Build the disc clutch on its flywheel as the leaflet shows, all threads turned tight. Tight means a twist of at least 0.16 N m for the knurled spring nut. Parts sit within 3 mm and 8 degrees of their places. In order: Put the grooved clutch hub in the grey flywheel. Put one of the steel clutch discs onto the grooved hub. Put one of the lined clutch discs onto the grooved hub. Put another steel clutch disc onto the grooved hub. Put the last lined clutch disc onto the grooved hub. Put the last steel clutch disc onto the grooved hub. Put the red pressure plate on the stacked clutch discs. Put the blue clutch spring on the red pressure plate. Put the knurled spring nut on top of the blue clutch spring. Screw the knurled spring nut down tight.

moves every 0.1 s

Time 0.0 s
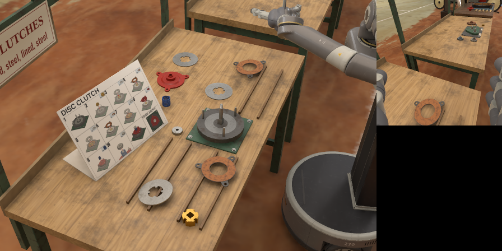C541 R591734694498529596600508499152t500408676i530590678m500590678r470590678e665721562

hold
Ri500503499r500503499
Ri500513494r500513494
Ri500520490r500520490
Ri500528482r500528482
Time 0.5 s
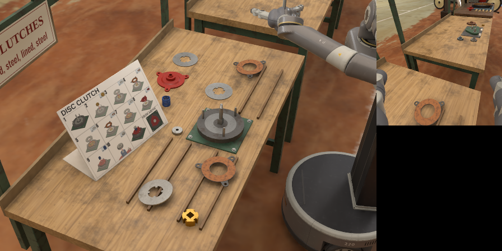C541 R591734694498529596600508499152t500408676i530605672m500590678r470605672e665721562

Ri500522485r500522485
Ri500515489r500515489
Ri500508494r500508494
hold
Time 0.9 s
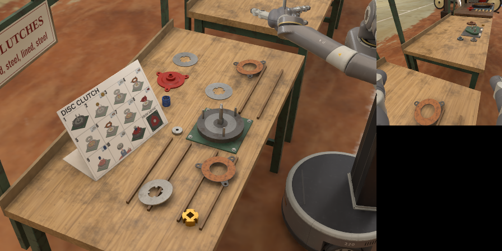C541 R591734694498529596600508499152t500407676i530624657m500590678r470624657e665721562

hold
B502500503
B507500511
B514500523
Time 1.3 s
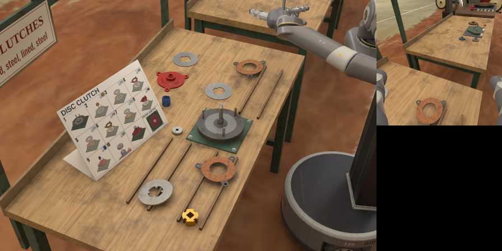C541 R588734692496529596600508502152t500407676i530623658m500590678r470623658e665721561

B522501534
B528501544
R499500499 B534502551
B538502559
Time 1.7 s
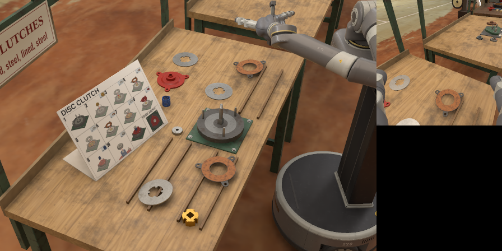C541 R570734676482529594598508516152t500407676i530623658m500590678r470623658e665721558

R499500499 B542502565
B546503570
B548503575
B549504576
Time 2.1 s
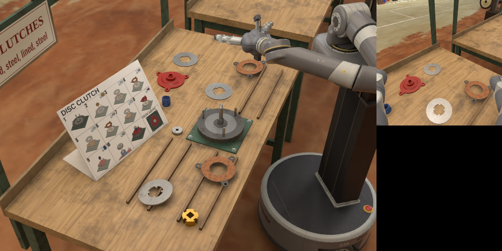C541 R548734647462529588592508537152t500407676i530623658m500590678r470623658e667721553

B549504576
B548503573
B545503568
B543503566
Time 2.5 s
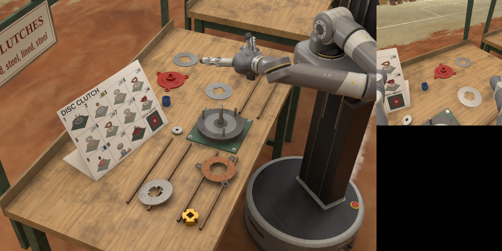C541 R533734613443529577582508557152t500407676i530623658m500590678r470623658e670721548

B539503560
B534502551
B528502541
B521501532
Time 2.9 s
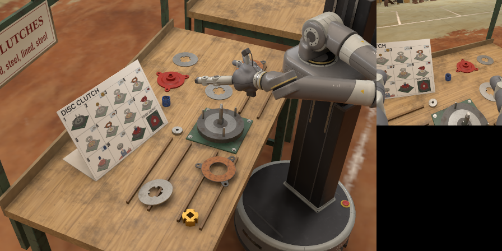C541 R527734588432529567572508569152t500407676i530623658m500590678r470623658e672721545

B514501522
R500500502 B507501512
hold
hold
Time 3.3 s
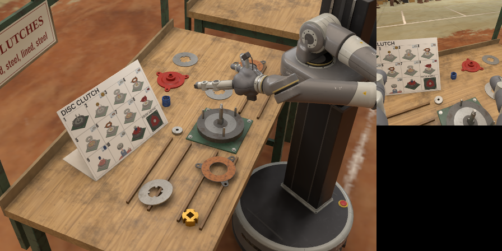C541 R526734584430529565570508571152t500407676i530623658m500590678r470623658e673721544

hold
R500500500
hold
hold
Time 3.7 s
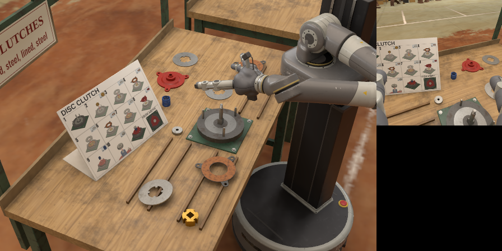C541 R526734584430529565570508571152t500407676i530623658m500590678r470623658e673721545

R500502497499507500500t500508500m500492500 B500500500
R500505494498516499500t500512500m500488500
R499508490497523499500t500511500m500489500
R500509489496529499500t500509499m500490499
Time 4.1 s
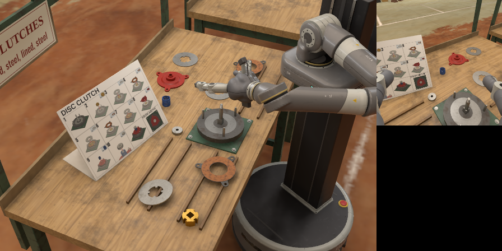C541 R527737581450532580586510550136t500419676i530623658m500578679r470623658e663722539

R500508489496532499500t500508499m500489499
R499509489496533499500t500507500m500489500
R499509490496533499500t500507500m500488500
R499509491495533499500t500507500m500487500
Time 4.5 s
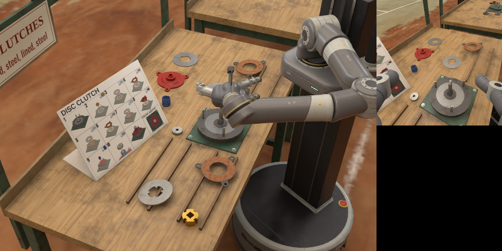C541 R529741576494538593599511502114t500427676i530623658m500564678r470623658e634716530

R499508492495532499500t500507500m500488500
R499508492496530500500t500508499m500488500
R500507493496527500500t500508499m500490500
R501506494497525500500t500509500m500495500e450478510
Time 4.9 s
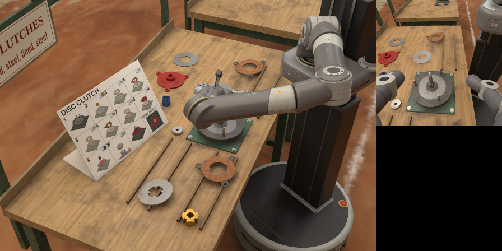C541 R529744573529542586593510464094t500434676i530623658m500552678r470623658e606706530

R500506495497524501500t500509500m500496500
R499506496497523501500t500510500
R500506496497522501500t500510500e452454527
R501506496497522502500t500501500i500501499m500495500r500501499e453451534
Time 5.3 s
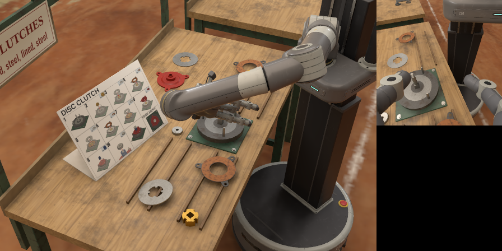C541 R530747570555545570575510435081t500444676i530623658m500549678r470623658e586691538

R501505495497524502500t500509500i500499501m500482498r500499501e453455540
R501506494496526502500t500501500i500501499m500499500r500501499e455462543
R501507494496528503500t500504500i500502498m500504500r500502498e460468544
R502507494497530503500m500510501e466473543
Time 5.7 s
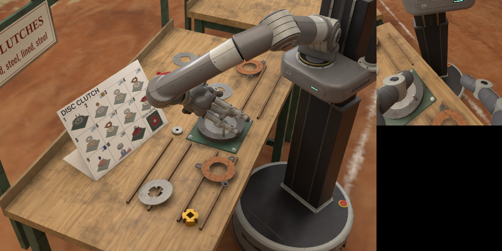C541 R531750566577551538539509409073t500448676i530623659m500545678r470623659e567674557

R503507493497532503500e474476539
R503509493497533504500i500503497r500503497e485478532
R504510493498533504500
R504510493499533504500
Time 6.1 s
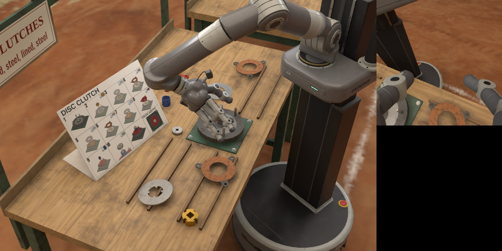C541 R533755562583555496490508401075t500449676i530622659m500548678r470622659e560665570

R502510491500533505500
R499511489500533505500
R496513487501532504500
R493515483502532504500e511492497
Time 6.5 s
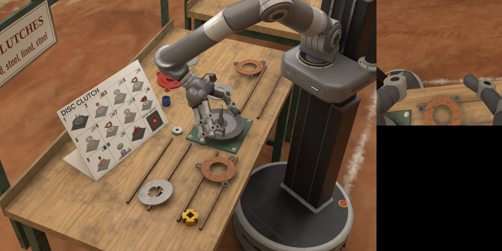C541 R532760556568561458443507418075t500449676i530622659m500548678r470622659e562660573

R492517481502532504500e514493493
R492517479502532504500e516492493
R491517479503532503500e518492492
R491517479504532503500e522492489
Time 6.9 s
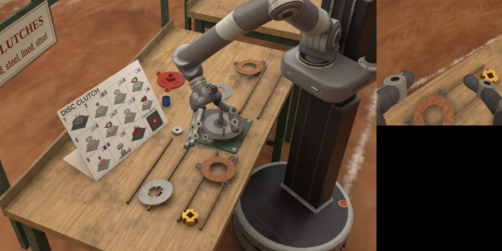C541 R527768546537565434411507456075t500449676i530622659m500548678r470622659e569656570

R491517478504531502500e525492488
R492516477504532502500e528493487
R492517477504532502500e532494484
R492517477504532501500e534496483
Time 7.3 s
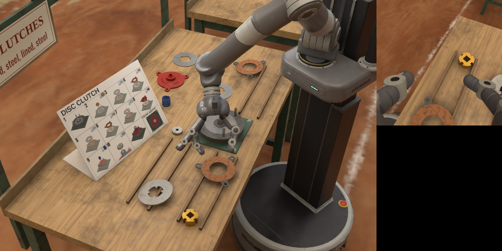C541 R522775537506569428400506498075t500449676i530622659m500548678r470622659e580654564

R491517476504532501500e537499482
R491517475504532501500e539501481
R492517475504532500500e540505480
R491517474504532499500e541509479
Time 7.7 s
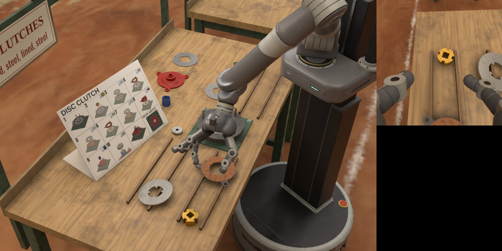C541 R517784526469574441414506551075t500449676i530622659m500548678r470622659e596654556

R491517473504532499500e540513479
R491517472504532499500e536515480
R491516473504531499500e527516483
R491516474503530498500e512513488
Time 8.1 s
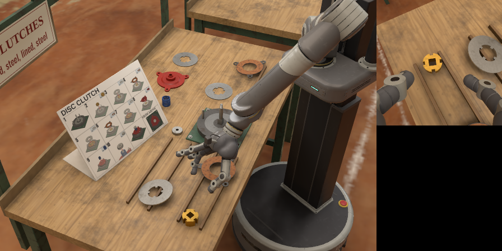C541 R512790518450578462444504583075t500449676i530622659m500548678r470622659e609660548

R491515474503528498500e498512492
R490514475503527499500
R491514476503527498500e492522487
R493513480502523498500
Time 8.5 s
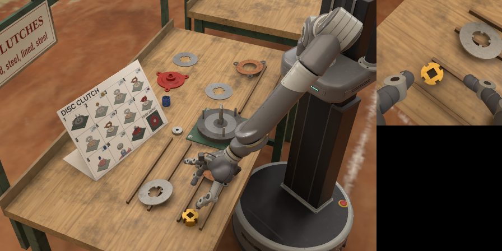C541 R507798507442581492489501599075t500449676i530622659m500548678r470622659e606667544

R495511484501517498500
R497505492501510499500
R499501498
hold
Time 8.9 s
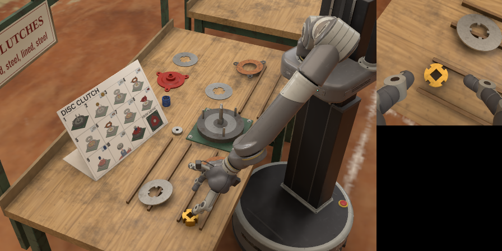C541 R506800504443582501501500600075t500449676i530622659m500548678r470622659e605673540

hold
R497501500500500495500e485495506
R495502500500500488500e465490513
R492503500500500483500e450489520
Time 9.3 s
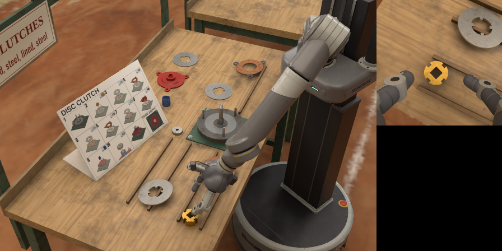C541 R505801504453588501502499600075t500449676i530622659m500548678r470622659e598672543

R491503499500499480500e444494523
R491503498499499477500e443503523
R490504497499500474500e442513523
R490504498499500476500
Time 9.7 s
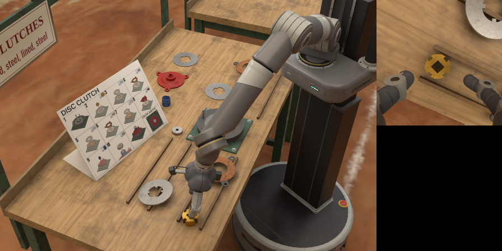C541 R502803503485599501501499600075t500449676i530622659m500548678r470622659e575673552

R492503499499499481500
R496502499499499488500
R499500500499500495500
hold
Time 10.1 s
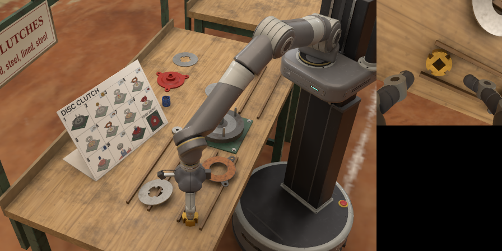C541 R501804503500600500501500600075t500449676i530622659m500548678r470622659e563680556

hold
hold
hold
R500511500
R500522500
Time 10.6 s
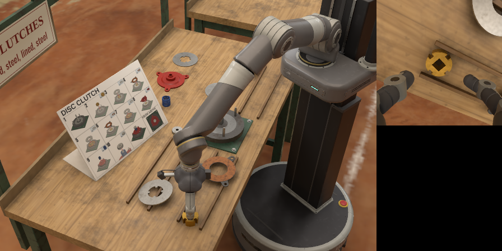C541 R501804503500600500501500600075t500449676i530622659m500548678r470622659e563681556

R499530499
R499530499
R500526500
R500520500
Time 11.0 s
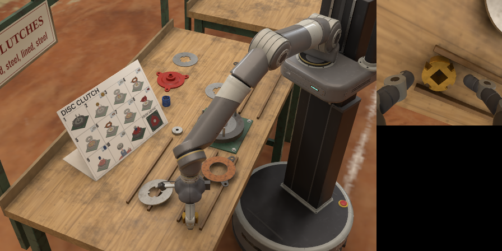C541 R501818503500600500500500600075t500449676i530622659m500548678r470622659e561690554

R500511500
hold
hold
hold
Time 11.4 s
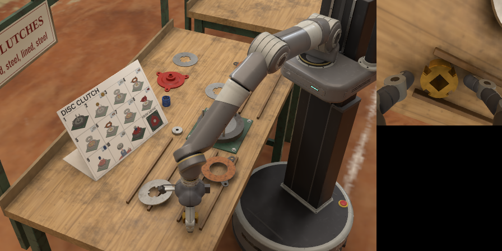C541 R501821503500600500501500600075t500449676i530622659m500548678r470622659e560692553

hold
R500500500t500508500i500503497m500492500r500503497
Rt500512500m500488500
Rt500512500m500488500
Rt500507500i500503497m500494500r500503497
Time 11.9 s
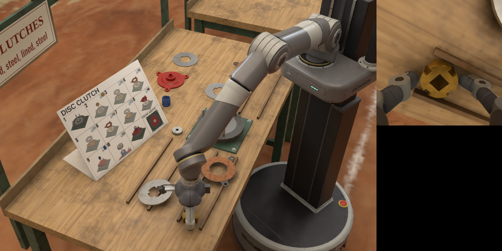C541 R501821503500600500501500600057t500458676i530621660m500539678r470622660e560692553

Rt500508499i500502498m500489498r500502498
Rt500516496i500499501m500475493r500499501
Rt500526492i500496503m500461485r500496503
Rt500527491i500493505m500459484r500493506
R500494500t500528491i500492506m500459484r500492506
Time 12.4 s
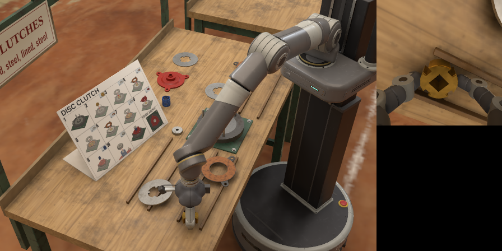C541 R501821503500600500501500600049t500462675i530617664m500535678r470617664e560692553

R500483500i500492506m500460485r500492506
R502473506500499500500t500526492i500492505m500461485r500492505
R505468518500498500500i500492505r500494504
R508469531500497500500m500462486r500495503
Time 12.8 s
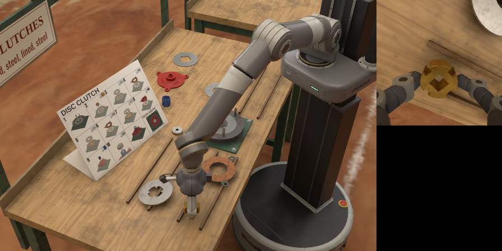C541 R502810508500600500498500600049t500462675i530606671m500535678r470607671e562682556

R511472541500496499500t500525492i500494504r500495503
R513475546500496499500i500494503m500463486
R513475548500496500500t500525493i500496502e505460529
R513475548501496500500r500497501e506463530
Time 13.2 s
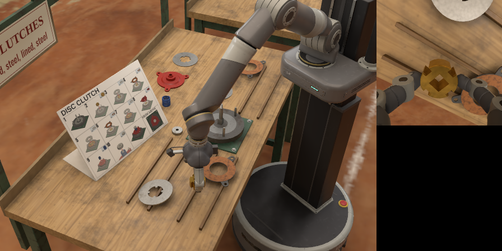C541 R508799528500600499492501600049t500463675i530600674m500535678r470603673e565662567

R513476548501496499500i500498501
R513477547501496499500i500497501r500497501
R513479548501496499500r500496502
R513480549501496499500i500498501r500495502
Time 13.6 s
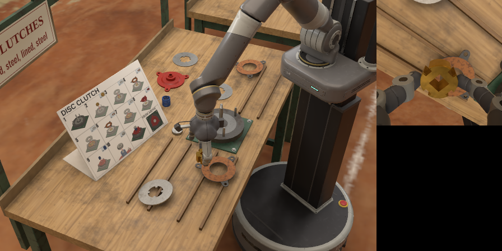C541 R514790549500600499486501599049t500463675i530597675m500535678r470599675e569648581

R513481549501496500500i500497501
R513483549501495500500
R514484549501495499500
R513486550500496499500
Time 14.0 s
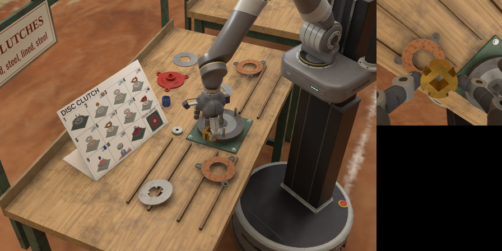C541 R520783571500600500479500598049t500463675i530594676m500535678r470595676e575637594

R513488551500496499500
R514489551501496500500
R514490551501495500500
R514491551501495499500
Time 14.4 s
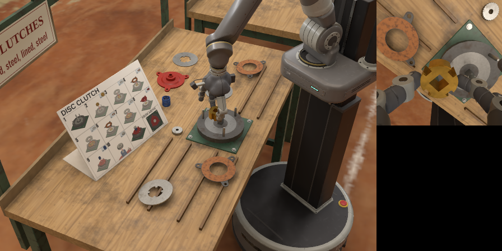C541 R526779594500600499471500596049t500463675i530594676m500535678r470595676e582630607

R513492552501496499500
R513494550501496500500
R513497545501496500500
R510504533501497499500
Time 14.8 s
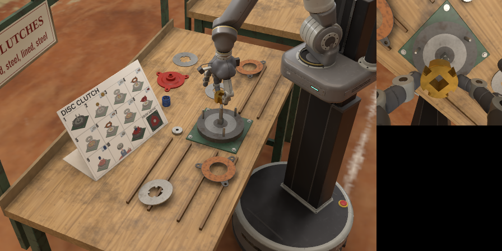C541 R532777615500600500466500594049t500463675i530594676m500535678r470595676e588626617

R504512518
R501513506
R500506501500500500500
R501500500
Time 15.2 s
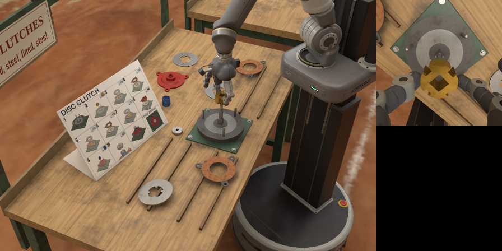C541 R533782618500600500465500594049t500463675i530594676m500535678r470595676e584628618

hold
hold
R499509499501498500500
R499519500501496501500
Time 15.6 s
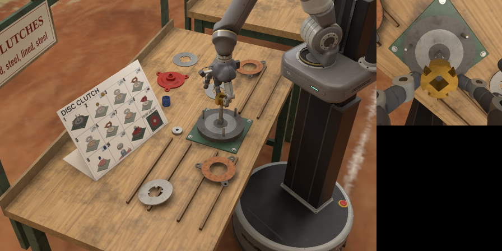C541 R533785618500600501463500593049t500463675i530594676m500535678r470595676e582629617

R499527500
R499531500500499500500
R500532500
R500530500
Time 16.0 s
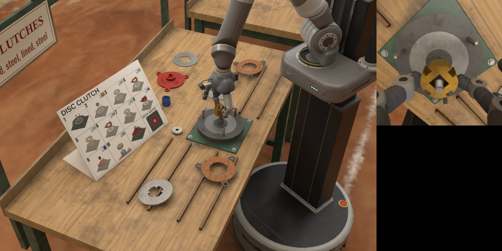C541 R532799618500600501461499592049t500463675i530594676m500535678r470595676e568636616

R500523500
R501516500
R501513500
R501513500
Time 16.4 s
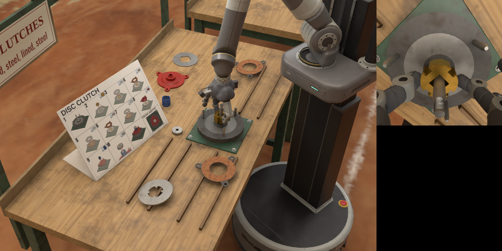C541 R532807618500600501461499592049t500463675i530594676m500535678r470595676e559642616

R500513500
R500511500
R500506500
hold
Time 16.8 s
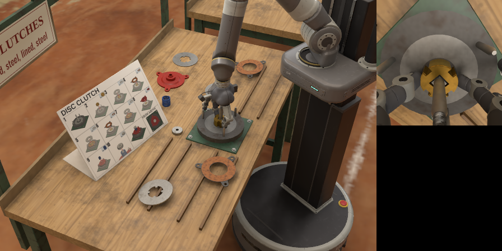C541 R532811618500600501461499592049t500463675i530594676m500535678r470595676e555646616

hold
R500501500t500519495m500471491r500499500
Rt500506499m500490498r500499500
Rt500499500m500501500r500501500
Rt500498500m500502500r500501500
Rt500497500m500503500
Rt500496500m500503500
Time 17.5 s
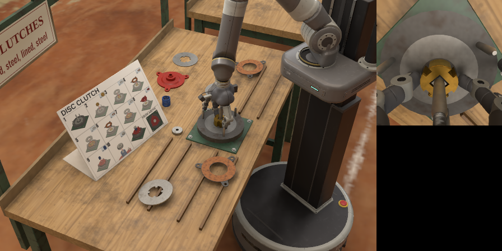C541 R532812618500600501461499592055t500460676i530594676m500538678r470596676e555646617

Rt500488500i500515492m500512500r500514492
Rt500490500i500520489m500510500r500517491
Ri500522487r500519488
Rt500497500i500517488r500516489
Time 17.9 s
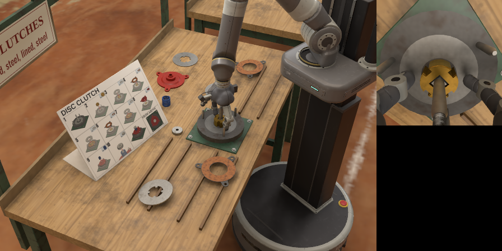C541 R532812618500600501461499592074t500450676i530615665m500548678r470613666e554646617

R500498500i500511491r500513490
R500491500i500507494
R501484500
R501476500i500503498r500502498
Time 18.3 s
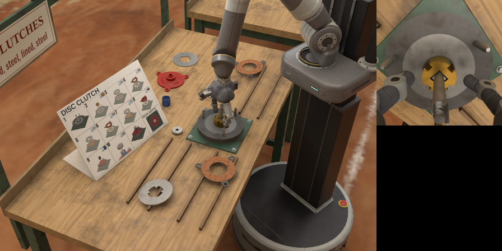C541 R532807618500600501461499592075t500450676i530624658m500548678r470623658e558643616

R500472500e526480503
R500475500e523483503
R500482500
R500491499
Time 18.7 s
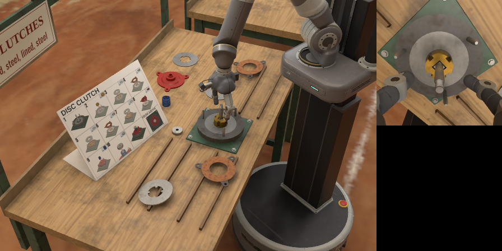C541 R532797618499600501461499592075t500450676i530625657m500548678r470624657e568636617

hold
hold
hold
Rt500493503m500506502
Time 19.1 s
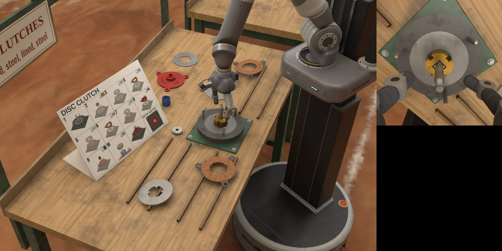C541 R532797618500600501461499592075t500450676i530625657m500548678r470624657e569635617

Rt500481504m500520503
Rt500466502m500531502
Rt500467499m500531499
Rt500472496m500525497
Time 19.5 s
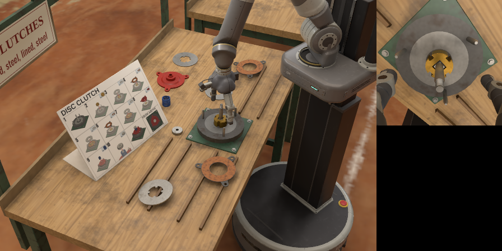C541 R532797618500600501461499592139t500418679i530625657m500580680r470624657e568635617

Rt500486497
Rt500493498
Rt500497499
R499500499t500503500m500496500
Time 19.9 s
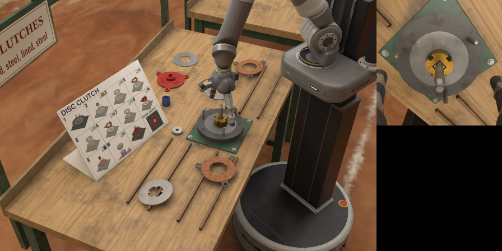C541 R532797618500600501461499592152t500408676i530625657m500590678r470624657e568635617

R497502489500499500500t500511500m500488500
R496504478500498500500t500512500
R493507466500497500500t500510499m500489499
R491509457499497500500t500508499m500489499
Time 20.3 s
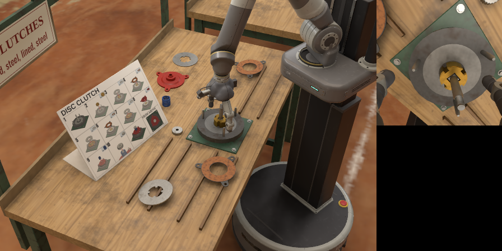C541 R530799606500600501458500591132t500421676i530625657m500576678r470624657e567637611

R490509452499497500500t500507500m500489500
R490510451500496500500t500506500m500488500
R491510451500496500500t500507500m500487500
R490510451499496500500t500507499m500488500
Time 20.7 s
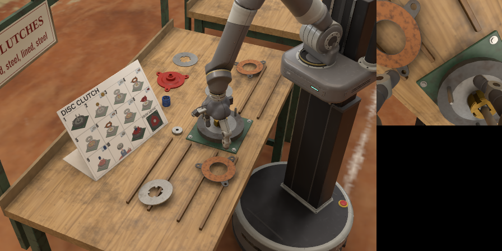C541 R526803587500600501454500589113t500427676i530625657m500563678r470624657e564643597

R490509451499496500500t500508499m500488500
R490509452499496500500t500508499m500488500
R491510452499496500500t500509500m500488497
R491509455499496500500t500509500m500488491
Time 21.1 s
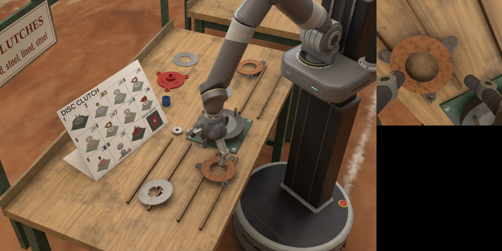C541 R521807565501600500448501586090t500436676i530625657m500549677r470624657e563651584

R492507465t500510500m500487485
R495505475499498500500t500510500m500489485
R498502487t500510500m500496492
Rt500511496m500498496
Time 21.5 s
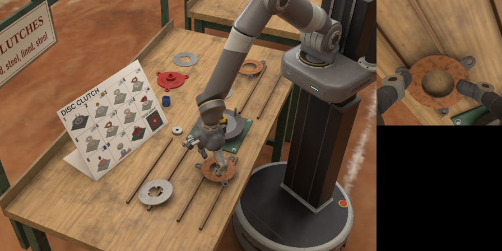C541 R519810553501600500445501584064t500448676i530625657m500535661r470624657e562656578

Rt500512490
Rt500512486m500499499
Rt500511488m500499499
Rt500508498i500498502m500492497r500497502
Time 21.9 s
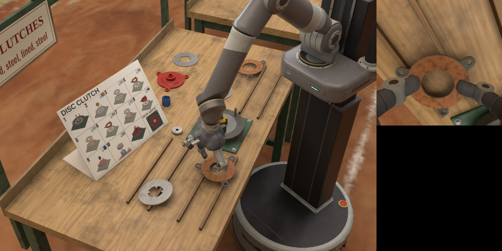C541 R519810554501600499445501584049t500461664i530625657m500534660r470624657e562655578

Rt500497503i500499500m500499500r500501500
Rt500499498m500501500 B500500497
Rt500502497m500498500r500501500 B500500491
Rt500509496i500499501m500488496r500494505 B500500483
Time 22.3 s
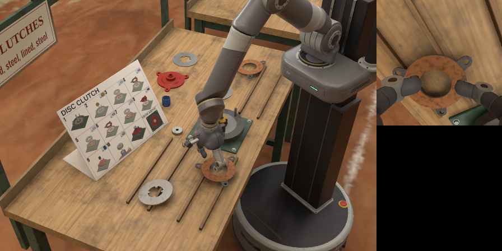C541 R518810556501600499447501585043t500464661i530619662m500530659r470625657e562655579

Rt500500498i500505495m500502501r500500501 B500500475
R499500501t500499497i500505496r500501499 B500500468
B500500462
Ri500505496 B500500456
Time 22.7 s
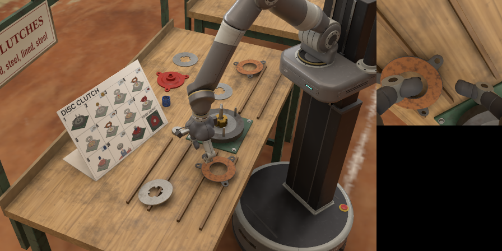C541 R510810568501600499456501590044t500465658i530622660m500533660r470624657e556655586

Ri500504496 B500500450
R500500501 B500500444
B500500438
B500500434
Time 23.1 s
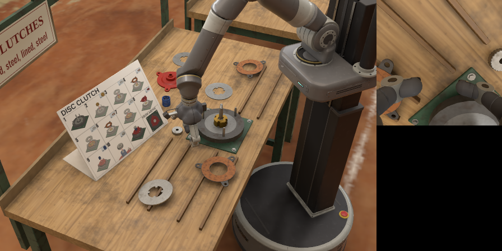C541 R501810588501600499471501596045t500465658i530624657m500533660r470624657e549655599

B500500430
R500500500 B500500427
B500500423
R500500501 B500500421
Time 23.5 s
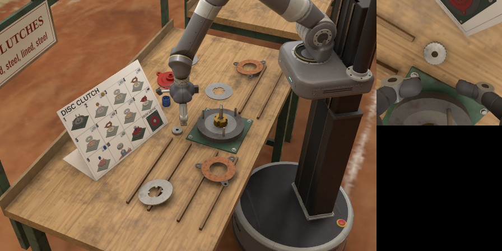C541 R493810623501600499496501600045t500465658i530625656m500533660r470624657e543655619

B500500420
B500500419
B500500418
B500500418
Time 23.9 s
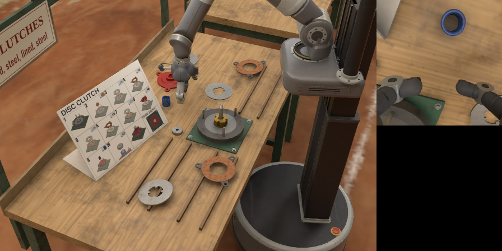C541 R494810658500600498521501598045t500465658i530625656m500533660r470624657e542655642

B500500420
B500500422
B500500425
B500500428
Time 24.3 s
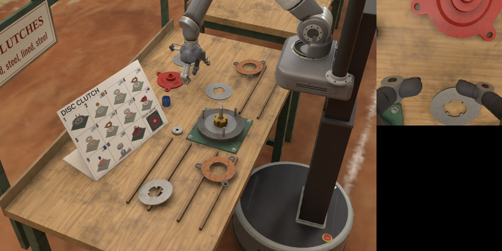C541 R504810690500600498544502590045t500465658i530625656m500533660r470624657e546655663

B500500431
B500500435
B500500441
B500500446
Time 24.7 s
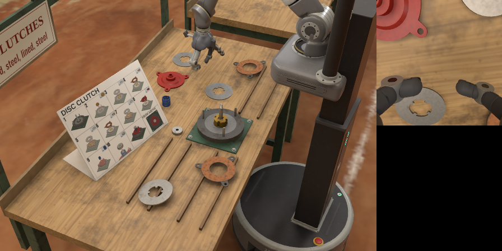C541 R517810714499600498561502579045t500465658i530625656m500533660r470624657e554655680

R499500499 B500500452
B500500458
B500500465
B500500471
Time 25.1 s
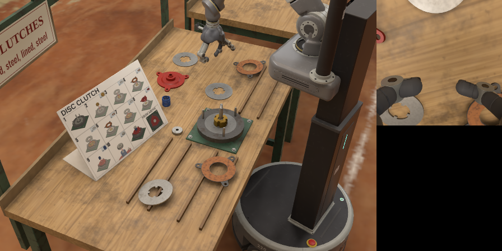C541 R528810728499600498570502571045t500465658i530625656m500533660r470624657e560655690

B500500479
B500500486
R499500499 B500500494
hold
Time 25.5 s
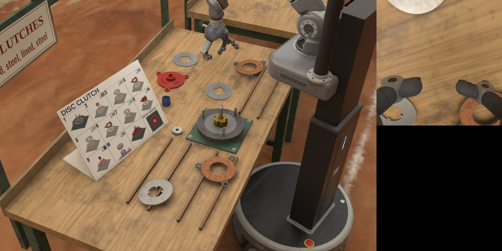C541 R531810731499600499573502569045t500465658i530625656m500533660r470624657e563655693

hold
hold
hold
R493502507
R485504515
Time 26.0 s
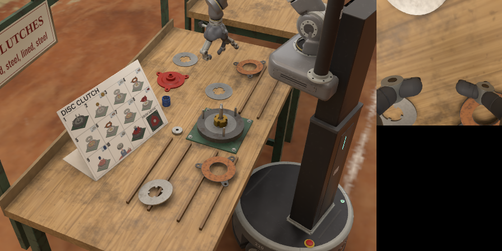C541 R530810731499600499573501569045t500465658i530625656m500533660r470624657e562656693

R477506524
R472508529
R469508532
R468508533
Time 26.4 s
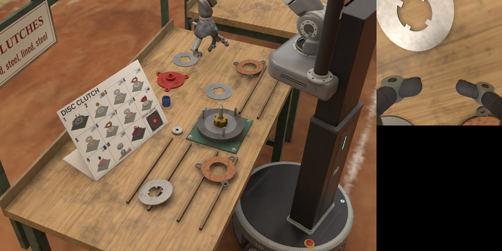C541 R519813742500600498573501569045t500465658i530625656m500533660r470624657e556667698

R468508532501501501500
R470508530
R477507524
R484505517
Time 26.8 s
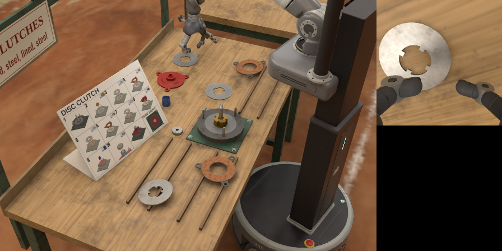C541 R505817757500600499573501568045t500465658i530625656m500533660r470624657e551680703

R492502509
R498500502
R500499500
hold
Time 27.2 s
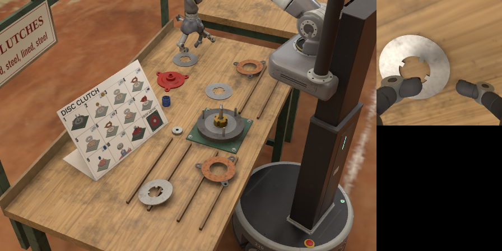C541 R503817760499600499573501568045t500465658i530625656m500533660r470624657e551683703

R500501500500499500500
R499506500500495500500
R498513501500490500500
R498518502500488500500
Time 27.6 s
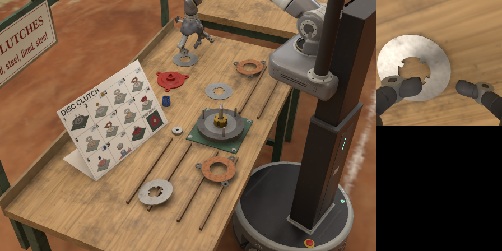C541 R502820760499600499567501574045t500465658i530625656m500533660r470624657e550685705

R499521502500489500500
R500521501501493500500
R500519500501497500500
R499511500
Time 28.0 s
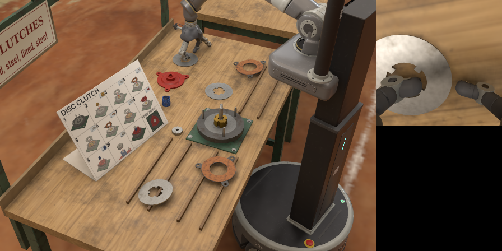C541 R502828761500600500558501581045t500465657i530625656m500533658r470624657e550691707

hold
R500508499t500499502
hold
Rt500505502m500498503
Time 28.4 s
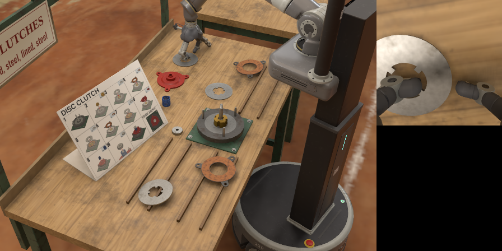C541 R502828761499600500558501581045t500465657i530625656m500533658r470624657e550691707

R500508499499500500500t500506501m500497502
hold
Rt500505501m500497502
Rm500497502
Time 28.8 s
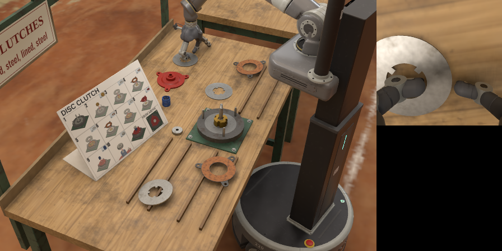C541 R502828761499600499558501581038t500469657i530625656m500530658r470624657e550692707

Rm500497502
Rm500497502
Rt500503501m500497502
Rm500497502
Rt500498501m500497502
Rm500497502
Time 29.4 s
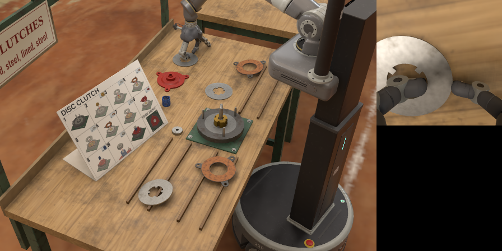C541 R502828761499600499558501581032t500471657i530625656m500526658r470625657e550692707

Rm500497502
Rm500497502
Rm500497502
Rm500497502
Rm500497502
Rt500503500i500499501m500498500
Ri500496503m500497500r500497503
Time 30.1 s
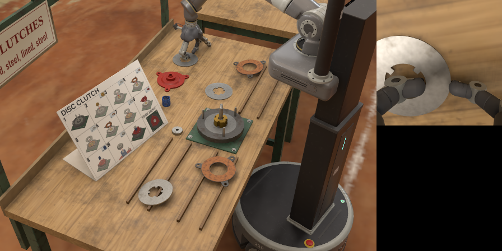C541 R502828761499600499558501581030t500469656i530625657m500523658r470625657e550692707

Rt500504500i500495505r500495504
Ri500495505r500494505
Ri500494505m500497500r500496503
R500506498t500503500i500497503m500496499r500493505
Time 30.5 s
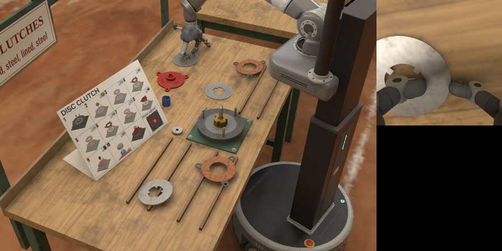C541 R502828761499600500558500581029t500471656i530622659m500523658r470623659e550692707

R500505498t500504500m500495499r500493506
R501503498500500500500i500495504m500494499r500494505
R501501498t500505499i500496504m500492498
R500499498500500499500t500506499i500496503m500491497r500493505
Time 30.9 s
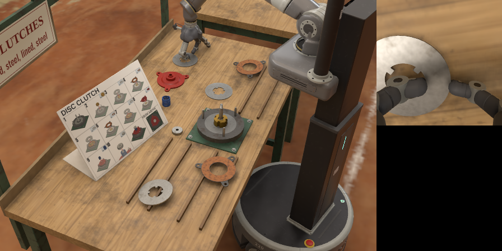C541 R502828761500600501558499582028t500471657i530620661m500523659r470619661e549691706

R500497498501500498500i500496503m500490496r500493505
R500496499503501498500t500507498i500498502m500489495r500493505
R499495499504501498500t500508497m500487494r500495504
R499493499504500497500
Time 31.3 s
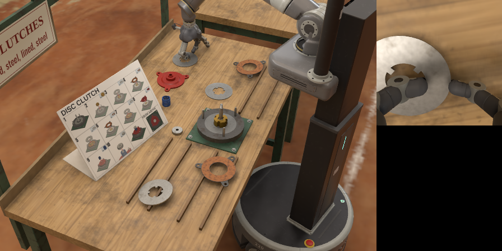C541 R502826760504600506558493581027t500472658i530615666m500523660r470612667e547690702

R500492499506500496500t500509496i500502498m500485493r500497502
R499490498508500494500
R498488497510500493500t500510496i500500499m500484492r500497502
R497488496511500492500
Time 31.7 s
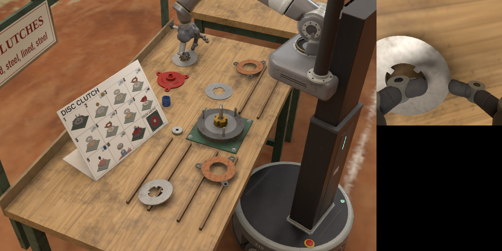C541 R501822760513598518557478579027t500472658i530611668m500523660r470609669e541688693

R497488495511500492500t500511495i500503498m500483491r500497502
R497488495510500492500e485503471
R497490496509500493500t500512495i500504497m500481490r500497501
R497492497507500495500
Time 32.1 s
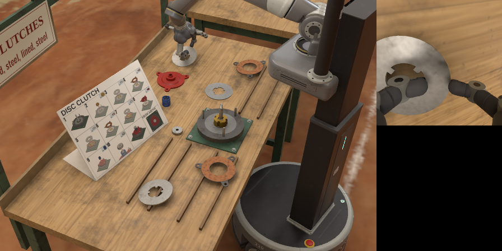C541 R500817758523592532554461575027t500472658i530613667m500523660r470606671e534689680

R498494498505500497500t500513494i500499500m500480489r500498501
R499489499503500498500i500498501m500479488r500498501
R500483499t500514493i500496503m500478488r500498502
R500480498500499500500t500515492i500493504r500497502
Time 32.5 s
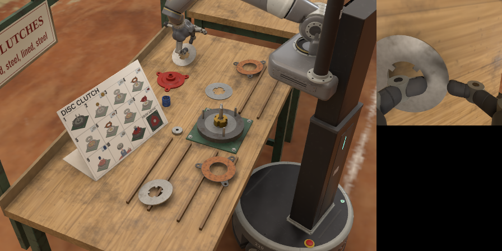C541 R500811758525590535553457573026t500470661i530611668m500520658r470604672e533687675

R500480495500498500500
R498481485500495500500t500518489i500497502r500497501
R496482474499491500500t500519488i500495503m500480490r500497501
R496482466499488500500
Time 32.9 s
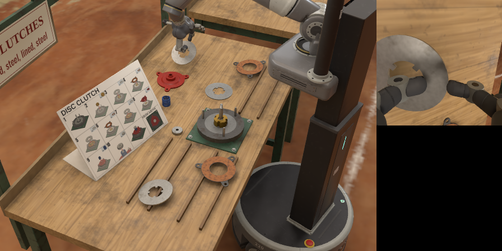C541 R499803749521590537545457579026t500470661i530604672m500520658r470600673e534678669

R495481463500486500500i500496502m500479489r500498501
R495480461500486500500t500520487i500497501m500478489r500498501
R495480460499486500500
R495481461499486500500t500521486i500496502m500477488r500497502
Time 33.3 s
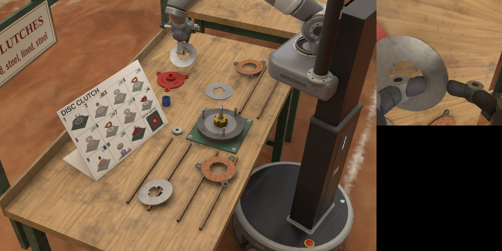C541 R496795732512590541526457586026t500470661i530600674m500520658r470598674e539665656

R495481462500486500500i500495502
R495481461500486499500
R495481461499486499500
R495481462499486500500
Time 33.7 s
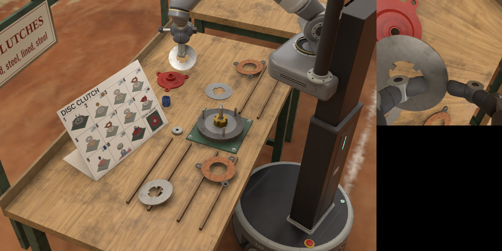C541 R494788717504590543508456590026t500470661i530595676m500520658r470596676e546655645

R496481462499486500500i500499500m500477489r500498500
R495481461499486500500
R495482461499486500500
R495483461499485500500
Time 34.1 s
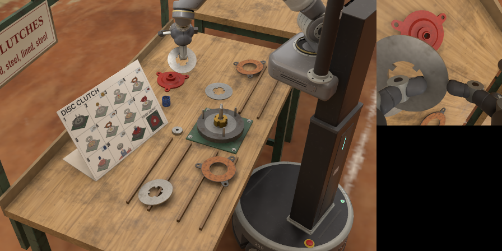C541 R491779697492590542485457589026t500471661i530594676m500520659r470594676e555646637

R495485461500486499500
R495486461500486499500e518487493
R495488461499485500500
R496489462499486500500
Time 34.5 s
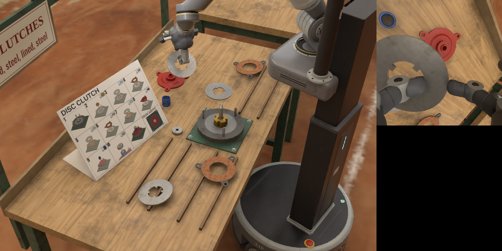C541 R488773680483590540465457583026t500471661i530594676m500520659r470594676e564640632

R495490461499486500500
R494492460499485500500
R495494461499485500500t500521485
R496495461499485499500
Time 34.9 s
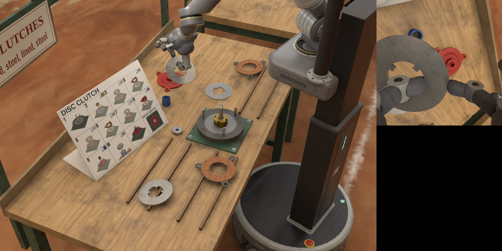C541 R486770662475590535447457573026t500471660i530594676m500521660r470594676e570636629

R495496460500485499500
R494497460500486500500
R494499460499485500500
R495500461499485500500
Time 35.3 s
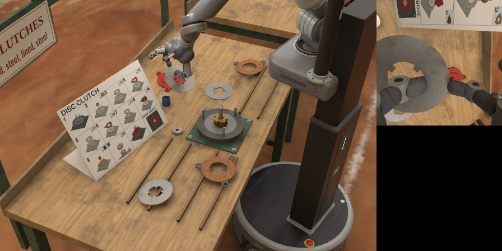C541 R483770644467590529432457559026t500471660i530594676m500521660r470594676e572635626

R495501460499485500500
R495503460499485500500
R494505460499484499500
R494506460499485499500
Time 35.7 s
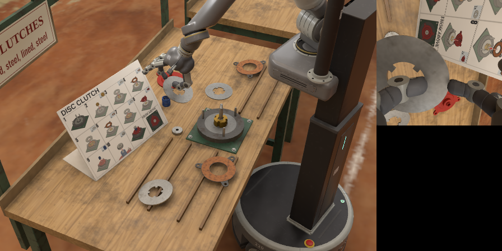C541 R480772626462590520419457541026t500472660i530594676m500521660r470594676e572636623

R495507460499485500500
R495509459499484500500
R495509460499484500500
R494509460499485500500
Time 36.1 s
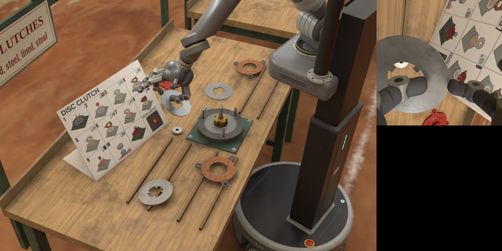C541 R477776607458590510412457520026t500472660i530594676m500521660r470594676e569639619

R494510460500485500500
R495510460500485500500
R495510460499484499500
R494509460499484499500
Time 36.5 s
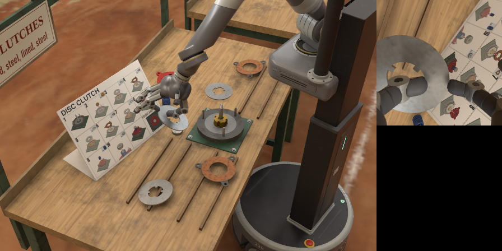C541 R474781589458591500409458499026t500472660i530594676m500521660r470594676e564644616

R494509461499485500500
R495511461499485500500
R495513465500486500500
R495519474500490500500
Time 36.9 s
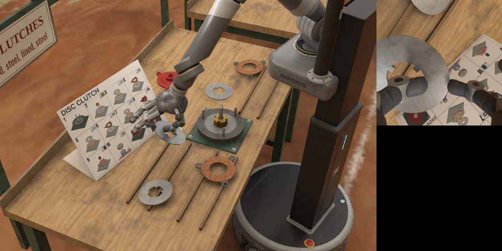C541 R471787572458590491412457479026t500472660i530594676m500521660r470594676e557650614

R497526481499493500500
R499533489499495500500
R500536497
R501533501
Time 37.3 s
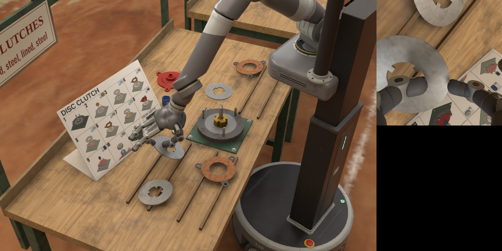C541 R470802568459590488413457474026t500472660i530594676m500521660r470594676e551660607

R501527501
R501522501501500497500
R499520501502500494500
R495518500503500490500
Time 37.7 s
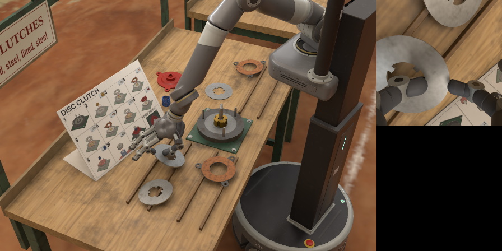C541 R470813568465593490411463473026t500472659i530594676m500522661r470594676e546668606

R495517499504500485500
R494515499505500482500
R496514499504500483500
R499509499502500489500
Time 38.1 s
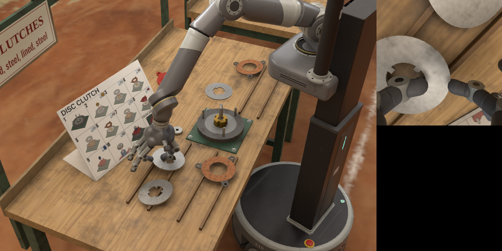C541 R468820567488599496405488472026t500472659i530594676m500522661r470594676e533684617

hold
hold
hold
hold
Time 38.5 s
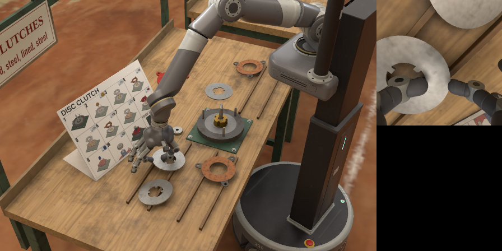C541 R468821567489599496405489472026t500472659i530594676m500522661r470594676e532686617

hold
hold
R500498501
hold
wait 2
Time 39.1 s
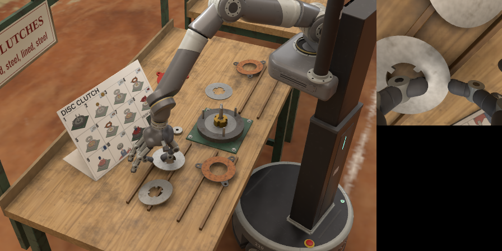C541 R468820568489599496405488472026t500472659i530594676m500522661r470594676e532686618

R499506500503500493500
R498511500504500487500
R499509499503500490500
hold
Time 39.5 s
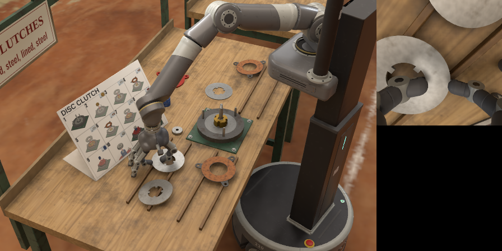C541 R468824567501600501404502472027t500472659i530594676m500522661r470594676e530695616

R502500500
hold
hold
hold
R500501501t500510494m500486494
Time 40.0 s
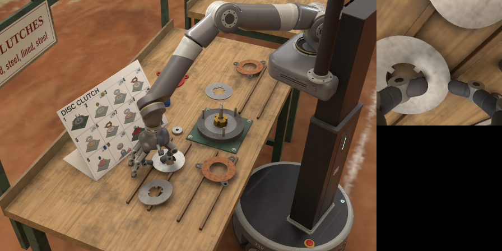C541 R468824568501600500404501472027t500472659i530595676m500522661r470594676e530695616

Rt500499500m500499500
Rt500498500m500501500
Rt500497500m500503500
Rt500496500m500505500
Rt500493500i500509496m500509500r500509496
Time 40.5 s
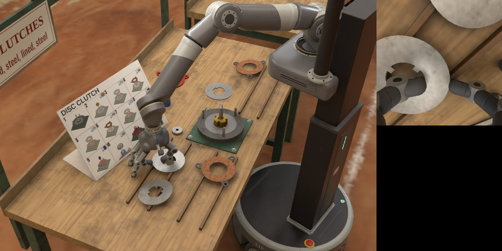C541 R468824568501600500404501472031t500470659i530595676m500524661r470594676e530696616

Rt500493499i500514492m500510499r500515492
Rt500495499i500520488r500520488
Rt500498499i500517489m500507499r500518488
Ri500516489m500504500
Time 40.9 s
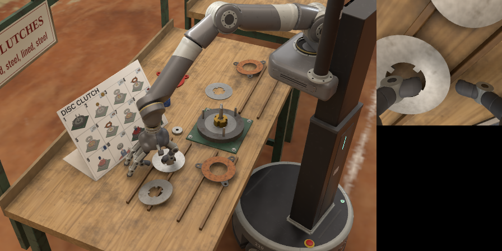C541 R468824568502600501404502472046t500464658i530613665m500533660r470613665e530696616

R500494499i500511493m500501500r500508495
R500484500i500506496m500499500r500505496
R501478500i500503497r500505496
R501477500
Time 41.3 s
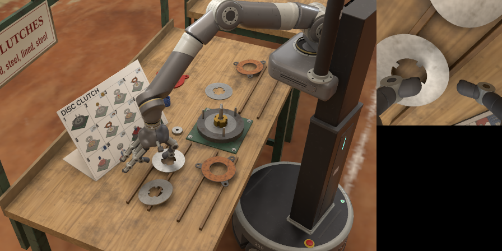C541 R468818568501600501404502472047t500464658i530625657m500534660r470622659e531692616

R500483500
Ri500505496
R500499501500500500500i500505496
hold
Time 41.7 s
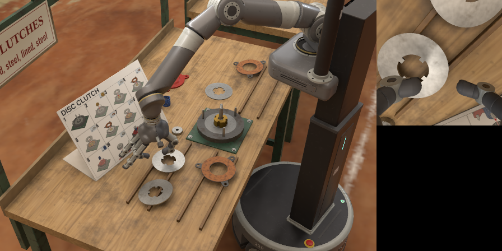C541 R468814568502600501404502472047t500464658i530621660m500534660r470624657e532689617

hold
R501500500 B497500500
B487500499
B473500499
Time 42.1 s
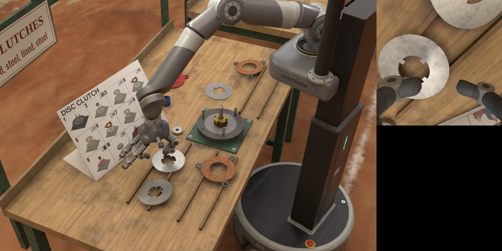C541 R469814567502600500404502472047t500464658i530625657m500534660r470624657e533688616

B460500499
B450500500
B444500500
B441500499
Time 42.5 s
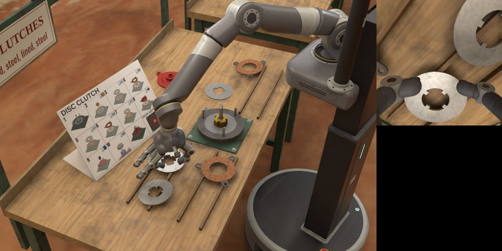C541 R486814553501600500404502472047t500464658i530625657m500534660r470624657e549688602

B443500499
B447500499
B455500500
B467500500
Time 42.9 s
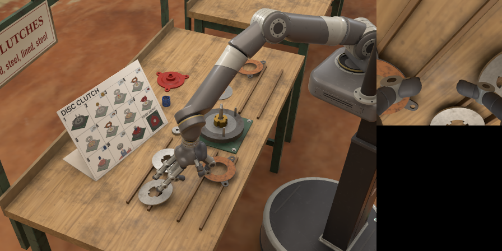C541 R504814537501600501404501472047t500464658i530625657m500534660r470624657e567688587

B481500500
hold
hold
hold
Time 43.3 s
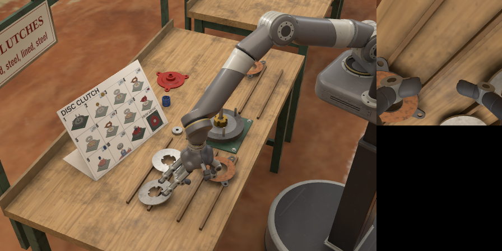C541 R507814534501600501404501472047t500464658i530625657m500534660r470624657e571688584

hold
hold
hold
hold
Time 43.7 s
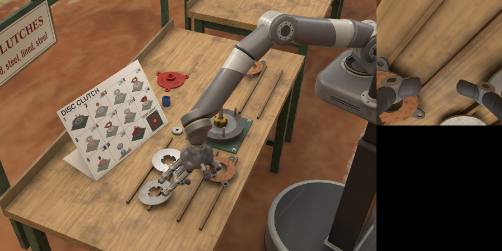C541 R507814534501600500404501472047t500464658i530625657m500534660r470624657e571688584

R495499508497507500500t500497505m500506509
R488498517493514501500t500491514m500510516
R481497528490521501500t500479517m500521516
R478497533487526502500t500474513m500525510
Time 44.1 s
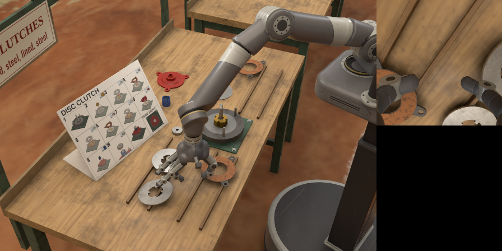C541 R502813541500600492400499492067t500455669i530625657m500546674r470624657e569687592

R477497535486528503500t500471507m500528504
R477497536486529503500t500469502m500528501
R477496535486529504500m500521500
R477497535487529506500t500486499
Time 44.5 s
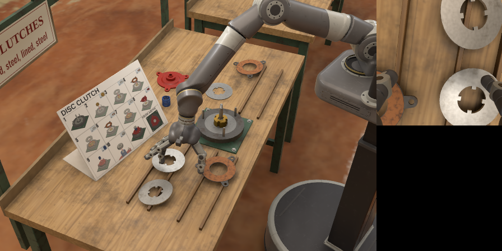C541 R491812556487596474407497536136t500420677i530625657m500579679r470624657e568683610

R478498534488528507500t500493499
R480498532488527507500
R483498526490522506500
R488498518494515504500t500499500
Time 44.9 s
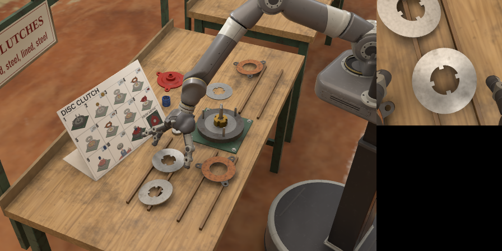C541 R482811570466588468429498570146t500414676i530625657m500584678r470624657e570681622

R494499509497508503500
Rt500501500
R500500500500500500500
hold
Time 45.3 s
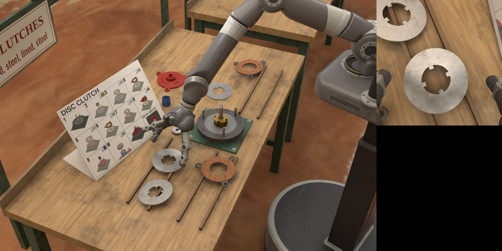C541 R480811573461586468434498575146t500414676i530625657m500584678r470624657e570680623

hold
hold
hold
R501500499
hold
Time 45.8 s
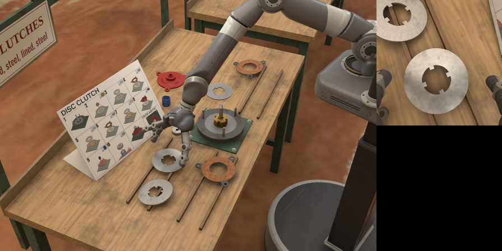C541 R480811572462587468434499575146t500415676i530625657m500584678r470624657e570680623

R500500499
hold
hold
hold
R501507501
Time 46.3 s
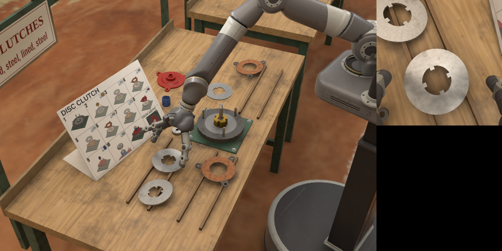C541 R480811572462587468434498575146t500415676i530625657m500584678r470624657e570680623

R501515501
R500521500
R500521500
R501519500
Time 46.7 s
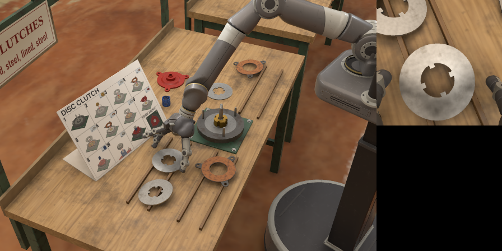C541 R480819572462587468434499575146t500415676i530625657m500584678r470624657e568687623

R500515501
R500508501
R501502500
hold
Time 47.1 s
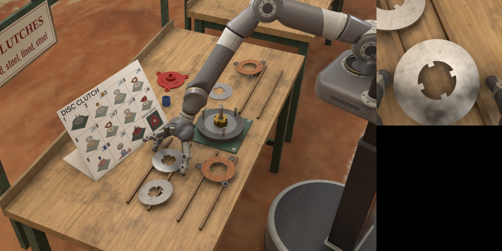C541 R480823572462587468434499575146t500414676i530625657m500584678r470624657e567690623

hold
Rt500504500m500497500
Rt500512500m500489500
hold
Rt500511500m500490499
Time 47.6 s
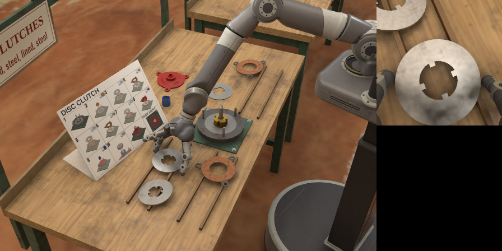C541 R481823572462587468434499575134t500419676i530625657m500577679r470624657e567690623

Rt500508500m500490499
Rt500501501m500489500
Rt500506503i500498502m500485502r500498502
Rt500518504i500495505m500468501r500493506
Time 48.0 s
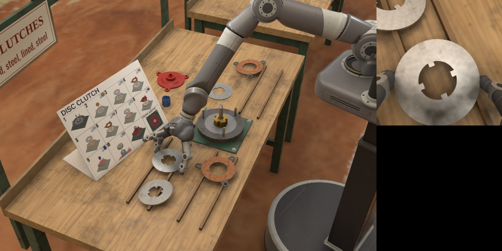C541 R480823572462587468434499575124t500423675i530625657m500570678r470624657e567690623

R500499500t500531503i500492506m500455498
R500490500i500492507r500492506
R501479501t500535501i500492506m500452495r500492506
R508468507i500492506r500492506
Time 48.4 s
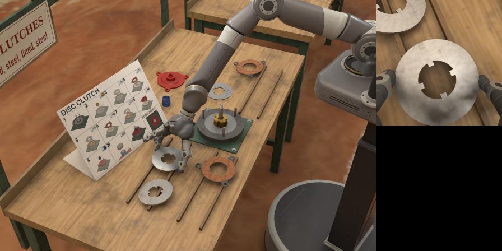C541 R480819572462587468434499575120t500424677i530616664m500568678r470615665e568686623

R518462515i500492506r500492505
R525463523t500533501i500492505r500492505
R530465528i500493504m500451495r500492505
R533467530i500497502r500492505
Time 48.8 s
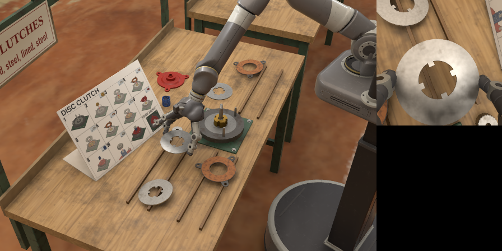C541 R491803582461586468434498576120t500425676i530606671m500568678r470606671e577669631

R534467530i500496502r500492504
R534470530i500495502
R535473532i500497501r500496502
R536478533i500496502r500496502
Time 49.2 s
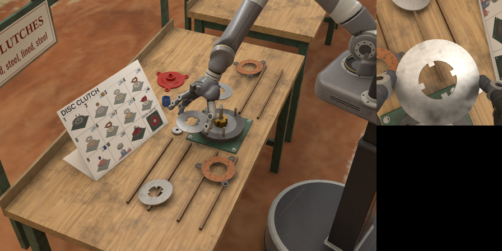C541 R506790595461586469434498575120t500425676i530601674m500568678r470598675e592655643

R538481534i500495502
R539485535
R539489535500501499500
R537493533t500532501i500498501
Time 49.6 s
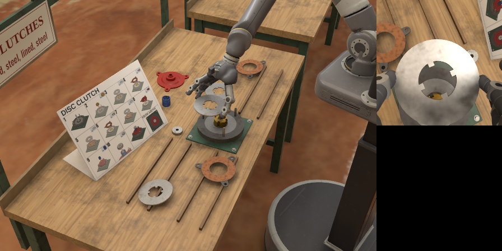C541 R521784609461587469435498576120t500425676i530596676m500568678r470595676e609647655

R532498529
R521508519
R509515509
R502511502
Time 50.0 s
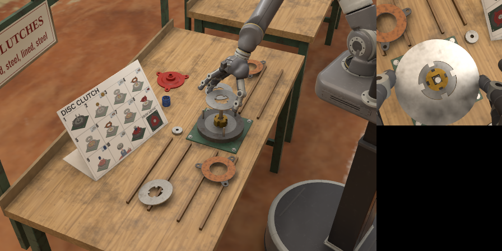C541 R533786619461587469435498576120t500425676i530595676m500568678r470595677e616648663

hold
R501499500
hold
hold
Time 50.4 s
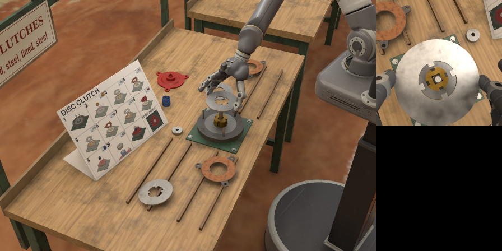C541 R533787619461587469435498576120t500425676i530595676m500568678r470595677e615649663

hold
Ri500515492r500516491
Ri500516491
Ri500516491r500516491
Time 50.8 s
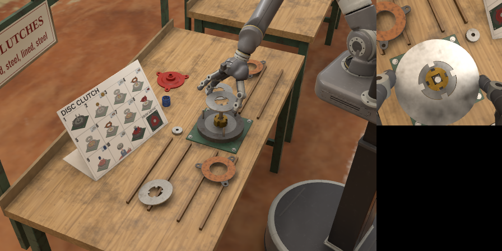C541 R533787619461587469435498576120t500425676i530605671m500568678r470605671e615648663

Ri500515490r500515490
Ri500514489r500514489
Ri500513489r500512490
Rr500508493
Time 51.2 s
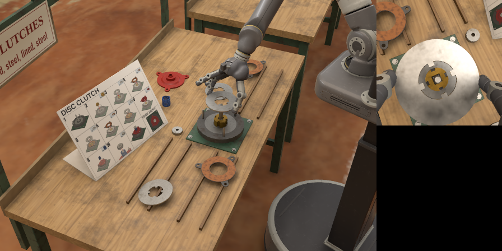C541 R533787619461587469435498576120t500425676i530621660m500568678r470621660e615648663

hold
hold
R500509501499499501500
R500520501498498501500
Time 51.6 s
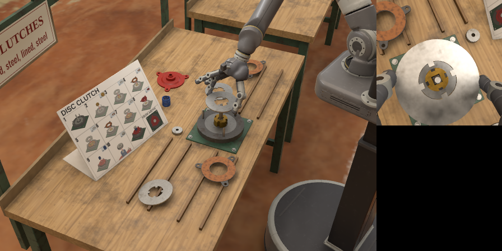C541 R533789619461586468435498576120t500425676i530626656m500568678r470626655e614650665

R500528501498498500500
R500531501
R501531500
R501528500
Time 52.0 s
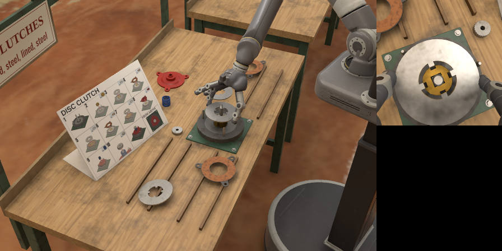C541 R533803619462586466433500574120t500425676i530626656m500568678r470626656e607661671

R501521500
R501515501
R500512500
R500511500
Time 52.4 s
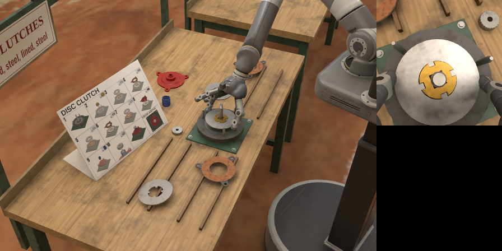C541 R533811619462586466433500574120t500425676i530626656m500568678r470626656e602668672

R500507500
R501502500
hold
hold
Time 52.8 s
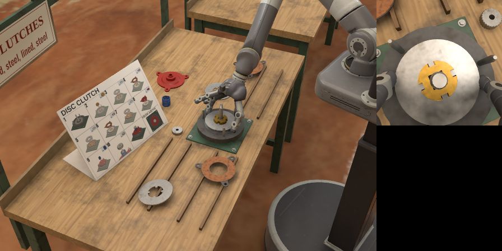C541 R533813619462586466433500575120t500425676i530626656m500568678r470626656e601669673

R501501500t500516502m500476501
Rt500501500m500500501
Rt500498500m500501500
Rt500497500m500502500
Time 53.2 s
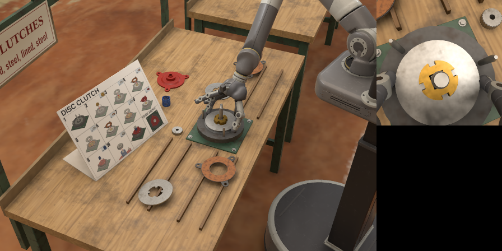C541 R533813619461586466433499574124t500424676i530626656m500571679r470626656e601669673

Rt500497500m500502500
Rt500494500m500509500
Rt500486500i500499501m500517500r500499501
Rm500519499
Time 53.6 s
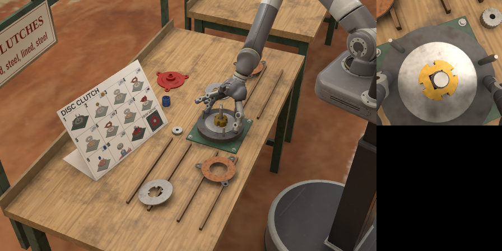C541 R533813619462586466433499575146t500413676i530625656m500583679r470626656e601669673

Rt500492500m500514499
Rm500506499
R500497500t500503500m500494501
R500487500t500504500m500493501
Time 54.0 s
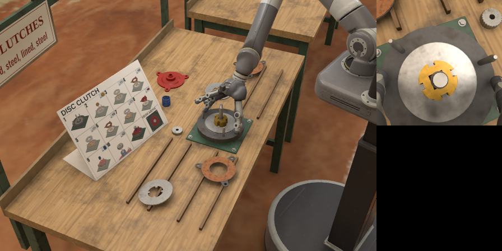C541 R533812619462586466433500575152t500411676i530625656m500588678r470625656e602669673

R500475499
R499466494t500503501i500499501m500496502r500499501
R499463487t500510503i500496504m500483504r500496503
R499468477t500502501i500499501m500495501r500499501
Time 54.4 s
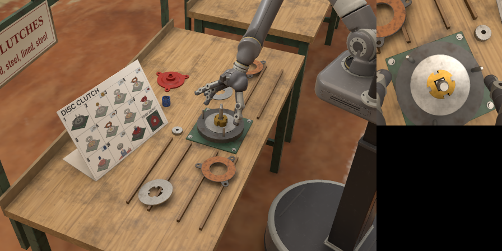C541 R533799617462586466433499575144t500414677i530624657m500582680r470624658e607658668

R498477467500500500500t500509503i500495504m500486503r500497502
R496488456t500495498i500502498m500509497r500502498
R496497450501500500500t500496498
R497505448501501500500
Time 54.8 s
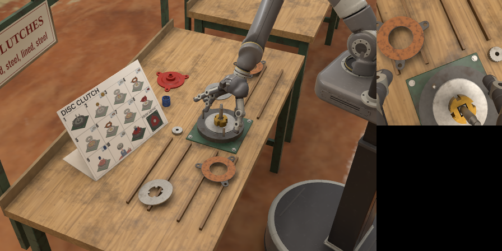C541 R531793598462586467434499575140t500416678i530623658m500580680r470623658e602650652

R497511449m500505498
R496517451t500499499e471507452
R496522453e471511451
R497525453e472516454
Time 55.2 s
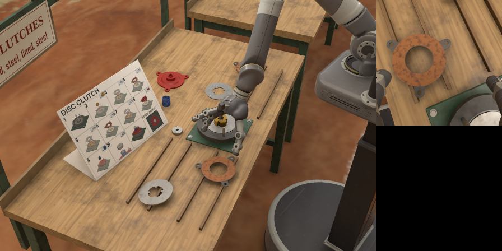C541 R529802574461586467434499575147t500414676i530624657m500584678r470624657e589653631

R498526457501501500500e476519457
R498521466e482517464
R499515475
R500507487
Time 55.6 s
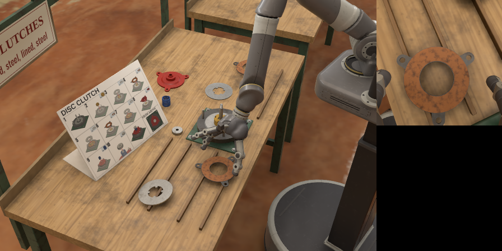C541 R529810560462587468435499576147t500414676i530624657m500584678r470624657e581660616

hold
hold
hold
R500508501498500502500
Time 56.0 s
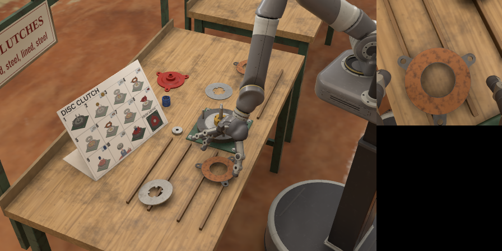C541 R528810559461586468435498576147t500414676i530624657m500584678r470624657e580661615

R500516502497500504500
R500520502496500504500
R500521501496500504500
R500519501
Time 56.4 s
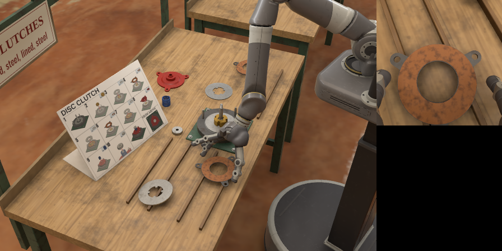C541 R528820560456582464435499576147t500414676i530624657m500584678r470624657e574671622

R501516501
R501509500
hold
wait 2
Rt500505500m500496500
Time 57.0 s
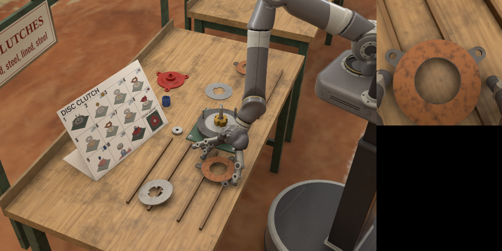C541 R528823560456582464435499576147t500414676i530624657m500584678r470624657e572676624

Rt500513500m500488500
hold
Rt500509500m500489500
Rt500495500m500495500
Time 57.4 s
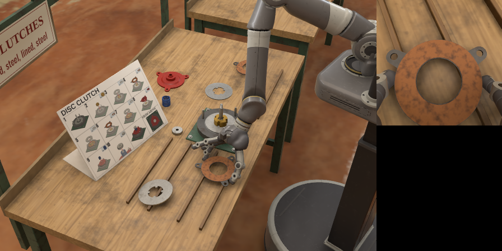C541 R528823560456582464435499576127t500423676i530624657m500574678r470624657e572676624

Rt500505502i500497503m500484502r500497502
Rt500518504i500494505m500466502r500493506
Rt500532504i500493506m500454499r500492506
R500498500i500492506m500456498r500492506
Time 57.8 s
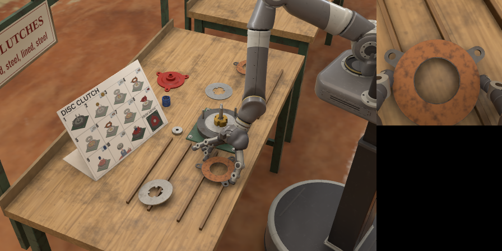C541 R528823560456582464435499576124t500422677i530619662m500569679r470617662e572676624

R500491500t500535501i500492506m500453496r500492506
R500480500i500492506r500492505
R501468500i500492505m500452496r500492505
R501459502t500531501i500492505r500492505
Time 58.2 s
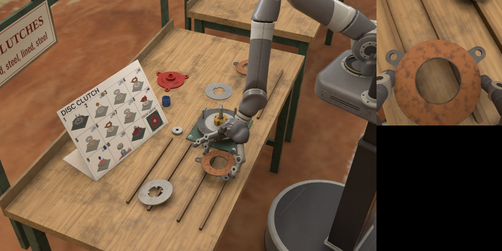C541 R528812560456582464435499576123t500424677i530609669m500571678r470608669e576668623

R501456507i500492505m500450496r500492505
R501458515500501500500i500492505r500493504
R502464526500502500500i500492505r500492504
R503471536500503500500i500493503m500451496r500492504
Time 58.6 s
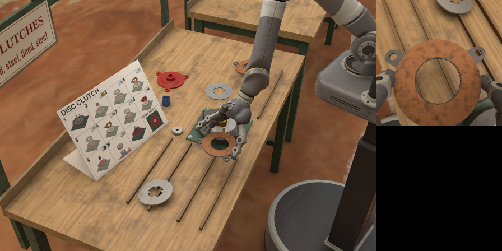C541 R529795569455582465437498578123t500424676i530600674m500570678r470599674e589653628

R503475541499504500500
R504478544499504500500
R504483546500503500500i500498501
R504488546500503500500
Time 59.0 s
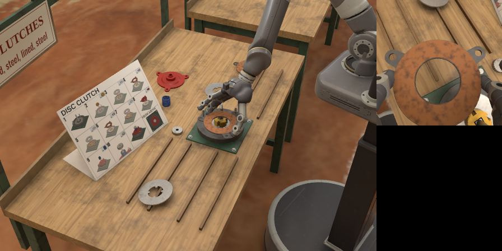C541 R531786589453582468442498581123t500424676i530596676m500570678r470595676e602645642

R503493547500504500500
R504497548500504500500
R504502547500504500500
R504504544500504500500
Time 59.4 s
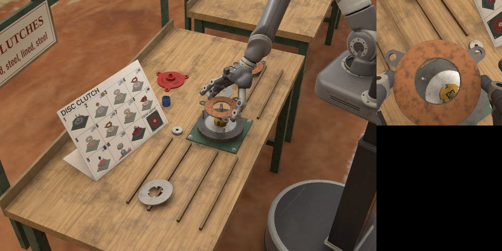C541 R533786610451582471447498585123t500424676i530595676m500570678r470595676e611646656

R503504536500504500500
R502503525
R501501512500501500500
hold
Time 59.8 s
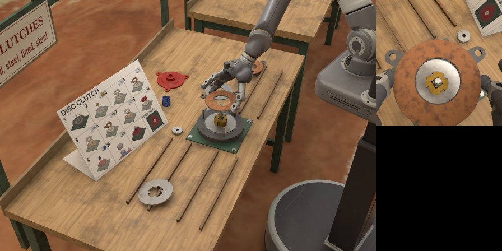C541 R533787619450582472449498586123t500424676i530595676m500570678r470595676e616648664

R500499500
hold
Rt500532502i500508496r500508496
Ri500516491r500516491
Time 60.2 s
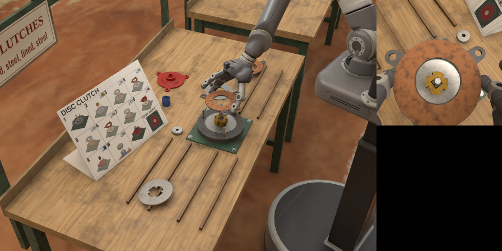C541 R533787619450582472449498586123t500424676i530596676m500570678r470596676e616648664

Ri500516491r500516491
Ri500515490r500515490
Ri500515489r500515490
Ri500513490r500512491
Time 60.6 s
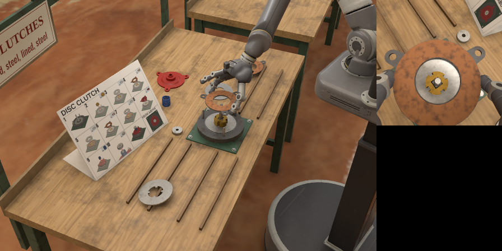C541 R533787619450582472449498586123t500423676i530618662m500570679r470619662e616648664

Rr500509493
Ri500506495r500505495
hold
hold
R501509500
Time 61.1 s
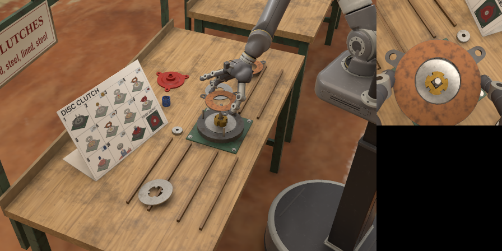C541 R533787619450582472449498586123t500424676i530626656m500570678r470622659e616648664

R501520501499501500500
R500527501
R500529500
R501526500e481518502
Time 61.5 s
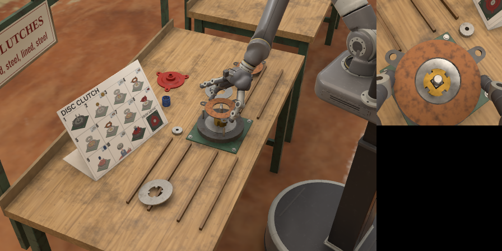C541 R533799619450582472450499587123t500424676i530626656m500570678r470622659e609657668

R502522500e484515500
R501517500e488513501
R500513501e491511502
R501512500e492510502
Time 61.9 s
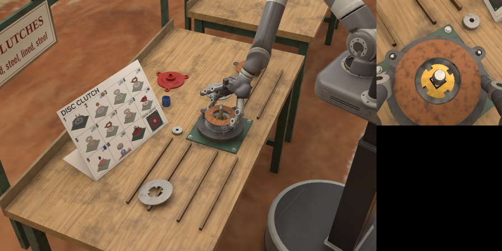C541 R533807619450582472450499587123t500424676i530626656m500570678r470622659e603663669

R501513500e492511501
R501513500e493511502
R500511500e494510502
R500506500e496506501
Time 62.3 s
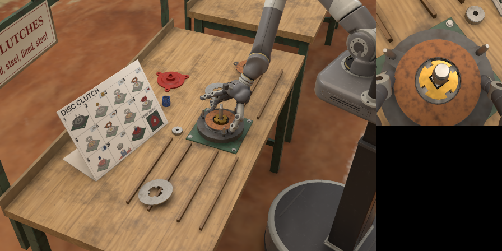C541 R533813619450582472450499587123t500423676i530626656m500570678r470622659e600668670

hold
hold
hold
Rt500516502m500476501r500503497
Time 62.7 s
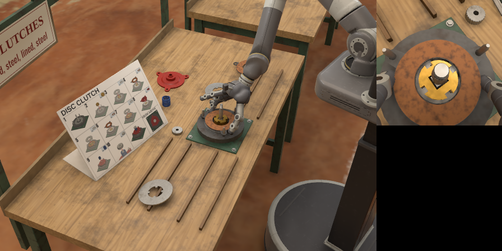C541 R534813619450582471450500587123t500424676i530626656m500570678r470622659e600669671

Rt500501500m500500501r500501500
Rt500498500m500501500
R501502500t500497500m500502500
Rm500502500r500499501
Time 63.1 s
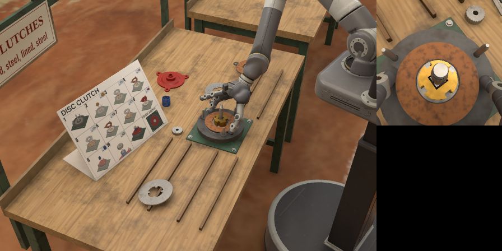C541 R533813619450582471450500587129t500421676i530626656m500573678r470622659e600669671

Rt500495500m500508500r500500501
Rt500483498i500499501m500519499r500502499
Rt500480496m500518499
Rt500485497m500513499r500502498
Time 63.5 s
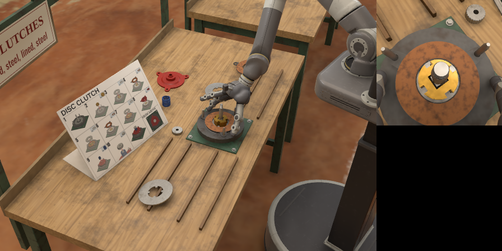C541 R534814619450582472450499587152t500408675i530625656m500590678r470623659e600669671

Rt500498501m500502500
R500495500t500509503m500492501
R499485499
R497476496500501499500
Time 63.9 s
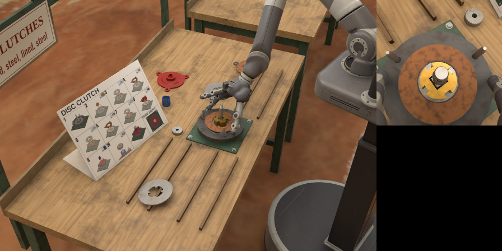C541 R533809619450582472450499587151t500411677i530625657m500586679r470624657e601666670

R492470489501502499500t500504499m500497499
R486470479501504498500t500503501i500499501m500493502r500499501
R479476470500506497500t500500499i500499500m500499500r500500499
R475483466501506497500t500505502i500498502m500490503r500499501
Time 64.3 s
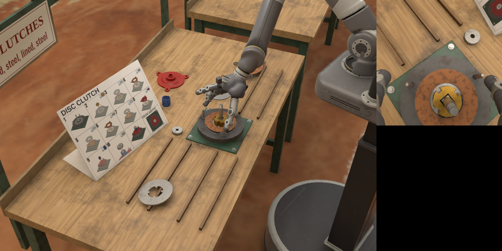C541 R526798609451584476457500590145t500413676i530624658m500582679r470623658e600654655

R476487466501506497500t500500499i500500499m500501500r500501499
R477488467501506497500t500508502i500497503m500488502r500497503
R478489469501506497500t500499499i500500499m500505498r500501500
R479491471501506497500i500504496
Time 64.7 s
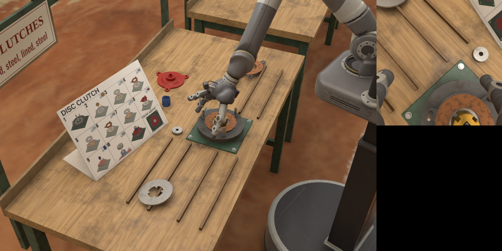C541 R517793596453586481464502593134t500418677i530620661m500575680r470623658e594648631

R480492472501505497500i500505496
R480494471501505498500
R479496471501506498500i500504496
R479498470501506497500i500501499
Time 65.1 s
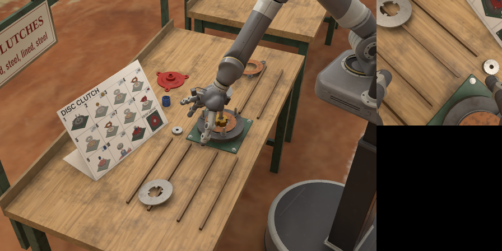C541 R506791582456588486474503596144t500415676i530624657m500583678r470624658e591648609

R478500468500506497500
R476503465500506497500e495516450
R474506463501507497500e494522449
R472510461501508497500
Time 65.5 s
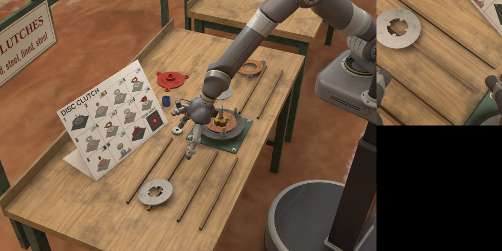C541 R495793566459591490484504599145t500414676i530625657m500583678r470624658e589655587

R472514460500508497500
R472518460500507497500
R472520462500507497500
R472521462500507497500
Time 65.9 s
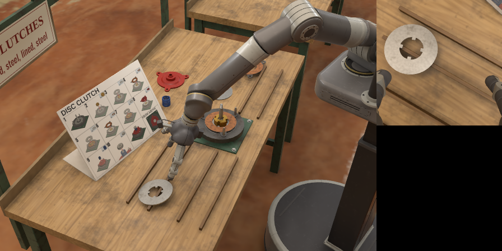C541 R482801548464593495496504600145t500414676i530625657m500583678r470624658e585673567

R473520463500507497500
R475519465499507498500
R478516470499506499500
R482513477499504499500
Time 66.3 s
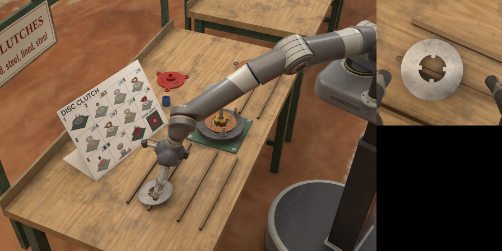C541 R473809535468595498506504600145t500414676i530624657m500583678r470624658e580697559

R489508485499502500500
R495503494
hold
hold
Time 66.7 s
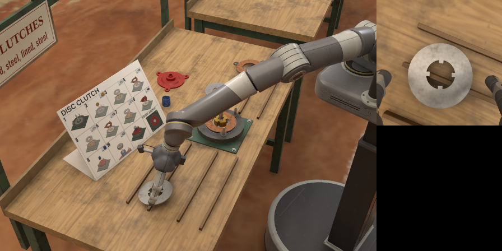C541 R470811531468595498508505600145t500414676i530624657m500583678r470624658e579704558

R500499501500500500500
hold
hold
R501506501499498503500
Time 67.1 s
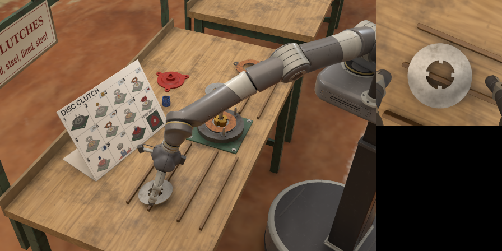C541 R470811531468595498508505600145t500414676i530624657m500583678r470624658e579704558

R501514502499496506500
R501519502500495507500
R501520502500496506500
R501519501499497503500
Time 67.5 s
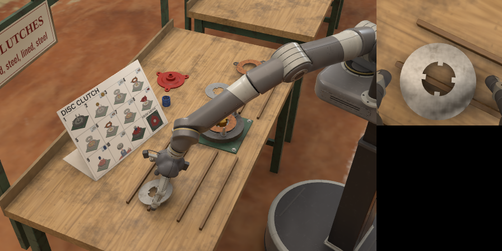C541 R470819532460591494500506600145t500414676i530624657m500583678r470624658e579703558

R500515501
R500508501500500501500
R501503500
hold
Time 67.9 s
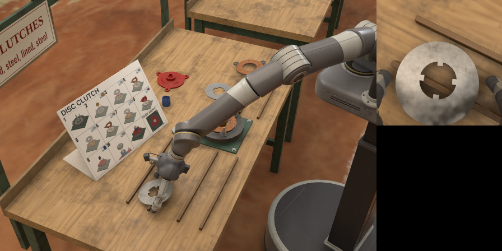C541 R470822532459591495499506600146t500414676i530624657m500584678r470624658e579705557

hold
Rt500505500m500495500
Rt500512500m500488500
Rt500512500m500487500
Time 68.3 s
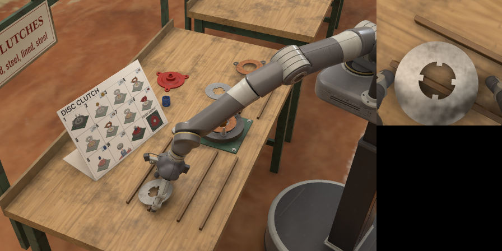C541 R470822532459591495500505600136t500421676i530624657m500581677r470624658e579706557

Rt500509500m500485501
Rt500495500m500485501
Rt500492500m500485501
Rt500502502i500498502m500486503r500499500
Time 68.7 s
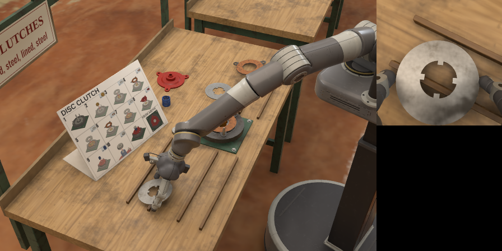C541 R470822533459591495500505600128t500419676i530624657m500571677r470624658e579706557

Rt500518503i500495505m500469502r500496503
Rt500532503i500493506m500454499r500493506
Rt500529502i500492507m500454497r500493505
R501501499t500532500i500492506m500450495r500494504
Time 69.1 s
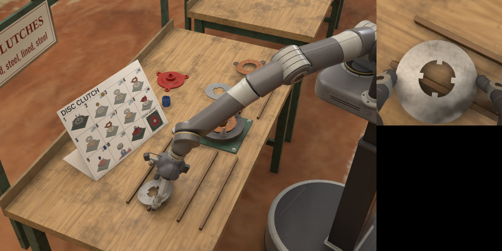C541 R470822532459591495500505600119t500425678i530617664m500567678r470614666e579706557

R502494502498498500500i500492506r500495504
R505484507498494500500i500492506r500497502
R512478518499487500500t500532499i500492505m500455492
R515467525499479501500
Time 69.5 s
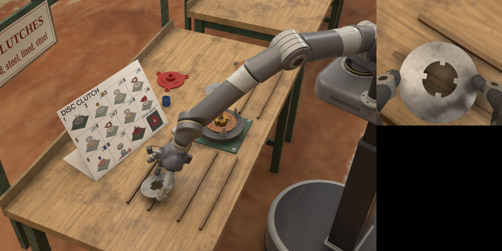C541 R474815537459591488484506599108t500430677i530607671m500561679r470606672e578694562

R520464529499475501500i500498501m500452491r500502499
R520463530499474501500t500530499i500496502m500453492
R519464529499474501500i500495503
R519464529499474501500
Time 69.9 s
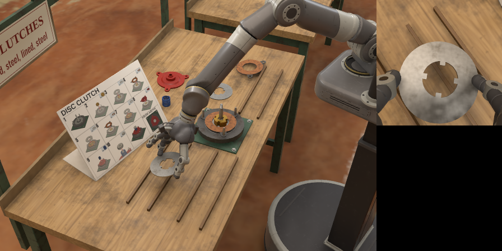C541 R483800549464589473447505585108t500430677i530602673m500561679r470607671e576672590

R519463530499473501500
R519463530499473501500
R520463531499472501500
R520463532499471501500
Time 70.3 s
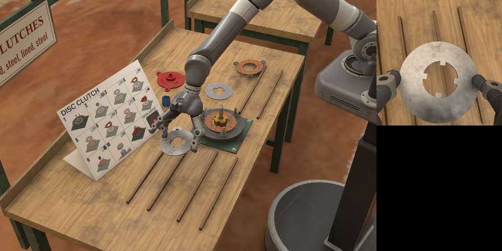C541 R492784562476588460417502555108t500430677i530601674m500561679r470608670e580662616

R520464533498471500500
R521468533498471500500
R520475533498471500500
R520486532498471499500
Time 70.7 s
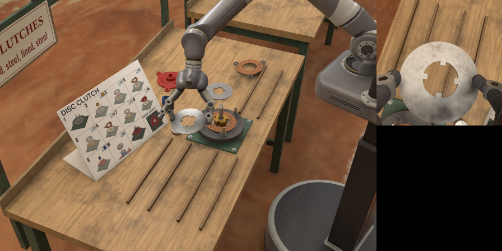C541 R501771576494587451401501514108t500431677i530601674m500562679r470608670e585659635

R520497532498472499500
R520506532497472499500
R520511532497471499500
R520513532498471499500
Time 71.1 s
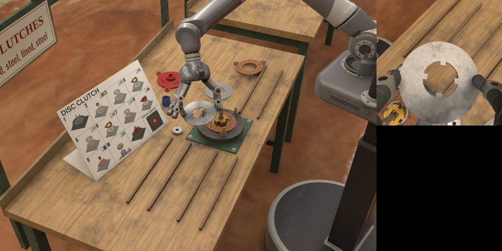C541 R511774590516585450405500470108t500431677i530601674m500562679r470608670e584666645

R520514531498472498500
R521513530498472498500
R521513531499471498500
R521513531499471498500
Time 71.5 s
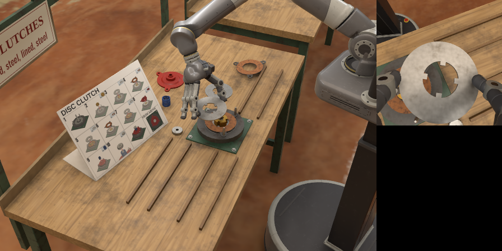C541 R521780603537584460427500432108t500431677i530601674m500562679r470608670e580674648

R520514530499472498500
R520513529499472498500
R519511526499475498500
R515508520499481498500
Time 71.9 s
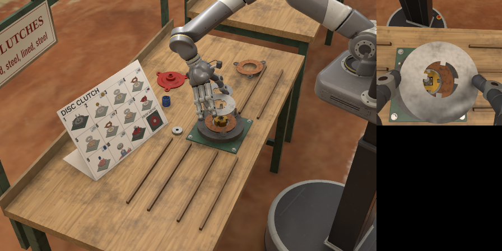C541 R529786615551582475459498409108t500431677i530601674m500562679r470608670e578679648

R510506513500488499500
R504502506501494499500
hold
R500499500
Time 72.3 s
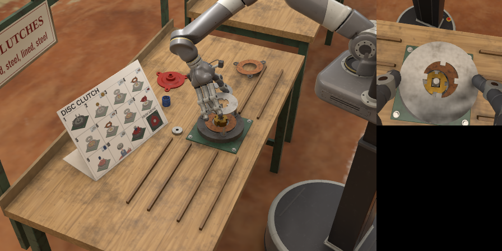C541 R531787618554582480467499406108t500431677i530601674m500562679r470608670e577680647

hold
Ri500511493m500453491r500506496
Ri500515490r500507495
Ri500515490r500507495
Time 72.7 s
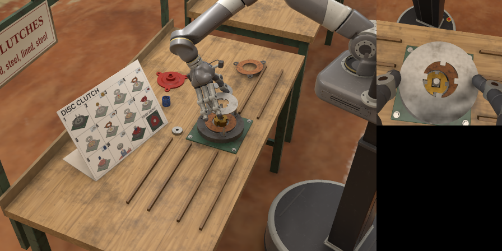C541 R531787618554582480467499406108t500431677i530611668m500562679r470613667e577680647

Ri500514489r500507494
Ri500513489r500507495
Rr500506495
hold
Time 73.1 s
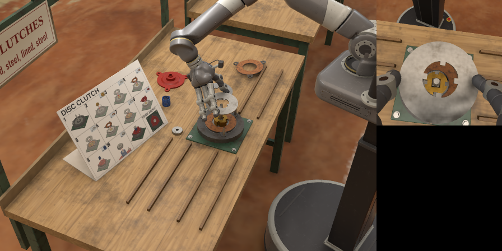C541 R531787618554582480467499406108t500431677i530624657m500562679r470618663e577680647

Rr500508493
hold
hold
R500502504495497501500
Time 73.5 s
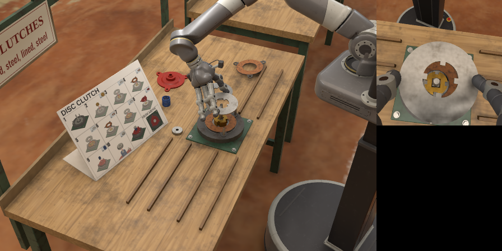C541 R531787618554582480467499406108t500431677i530626656m500562679r470625656e577680647

R499506507492495502500
R499516507494496502500
R500526502e495520507
R500532500
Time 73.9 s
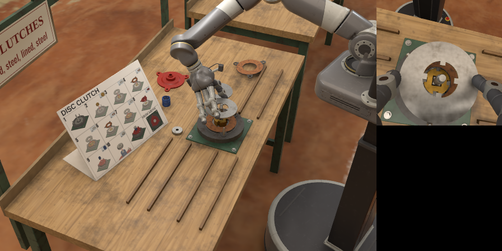C541 R531796619553581476472490404108t500431677i530626656m500562679r470626656e576686651

R500532500
R500526500
R501520500
R500515501
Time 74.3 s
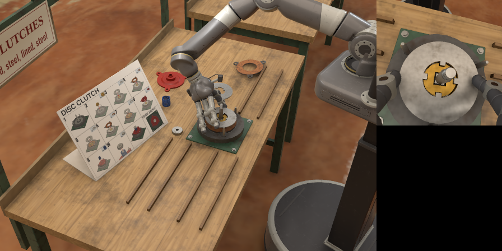C541 R531807620553581476472490404108t500431677i530626656m500562679r470626656e574694651

R500512500
R500506500
hold
R500499500
hold
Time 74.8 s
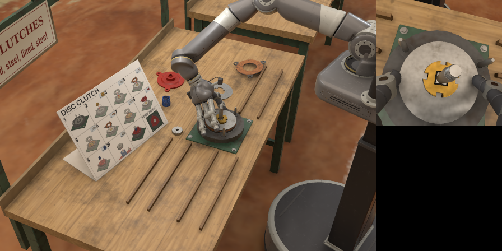C541 R531810620553581476472490404108t500431677i530626656m500562679r470626656e573697651

R500500500t500519501m500469498
Rt500507501m500488500
Rt500499500m500501500
Rt500498500m500502500
Rt500497500m500504500
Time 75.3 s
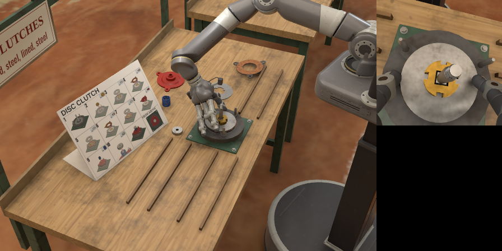C541 R531811620553581476472491404108t500430677i530626656m500562679r470626656e573697651

Rt500495500m500506500
Rt500490499i500500501m500513499r500499500
Rt500482499m500520499r500499501
Rt500484500i500499501m500520499
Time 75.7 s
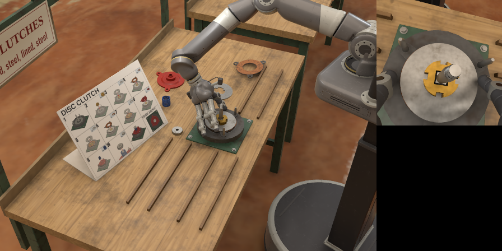C541 R531810620553581476472490404131t500420676i530626656m500575679r470625657e573697651

Rm500514500
Ri500499501m500508499
Rm500503500
R500495500t500503500m500496500
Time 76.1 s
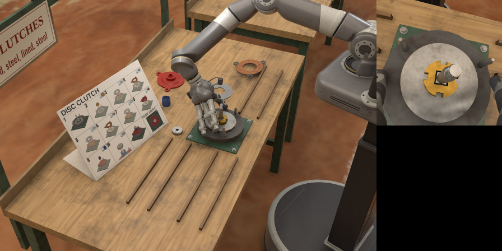C541 R531810620553581476472490404152t500409677i530625657m500590678r470625657e573697651

R501484501500501500500t500503499
R502473505500504500500t500503499
R505467512501510500500t500504501i500498501m500492502r500499501
R509467521501517501500t500500499i500499500m500499500r500499500
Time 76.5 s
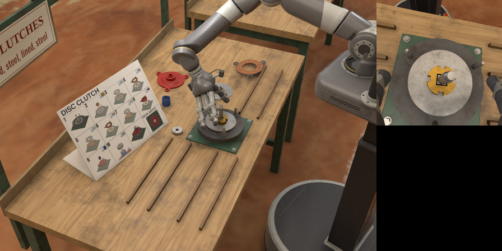C541 R531802621552582474468491406149t500413676i530625657m500585679r470625657e577688654

R512473529501524501500t500506502i500498502m500490503r500498501
R514478534502529501500t500499499i500502499m500503498r500501499
R515481536502532501500r500505496
R516481537502532501500r500505496
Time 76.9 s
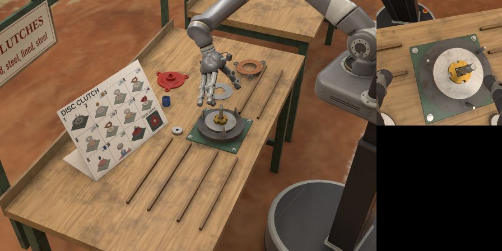C541 R537790636534584457429493430144t500415676i530625657m500582679r470622660e594674668

R516481537502532501500m500503499r500503497
R516481536502532501500m500501500e547471518
R516481535502531501500r500501499
R516481535502531501500r500503497
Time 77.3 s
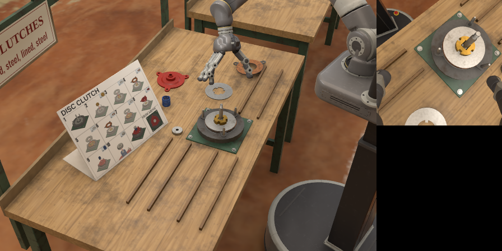C541 R543782650512586450406493466148t500414676i530625657m500585678r470622660e614660675

R515482535502531501500
R516483535502532500500
R516484535502532499500
R515489534502531499500
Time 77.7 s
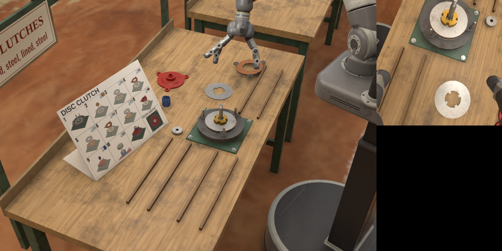C541 R549775666487588454401493515148t500413676i530625657m500585678r470622659e631648673

R515497534502531499500
R515507534502531498500
R515516534502531498500
R514522534502532498500
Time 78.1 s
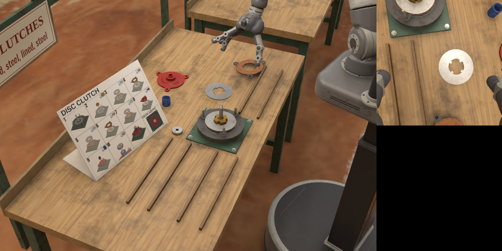C541 R556775681469589467420494559148t500413676i530625657m500585678r470622659e638643670

R514525533502532497500
R514526533501531497500r500504496
R514527533501531498500
R514527534501531497500
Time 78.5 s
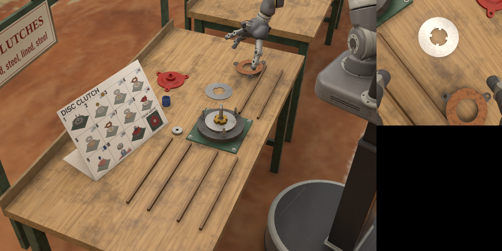C541 R562786697461591486458496591148t500413676i530625657m500585678r470622659e638645673

R513527533500531497500
R512527533500532497500
R512527533500532497500
R512526533500531497500
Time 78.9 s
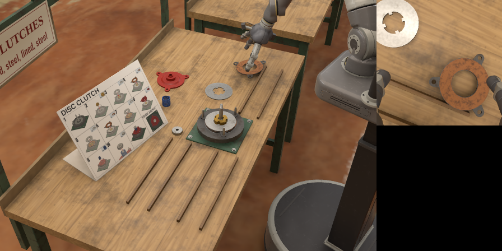C541 R569800715464593506512498599148t500413676i530625657m500585678r470622659e633651676

R511526533501530497500
R509523529501527497500
R507518522501521498500
R504511514501514499500
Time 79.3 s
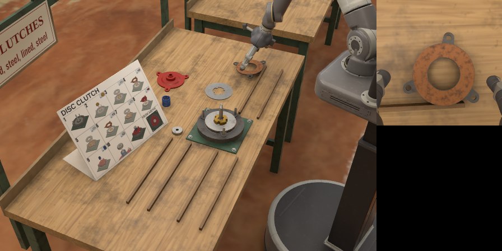C541 R574810728473594519551497586148t500413676i530625657m500585678r470622659e623657678

R501505506
hold
hold
hold
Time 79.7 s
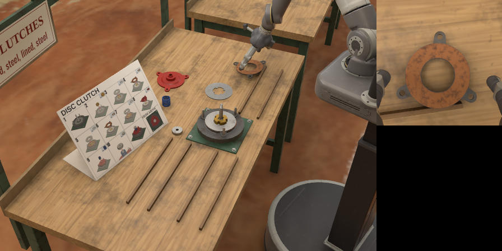C541 R575811729474594521556496583148t500413676i530625657m500585678r470622659e621658678

hold
hold
R499500499
hold
R499500500
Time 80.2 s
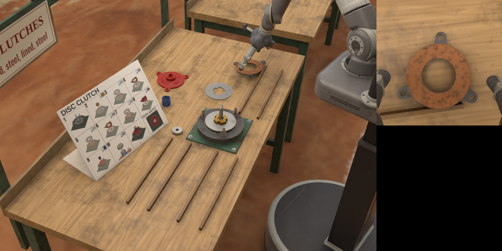C541 R574811729474594521555496583148t500413676i530625657m500585678r470622659e621658678

hold
R500500500
R500500500500497499500
R500500500499490499500
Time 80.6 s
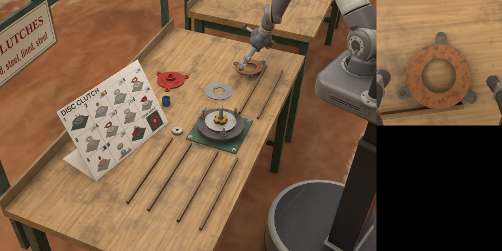C541 R574811729474594521554496584148t500413676i530625657m500585678r470622659e620658678

R500500501499482499500
R501500502500475499500
R501500501499471499500
R500499501499469499500
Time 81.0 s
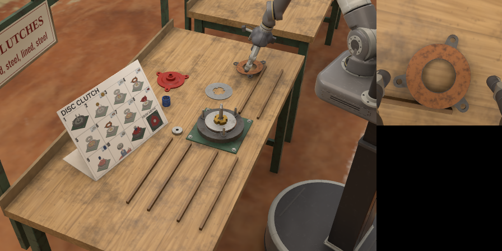C541 R574811729470595510520496598148t500413676i530625657m500585678r470622659e626660682

R500500501499468499500
R500500501499468499500
R500500502499469498500
R499500502500469498500
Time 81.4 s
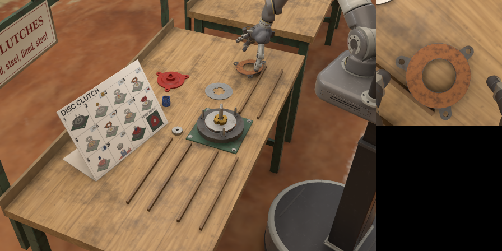C541 R574811729472596494471497596148t500413676i530625657m500585678r470622659e629665687

R499500501500469499500
R500500501500469499500
R500500500500469498500
R499500500500468498500
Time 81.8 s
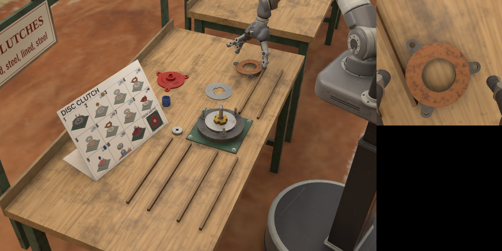C541 R574811730480596482429498570148t500413676i530625657m500585678r470622659e629670691

R498500500500468499500
R498500501501469499500
R499500500501469499500
R498499499501469499500
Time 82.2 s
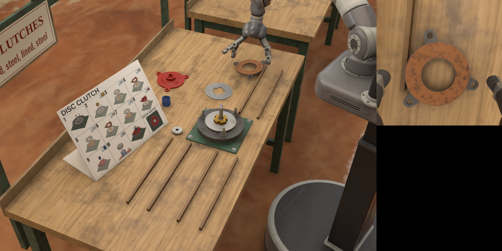C541 R574811730492597476404499527148t500413676i530625657m500585678r470622659e626676692

R498500500502469499500
R499500500502468499500
R499500499502468500500
R498500499502469500500
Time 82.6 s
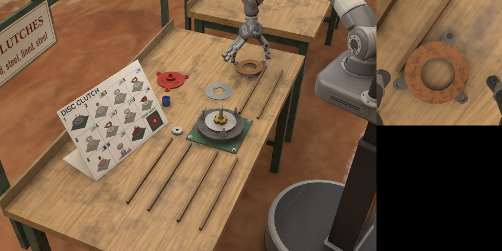C541 R574811729504597478403499478148t500413676i530625657m500585678r470622659e623678692

R499500499501469500500
R499500500501469500500
R499500499502469500500
R499500498502469500500
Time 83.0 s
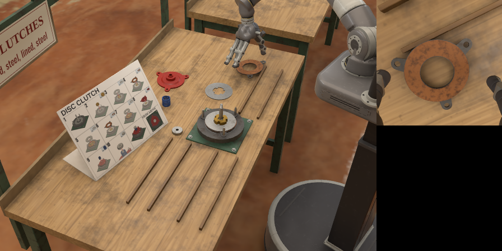C541 R573811730512598483421500439148t500413676i530625657m500585678r470622659e620678691

R500500499502473500500
R500500500501480500500
R500500500501487500500
R500499500501494500500
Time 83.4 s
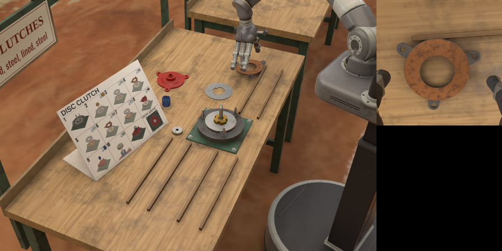C541 R573811729517598491449501414148t500413676i530625657m500585678r470622659e619677690

hold
hold
hold
hold
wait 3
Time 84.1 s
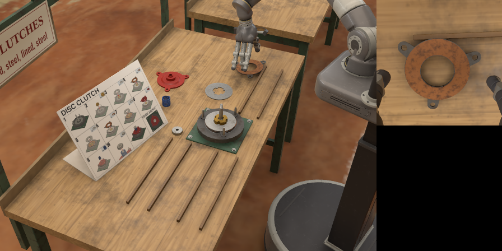C541 R573811729517598492451502413148t500413676i530625657m500585678r470622659e619676689

R500508501
R500516501
R500521501
R500521500
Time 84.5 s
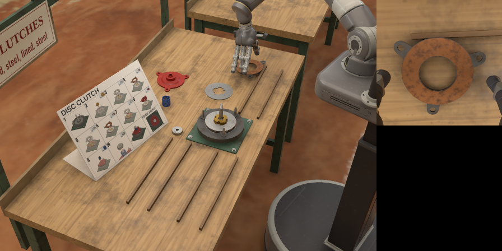C541 R573817730517598492451502413148t500413676i530625657m500585678r470622659e617681691

R500519499
R500516500500500500500
R500509501
hold
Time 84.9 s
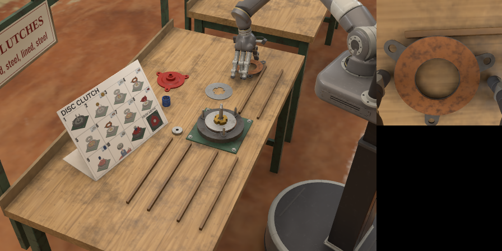C541 R573823730518598491451501413149t500413676i530625657m500586678r470622659e616686692

hold
Rt500505500m500494500r500503498
Rt500513500m500486500
Rm500486501
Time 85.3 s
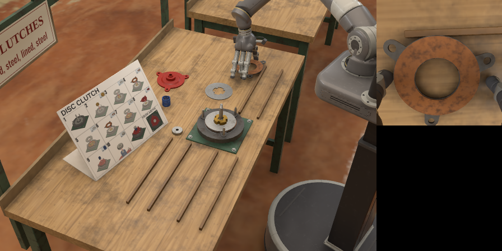C541 R573823730517598491451501413142t500417676i530625657m500583677r470623658e616686692

Rt500510500m500485501
Rt500496500m500485501
Rt500492500m500485501
R501502500t500500501m500490502r500500501
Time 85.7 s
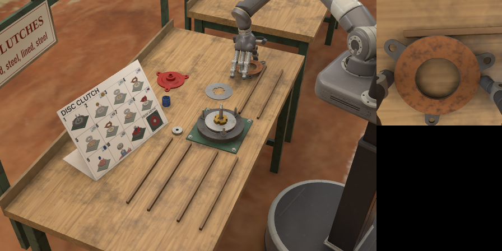C541 R573823729517598491451501413130t500418676i530625657m500572677r470625657e616685692

Rt500516503i500496503m500474503r500494505
Rt500530504i500493506m500457500r500493506
Rt500531503i500492507m500451498r500490508
R501501500t500532501i500492506m500448495r500493505
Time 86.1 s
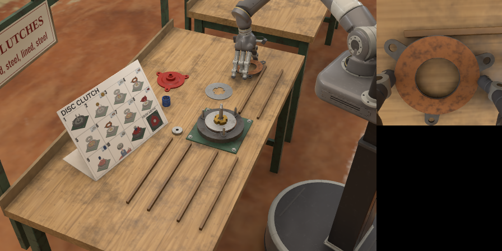C541 R573823729517598491451500413124t500423677i530619662m500570678r470614666e617685693

R501492500i500492506r500496503
R500482498501501499500i500492506r500498501
R497478488501506500500t500532500i500492505m500454494
R491474477501511500500i500492505m500453493r500501499
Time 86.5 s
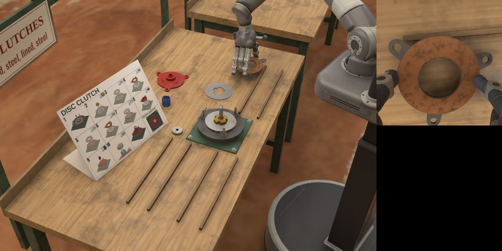C541 R572815726516598491445501416112t500428677i530608670m500564679r470604673e617680690

R487476465501517500500i500496503r500503498
R484481457500522501500i500495503
R483484453500523501500
R484484453500523501500i500501499
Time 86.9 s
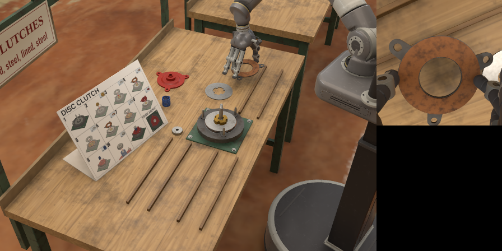C541 R565807707512599488421502438112t500428677i530599676m500564679r470605672e615668682

R483484452500523501500
R483484452501523501500
R483484453501523501500
R484484453500524501500
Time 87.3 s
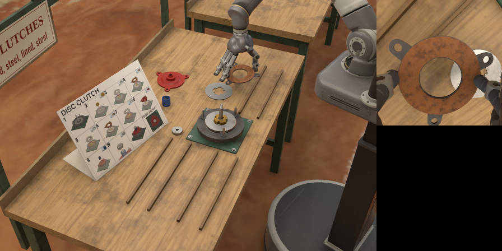C541 R557800686505599487404501471112t500429677i530603674m500564679r470605672e612657671

R484485453500524501500
R483485452500523501500
R483484452500523500500
R484484452501523500500
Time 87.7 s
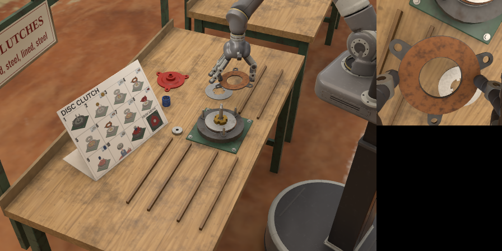C541 R549794664499599487400500508112t500429677i530603674m500564679r470605672e609649658

R484484453501523500500
R483484452501523500500
R483485452501523500500
R483485452501522500500
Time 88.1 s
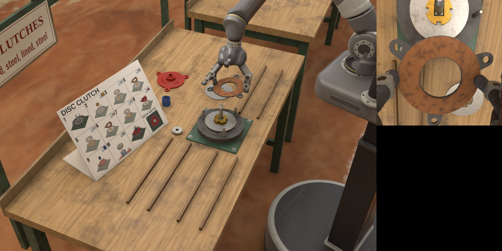C541 R541787643495599491409500542112t500429677i530603674m500564679r470605672e606642641

R483484452501522500500
R483485453501523500500
R485489456501521500500
R487495463501518501500
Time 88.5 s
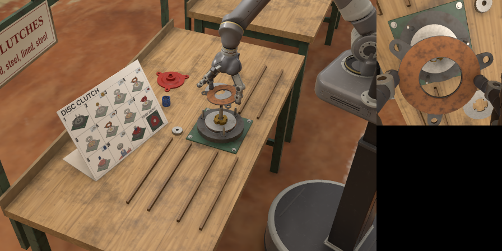C541 R534782623493600495428499570112t500429677i530603674m500564679r470605672e604639624

R492505477501512501500
R496513490500505500500
R499510498
hold
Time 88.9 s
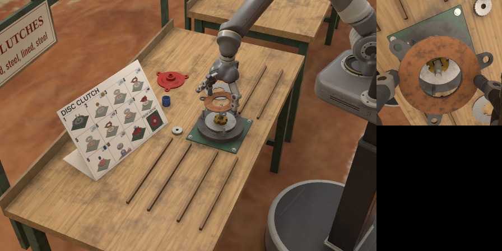C541 R532786618492600496434498575112t500429677i530603674m500564679r470605672e600641619

hold
hold
R501502499501500504500
R503505499502500507500
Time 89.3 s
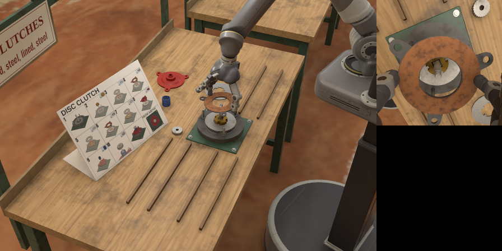C541 R532787618490599496434496575112t500429677i530603674m500564679r470605672e601640619

R505507498502499507500
R504510498501499506500
R502515499501500504500
R500518500
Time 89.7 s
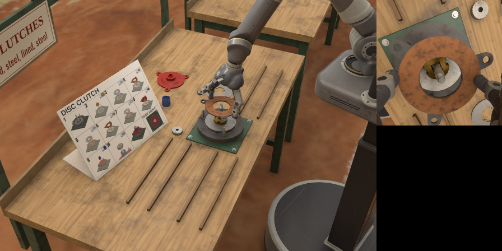C541 R533792618481598498434489575112t500429677i530603674m500564679r470605672e600641617

R500519500500500500500
R500516501
R501509501
hold
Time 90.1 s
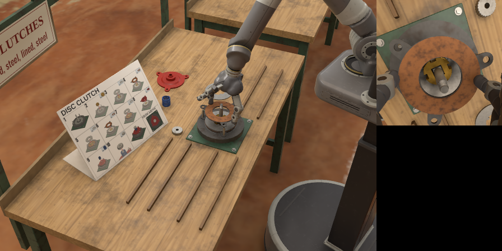C541 R533799618481598498434489575112t500429677i530603674m500564679r470605672e595645618

hold
hold
R500504500
R500509500499500500500
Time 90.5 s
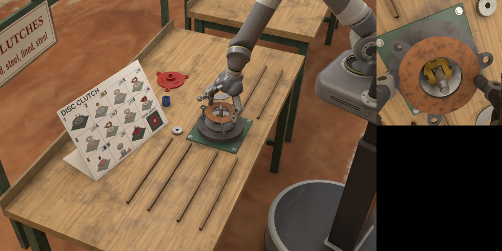C541 R533801618481598498434489575112t500429677i530603674m500564679r470605672e594645618

R501511500
R501511500
R500512499
R500512500
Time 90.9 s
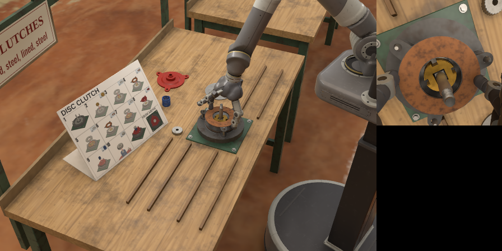C541 R534806617481598497434490575112t500429677i530603674m500564679r470605672e591649619

R500512501
R500510500
R501506500
hold
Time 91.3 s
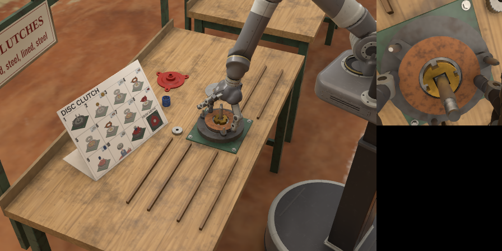C541 R533810618481598497434489575112t500429677i530603674m500564679r470605672e588652620

R501499500
hold
R500500500t500520501i500504497m500473499r500502499
Rt500507501i500502499m500487500r500501500
Rt500499500i500501500m500501500
Rt500497500m500502500
Rt500496500m500503500
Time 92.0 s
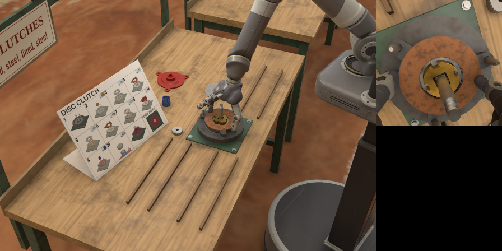C541 R533810618481598497434489575115t500427677i530603674m500565679r470605672e588652620

Rt500496500i500499500m500505500
Rt500489500i500511493m500513500r500509494
Rt500484499i500514491m500526498r500514489
Rt500488501i500513491m500525498r500511492
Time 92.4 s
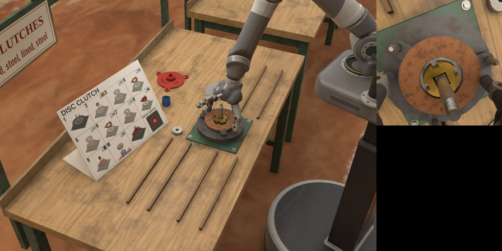C541 R533810618481598497434489575138t500417677i530610669m500579679r470611668e588652620

Rt500493500i500508494m500513499r500508494
Rt500496499i500508493m500501500r500509493
R500498500t500502499i500509492m500492501r500507494
R500490502500501499500t500510499m500486501
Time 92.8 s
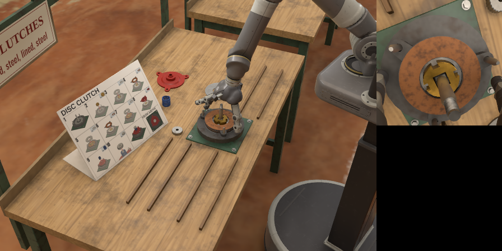C541 R533810618481598497434489575152t500410676i530619662m500590678r470622660e588652620

R501482508500503499500t500511499m500488500
R502481523500509499500t500510500m500489500
R502485538500515497500t500507499i500504496m500489499
R502488546499519496500t500507500m500489500
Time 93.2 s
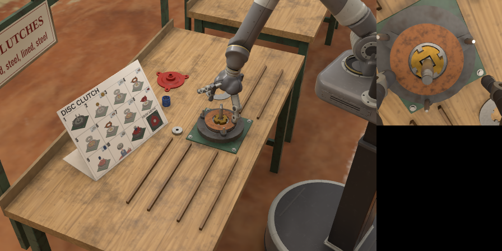C541 R534802627483599500445491583129t500422676i530621660m500574678r470624657e593647622

R502491550499520496500t500506500m500489500
R503494551499521497500t500507500m500488500
R503497551499521497500t500507500m500488500
R502500551499520496500t500508500m500488500
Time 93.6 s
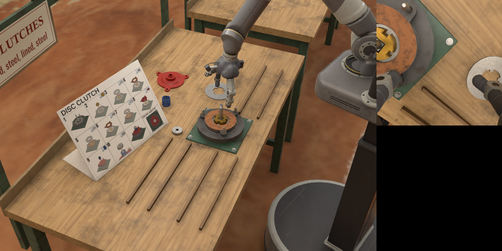C541 R536800650489599502474495596107t500430676i530620661m500560678r470624657e594648629

R502504551499520496500t500508500m500488500e494512521
R503509551499521497500t500508500m500488498e493515523
R503512551498521497500t500509499m500488492e490519522
R503514550498520497500t500509500m500488487e489522523
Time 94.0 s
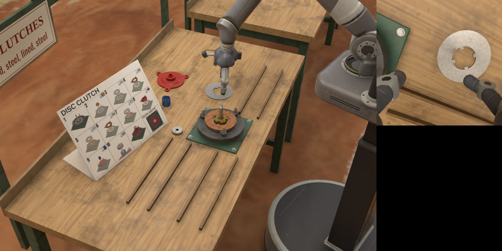C541 R537803673495600501506499600084t500438676i530620661m500545676r470624657e590655639

R502516550498520498500t500510500m500488485
R503519547498519498500t500510500m500496493
R503521540499516498500t500510498m500497494
R501521525500510499500t500511491m500499497
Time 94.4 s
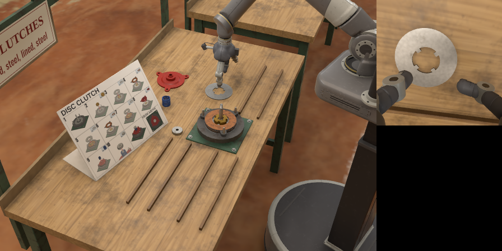C541 R538811693500600499534501594063t500449676i530620661m500535663r470624657e586667650

R500520510t500512486
R500512502t500512484
Rt500510494i500504497m500493498r500499501
R500499500t500498501i500505496m500499500r500500499
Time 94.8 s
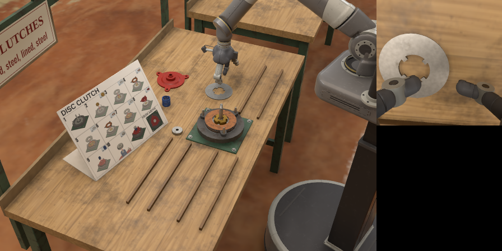C541 R538817696500600499537501593048t500463662i530620661m500534660r470624657e584672652

R501500500500501500500t500499498m500501500
R500500500t500500496
Rt500504499i500499500m500494498r500502498
Rt500508501i500496503m500485495r500499500
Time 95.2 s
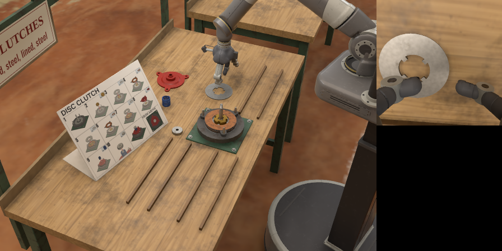C541 R538817696500600499538501593045t500464659i530623659m500532659r470620661e584672652

Rt500500499i500502498m500501501r500505495
R500504500500499500500i500503497r500503497
R500512500i500504497m500510503r500508493
R500519499i500503497
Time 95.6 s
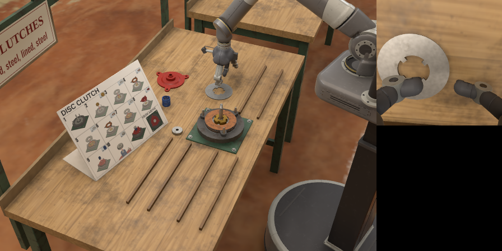C541 R538819696500600499537501593043t500465658i530619662m500532660r470618663e583674653

R501522499500499500500
R501521499i500505496
R500518500i500508493r500505496
R500512500
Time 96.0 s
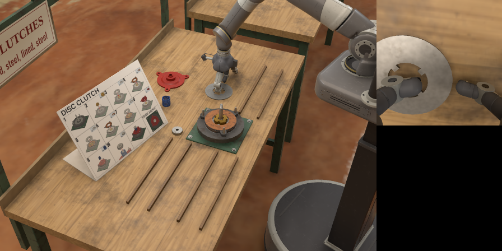C541 R538828696500600499536501593045t500465657i530622660m500533659r470622659e581680655

Ri500503497r500503497
Ri500501499m500501502r500501499
Rt500500502m500501503
Rt500500502
Rt500506501m500497502
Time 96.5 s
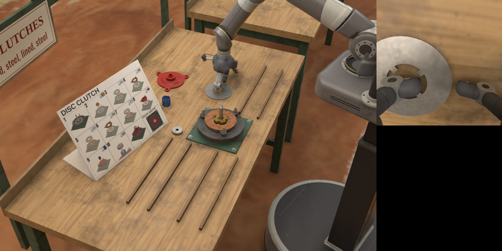C541 R538828696499600499536501593045t500465657i530625657m500533658r470625656e581680655

R500507499500500500500
Rt500506501
Rm500497502
R501507500t500503501m500497502
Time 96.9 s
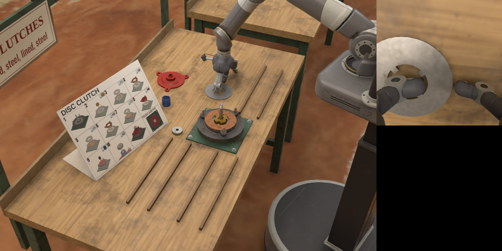C541 R538828696499600499536501593038t500469657i530625656m500531658r470625656e581680655

Rt500498501m500497502
Rm500497502
Rm500497502
Rm500497502
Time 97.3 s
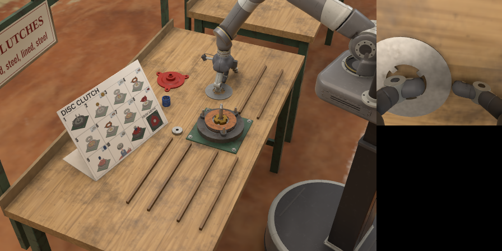C541 R538828696499600499536501593036t500468657i530625656m500527658r470625656e581680655

Rm500497502
Rm500497502
Rm500497502
Rt500500501m500502502
Rt500507499i500497503m500492498r500496503
Rt500513496i500494506m500483493r500493506
Rt500518494i500493506m500475488r500493506
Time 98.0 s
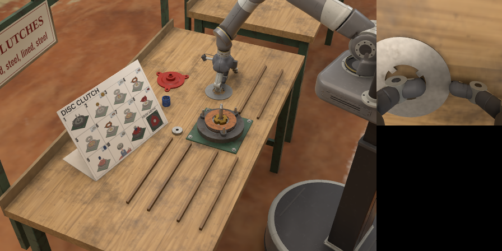C541 R538828696499600499536501593029t500470656i530624658m500523657r470624657e581680655

Rt500514495i500492507m500479490r500493506
Rt500516494m500477488r500492506
R501505499t500517493i500492506m500476487r500492506
R501504499i500490508m500475487
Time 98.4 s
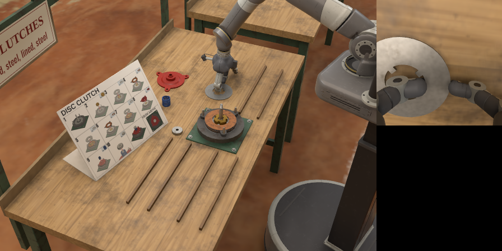C541 R538828696499600500536500593028t500471656i530621661m500523659r470621660e581680654

R501502498t500517493r500492506
R501501498499500500500
R501499498500500500500i500490507m500474485r500492506
R500497498500500499500i500490507r500492506
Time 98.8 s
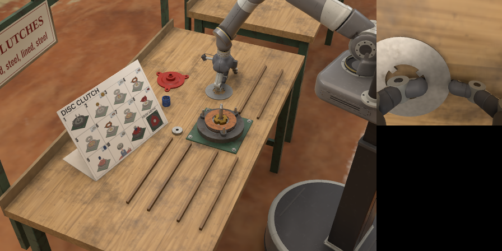C541 R538828696500600502536498593027t500472657i530616665m500523660r470616664e580679653

R500496498501500499500m500474484r500492505
R500496498503500499500i500492505r500492505
R500495499504500498500t500513494i500492505m500479488r500492505
R500493498506500497500i500493504r500492505
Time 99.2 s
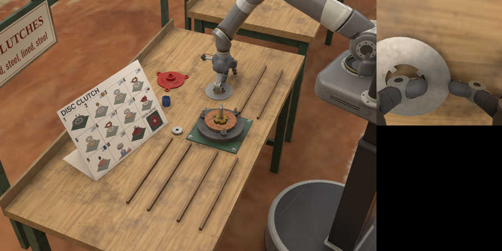C541 R538826695502600506536493593027t500472658i530606671m500523660r470607670e578678648

R499491498508500497500i500494503m500480488r500492505
R499489497510500496500t500510495i500495502m500484491r500491504
R499488496512500495500t500511494i500496502m500481489r500493503
R498488495513500495500t500513494i500496502m500479488
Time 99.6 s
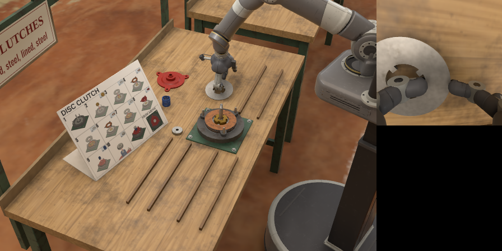C541 R538821695508598521536478591027t500472658i530599674m500523660r470596675e574677633

R498488495512500495500t500515493i500496502m500477486r500498501
R498489495512500495500t500516491i500497501m500474484
R498491496510500496500
R498494497507499497500t500519491i500498500m500472483
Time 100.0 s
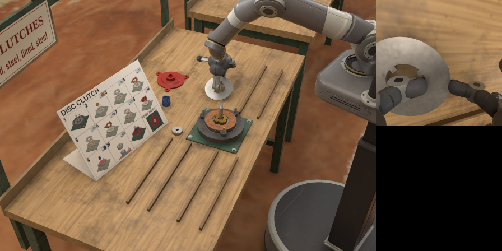C541 R537816693514592536534461586027t500472658i530595676m500522660r470594676e570680616

R500492498504500498500i500499500
R500486500502500499500
R501481500
R503480501
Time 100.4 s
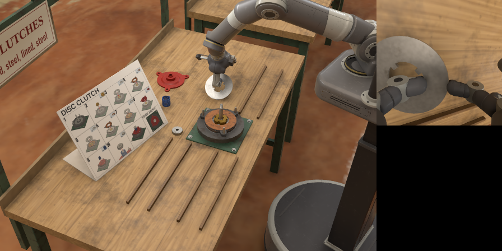C541 R538811693515590540533457584026t500470661i530594676m500520658r470594676e570678611

R509482504500501500500t500522487m500476487
R520485509t500523485m500479490
R530487513499502500500
R536486516499503500500t500524483m500482493
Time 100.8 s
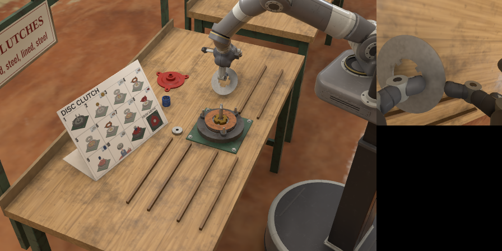C541 R546804696516590540534457584025t500469663i530594676m500517655r470594676e574671612

R538486517
R539488517500502500500
R539491516500503500500
R538494516499503500500
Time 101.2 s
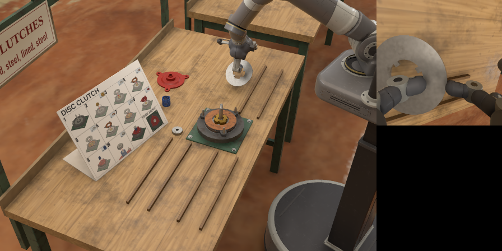C541 R563799704517590539537457582025t500470662i530594676m500519658r470594676e579663617

R538498517499503500500
R539501517500503500500m500479489
R539504517500503499500
R538507516
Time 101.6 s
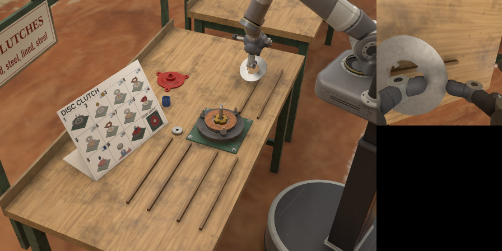C541 R578800710519590539540457581026t500470661i530594676m500519659r470594676e582660626

R538509516500502500500
R538510516500503500500
R533510514
R525510510499502501500
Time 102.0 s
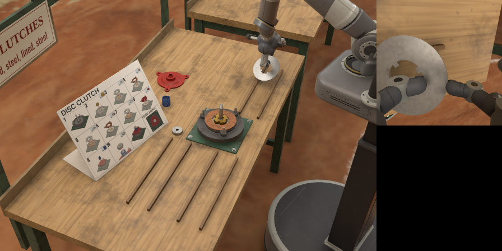C541 R595804717521590538543457579026t500470661i530594676m500519659r470594676e584661636

R516512507
R507516504497500501500
R502518502493500503500t500523483m500479490
R502515503490500506500m500477488
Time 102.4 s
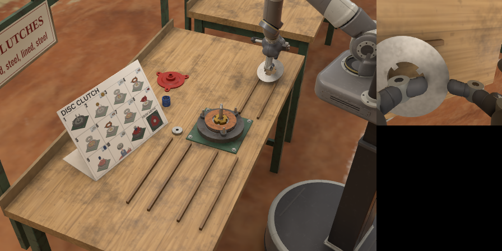C541 R601812720519593533545462581026t500472659i530594676m500522661r470594676e588663648

R503512505488500507500t500521486m500475486
R502512505487500508500e540497548
R502513504486500508500t500520487m500474484e540502546
R502514503485500508500e542506546
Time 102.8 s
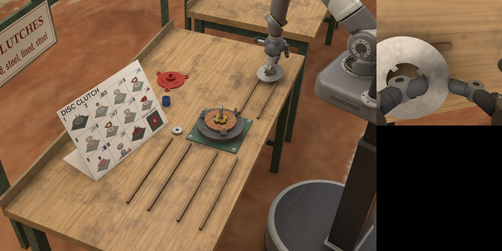C541 R602819722509598515548483586026t500473659i530594676m500522662r470594676e603662668

R502514503485500509500e543510544
R501511503488500507500e534510533
R500504501494500504500e518505516
Re506500504
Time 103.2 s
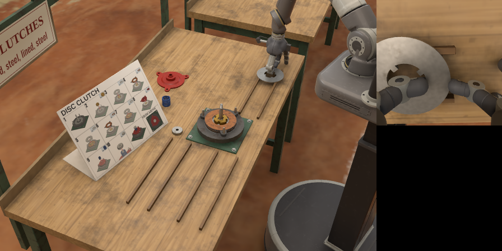C541 R602823723500600499548501587026t500473658i530594676m500523662r470594676e616666681

hold
hold
Rt500510495m500485493
R500500500t500501500m500499500
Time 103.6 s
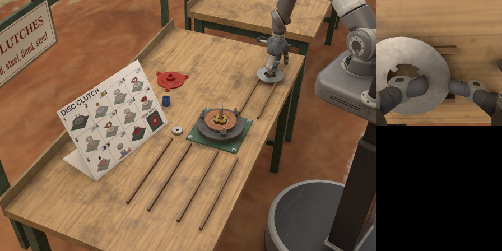C541 R602823722500600499548501588026t500473659i530594676m500522662r470594676e616666681

Rt500498500m500501500
R500500500500500500500t500497499m500503500
Rt500496499m500505500
Rt500493499i500509496m500509499r500509496
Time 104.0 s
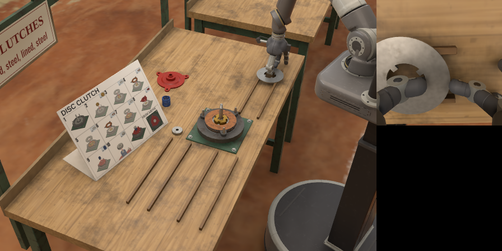C541 R602823722500600499548501588031t500470658i530594676m500524662r470594676e616666681

Rt500493500i500519490m500510499r500519490
Rt500495500i500520489m500507499r500520489
Ri500518488m500504499r500516489
Rt500499500i500513490m500501499r500510492
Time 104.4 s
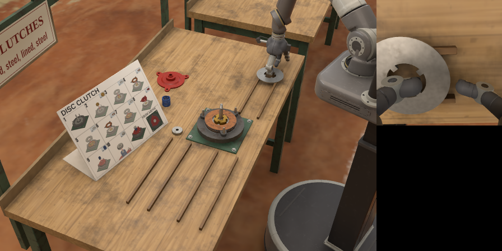C541 R602823722500600499548501588046t500464658i530614666m500533661r470615665e616666681

R500494500i500510492r500508493
R500485500r500511491
R500479499i500503497
R500478499
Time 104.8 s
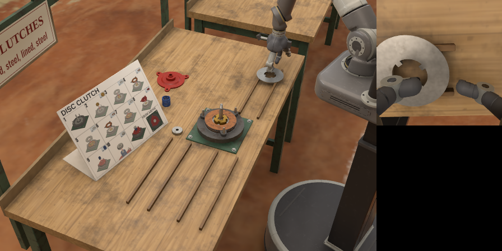C541 R602818722499600499549501587046t500464658i530624657m500533660r470622660e617661679

R500483500
Rr500502498
Ri500503497
R500500501i500503497
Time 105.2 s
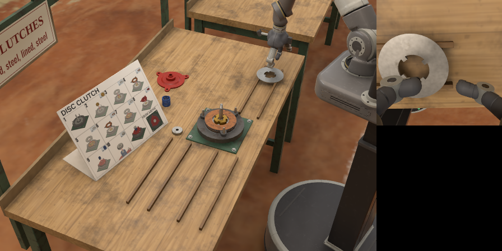C541 R602814722499600499548501588046t500464658i530620662m500533660r470623658e618658676

Ri500503497
R500499498501500503500t500496507i500503497m500509512
R499499494504501507500t500487517i500503497m500512516
R498498491506501510500t500479517i500503497m500522515
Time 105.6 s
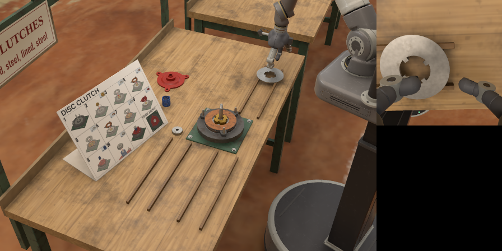C541 R602813721495600502549501587058t500460664i530617663m500541670r470623659e622657677

R498497489507500510500t500474511m500525508
R498497490507500511500t500472504i500505496m500529503
R498497490506501511500t500471501m500528500
R499497491506501511500t500478500
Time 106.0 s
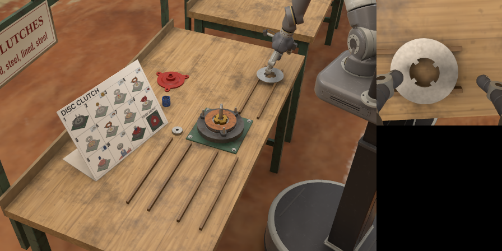C541 R600812717479597512549499587122t500428677i530619663m500573679r470623659e638653681

R498498490507500511500t500486499i500505496
R498498491507500511500i500504496
R497497492506500511500m500501500e549514514
R497498491506500511500i500504496e545517512
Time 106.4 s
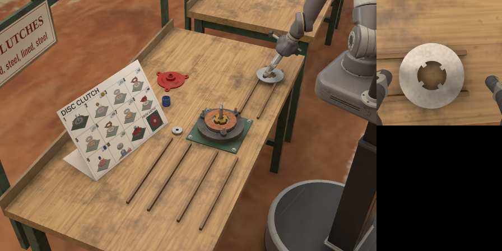C541 R599811713465591522550498587144t500415676i530621660m500583678r470623659e660657687

R497499492505501509500i500503497
R499499496502501505500
R499500499500500502500
Ri500503497
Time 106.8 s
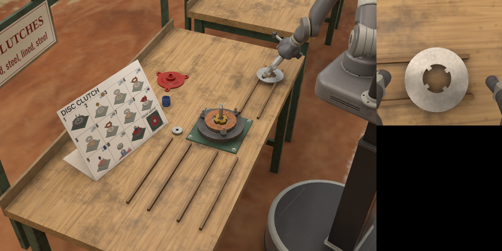C541 R598810711458587527551498586146t500414676i530620661m500583678r470623659e669661689

R500500500
R501503500i500503497
R500510500i500503497
R499517501i500503497
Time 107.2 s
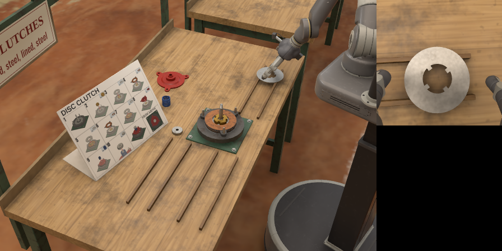C541 R598812711458587526550498586146t500414676i530618663m500583678r470623659e669663691

R499521501i500507494
R500521500
R500518500i500507494
R500514500500500501500
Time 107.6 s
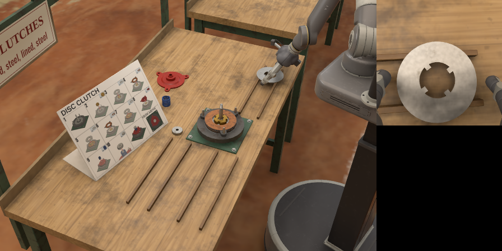C541 R598821712458587526550499586146t500414676i530624658m500583678r470623659e669672696

hold
R501501500500500500500
hold
hold
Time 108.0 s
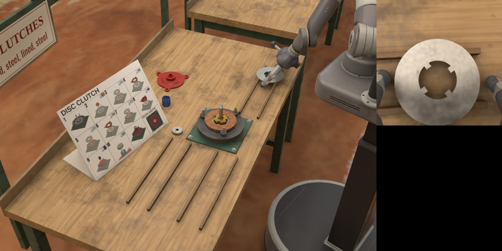C541 R598823711457586526550499586146t500414676i530625657m500583678r470623659e670674697

Rt500507500m500492500r500502498
Rt500513500m500487500
Rm500487500
R500500500t500509500m500488500
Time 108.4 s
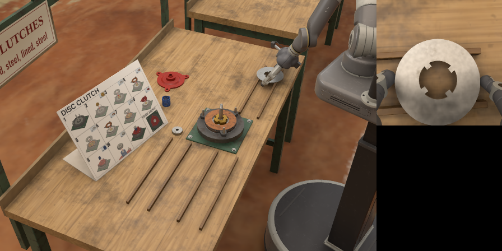C541 R598823711457586526550499586126t500423676i530625657m500572678r470622659e670674697

Rt500506500m500489500
Rt500503503i500499501m500487502r500502498
Rt500515504i500496504m500470501r500498501
Rt500528504i500492507m500454497r500494504
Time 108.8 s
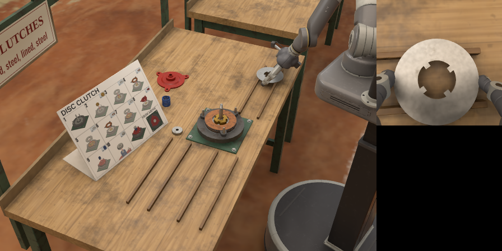C541 R598823711457586526550499586121t500423676i530624658m500567678r470621661e670674697

R499497500t500530503i500491507m500455496r500492506
R499487500t500535501i500492507m500452494r500494504
R499476499i500492506r500497502
R499465496500499500500i500492505
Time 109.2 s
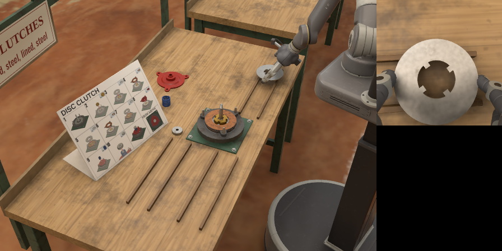C541 R598817711457586526550499586119t500424677i530614666m500566678r470606671e670668694

R493463489500497500500t500533501i500492505r500502499
R484471477500493500500
R476480466500489500500i500493504m500451494
R473485461500488500500i500493504
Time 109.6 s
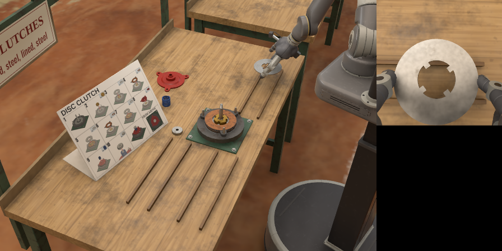C541 R591805702455587522541499591119t500424677i530605671m500566678r470607671e665656686

R472487459500488500500
R471488459500487500500i500495502
R472488459500487500500
R472487459500487500500
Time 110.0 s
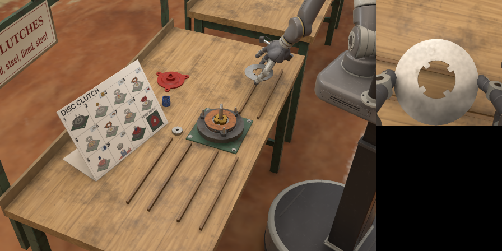C541 R580800686452587514525498597119t500424677i530599675m500566678r470608670e654650681

R471487458500487501500i500497501
R471487458499487501500
R471487459499488500500
R472487460500488500500
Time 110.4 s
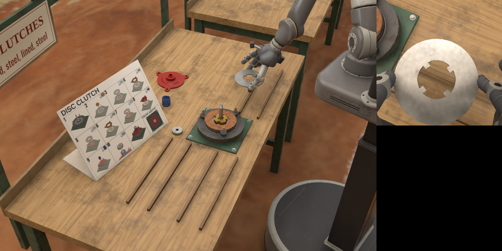C541 R565794665450587503504498600119t500424676i530595676m500566678r470608670e643646674

R471487459500487500500
R471487459499487500500
R472487459499487501500
R472488458500487501500
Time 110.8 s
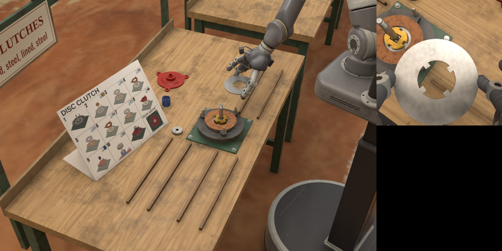C541 R552789646450587493484499599119t500424676i530595676m500566678r470608670e632642666

R471487459500488500500
R471487459500488500500
R472489460500488500500
R475493464499488500500
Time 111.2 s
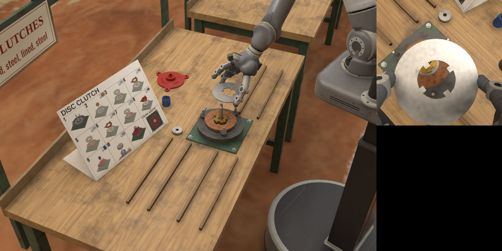C541 R539784627453587485466498594119t500424676i530595676m500566678r470608670e621639654

R480499471499491501500
R489509485500495501500
R497513495
R500507499
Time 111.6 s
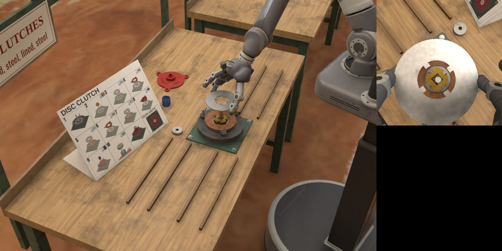C541 R533787619454587480457498590119t500424676i530595676m500566678r470608670e613643653

hold
R501499500
hold
hold
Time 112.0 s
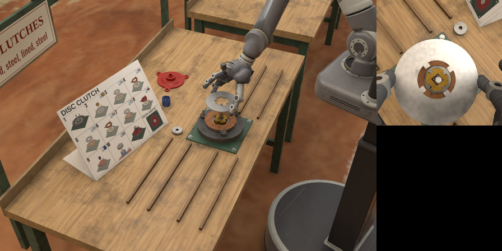C541 R533787619454586480457498590119t500424676i530595676m500566678r470608670e613643654

R500508503499496500500
R500517504498493501500
R499526504
R500531502
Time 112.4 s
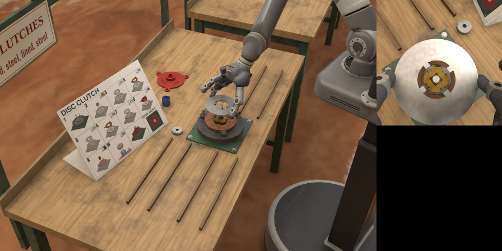C541 R533795620455586476452499588119t500424676i530595676m500566678r470608670e610651662

R500532499500500500500
R501530500
R501523501
R501515500
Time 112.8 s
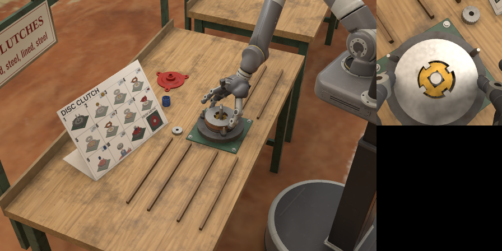C541 R533808620455586475452500588119t500424676i530595676m500566678r470608670e603663668

R501506499
R501501500
hold
hold
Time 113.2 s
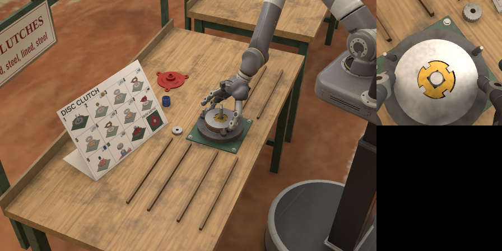C541 R533810620455586476452499588119t500424676i530595676m500566678r470608670e602665669

R500500500t500521502m500472500
Rt500508501m500487501
Rt500499500m500501500
Rt500498500m500501500
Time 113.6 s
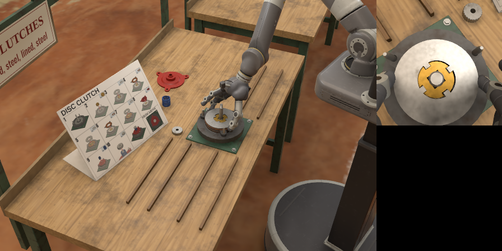C541 R533810620455586476452499588121t500423676i530595676m500567678r470608670e602665669

Rt500497500m500503500
Rt500497500m500503500
Rt500488500i500514493m500517500r500508494
Rt500488500i500520489m500517501r500507495
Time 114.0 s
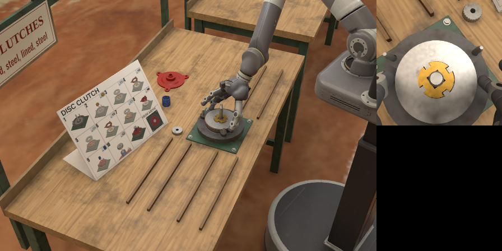C541 R533810620455586476452499588133t500417676i530597675m500573679r470609670e602665669

Ri500520488r500513490
Ri500516489m500508499r500510492
R500499500t500503500i500512490m500498499r500511491
R500489500t500512500m500490499
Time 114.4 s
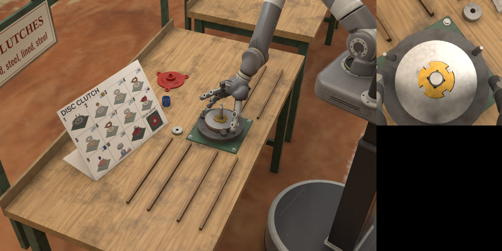C541 R533810620455586476452499588152t500409676i530620661m500588678r470621661e602665669

R500477500m500489500
R500466502500501499500t500510500m500489500
R497460506500502498500t500508500m500489500
R494463511501504497500t500507500m500489500
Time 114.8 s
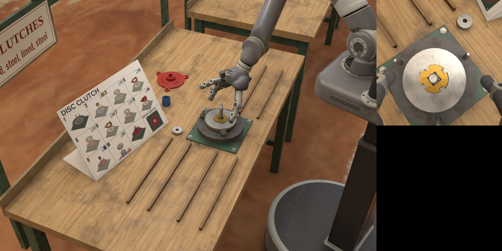C541 R533796621455586477453500588128t500422677i530624657m500573678r470623658e609652662

R491469516501506497500t500506500m500489500
R487477522501508495500t500506499m500489500
R484484528502510494500t500507499m500489500
R481492533502513493500t500508499m500489500
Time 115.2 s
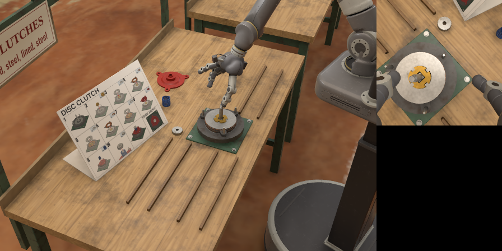C541 R528785631459590483465501594107t500429676i530624657m500560678r470623658e612642648

R478499538502515492500t500509500m500489500
R477504542503516491500t500509500m500488498
R477508543503516491500t500509500m500488493
R477512542502516491500t500509500m500488488
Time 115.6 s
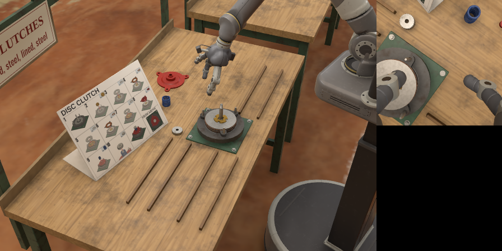C541 R518786649469595494488502599084t500438676i530624657m500546676r470623658e600645637

R477516543502516491500t500509500m500495493
R477519543501516491500t500510500m500496493
R477521542500516491500t500509498m500498495
R477524541500515491500t500511491
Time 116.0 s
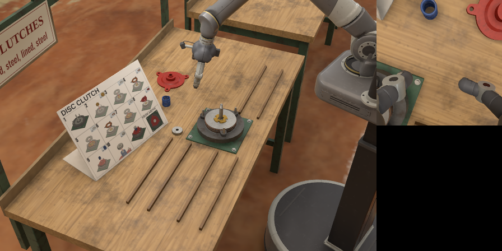C541 R508794668482598500514502599065t500449676i530624657m500537666r470623658e585659635

R478526541499515492500t500512486
R479525538499514493500t500511495i500499501m500494498r500501499
R481523536499513494500t500499501i500501500m500500499
R484519531500511495500t500501497m500501500
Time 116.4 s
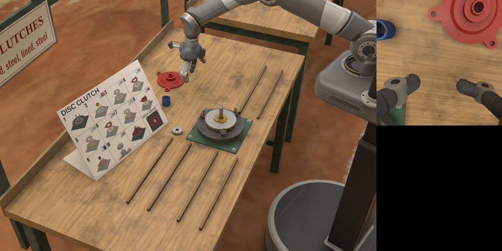C541 R499805685495600500535502594050t500460667i530624657m500534663r470623659e573683640

R487516525500509496500t500504497i500499501m500495499r500501499
R491510516500506497500t500511496i500493506m500485495r500498502
R496504507t500500497i500499500m500502500r500502498
Rt500497497i500502499m500507502r500503497
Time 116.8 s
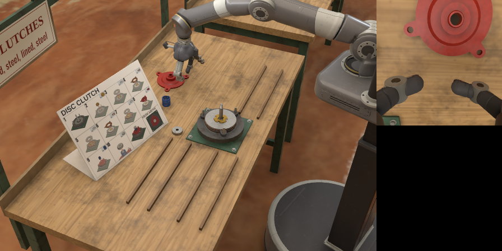C541 R495810693501600500544500590038t500465664i530622659m500527660r470621660e570698645

hold
Rr500504496
B504500500
Rr500505496 B517500500
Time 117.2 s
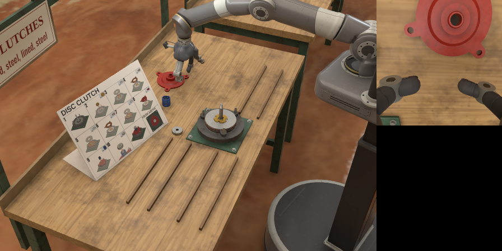C541 R495810693500600500544500590052t500461661i530625657m500537663r470621660e570698645

B532500500
Rr500503497 B542500500
B543500500
B536500500
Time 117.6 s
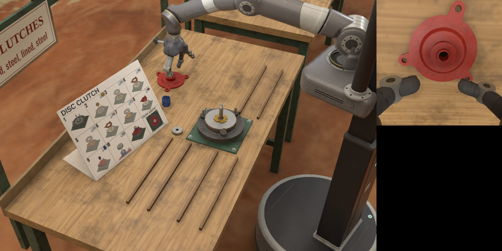C541 R482811704500600500544500590053t500461661i530625657m500537664r470625657e557698656

B522500501
hold
hold
hold
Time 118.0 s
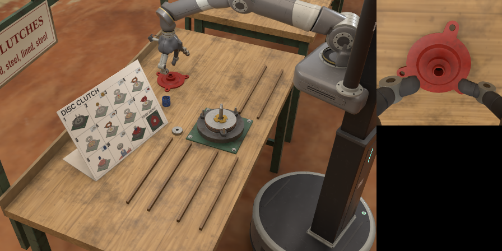C541 R478810708500600500544500590053t500461661i530625657m500537664r470625657e553698659

hold
hold
hold
hold
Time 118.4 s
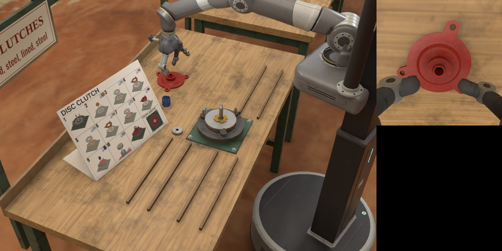C541 R478810707500600500544500590053t500461661i530625657m500537664r470625657e553698659

hold
hold
R501510500
R501520501
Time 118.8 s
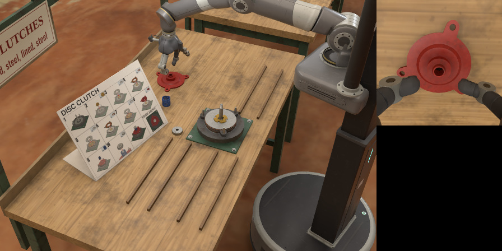C541 R478812707500600500544500590053t500461661i530625657m500537664r470625657e553699659

R501525501
R500524501
R500522500
R500519500
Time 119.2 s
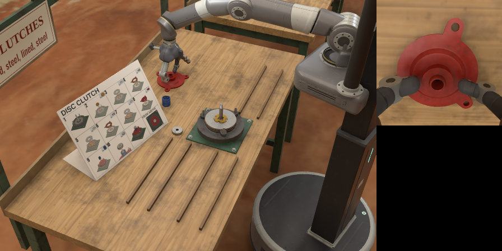C541 R478823708501600500544500590053t500461661i530625657m500537664r470625657e552707661

R499510500
R501506500
Rm500500501
Rt500500502
Rt500504498m500495498
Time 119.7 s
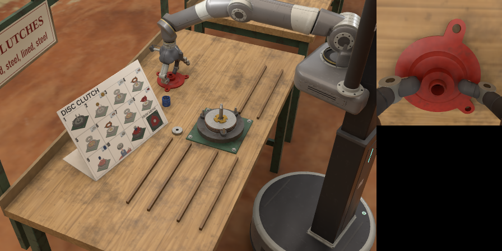C541 R478824708500600500544500590052t500461660i530625657m500537662r470625657e552708661

Rt500506498
Rm500495498
Rm500496499
Rt500498502m500495500
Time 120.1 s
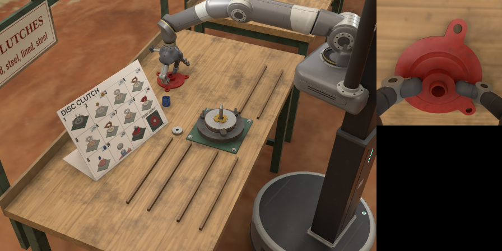C541 R478825708500600500544500590043t500465658i530625657m500531660r470625657e552709661

Rm500495500
Rt500498501m500500501
Rt500506499i500497503m500492497r500497503
Rt500513496i500493506m500482491r500493506
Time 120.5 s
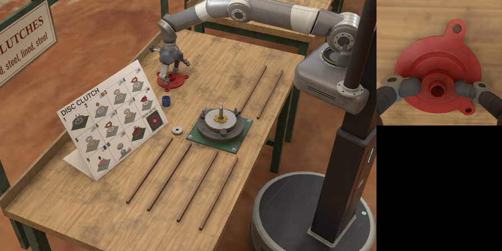C541 R478825708500600500544500590041t500465658i530624658m500529660r470624658e552709661

Rt500518493i500493506m500474486
Rt500516494i500492506m500476487r500492506
Rt500518493i500492506m500473487r500492506
R501500500i500492506r500492506
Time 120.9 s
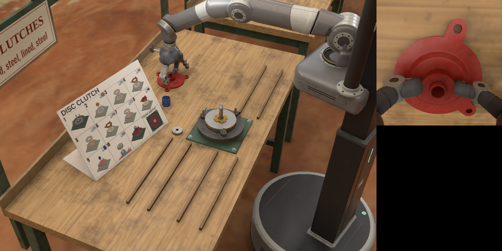C541 R478825708500600500544500590038t500467657i530615664m500528659r470616664e552709661

R501495500i500492505r500492505
R501490500t500517493i500492505r500492505
R502486497i500492505r500492505
R504482493500499501500t500517492i500492505r500492505
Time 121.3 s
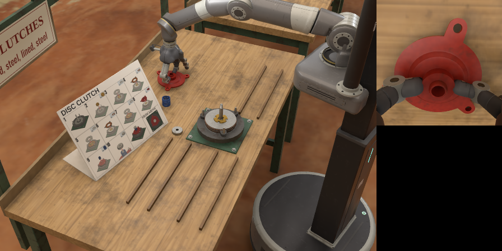C541 R479822707500600500544500590038t500467658i530605671m500528660r470605671e552706661

R508480485500498500500i500492505r500492505
R513476478500498500500
R517474472500498500500
R520473469500497500500
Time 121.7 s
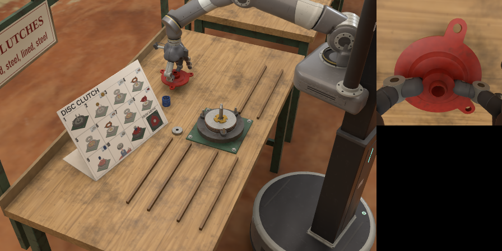C541 R485813696499600500540500591038t500467658i530598675m500528660r470598675e553689654

R520474468500497499500
R520475468500497499500i500501499r500500499
R520475468500497499500
R520475468499497499500
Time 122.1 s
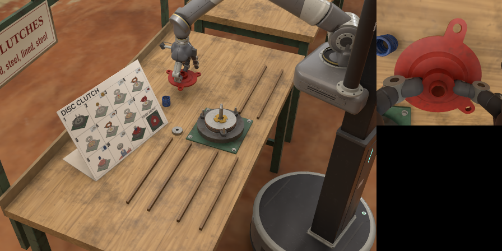C541 R494803682500600501536500593038t500467658i530599675m500528660r470598675e558672644

R520475468499497499500i500498500r500497501
R520477467500497500500
R520478466500497500500i500497501
R521479466499497499500
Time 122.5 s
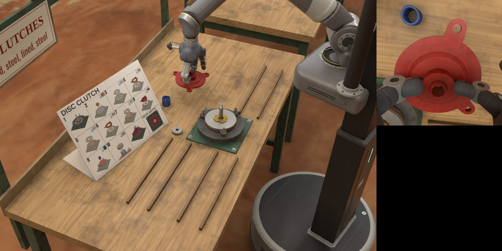C541 R502795669499600501532500595038t500467658i530596675m500528660r470595676e566658636

R521481467499497499500
R521483467500496499500
R522483465500496499500
R522484464500497499500
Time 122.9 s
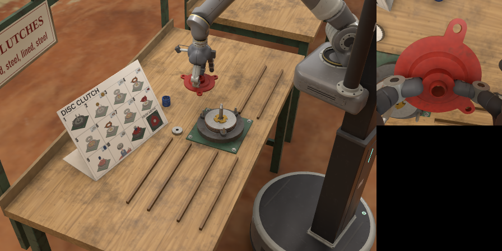C541 R512788652500600500526500596038t500467658i530595676m500528660r470595676e575648628

R522486465500497499500
R522487465499497500500
R522488465499496500500
R523488464500496499500
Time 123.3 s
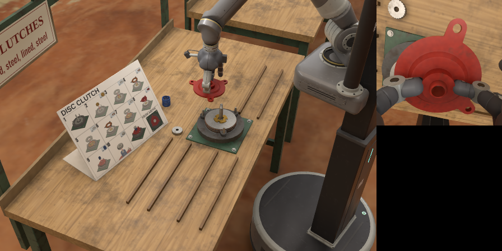C541 R522784636499600500521500598038t500467658i530595676m500528660r470595676e584640620

R523488464500497499500
R521489465499497500500
R519494470499497500500
R515500476500498499500
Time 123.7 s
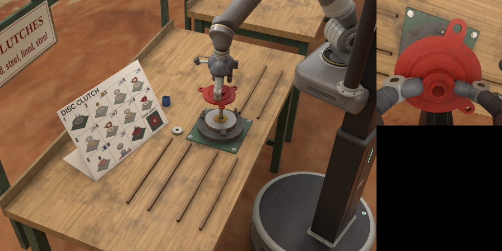C541 R531781621499600500517500599037t500467658i530595676m500528660r470595676e592635615

R509508486
R504512494
R501507499499499500500
hold
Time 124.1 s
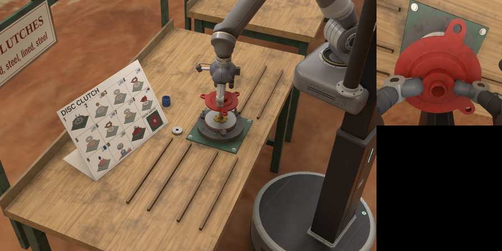C541 R532786618500600500515500599037t500467658i530595676m500528660r470595676e590637613

hold
hold
R500507501501500499500
R500517501502500498500
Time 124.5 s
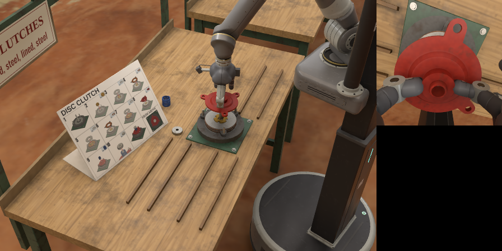C541 R532789619501600501515499599038t500467658i530595676m500528660r470595676e589637612

R500525500501501498500
R501527499
R501524500
R501519500
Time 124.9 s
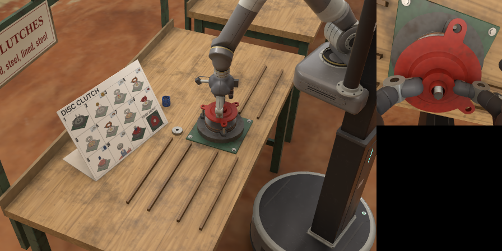C541 R532800619503600501516498599037t500467658i530595676m500528660r470595676e580645611

R501515500
R501512500
R500510500
R501508500
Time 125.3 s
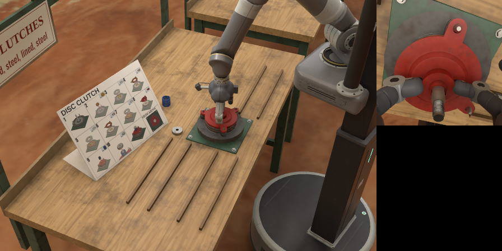C541 R532808618503600501516498599038t500467658i530595676m500528660r470595676e574650611

R501504500
hold
R501498501
hold
R501501500t500513495i500499500m500478490
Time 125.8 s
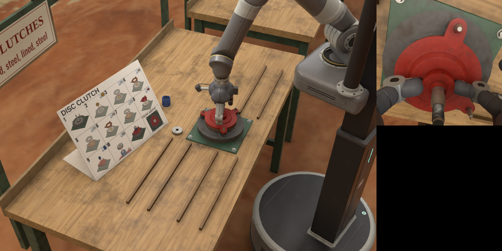C541 R532809619502600501516498599037t500467658i530595676m500528660r470595676e574650611

Rt500504498m500492497
Rt500499500i500501500m500500501
Rt500498500i500501500m500502500
Rt500497500m500503500
Rt500496501m500504500
Rt500492508i500514492m500510507r500514493
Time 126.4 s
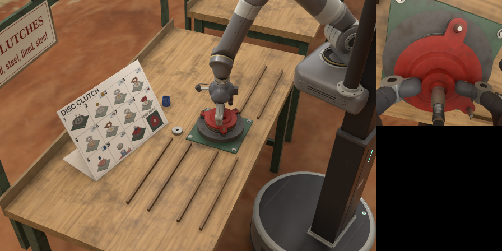C541 R532809619502600501516498599044t500464657i530596676m500531660r470595676e573651611

Rt500491510i500517491m500511508r500520489
R500501500t500491508i500517490m500511508r500522486
Rt500492505i500515489m500511506r500516489
Rt500491504i500512490r500511491
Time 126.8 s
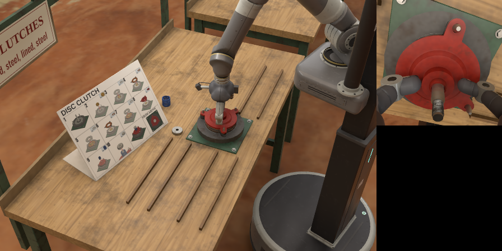C541 R532807619502600501516499599051t500462663i530614665m500536665r470617663e574650611

Rt500495500i500510492m500509504r500507494
R501505500t500494499m500509504
R501499500t500495498i500503498m500509504r500505496
R501490501t500496499m500509504r500505496
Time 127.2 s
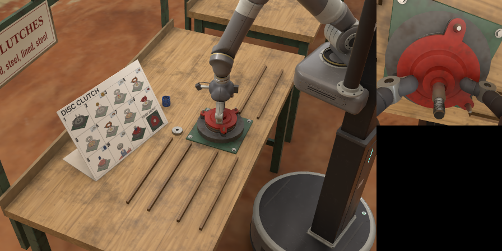C541 R532806618502600502516498599062t500458662i530625657m500543669r470621660e575649611

R500479501t500501500m500507502
R500472500t500502502m500497498r500503497
R500474500m500493497
R500481500m500493497
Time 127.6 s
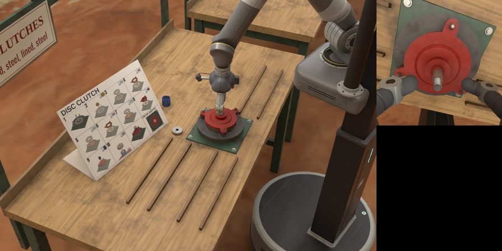C541 R532795619502600501516498599060t500458664i530625657m500541668r470624657e582643611

R500490500
hold
hold
hold
R498492501
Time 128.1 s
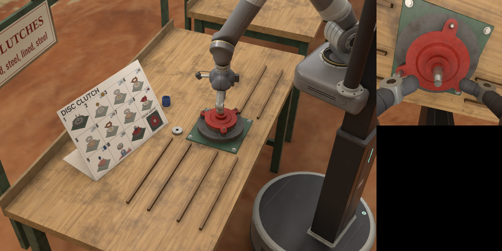C541 R533794619502600501516498599056t500459663i530625657m500539666r470625657e584641611

R495485504500499501500
R485488511501499504500
R474497519501499507500
R466504524501498509500
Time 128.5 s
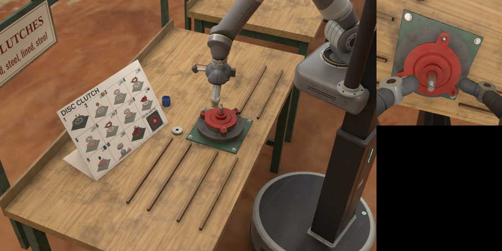C541 R526789623496600502515498599056t500459664i530625657m500539666r470625657e585640613

R463508528502497510500
R462509529502497511500
R462510528501498511500
R462510528501498511500
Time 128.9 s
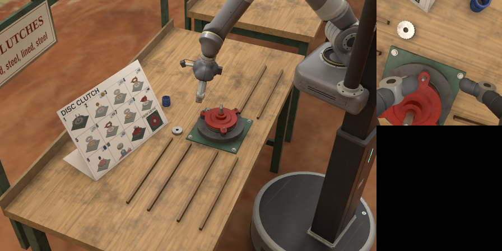C541 R509793636481598504511498599056t500459664i530625657m500539666r470625657e578645620

R462510528502498512500
R461509528501498512500
R461509528501498511500
R462510529501498511500
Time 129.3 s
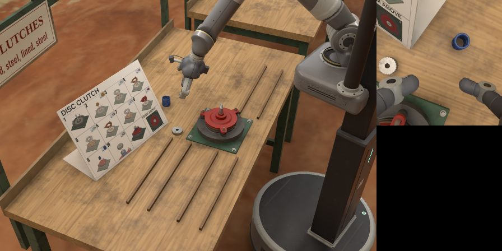C541 R493797647468594505509498600056t500459664i530625657m500539666r470625657e571652632

R463511527501497512500
R466512525501498511500
R471515522500499509500
R482518513500499506500
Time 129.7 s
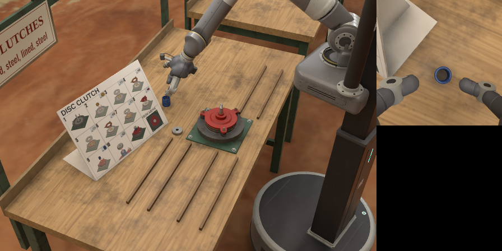C541 R476803660453588505506497600056t500459664i530625657m500539666r470625657e565662647

R492518505
R498510500
R500503499500500501500
R501500500
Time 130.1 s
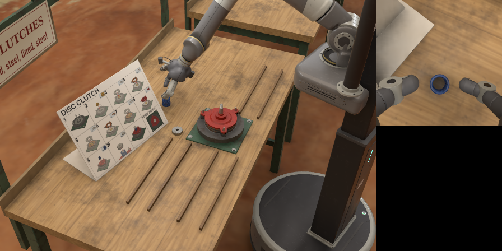C541 R473808661451587505505497600056t500459664i530625657m500539666r470625657e563666651

hold
R500502500
R500510501
R500519503
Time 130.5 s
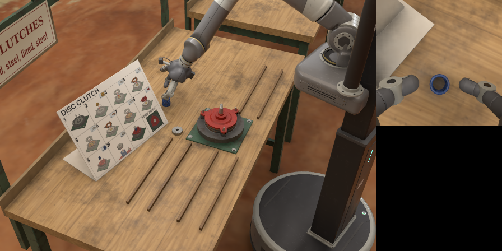C541 R474809661450587505505497600056t500459664i530625657m500539666r470625657e563668652

R501524503
R500524502
R500522500
R500519499
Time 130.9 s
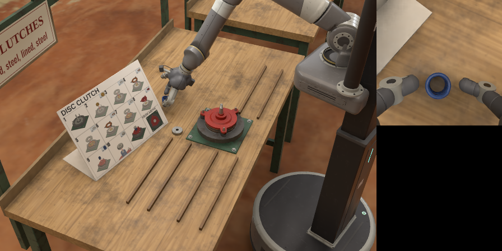C541 R474819662450587505505497600056t500459664i530625657m500539666r470625657e559676655

R500510500
hold
R501500500
R501500500
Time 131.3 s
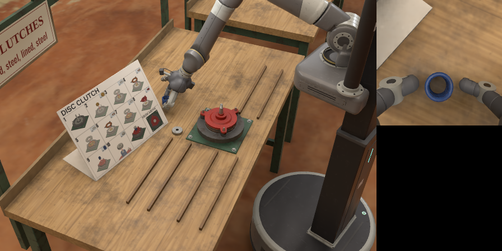C541 R474823662450587505505497600056t500459664i530625657m500539666r470625657e558678655

Rt500502498m500496494
Rt500512494m500488493
Rm500488495
Rm500490498
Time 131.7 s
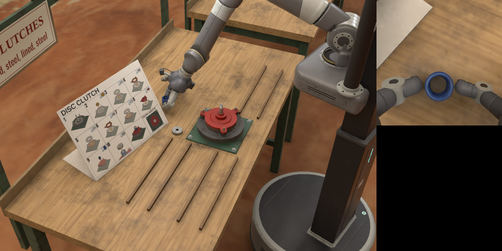C541 R474823662450587505505497600039t500467659i530625657m500530660r470625657e558678655

hold
Rt500494504m500495498r500499501
Rt500501503i500497503m500485493r500494505
Rt500509499i500493506m500477487r500493506
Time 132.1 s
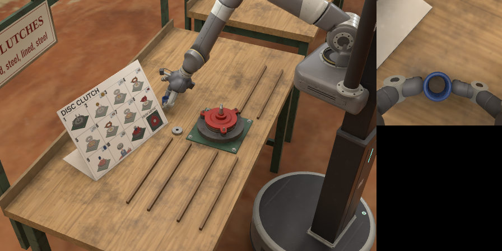C541 R474823662450587505505497600034t500466660i530624657m500524659r470624658e558678655

R501499500t500516495i500491508m500478488r500493506
R503492497t500517493i500492507m500479490r500492506
R507484494500498500500t500517488i500492506r500492506
R519478486500494500500t500520487i500492506m500475488r500492506
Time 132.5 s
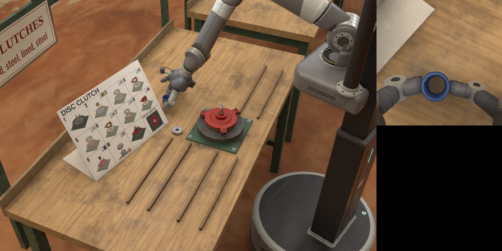C541 R475820661450587504504497600031t500468660i530614666m500522658r470614666e560675655

R530475479500490500500t500519488m500474488r500492505
R534473475500488500500t500518491i500495503r500492505
R536473473500488500500i500498501m500472486r500492505
R537474472499488500500r500492504e526470505
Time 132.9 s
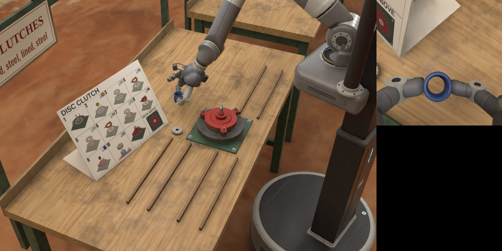C541 R490808650450586497488496599031t500469658i530607671m500523660r470605672e570661659

R537473472499487500500i500496502r500494503e527472504
R537473472500487499500e529473505
R537473472500487499500i500495503r500496502e530474505
R537473472499487499500i500495503r500496502
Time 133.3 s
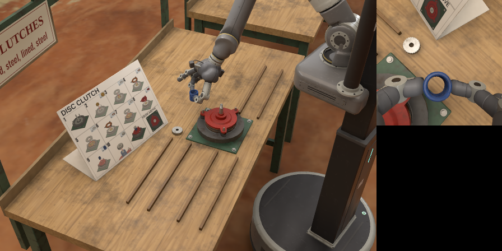C541 R506796637451586488469496595031t500469658i530604672m500523660r470599675e583648659

R537473472499488499500
R537473472499488499500
R536474472499487499500
R533479474499488500500
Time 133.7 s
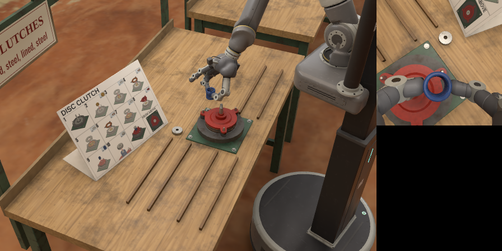C541 R523784625455587479452496588031t500469658i530600674m500523660r470596676e598638659

R529486478499490500500
R519499486499493499500
R508511493
R501511497
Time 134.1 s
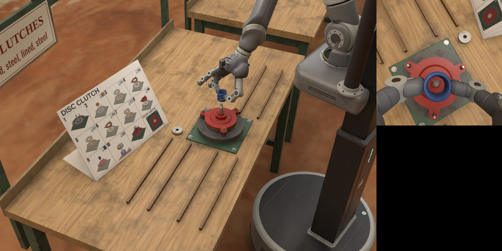C541 R531782618457587474443497582031t500469658i530600674m500523660r470596676e601636660

hold
R501499500500499500500
hold
hold
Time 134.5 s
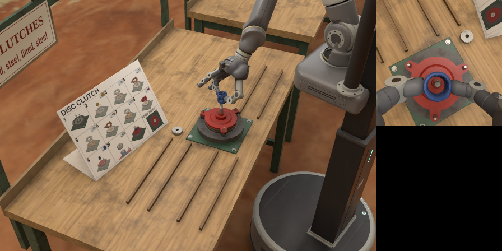C541 R532784618458587473442497582031t500469658i530600675m500523660r470596676e600637661

hold
hold
R500507501499500502500
R500516502498500504500
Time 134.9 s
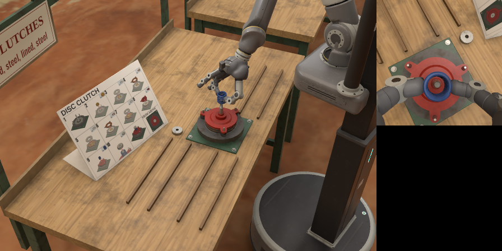C541 R531785618457586473442497582031t500469658i530600674m500523660r470596676e599638662

R500523502
R500525501
R500522499
R500518500
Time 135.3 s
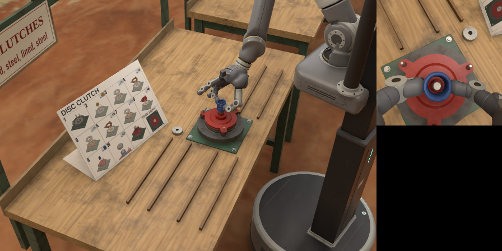C541 R531795618455585471442497582031t500469658i530600675m500523660r470596676e590647667

R501515501
R501511500e489508498
R500506500e494503496
hold
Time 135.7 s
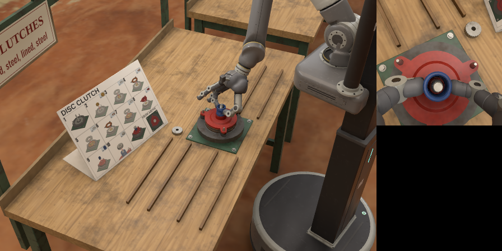C541 R531801618455585472442497582031t500469658i530600675m500523660r470596676e585651667

R501499500
hold
Rt500513494m500478490r500499500
R500500500t500505498m500492497
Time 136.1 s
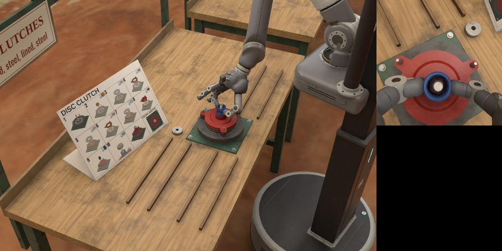C541 R531801618455585472442497582031t500469658i530600675m500523660r470595676e585650666

Rt500499500m500500501r500501500
Rt500498500m500502500r500501500
Rt500497500m500503500
Rt500496500m500503499
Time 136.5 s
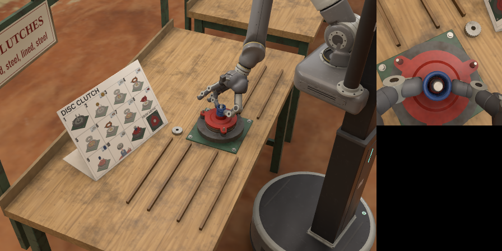C541 R531801618455585472442497582036t500466658i530600675m500526661r470596676e585650666

Rt500492505i500512493m500514505r500514492
Rt500490509i500514491m500513506r500517490
Rt500496504i500513491m500510505r500517490
Ri500506495r500516489
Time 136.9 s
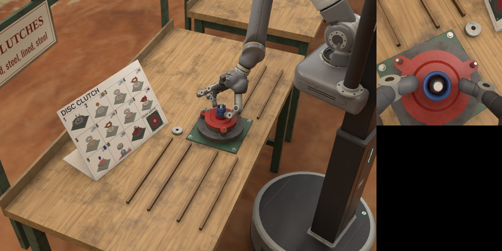C541 R531801618455585472442497582057t500458665i530611668m500538666r470611668e585650666

R500498500i500514488r500513490
R500491500i500515488
R500484500t500501499r500505496
R500476500t500500499i500508493r500504496
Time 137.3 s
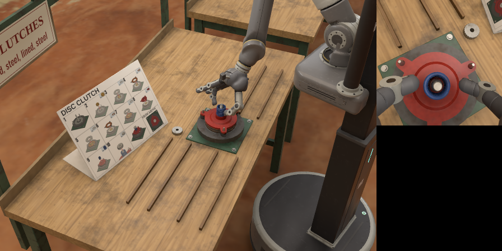C541 R531797618455585472443497582056t500460664i530621660m500538666r470622660e588647666

R500472500r500503497
R500475500t500499500
R501482500
R500491500
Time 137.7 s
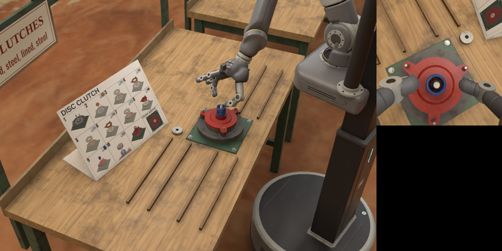C541 R531786618455585472443496582056t500459663i530624657m500538666r470625657e598639663

hold
hold
hold
R491504499501504497500t500501500m500500499
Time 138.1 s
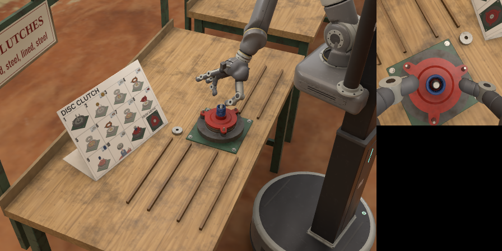C541 R531786618455585472443497582056t500459663i530624657m500538666r470625657e599639664

R482509498502508494500
R478511497503509493500
R478510498504509493500
R479509499504509493500
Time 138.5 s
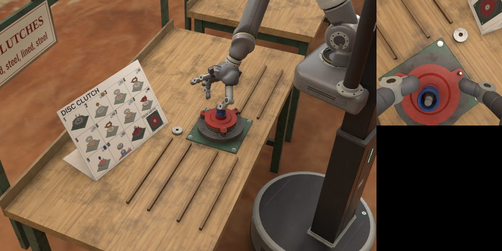C541 R523791618461590480453499588055t500460663i530624657m500538665r470625657e589640650

R479509498504509493500
R478510498503509492500
R475511498503510491500
R474512498503511491500e478515461
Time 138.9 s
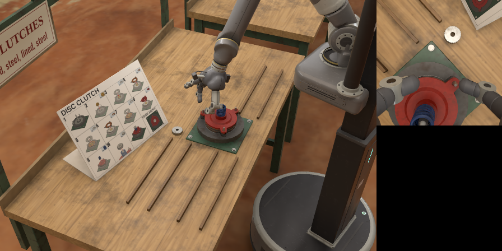C541 R513795617470595489467501594055t500460663i530624657m500538665r470625657e580643634

R472513497504512491500e477519465
R466517498504514488500e471528467
R461520498503516486500e466538469
R460523497502516486500
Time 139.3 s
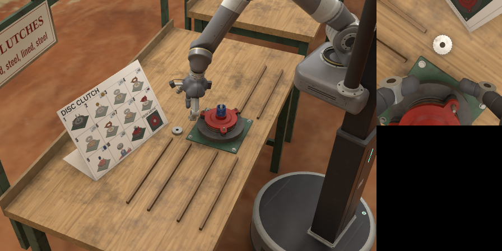C541 R498803616487599498488501599055t500460663i530624657m500538665r470625657e567656620

R464525498501514488500
R477524499501509492500
R489521500501504497500
R497512499
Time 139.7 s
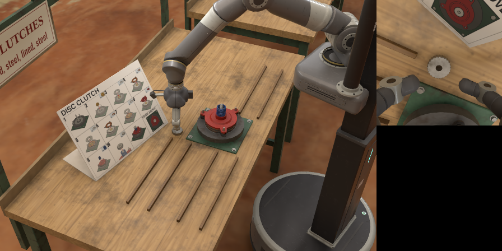C541 R487814616501600500503500600055t500460663i530624657m500538665r470625657e556674615

hold
hold
hold
hold
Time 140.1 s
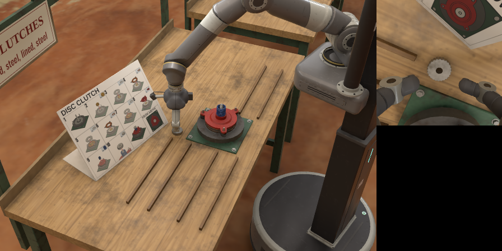C541 R487815616500600500503500600055t500460663i530624657m500538665r470625657e556674615

R500508501500501500500
R500517502
R500522501
R500522500499501500500
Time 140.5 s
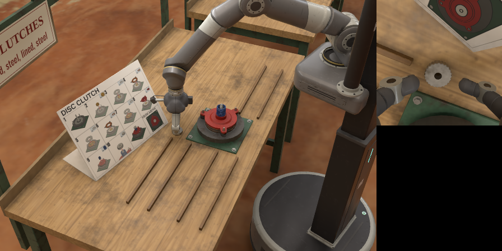C541 R487821616500600500504500600055t500460663i530624657m500538665r470625657e554678615

R500520500
R500516501
R500509500
Rt500499501
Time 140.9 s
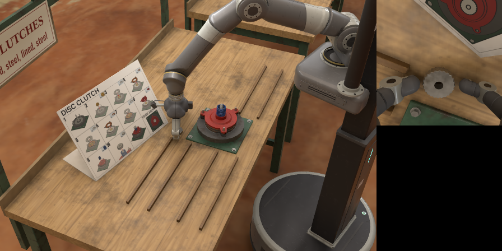C541 R487826616500600499505501600055t500460662i530624657m500538665r470625657e552683616

hold
R500506501501500500500m500499502
Rt500499502
Rt500502499m500494496
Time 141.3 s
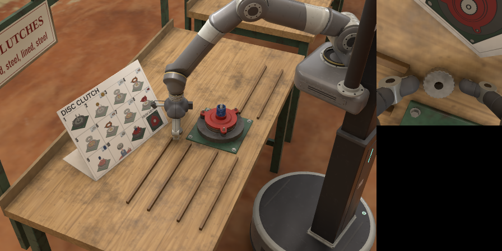C541 R487826616500600499505501600055t500460662i530624657m500538664r470625657e552683616

Rt500513496m500487496
hold
Rm500495499
Rt500497502m500494497r500499501
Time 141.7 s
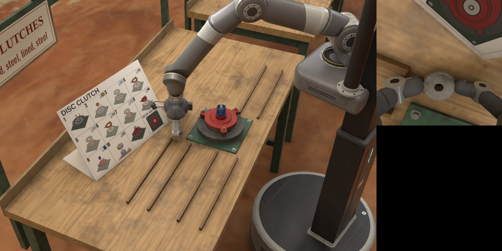C541 R487827616500600499504501600040t500467659i530624657m500530661r470625657e552683616

R501502502t500504500i500495504m500483492r500494505
Rt500511497i500493506m500474487r500493506
Rt500516496i500493506m500473486r500493506
R501501500t500517494i500492506m500474487r500492506
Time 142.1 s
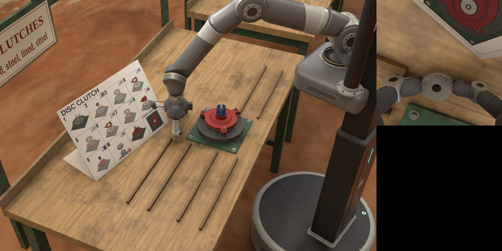C541 R487827616500600499505501600038t500465659i530620661m500526659r470620661e552683616

R501496500t500518492i500492506m500475488r500492506
R501489500i500492506r500492506
R500479500i500492505r500492505
R500469501t500517492i500492505r500492505
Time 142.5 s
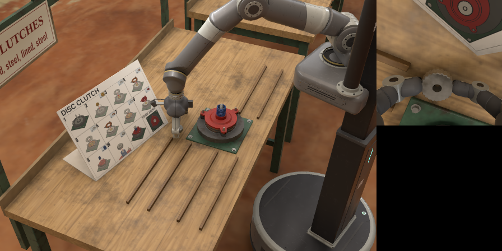C541 R487824616500600500505500600038t500466659i530612667m500527659r470612667e553680616

R501458500500499500500i500492505m500474487r500492505
R501452500500496500500i500492505r500492505
R503454500500490499500i500492505r500492505
R506460501500482499500
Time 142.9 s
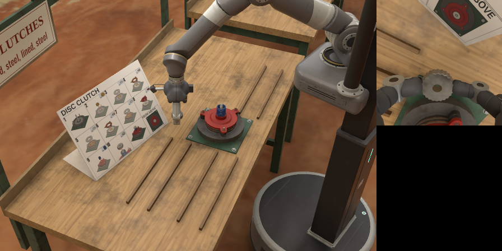C541 R488806616499600500500500600037t500466659i530603673m500527659r470603673e560666616

R510469501500471499500
R513475500500461499500
R514479501500455500500
R515482501500452500500
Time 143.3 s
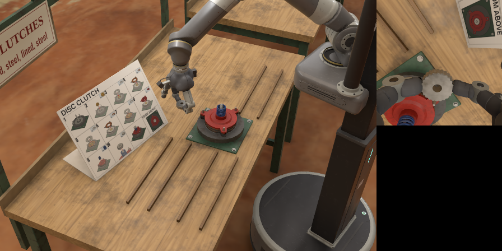C541 R492792616500600500452500588037t500466659i530598675m500527659r470598675e567656622

R516483501500451499500i500501499r500500499
R516483501500450499500
R516483501500450499500
R516482501500451499500i500498500m500474488r500497501
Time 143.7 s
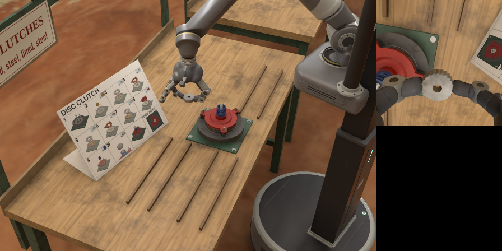C541 R500784617500600500402500519037t500466659i530599675m500527659r470598675e573649631

R516483501500451499500
R516485501500451499500i500497501
R516488501500450500500
R516491501500450500500
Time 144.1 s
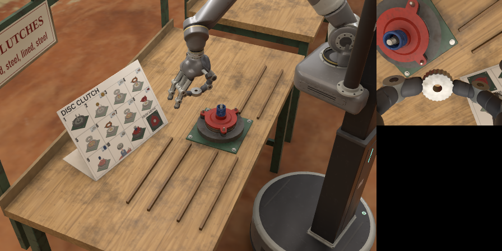C541 R507777617500600500416500445037t500466659i530596675m500527660r470595676e580644638

R516495501500451499500
R516500501500451499500
R516504501500451500500
R516507501500451500500
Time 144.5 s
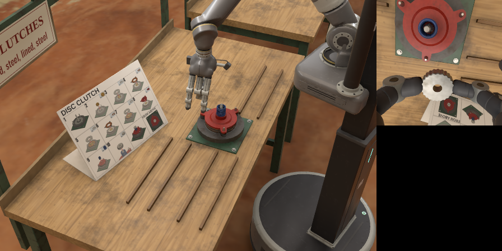C541 R515777617499600500478500402037t500466659i530596676m500527660r470595676e584642644

R516509501500451499500
R516511501500451499500
R516511501500451500500
R517511500500451500500
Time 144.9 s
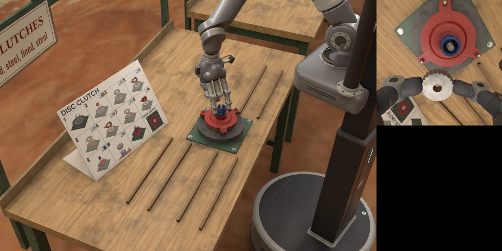C541 R522782618500600500552500415037t500466659i530596676m500527660r470595676e584644651

R516511500500451500500
R515511501500451500500
R516510501500452500500
R515509501500455500500
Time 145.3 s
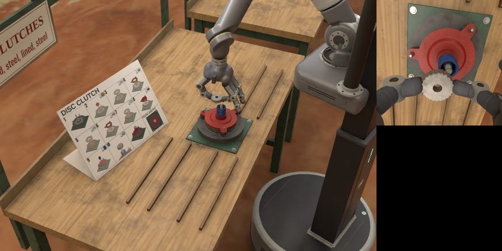C541 R528786618500600500594500466037t500466659i530596676m500527660r470595676e584646658

R512507501500463500500e499508515
R508505500500474500500e500506512
R504503500500487499500e500503504
R502501500500496499500e500501501
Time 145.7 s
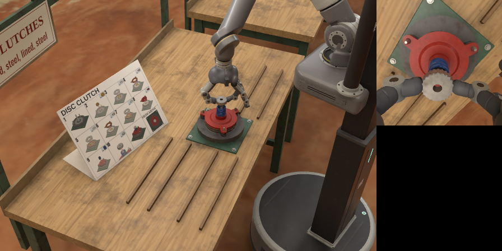C541 R533789618500600500599500516037t500466659i530596676m500527660r470595676e584649662

hold
hold
R500499500
hold
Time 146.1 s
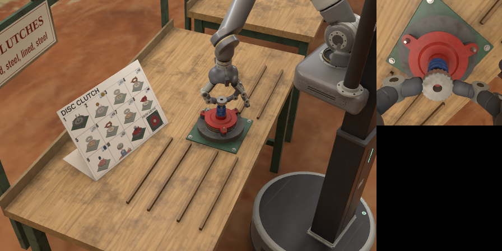C541 R533790618500600500598500517037t500466659i530596676m500527660r470595676e584649662

R500502500
R501506501500500501500
R501508501
R500508500
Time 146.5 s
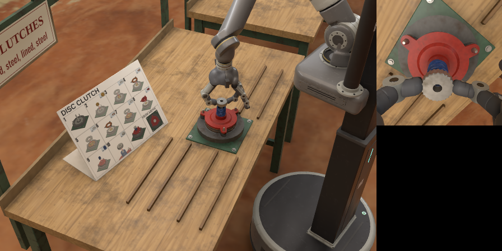C541 R533792618500600500599500517037t500466659i530596676m500527660r470595676e583650662

R500505500
hold
hold
R500501499500513500500
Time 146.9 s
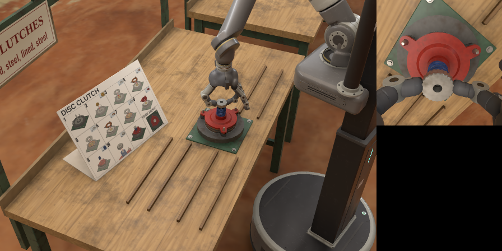C541 R533793618500600500599500514037t500466658i530596676m500527660r470595676e582650662

R501501499500527500500
R501501499500538500500
R501501498500547500500
R500501498500551500500
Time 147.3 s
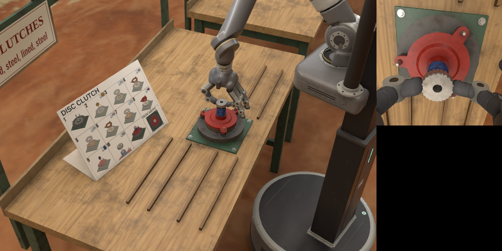C541 R533793618500600500593500463037t500466658i530596676m500527660r470595676e582648657

R500501498500553500500
R500501498500554500500
R500501498500555500500
R500501498501555500500
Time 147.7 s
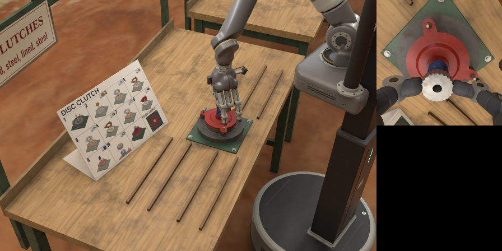C541 R533793618500600500536500407037t500466658i530596676m500527660r470595676e582645650

R499501499501555500500
R499501499500556500500
R499501499500556500500
R499501499500555500500
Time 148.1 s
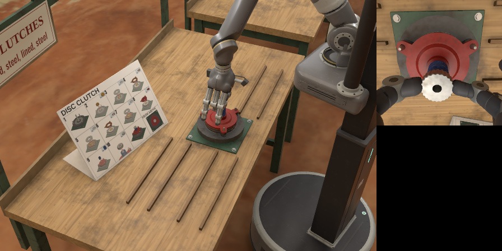C541 R532793617500600500444500417037t500466658i530596676m500527659r470595676e582643641

R499501500500555500500
R500501500500556500500
R500501500501556500500
R500501500501556500500
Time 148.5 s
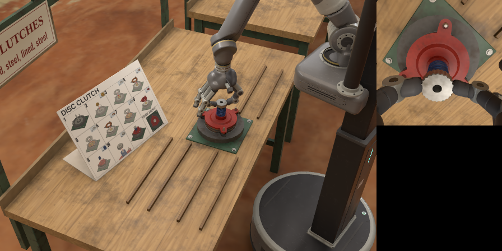C541 R532793618500600500403500478037t500466658i530596676m500527659r470595676e583641633

R500501500500556500500
R500501500500555500500
R501501500500555500500
R501501500500556500500
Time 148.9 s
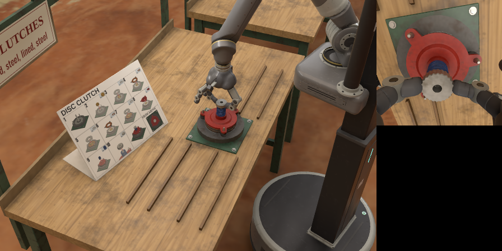C541 R532793618500600500419500559037t500466658i530596676m500527659r470595676e583640625

R501501500500556500500
R501501500500556500500
R501501500500555500500
R501501499500555500500
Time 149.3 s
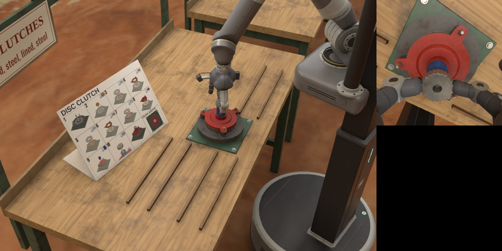C541 R532793619500600500502500600037t500466658i530596676m500527659r470595676e584640616

R501501499500556500500
R501501499500556500500
R501501499500556500500
R501501498500555500500
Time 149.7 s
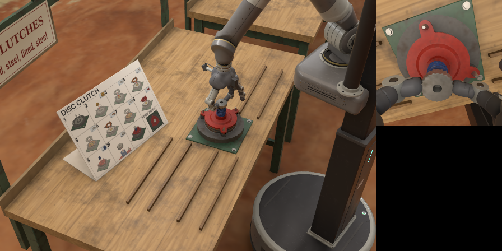C541 R533794619500600500577500564037t500466658i530596676m500527659r470595676e585642606

R501501498500555500500
R501501498500548500500
R501501499500537500500
R500501499500523500500
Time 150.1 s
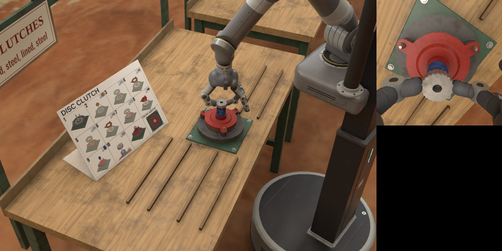C541 R533794618500600500600500508037t500466658i530596676m500527659r470595676e586644597

R500501499500509500500
hold
hold
Rt500511495i500499500m500483493
R500501499500499501500t500503499i500499500m500495499
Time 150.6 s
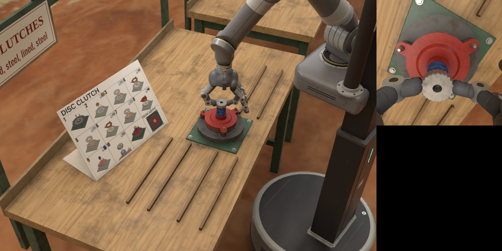C541 R533794618500600500600500500038t500466658i530595676m500527660r470595676e586644596

R500501499500497501500t500499500i500501500m500500501
R500501499500497500500t500498500i500501500m500502500
R500501500500495500500t500497500m500503500
R500501500500490500500t500496502i500503498m500506500r500504498
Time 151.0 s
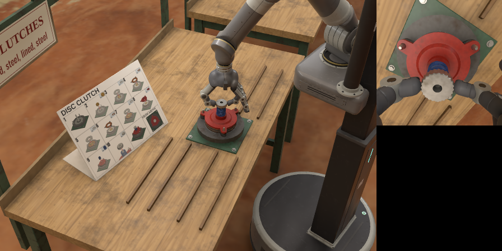C541 R533794618500600500600500506043t500463658i530596676m500530660r470595676e586644597

R500501500500482500500t500491509i500516491m500510506r500515492
R500500501500472500500t500496507i500520489r500520489
R500500501500459500500t500500501i500519488m500505504r500520488
R499500501500449500500t500503498i500514489m500501501r500515489
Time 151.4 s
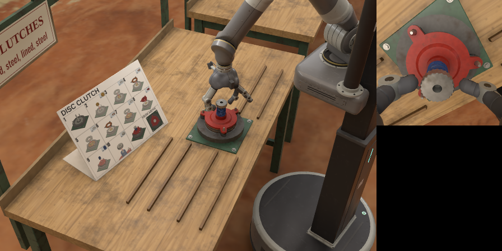C541 R533794618500600500588500548058t500458665i530616665m500539665r470614666e585643602

R498500501500446500500i500506495m500499500r500510492
R499500500499445500500i500510491
R499499500499445500500t500500499i500509492
R499499500500445500500i500505496r500504496
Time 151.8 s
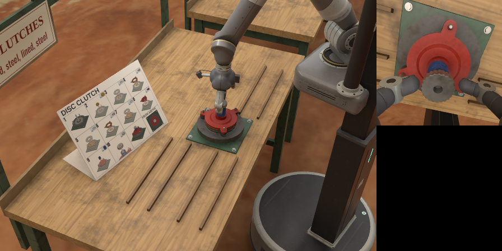C541 R532794619500600500510500599055t500460663i530622660m500538665r470622659e584641612

R499500499500445500500i500505496
R499500499500446500500t500500501i500503497
R499500500500445500500t500500501r500504496
R500500500500445499500
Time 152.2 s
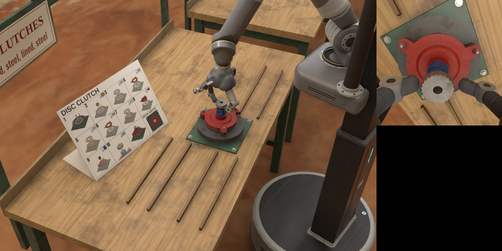C541 R532794618500600500431500572055t500460663i530622659m500538665r470621660e583641621

R500500499500446499500i500503497
R500501498500445500500
R501501499500445500500
R502500499500446500500
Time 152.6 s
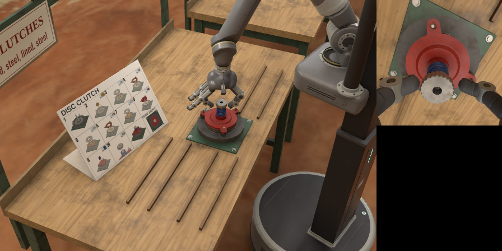C541 R532794618500600501400500495055t500460664i530622660m500538665r470621660e583641629

R501500499499446499500
R501500499500445499500
R501500500500445500500
R502500500500445500500
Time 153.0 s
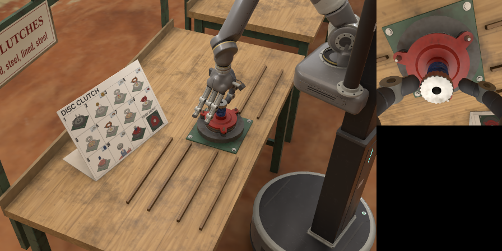C541 R532794617500600501431501428055t500460664i530622659m500538665r470621660e582642637

R501500500500445500500
R501500500500445500500
R501500501500445500500
R501500501500446500500
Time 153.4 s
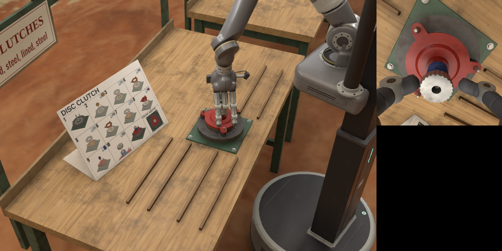C541 R533794617500600501521501402055t500460664i530622659m500538665r470621660e582644646

R501500501500447500500
R501500501500447500500
R501500501500448500500
R500500501500450500500
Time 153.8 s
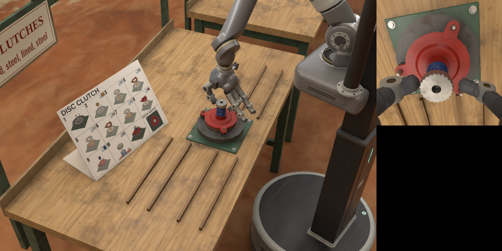C541 R533794618499600500586501448055t500460664i530622659m500538665r470621660e582647654

R500501501500450500500e498514528
R501501501500450499500e497525544
R500500502500455500500e499526542
R498500502500463501500
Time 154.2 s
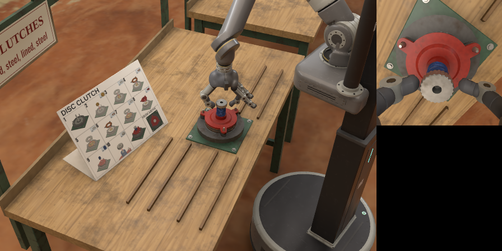C541 R533794619499600500598501518055t500460664i530622659m500538665r470621660e581656670

R499500500500476500500
R500500499500490500500
hold
hold
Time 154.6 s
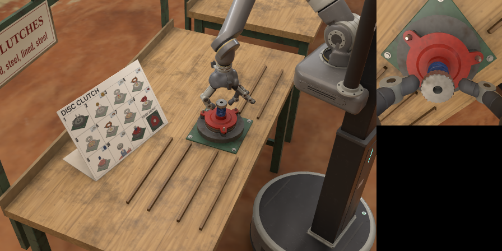C541 R533794618499600500594501534055t500460664i530622659m500538665r470621660e581657671

hold
R500500499500501500500t500508494i500503497m500492494r500503497
R500500500500502500500t500512494m500488494
R500500500500504500500m500489496
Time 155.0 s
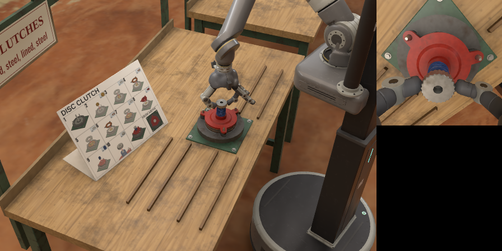C541 R533794618499600500595501532044t500464660i530622660m500532661r470621660e581657671

R501500500500506499500t500496502i500503497
R502499500500516500500t500501501i500502498m500490495r500502498
R501499500500527500500t500510498i500498501m500480490r500499501
R501500499500538500500t500519494i500495504m500474485r500495504e500483473
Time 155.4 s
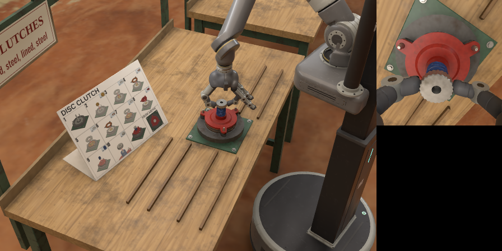C541 R533795618500600500600500500040t500464661i530618663m500527659r470619662e581656670

R500500499500548500500i500493505m500476487r500493505e501473455
R500498498500552500500t500518491i500495504m500474488r500492506
R500498499500552500500t500518490i500496502r500492505
R500499499500551500500i500499501m500475488r500492505
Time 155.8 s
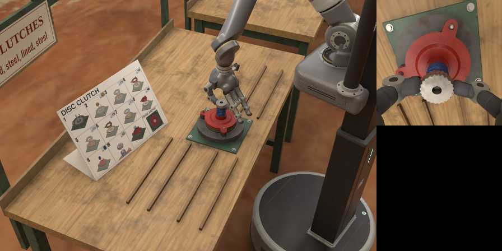C541 R533795618500600500577500436038t500465660i530609669m500527659r470611668e581648655

R500498499500552500500
R500498499500553500500i500495503r500493504
R500498499500553500500i500498501r500493504
R500498499500554500500
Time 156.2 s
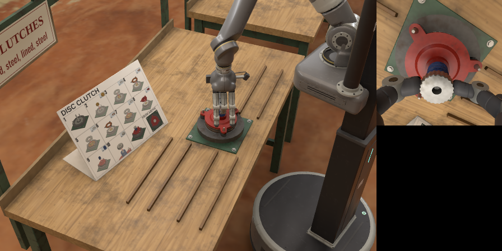C541 R532795617500600500495500400038t500465660i530606671m500527659r470601674e581645647

R500498499501555500500i500498501r500496502
R500498500501554500500
R500498500500554500500i500496502r500498501
R500498500500554500500i500496502r500498501
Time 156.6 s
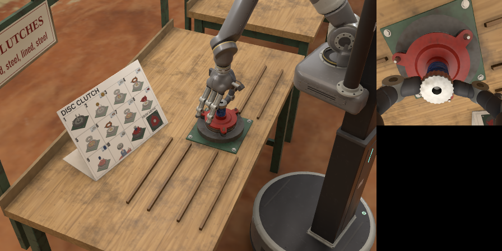C541 R532795618500600500421500438038t500465660i530603673m500527659r470598675e581643639

R500498500500554500500
R500498500500554499500i500496502
R501498500500554499500
R501498500501554500500
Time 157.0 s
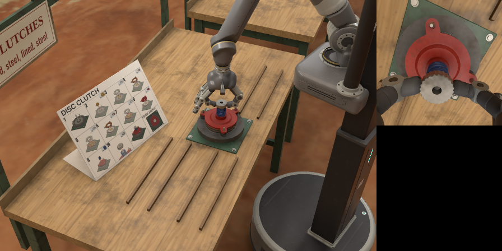C541 R532795618500600499402500518038t500465660i530599675m500527659r470597676e582642631

R501498499501555500500i500497501r500499500
R501498499500555499500
R501498499500554499500
R501498499500554500500i500497501r500498501
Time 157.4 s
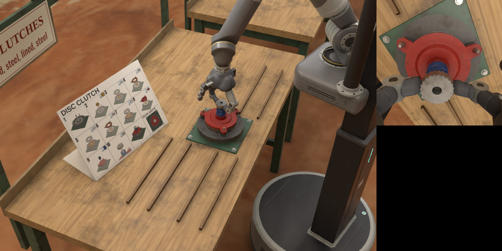C541 R532795619500600500440500580038t500465660i530597676m500527659r470596676e582641623

R501498499500554500500
R501498499500554500500
R501498499500554500500
R501498499500554500500
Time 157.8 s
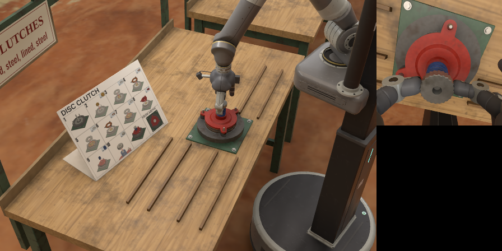C541 R532795619500600500520500598038t500465660i530594676m500527659r470594677e583641614

R501498499500554500500
R501498498500554500500
R501498498499554500500
R500498499500547501500
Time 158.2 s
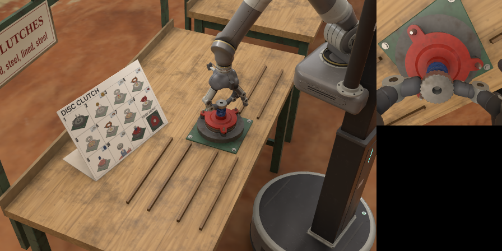C541 R533795618500600500591500542038t500465660i530594676m500527659r470594677e584643604

R500498499500536500500
R500498499500521500500
R500498499500508501500
hold
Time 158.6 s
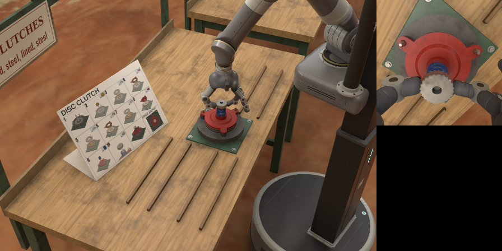C541 R533795618500600500599500516038t500465660i530594676m500527659r470594677e585644599

hold
R500498500500498500500t500512494m500483493
Rt500503499m500495499
R500498500500497500500t500499501m500501500
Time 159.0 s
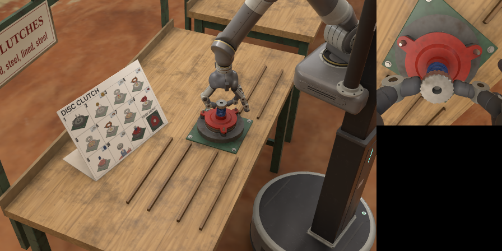C541 R533795618500600500599500517040t500464660i530594676m500528660r470594677e585644599

R500498500500496500500t500498503m500502500
R500499500500494501500t500497506m500502499
R500500500500490501500t500495509i500504498m500505500r500504498
R500500500500482500500t500497506i500516492m500510506r500517491
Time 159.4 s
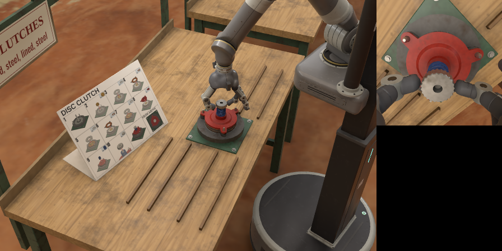C541 R533795618499600500595501530049t500460667i530596676m500532660r470596676e585643600

R500500501500473499500t500499500i500520489m500508506r500521488
R500500501500460500500t500500495i500519488r500520487
R499500501500450500500i500514489m500500501r500513491
R499499501500447500500t500501496i500511491r500510492
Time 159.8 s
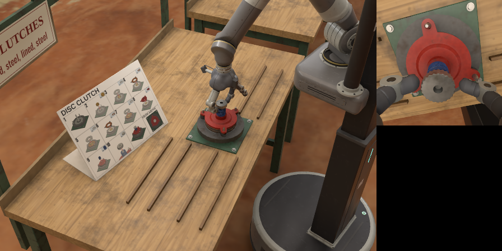C541 R532795618500600500557500582056t500459665i530618662m500539666r470619662e584642607

R499500500500446500500t500500498i500508494r500507494
R499500500500447500500i500505496
R499499500499447500500
R499499500499446499500
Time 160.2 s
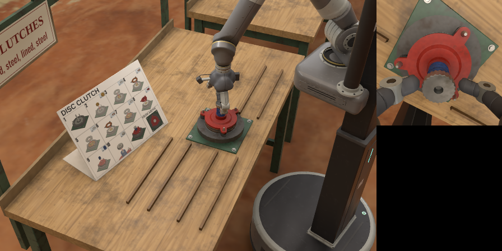C541 R532795618500600500477500597055t500460663i530622659m500538666r470624658e583641616

R499500500500446500500i500503497r500501499
R500500499500447500500
R500500498500447500500
R500500499500446500500
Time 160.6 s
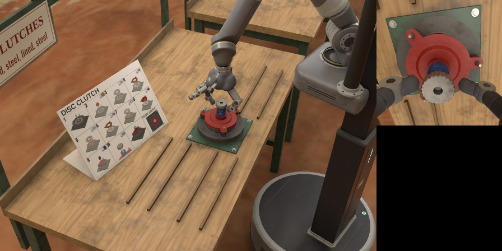C541 R532795618500600500412500547055t500460663i530622659m500538666r470625657e582641625

R501500499500446500500
R501500499500447500500
R501500499500447499500
R501500499500447499500
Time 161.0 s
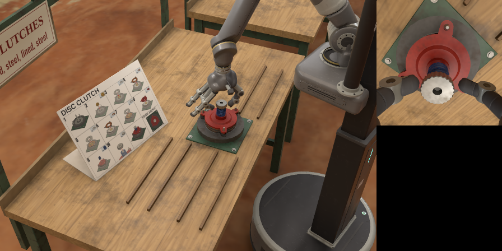C541 R532795617500600500406501466055t500459663i530623659m500538666r470625657e582642632

R501500500500447500500
R501500500500446500500
R501500500500447500500
R501500500500447500500
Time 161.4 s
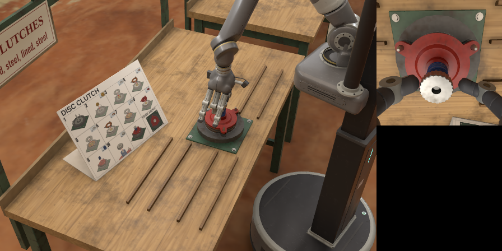C541 R532795617500600501463501407055t500459663i530623659m500538666r470625657e581643641

R502500500500446500500
R502500501500447500500
R501500501500447500500
R500500501500446500500
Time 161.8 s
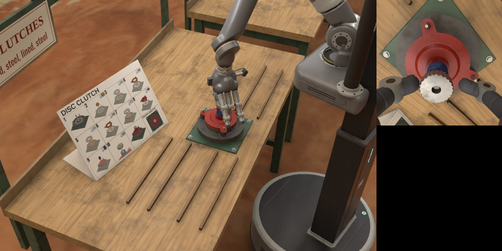C541 R533795617499600500535501406055t500459663i530623659m500538666r470625657e581645649

R501500501500447499500
R500500501500448500500
R500500501500449500500
R501500501500449500500
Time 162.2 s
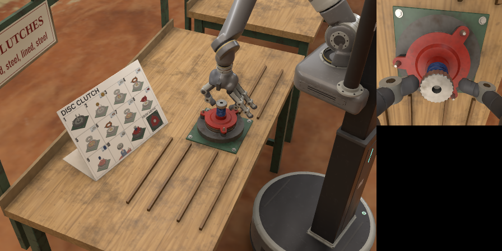C541 R533795618500600500596500471055t500459663i530623659m500538666r470625657e581649657

R500500501500449500500e499517531
R500500501500456500500e499522536
R499500502500467500500
R499500500500481500500
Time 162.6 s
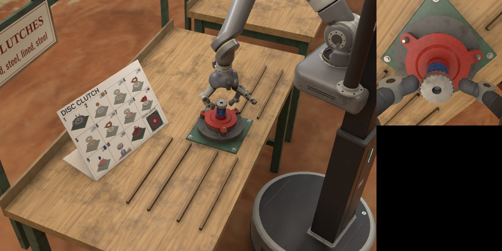C541 R533795619500600500595500531055t500459663i530623659m500538666r470625657e581655669

R500500498500493500500
R500500500
hold
Rt500502498i500502498m500498496
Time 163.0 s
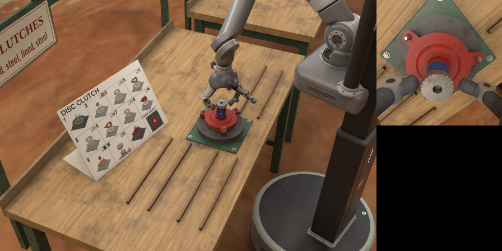C541 R533795618500600500594500534055t500459663i530623659m500538666r470625657e581656669

R500500500500501500500t500511495m500489495
R500500500500502500500t500512495m500488495
R500499500500503500500m500489497
R501499500500505500500t500495503m500498499
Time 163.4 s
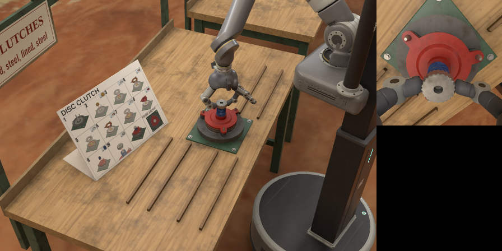C541 R533795618500600500595500530040t500466660i530622660m500529661r470625657e581656669

R501499500500514500500t500500501i500502498m500490495r500497502
R501499499500524500500t500509498i500498501m500480490r500493506
R501500499500536500500t500518494i500495504m500473485r500493506e500486479
R500500499500545500500t500518494i500493505m500475487r500492506e501480468
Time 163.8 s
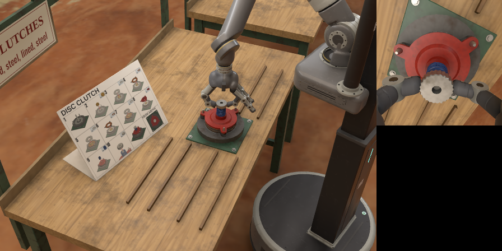C541 R533795618500600500599500486038t500465661i530615665m500526659r470619662e581652664

R500499498500549500500t500518490i500494504m500474487r500492506
R500499499500551500500i500496503r500492506
R500499499500552500500r500492505
R500498499500552500500i500502499r500492505
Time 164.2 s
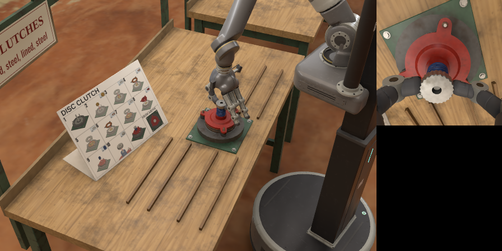C541 R533795618500600500567500426038t500465660i530607671m500526659r470610668e581647654

R500498499500552500500r500492505
R500498499500553500500r500492505
R500498499500554500500r500492504
R500498499501554500500
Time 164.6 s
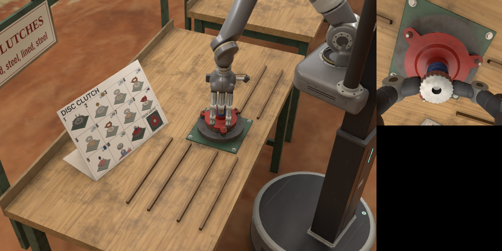C541 R532795617500600500480500402038t500465660i530608670m500526659r470599674e581645646

R500498500501554500500i500499500m500475488r500495502
R500498500500554500500r500496502
R500498500500554500500
R500498500500554500500i500495503
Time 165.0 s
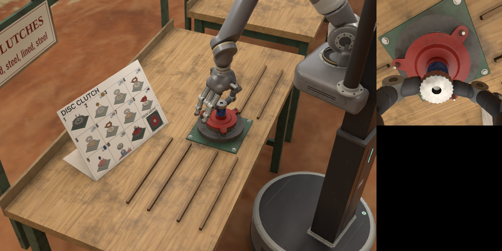C541 R532795618500600500413500450038t500465660i530607670m500526659r470595676e581643638

R501498500500554500500i500493504
R501498500500554500500
R501498499500554499500
R501498499500555499500i500497501
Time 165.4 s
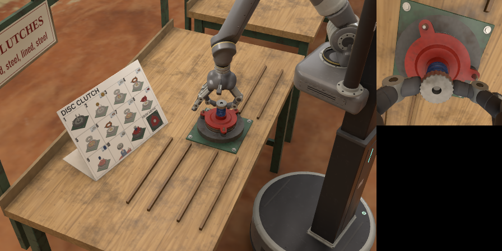C541 R531795618500600499405500532038t500465660i530600674m500526659r470595676e582642630

R501498499500554499500
R501498499500554500500
R501498499501554500500i500497501
R501498499500554499500i500496502
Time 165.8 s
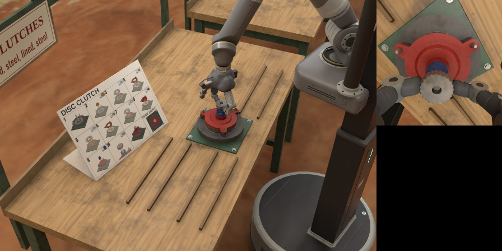C541 R532796619500600500461500592038t500465660i530597675m500526659r470594676e582641621

R501498499500554499500
R501498498500554500500
R501498498500554500500
R501498498500554500500
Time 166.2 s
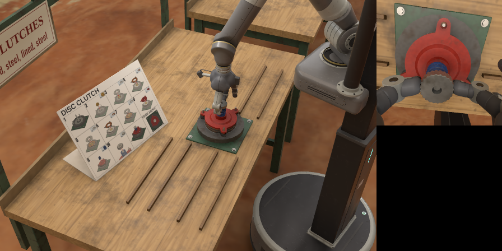C541 R533796619500600500534500594038t500465660i530595677m500526659r470594676e583642612

R501498498500555500500
R501498498500555500500
R500498498500549500500
R500498498500539501500
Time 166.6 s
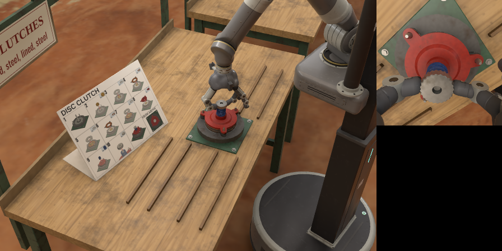C541 R533796618500600500592500540038t500465660i530594677m500526660r470594676e584643602

R500498499500526501500
R500498499500512500500
hold
hold
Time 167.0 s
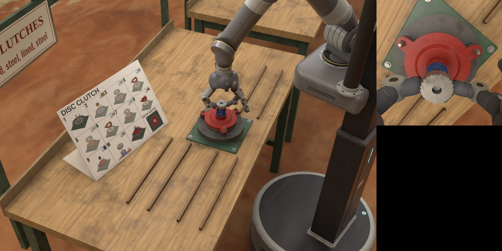C541 R533796618500600500599500516038t500465660i530594677m500526660r470594676e584644599

R500498499500498501500t500514493m500479492
Rt500506498m500491498
R500498500500497500500t500499501m500500501
R500498500500496500500t500498503m500501500
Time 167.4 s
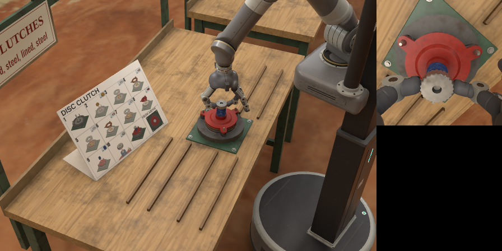C541 R533795618500600500598500518041t500464661i530594677m500528661r470594676e585644599

R500499499500494500500t500497505m500502499
R500500500500490500500t500497507m500503499
R500500501500481500500t500495508i500514493m500510505r500514493
R500500501500472500500t500498502i500519490m500511506r500517491
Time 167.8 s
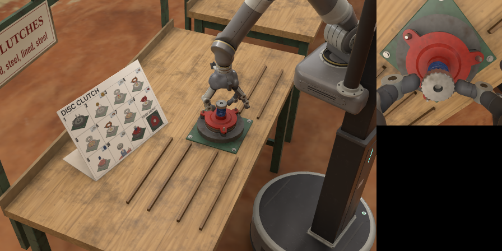C541 R533795618500600500592500540052t500459668i530601674m500534663r470601674e585643601

R500500501499460500500t500498498i500518489m500508505r500517490
R499500501499451500500t500499496i500513491m500502501r500515490
R499500501500447500500t500500496i500509493r500513490
R499500500500446500500t500501496i500510491m500499499r500511491
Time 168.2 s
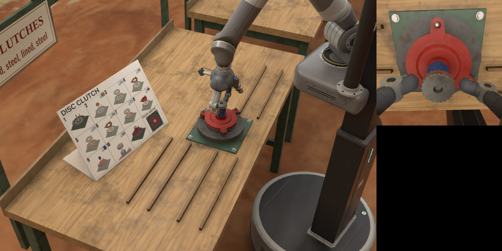C541 R532795619500600500548500588058t500458666i530617664m500539666r470619662e584642610

R499500499500446500500i500507494
R499500500500446500500t500501498i500505495m500499500
R499499500500447500500i500503498r500505496
R499499499499447500500
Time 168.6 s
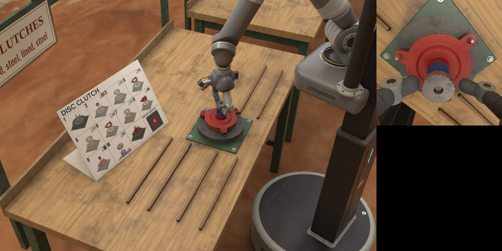C541 R532795618500600500457500590055t500460663i530625657m500538665r470622659e583641618

R500500499499447500500
R500500500500447500500
R500500499500446500500e498502521
R500500499500446499500
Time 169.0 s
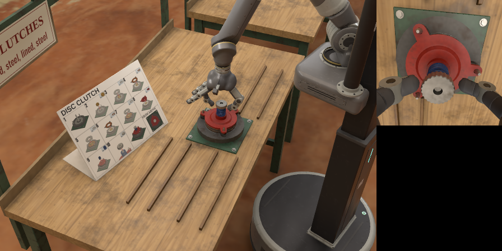C541 R532795618500600500404500528055t500460663i530624657m500538665r470625657e582641627

R501500500500447500500
R501500499500447500500
R501500499500447500500
R501500499500447500500
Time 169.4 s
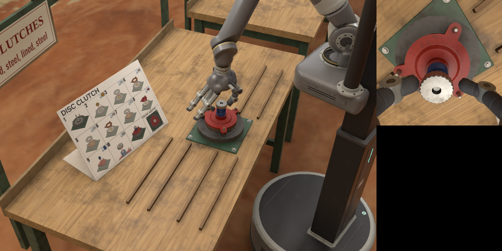C541 R532795617500600500410500456055t500460663i530624658m500538665r470625657e581642635

R502500500500446500500
R502500500500446500500
R501500500500447500500
R501500500500447500500
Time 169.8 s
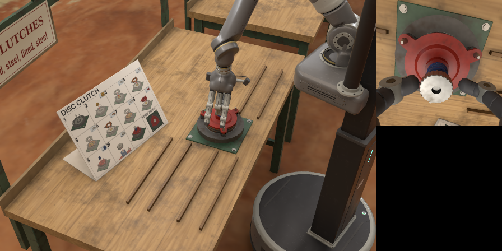C541 R532795617500600500483500401055t500460663i530624658m500538665r470625657e581644644

R501500500500446500500
R501500501500447500500
R501500501500448500500
R500500501500448500500
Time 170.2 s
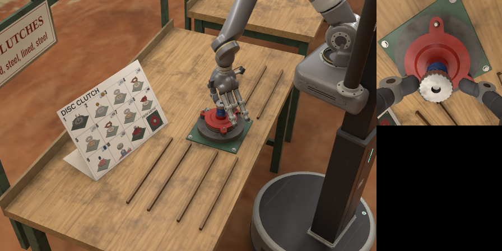C541 R533795617500600500561500421055t500460663i530624658m500538665r470625657e581647652

R500500501500449500500
R500500501500449500500
R501500502500449500500
R501500501500450500500e499518532
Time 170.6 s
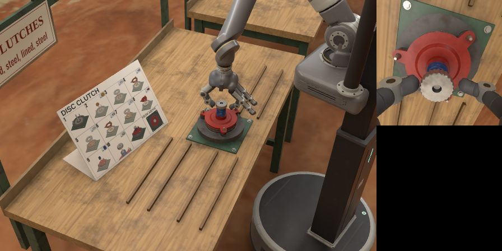C541 R533795618500600500598500479055t500460663i530624658m500538665r470625657e581650660

R500500501500456500500e499521535
R498500502500465500500
R499500500500479500500
R500500499500493501500
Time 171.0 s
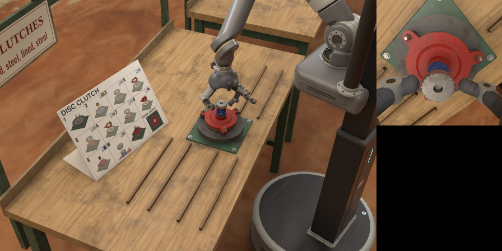C541 R533795618500600500594500533055t500460663i530624658m500538665r470625657e581656670

hold
R501500501500500500500
hold
Rt500501499m500498497
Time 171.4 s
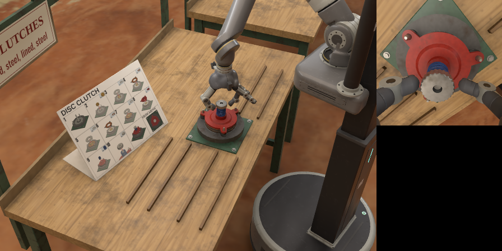C541 R533795618499600500594501534055t500460663i530624658m500538665r470625657e581656670

R500499500500501500500t500510495m500490495
R500499500500502500500t500512495m500488495
R500500500500503500500m500489497
R501500500500505500500t500495503m500497499
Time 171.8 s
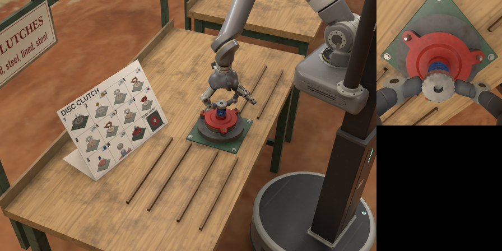C541 R533795618500600500595500530040t500466660i530624658m500530661r470625657e581656669

R501500500500513500500t500500502i500499500m500491496r500498502
R501500500500524500500t500508499i500496503m500482491r500495505
R500500499500535500500t500518494i500493506m500474486r500493506e500488480
R500500498500545500500t500518493i500493506r500492507e501477459
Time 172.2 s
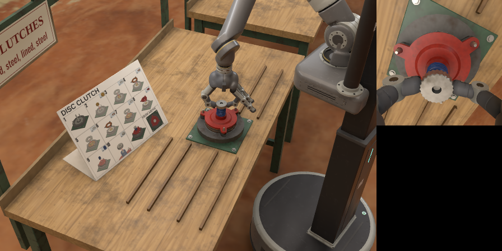C541 R533796618500600500599500487038t500465661i530616665m500526659r470620661e581653665

R500499498500550500500t500518490i500494504m500474487r500492506e501479459
R500498499500551500500i500494504r500492506
R500498499500552500500i500495503r500492506
R500498499500553500500i500493504r500492505
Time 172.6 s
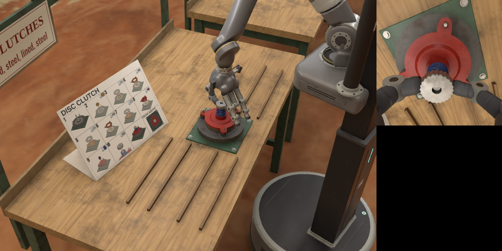C541 R533796618500600500567500426037t500465660i530610669m500526659r470612667e581646651

R500498499500553500500i500493504
R500498499500554500500i500493504m500475488r500497502
R500498499500556500500i500493504r500495503
R500498500500556500500
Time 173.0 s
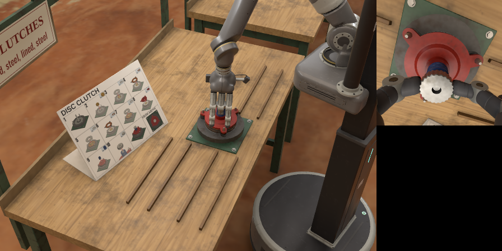C541 R532796617500600500478500403038t500465660i530601674m500526659r470605672e581644643

R500498500500556500500i500496502r500497501
R500498499500556500500r500498501
R500498499500556499500
R501498500500556499500i500498501r500496502
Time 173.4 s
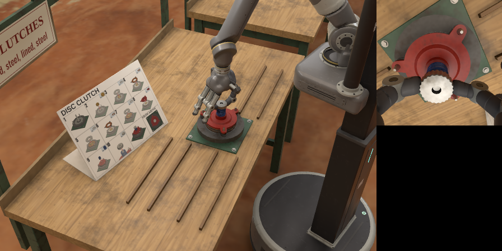C541 R532796618500600499411500455038t500465660i530598675m500526659r470602674e581643635

R501498500501556500500t500518490r500497501
R501498499501556500500
R501498499500556500500r500498501
R501498499500556500500i500499500r500496501
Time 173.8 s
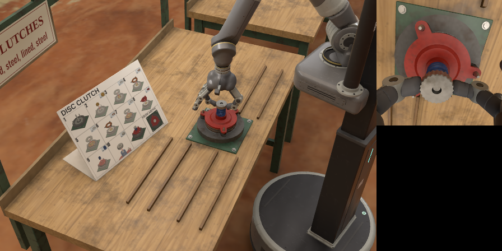C541 R532796618500600500408500540037t500465660i530597676m500526659r470598675e582642626

R501498499500556499500
R501498499500556499500
R501498499500556500500i500499500
R501498499500556500500
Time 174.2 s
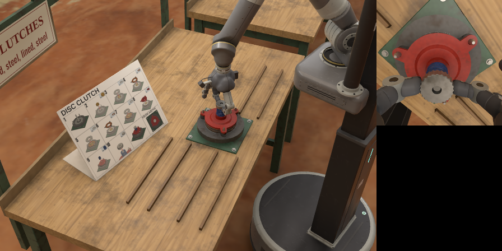C541 R532796619500600500462500592037t500465660i530596676m500526659r470594676e582642617

R501498498500556499500
R501498498500556499500
R501498498500552500500
R500498498500541500500
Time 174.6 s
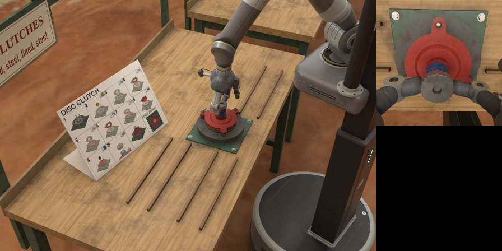C541 R533796619500600500551500586037t500466660i530595676m500526659r470595676e583643608

R500498499499533500500
R500498499499529500500
R500498499500529500500
R500498499500529501500
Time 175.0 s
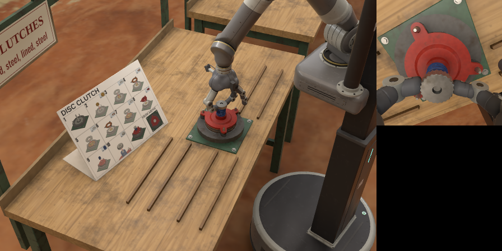C541 R533796619500600500584500555038t500466659i530595676m500527660r470595676e584644602

R500498499500529501500
R501499498500530500500
R501499498499527500500
R502499495499516500500
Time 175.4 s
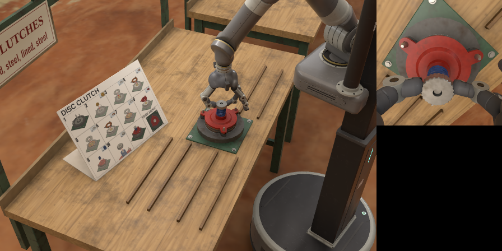C541 R533796620499600500598501519037t500467658i530595676m500527660r470595676e584645597

hold
hold
R501500496t500514494m500475489
Rt500506498m500488496
Rt500499500m500499500
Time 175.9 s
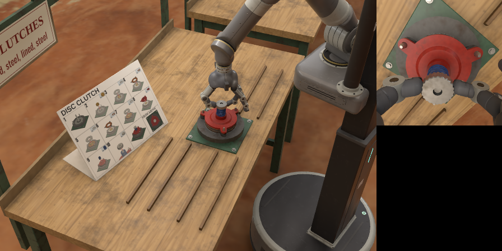C541 R533796619499600500599501516038t500466658i530595676m500527661r470595676e585645597

Rt500498500m500501500
Rt500497500m500502500
Rt500496500m500503499
Rt500493506i500511494m500510506r500511495
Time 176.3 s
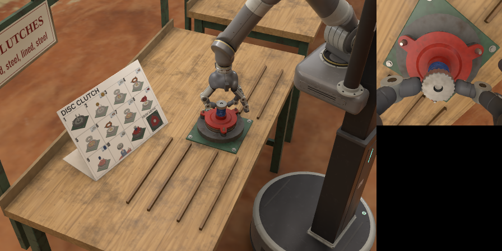C541 R533795618499600500599501516044t500463658i530595676m500531661r470595676e585645596

Rt500488515i500517491m500516517r500516491
Rt500489516i500517491m500512515r500521488
Ri500516490m500509510r500519487
Ri500514489r500514490
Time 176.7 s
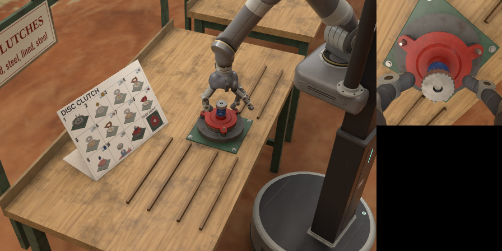C541 R533796618499600500599501516072t500451674i530613666m500546677r470615664e585645596

Rt500499502i500511491r500509493
Rt500501500
Rt500501499
R500499500r500501499
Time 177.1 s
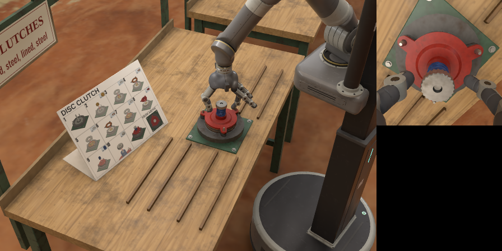C541 R533796618499600500599501516075t500450676i530623658m500548678r470624657e585645596

R500491500i500501499
R500478500
R501465500
R501456501
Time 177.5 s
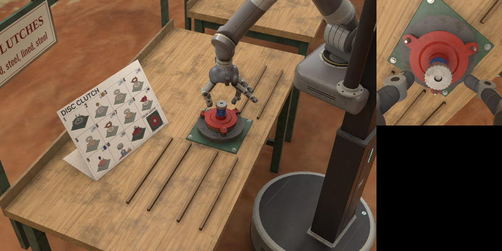C541 R533787618499600499599501516075t500450676i530624657m500548678r470625657e591640596

R500451501
R500450500
R500457500
R500467500
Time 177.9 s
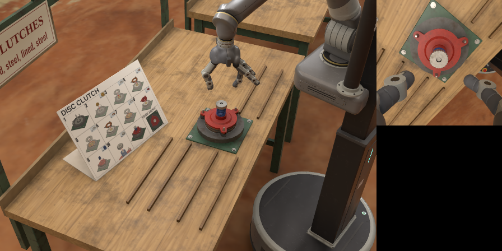C541 R533766618499600499599501516075t500450676i530625657m500548678r470625657e606631601

R500481500
R500493500
hold
hold
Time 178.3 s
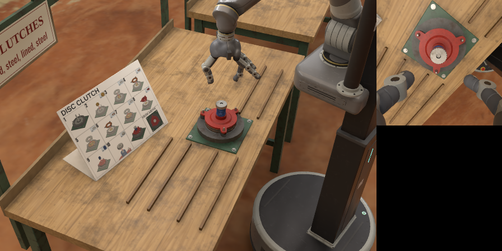C541 R533761618499600500599501516075t500450676i530625657m500548678r470625657e609630602

hold
hold
hold
hold
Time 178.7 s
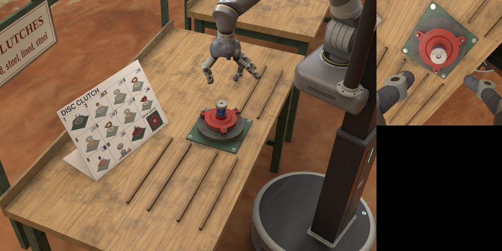C541 R533761618499600500599501516075t500450676i530625657m500548678r470625657e609630602

hold
hold
hold
hold
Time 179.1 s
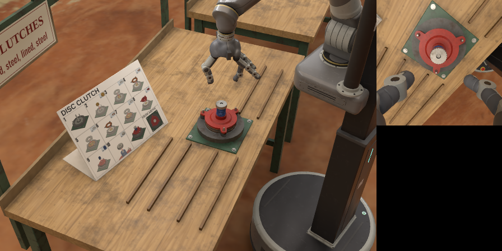C541 R533761618499600500599501516075t500450676i530625657m500548678r470625657e609630602

done
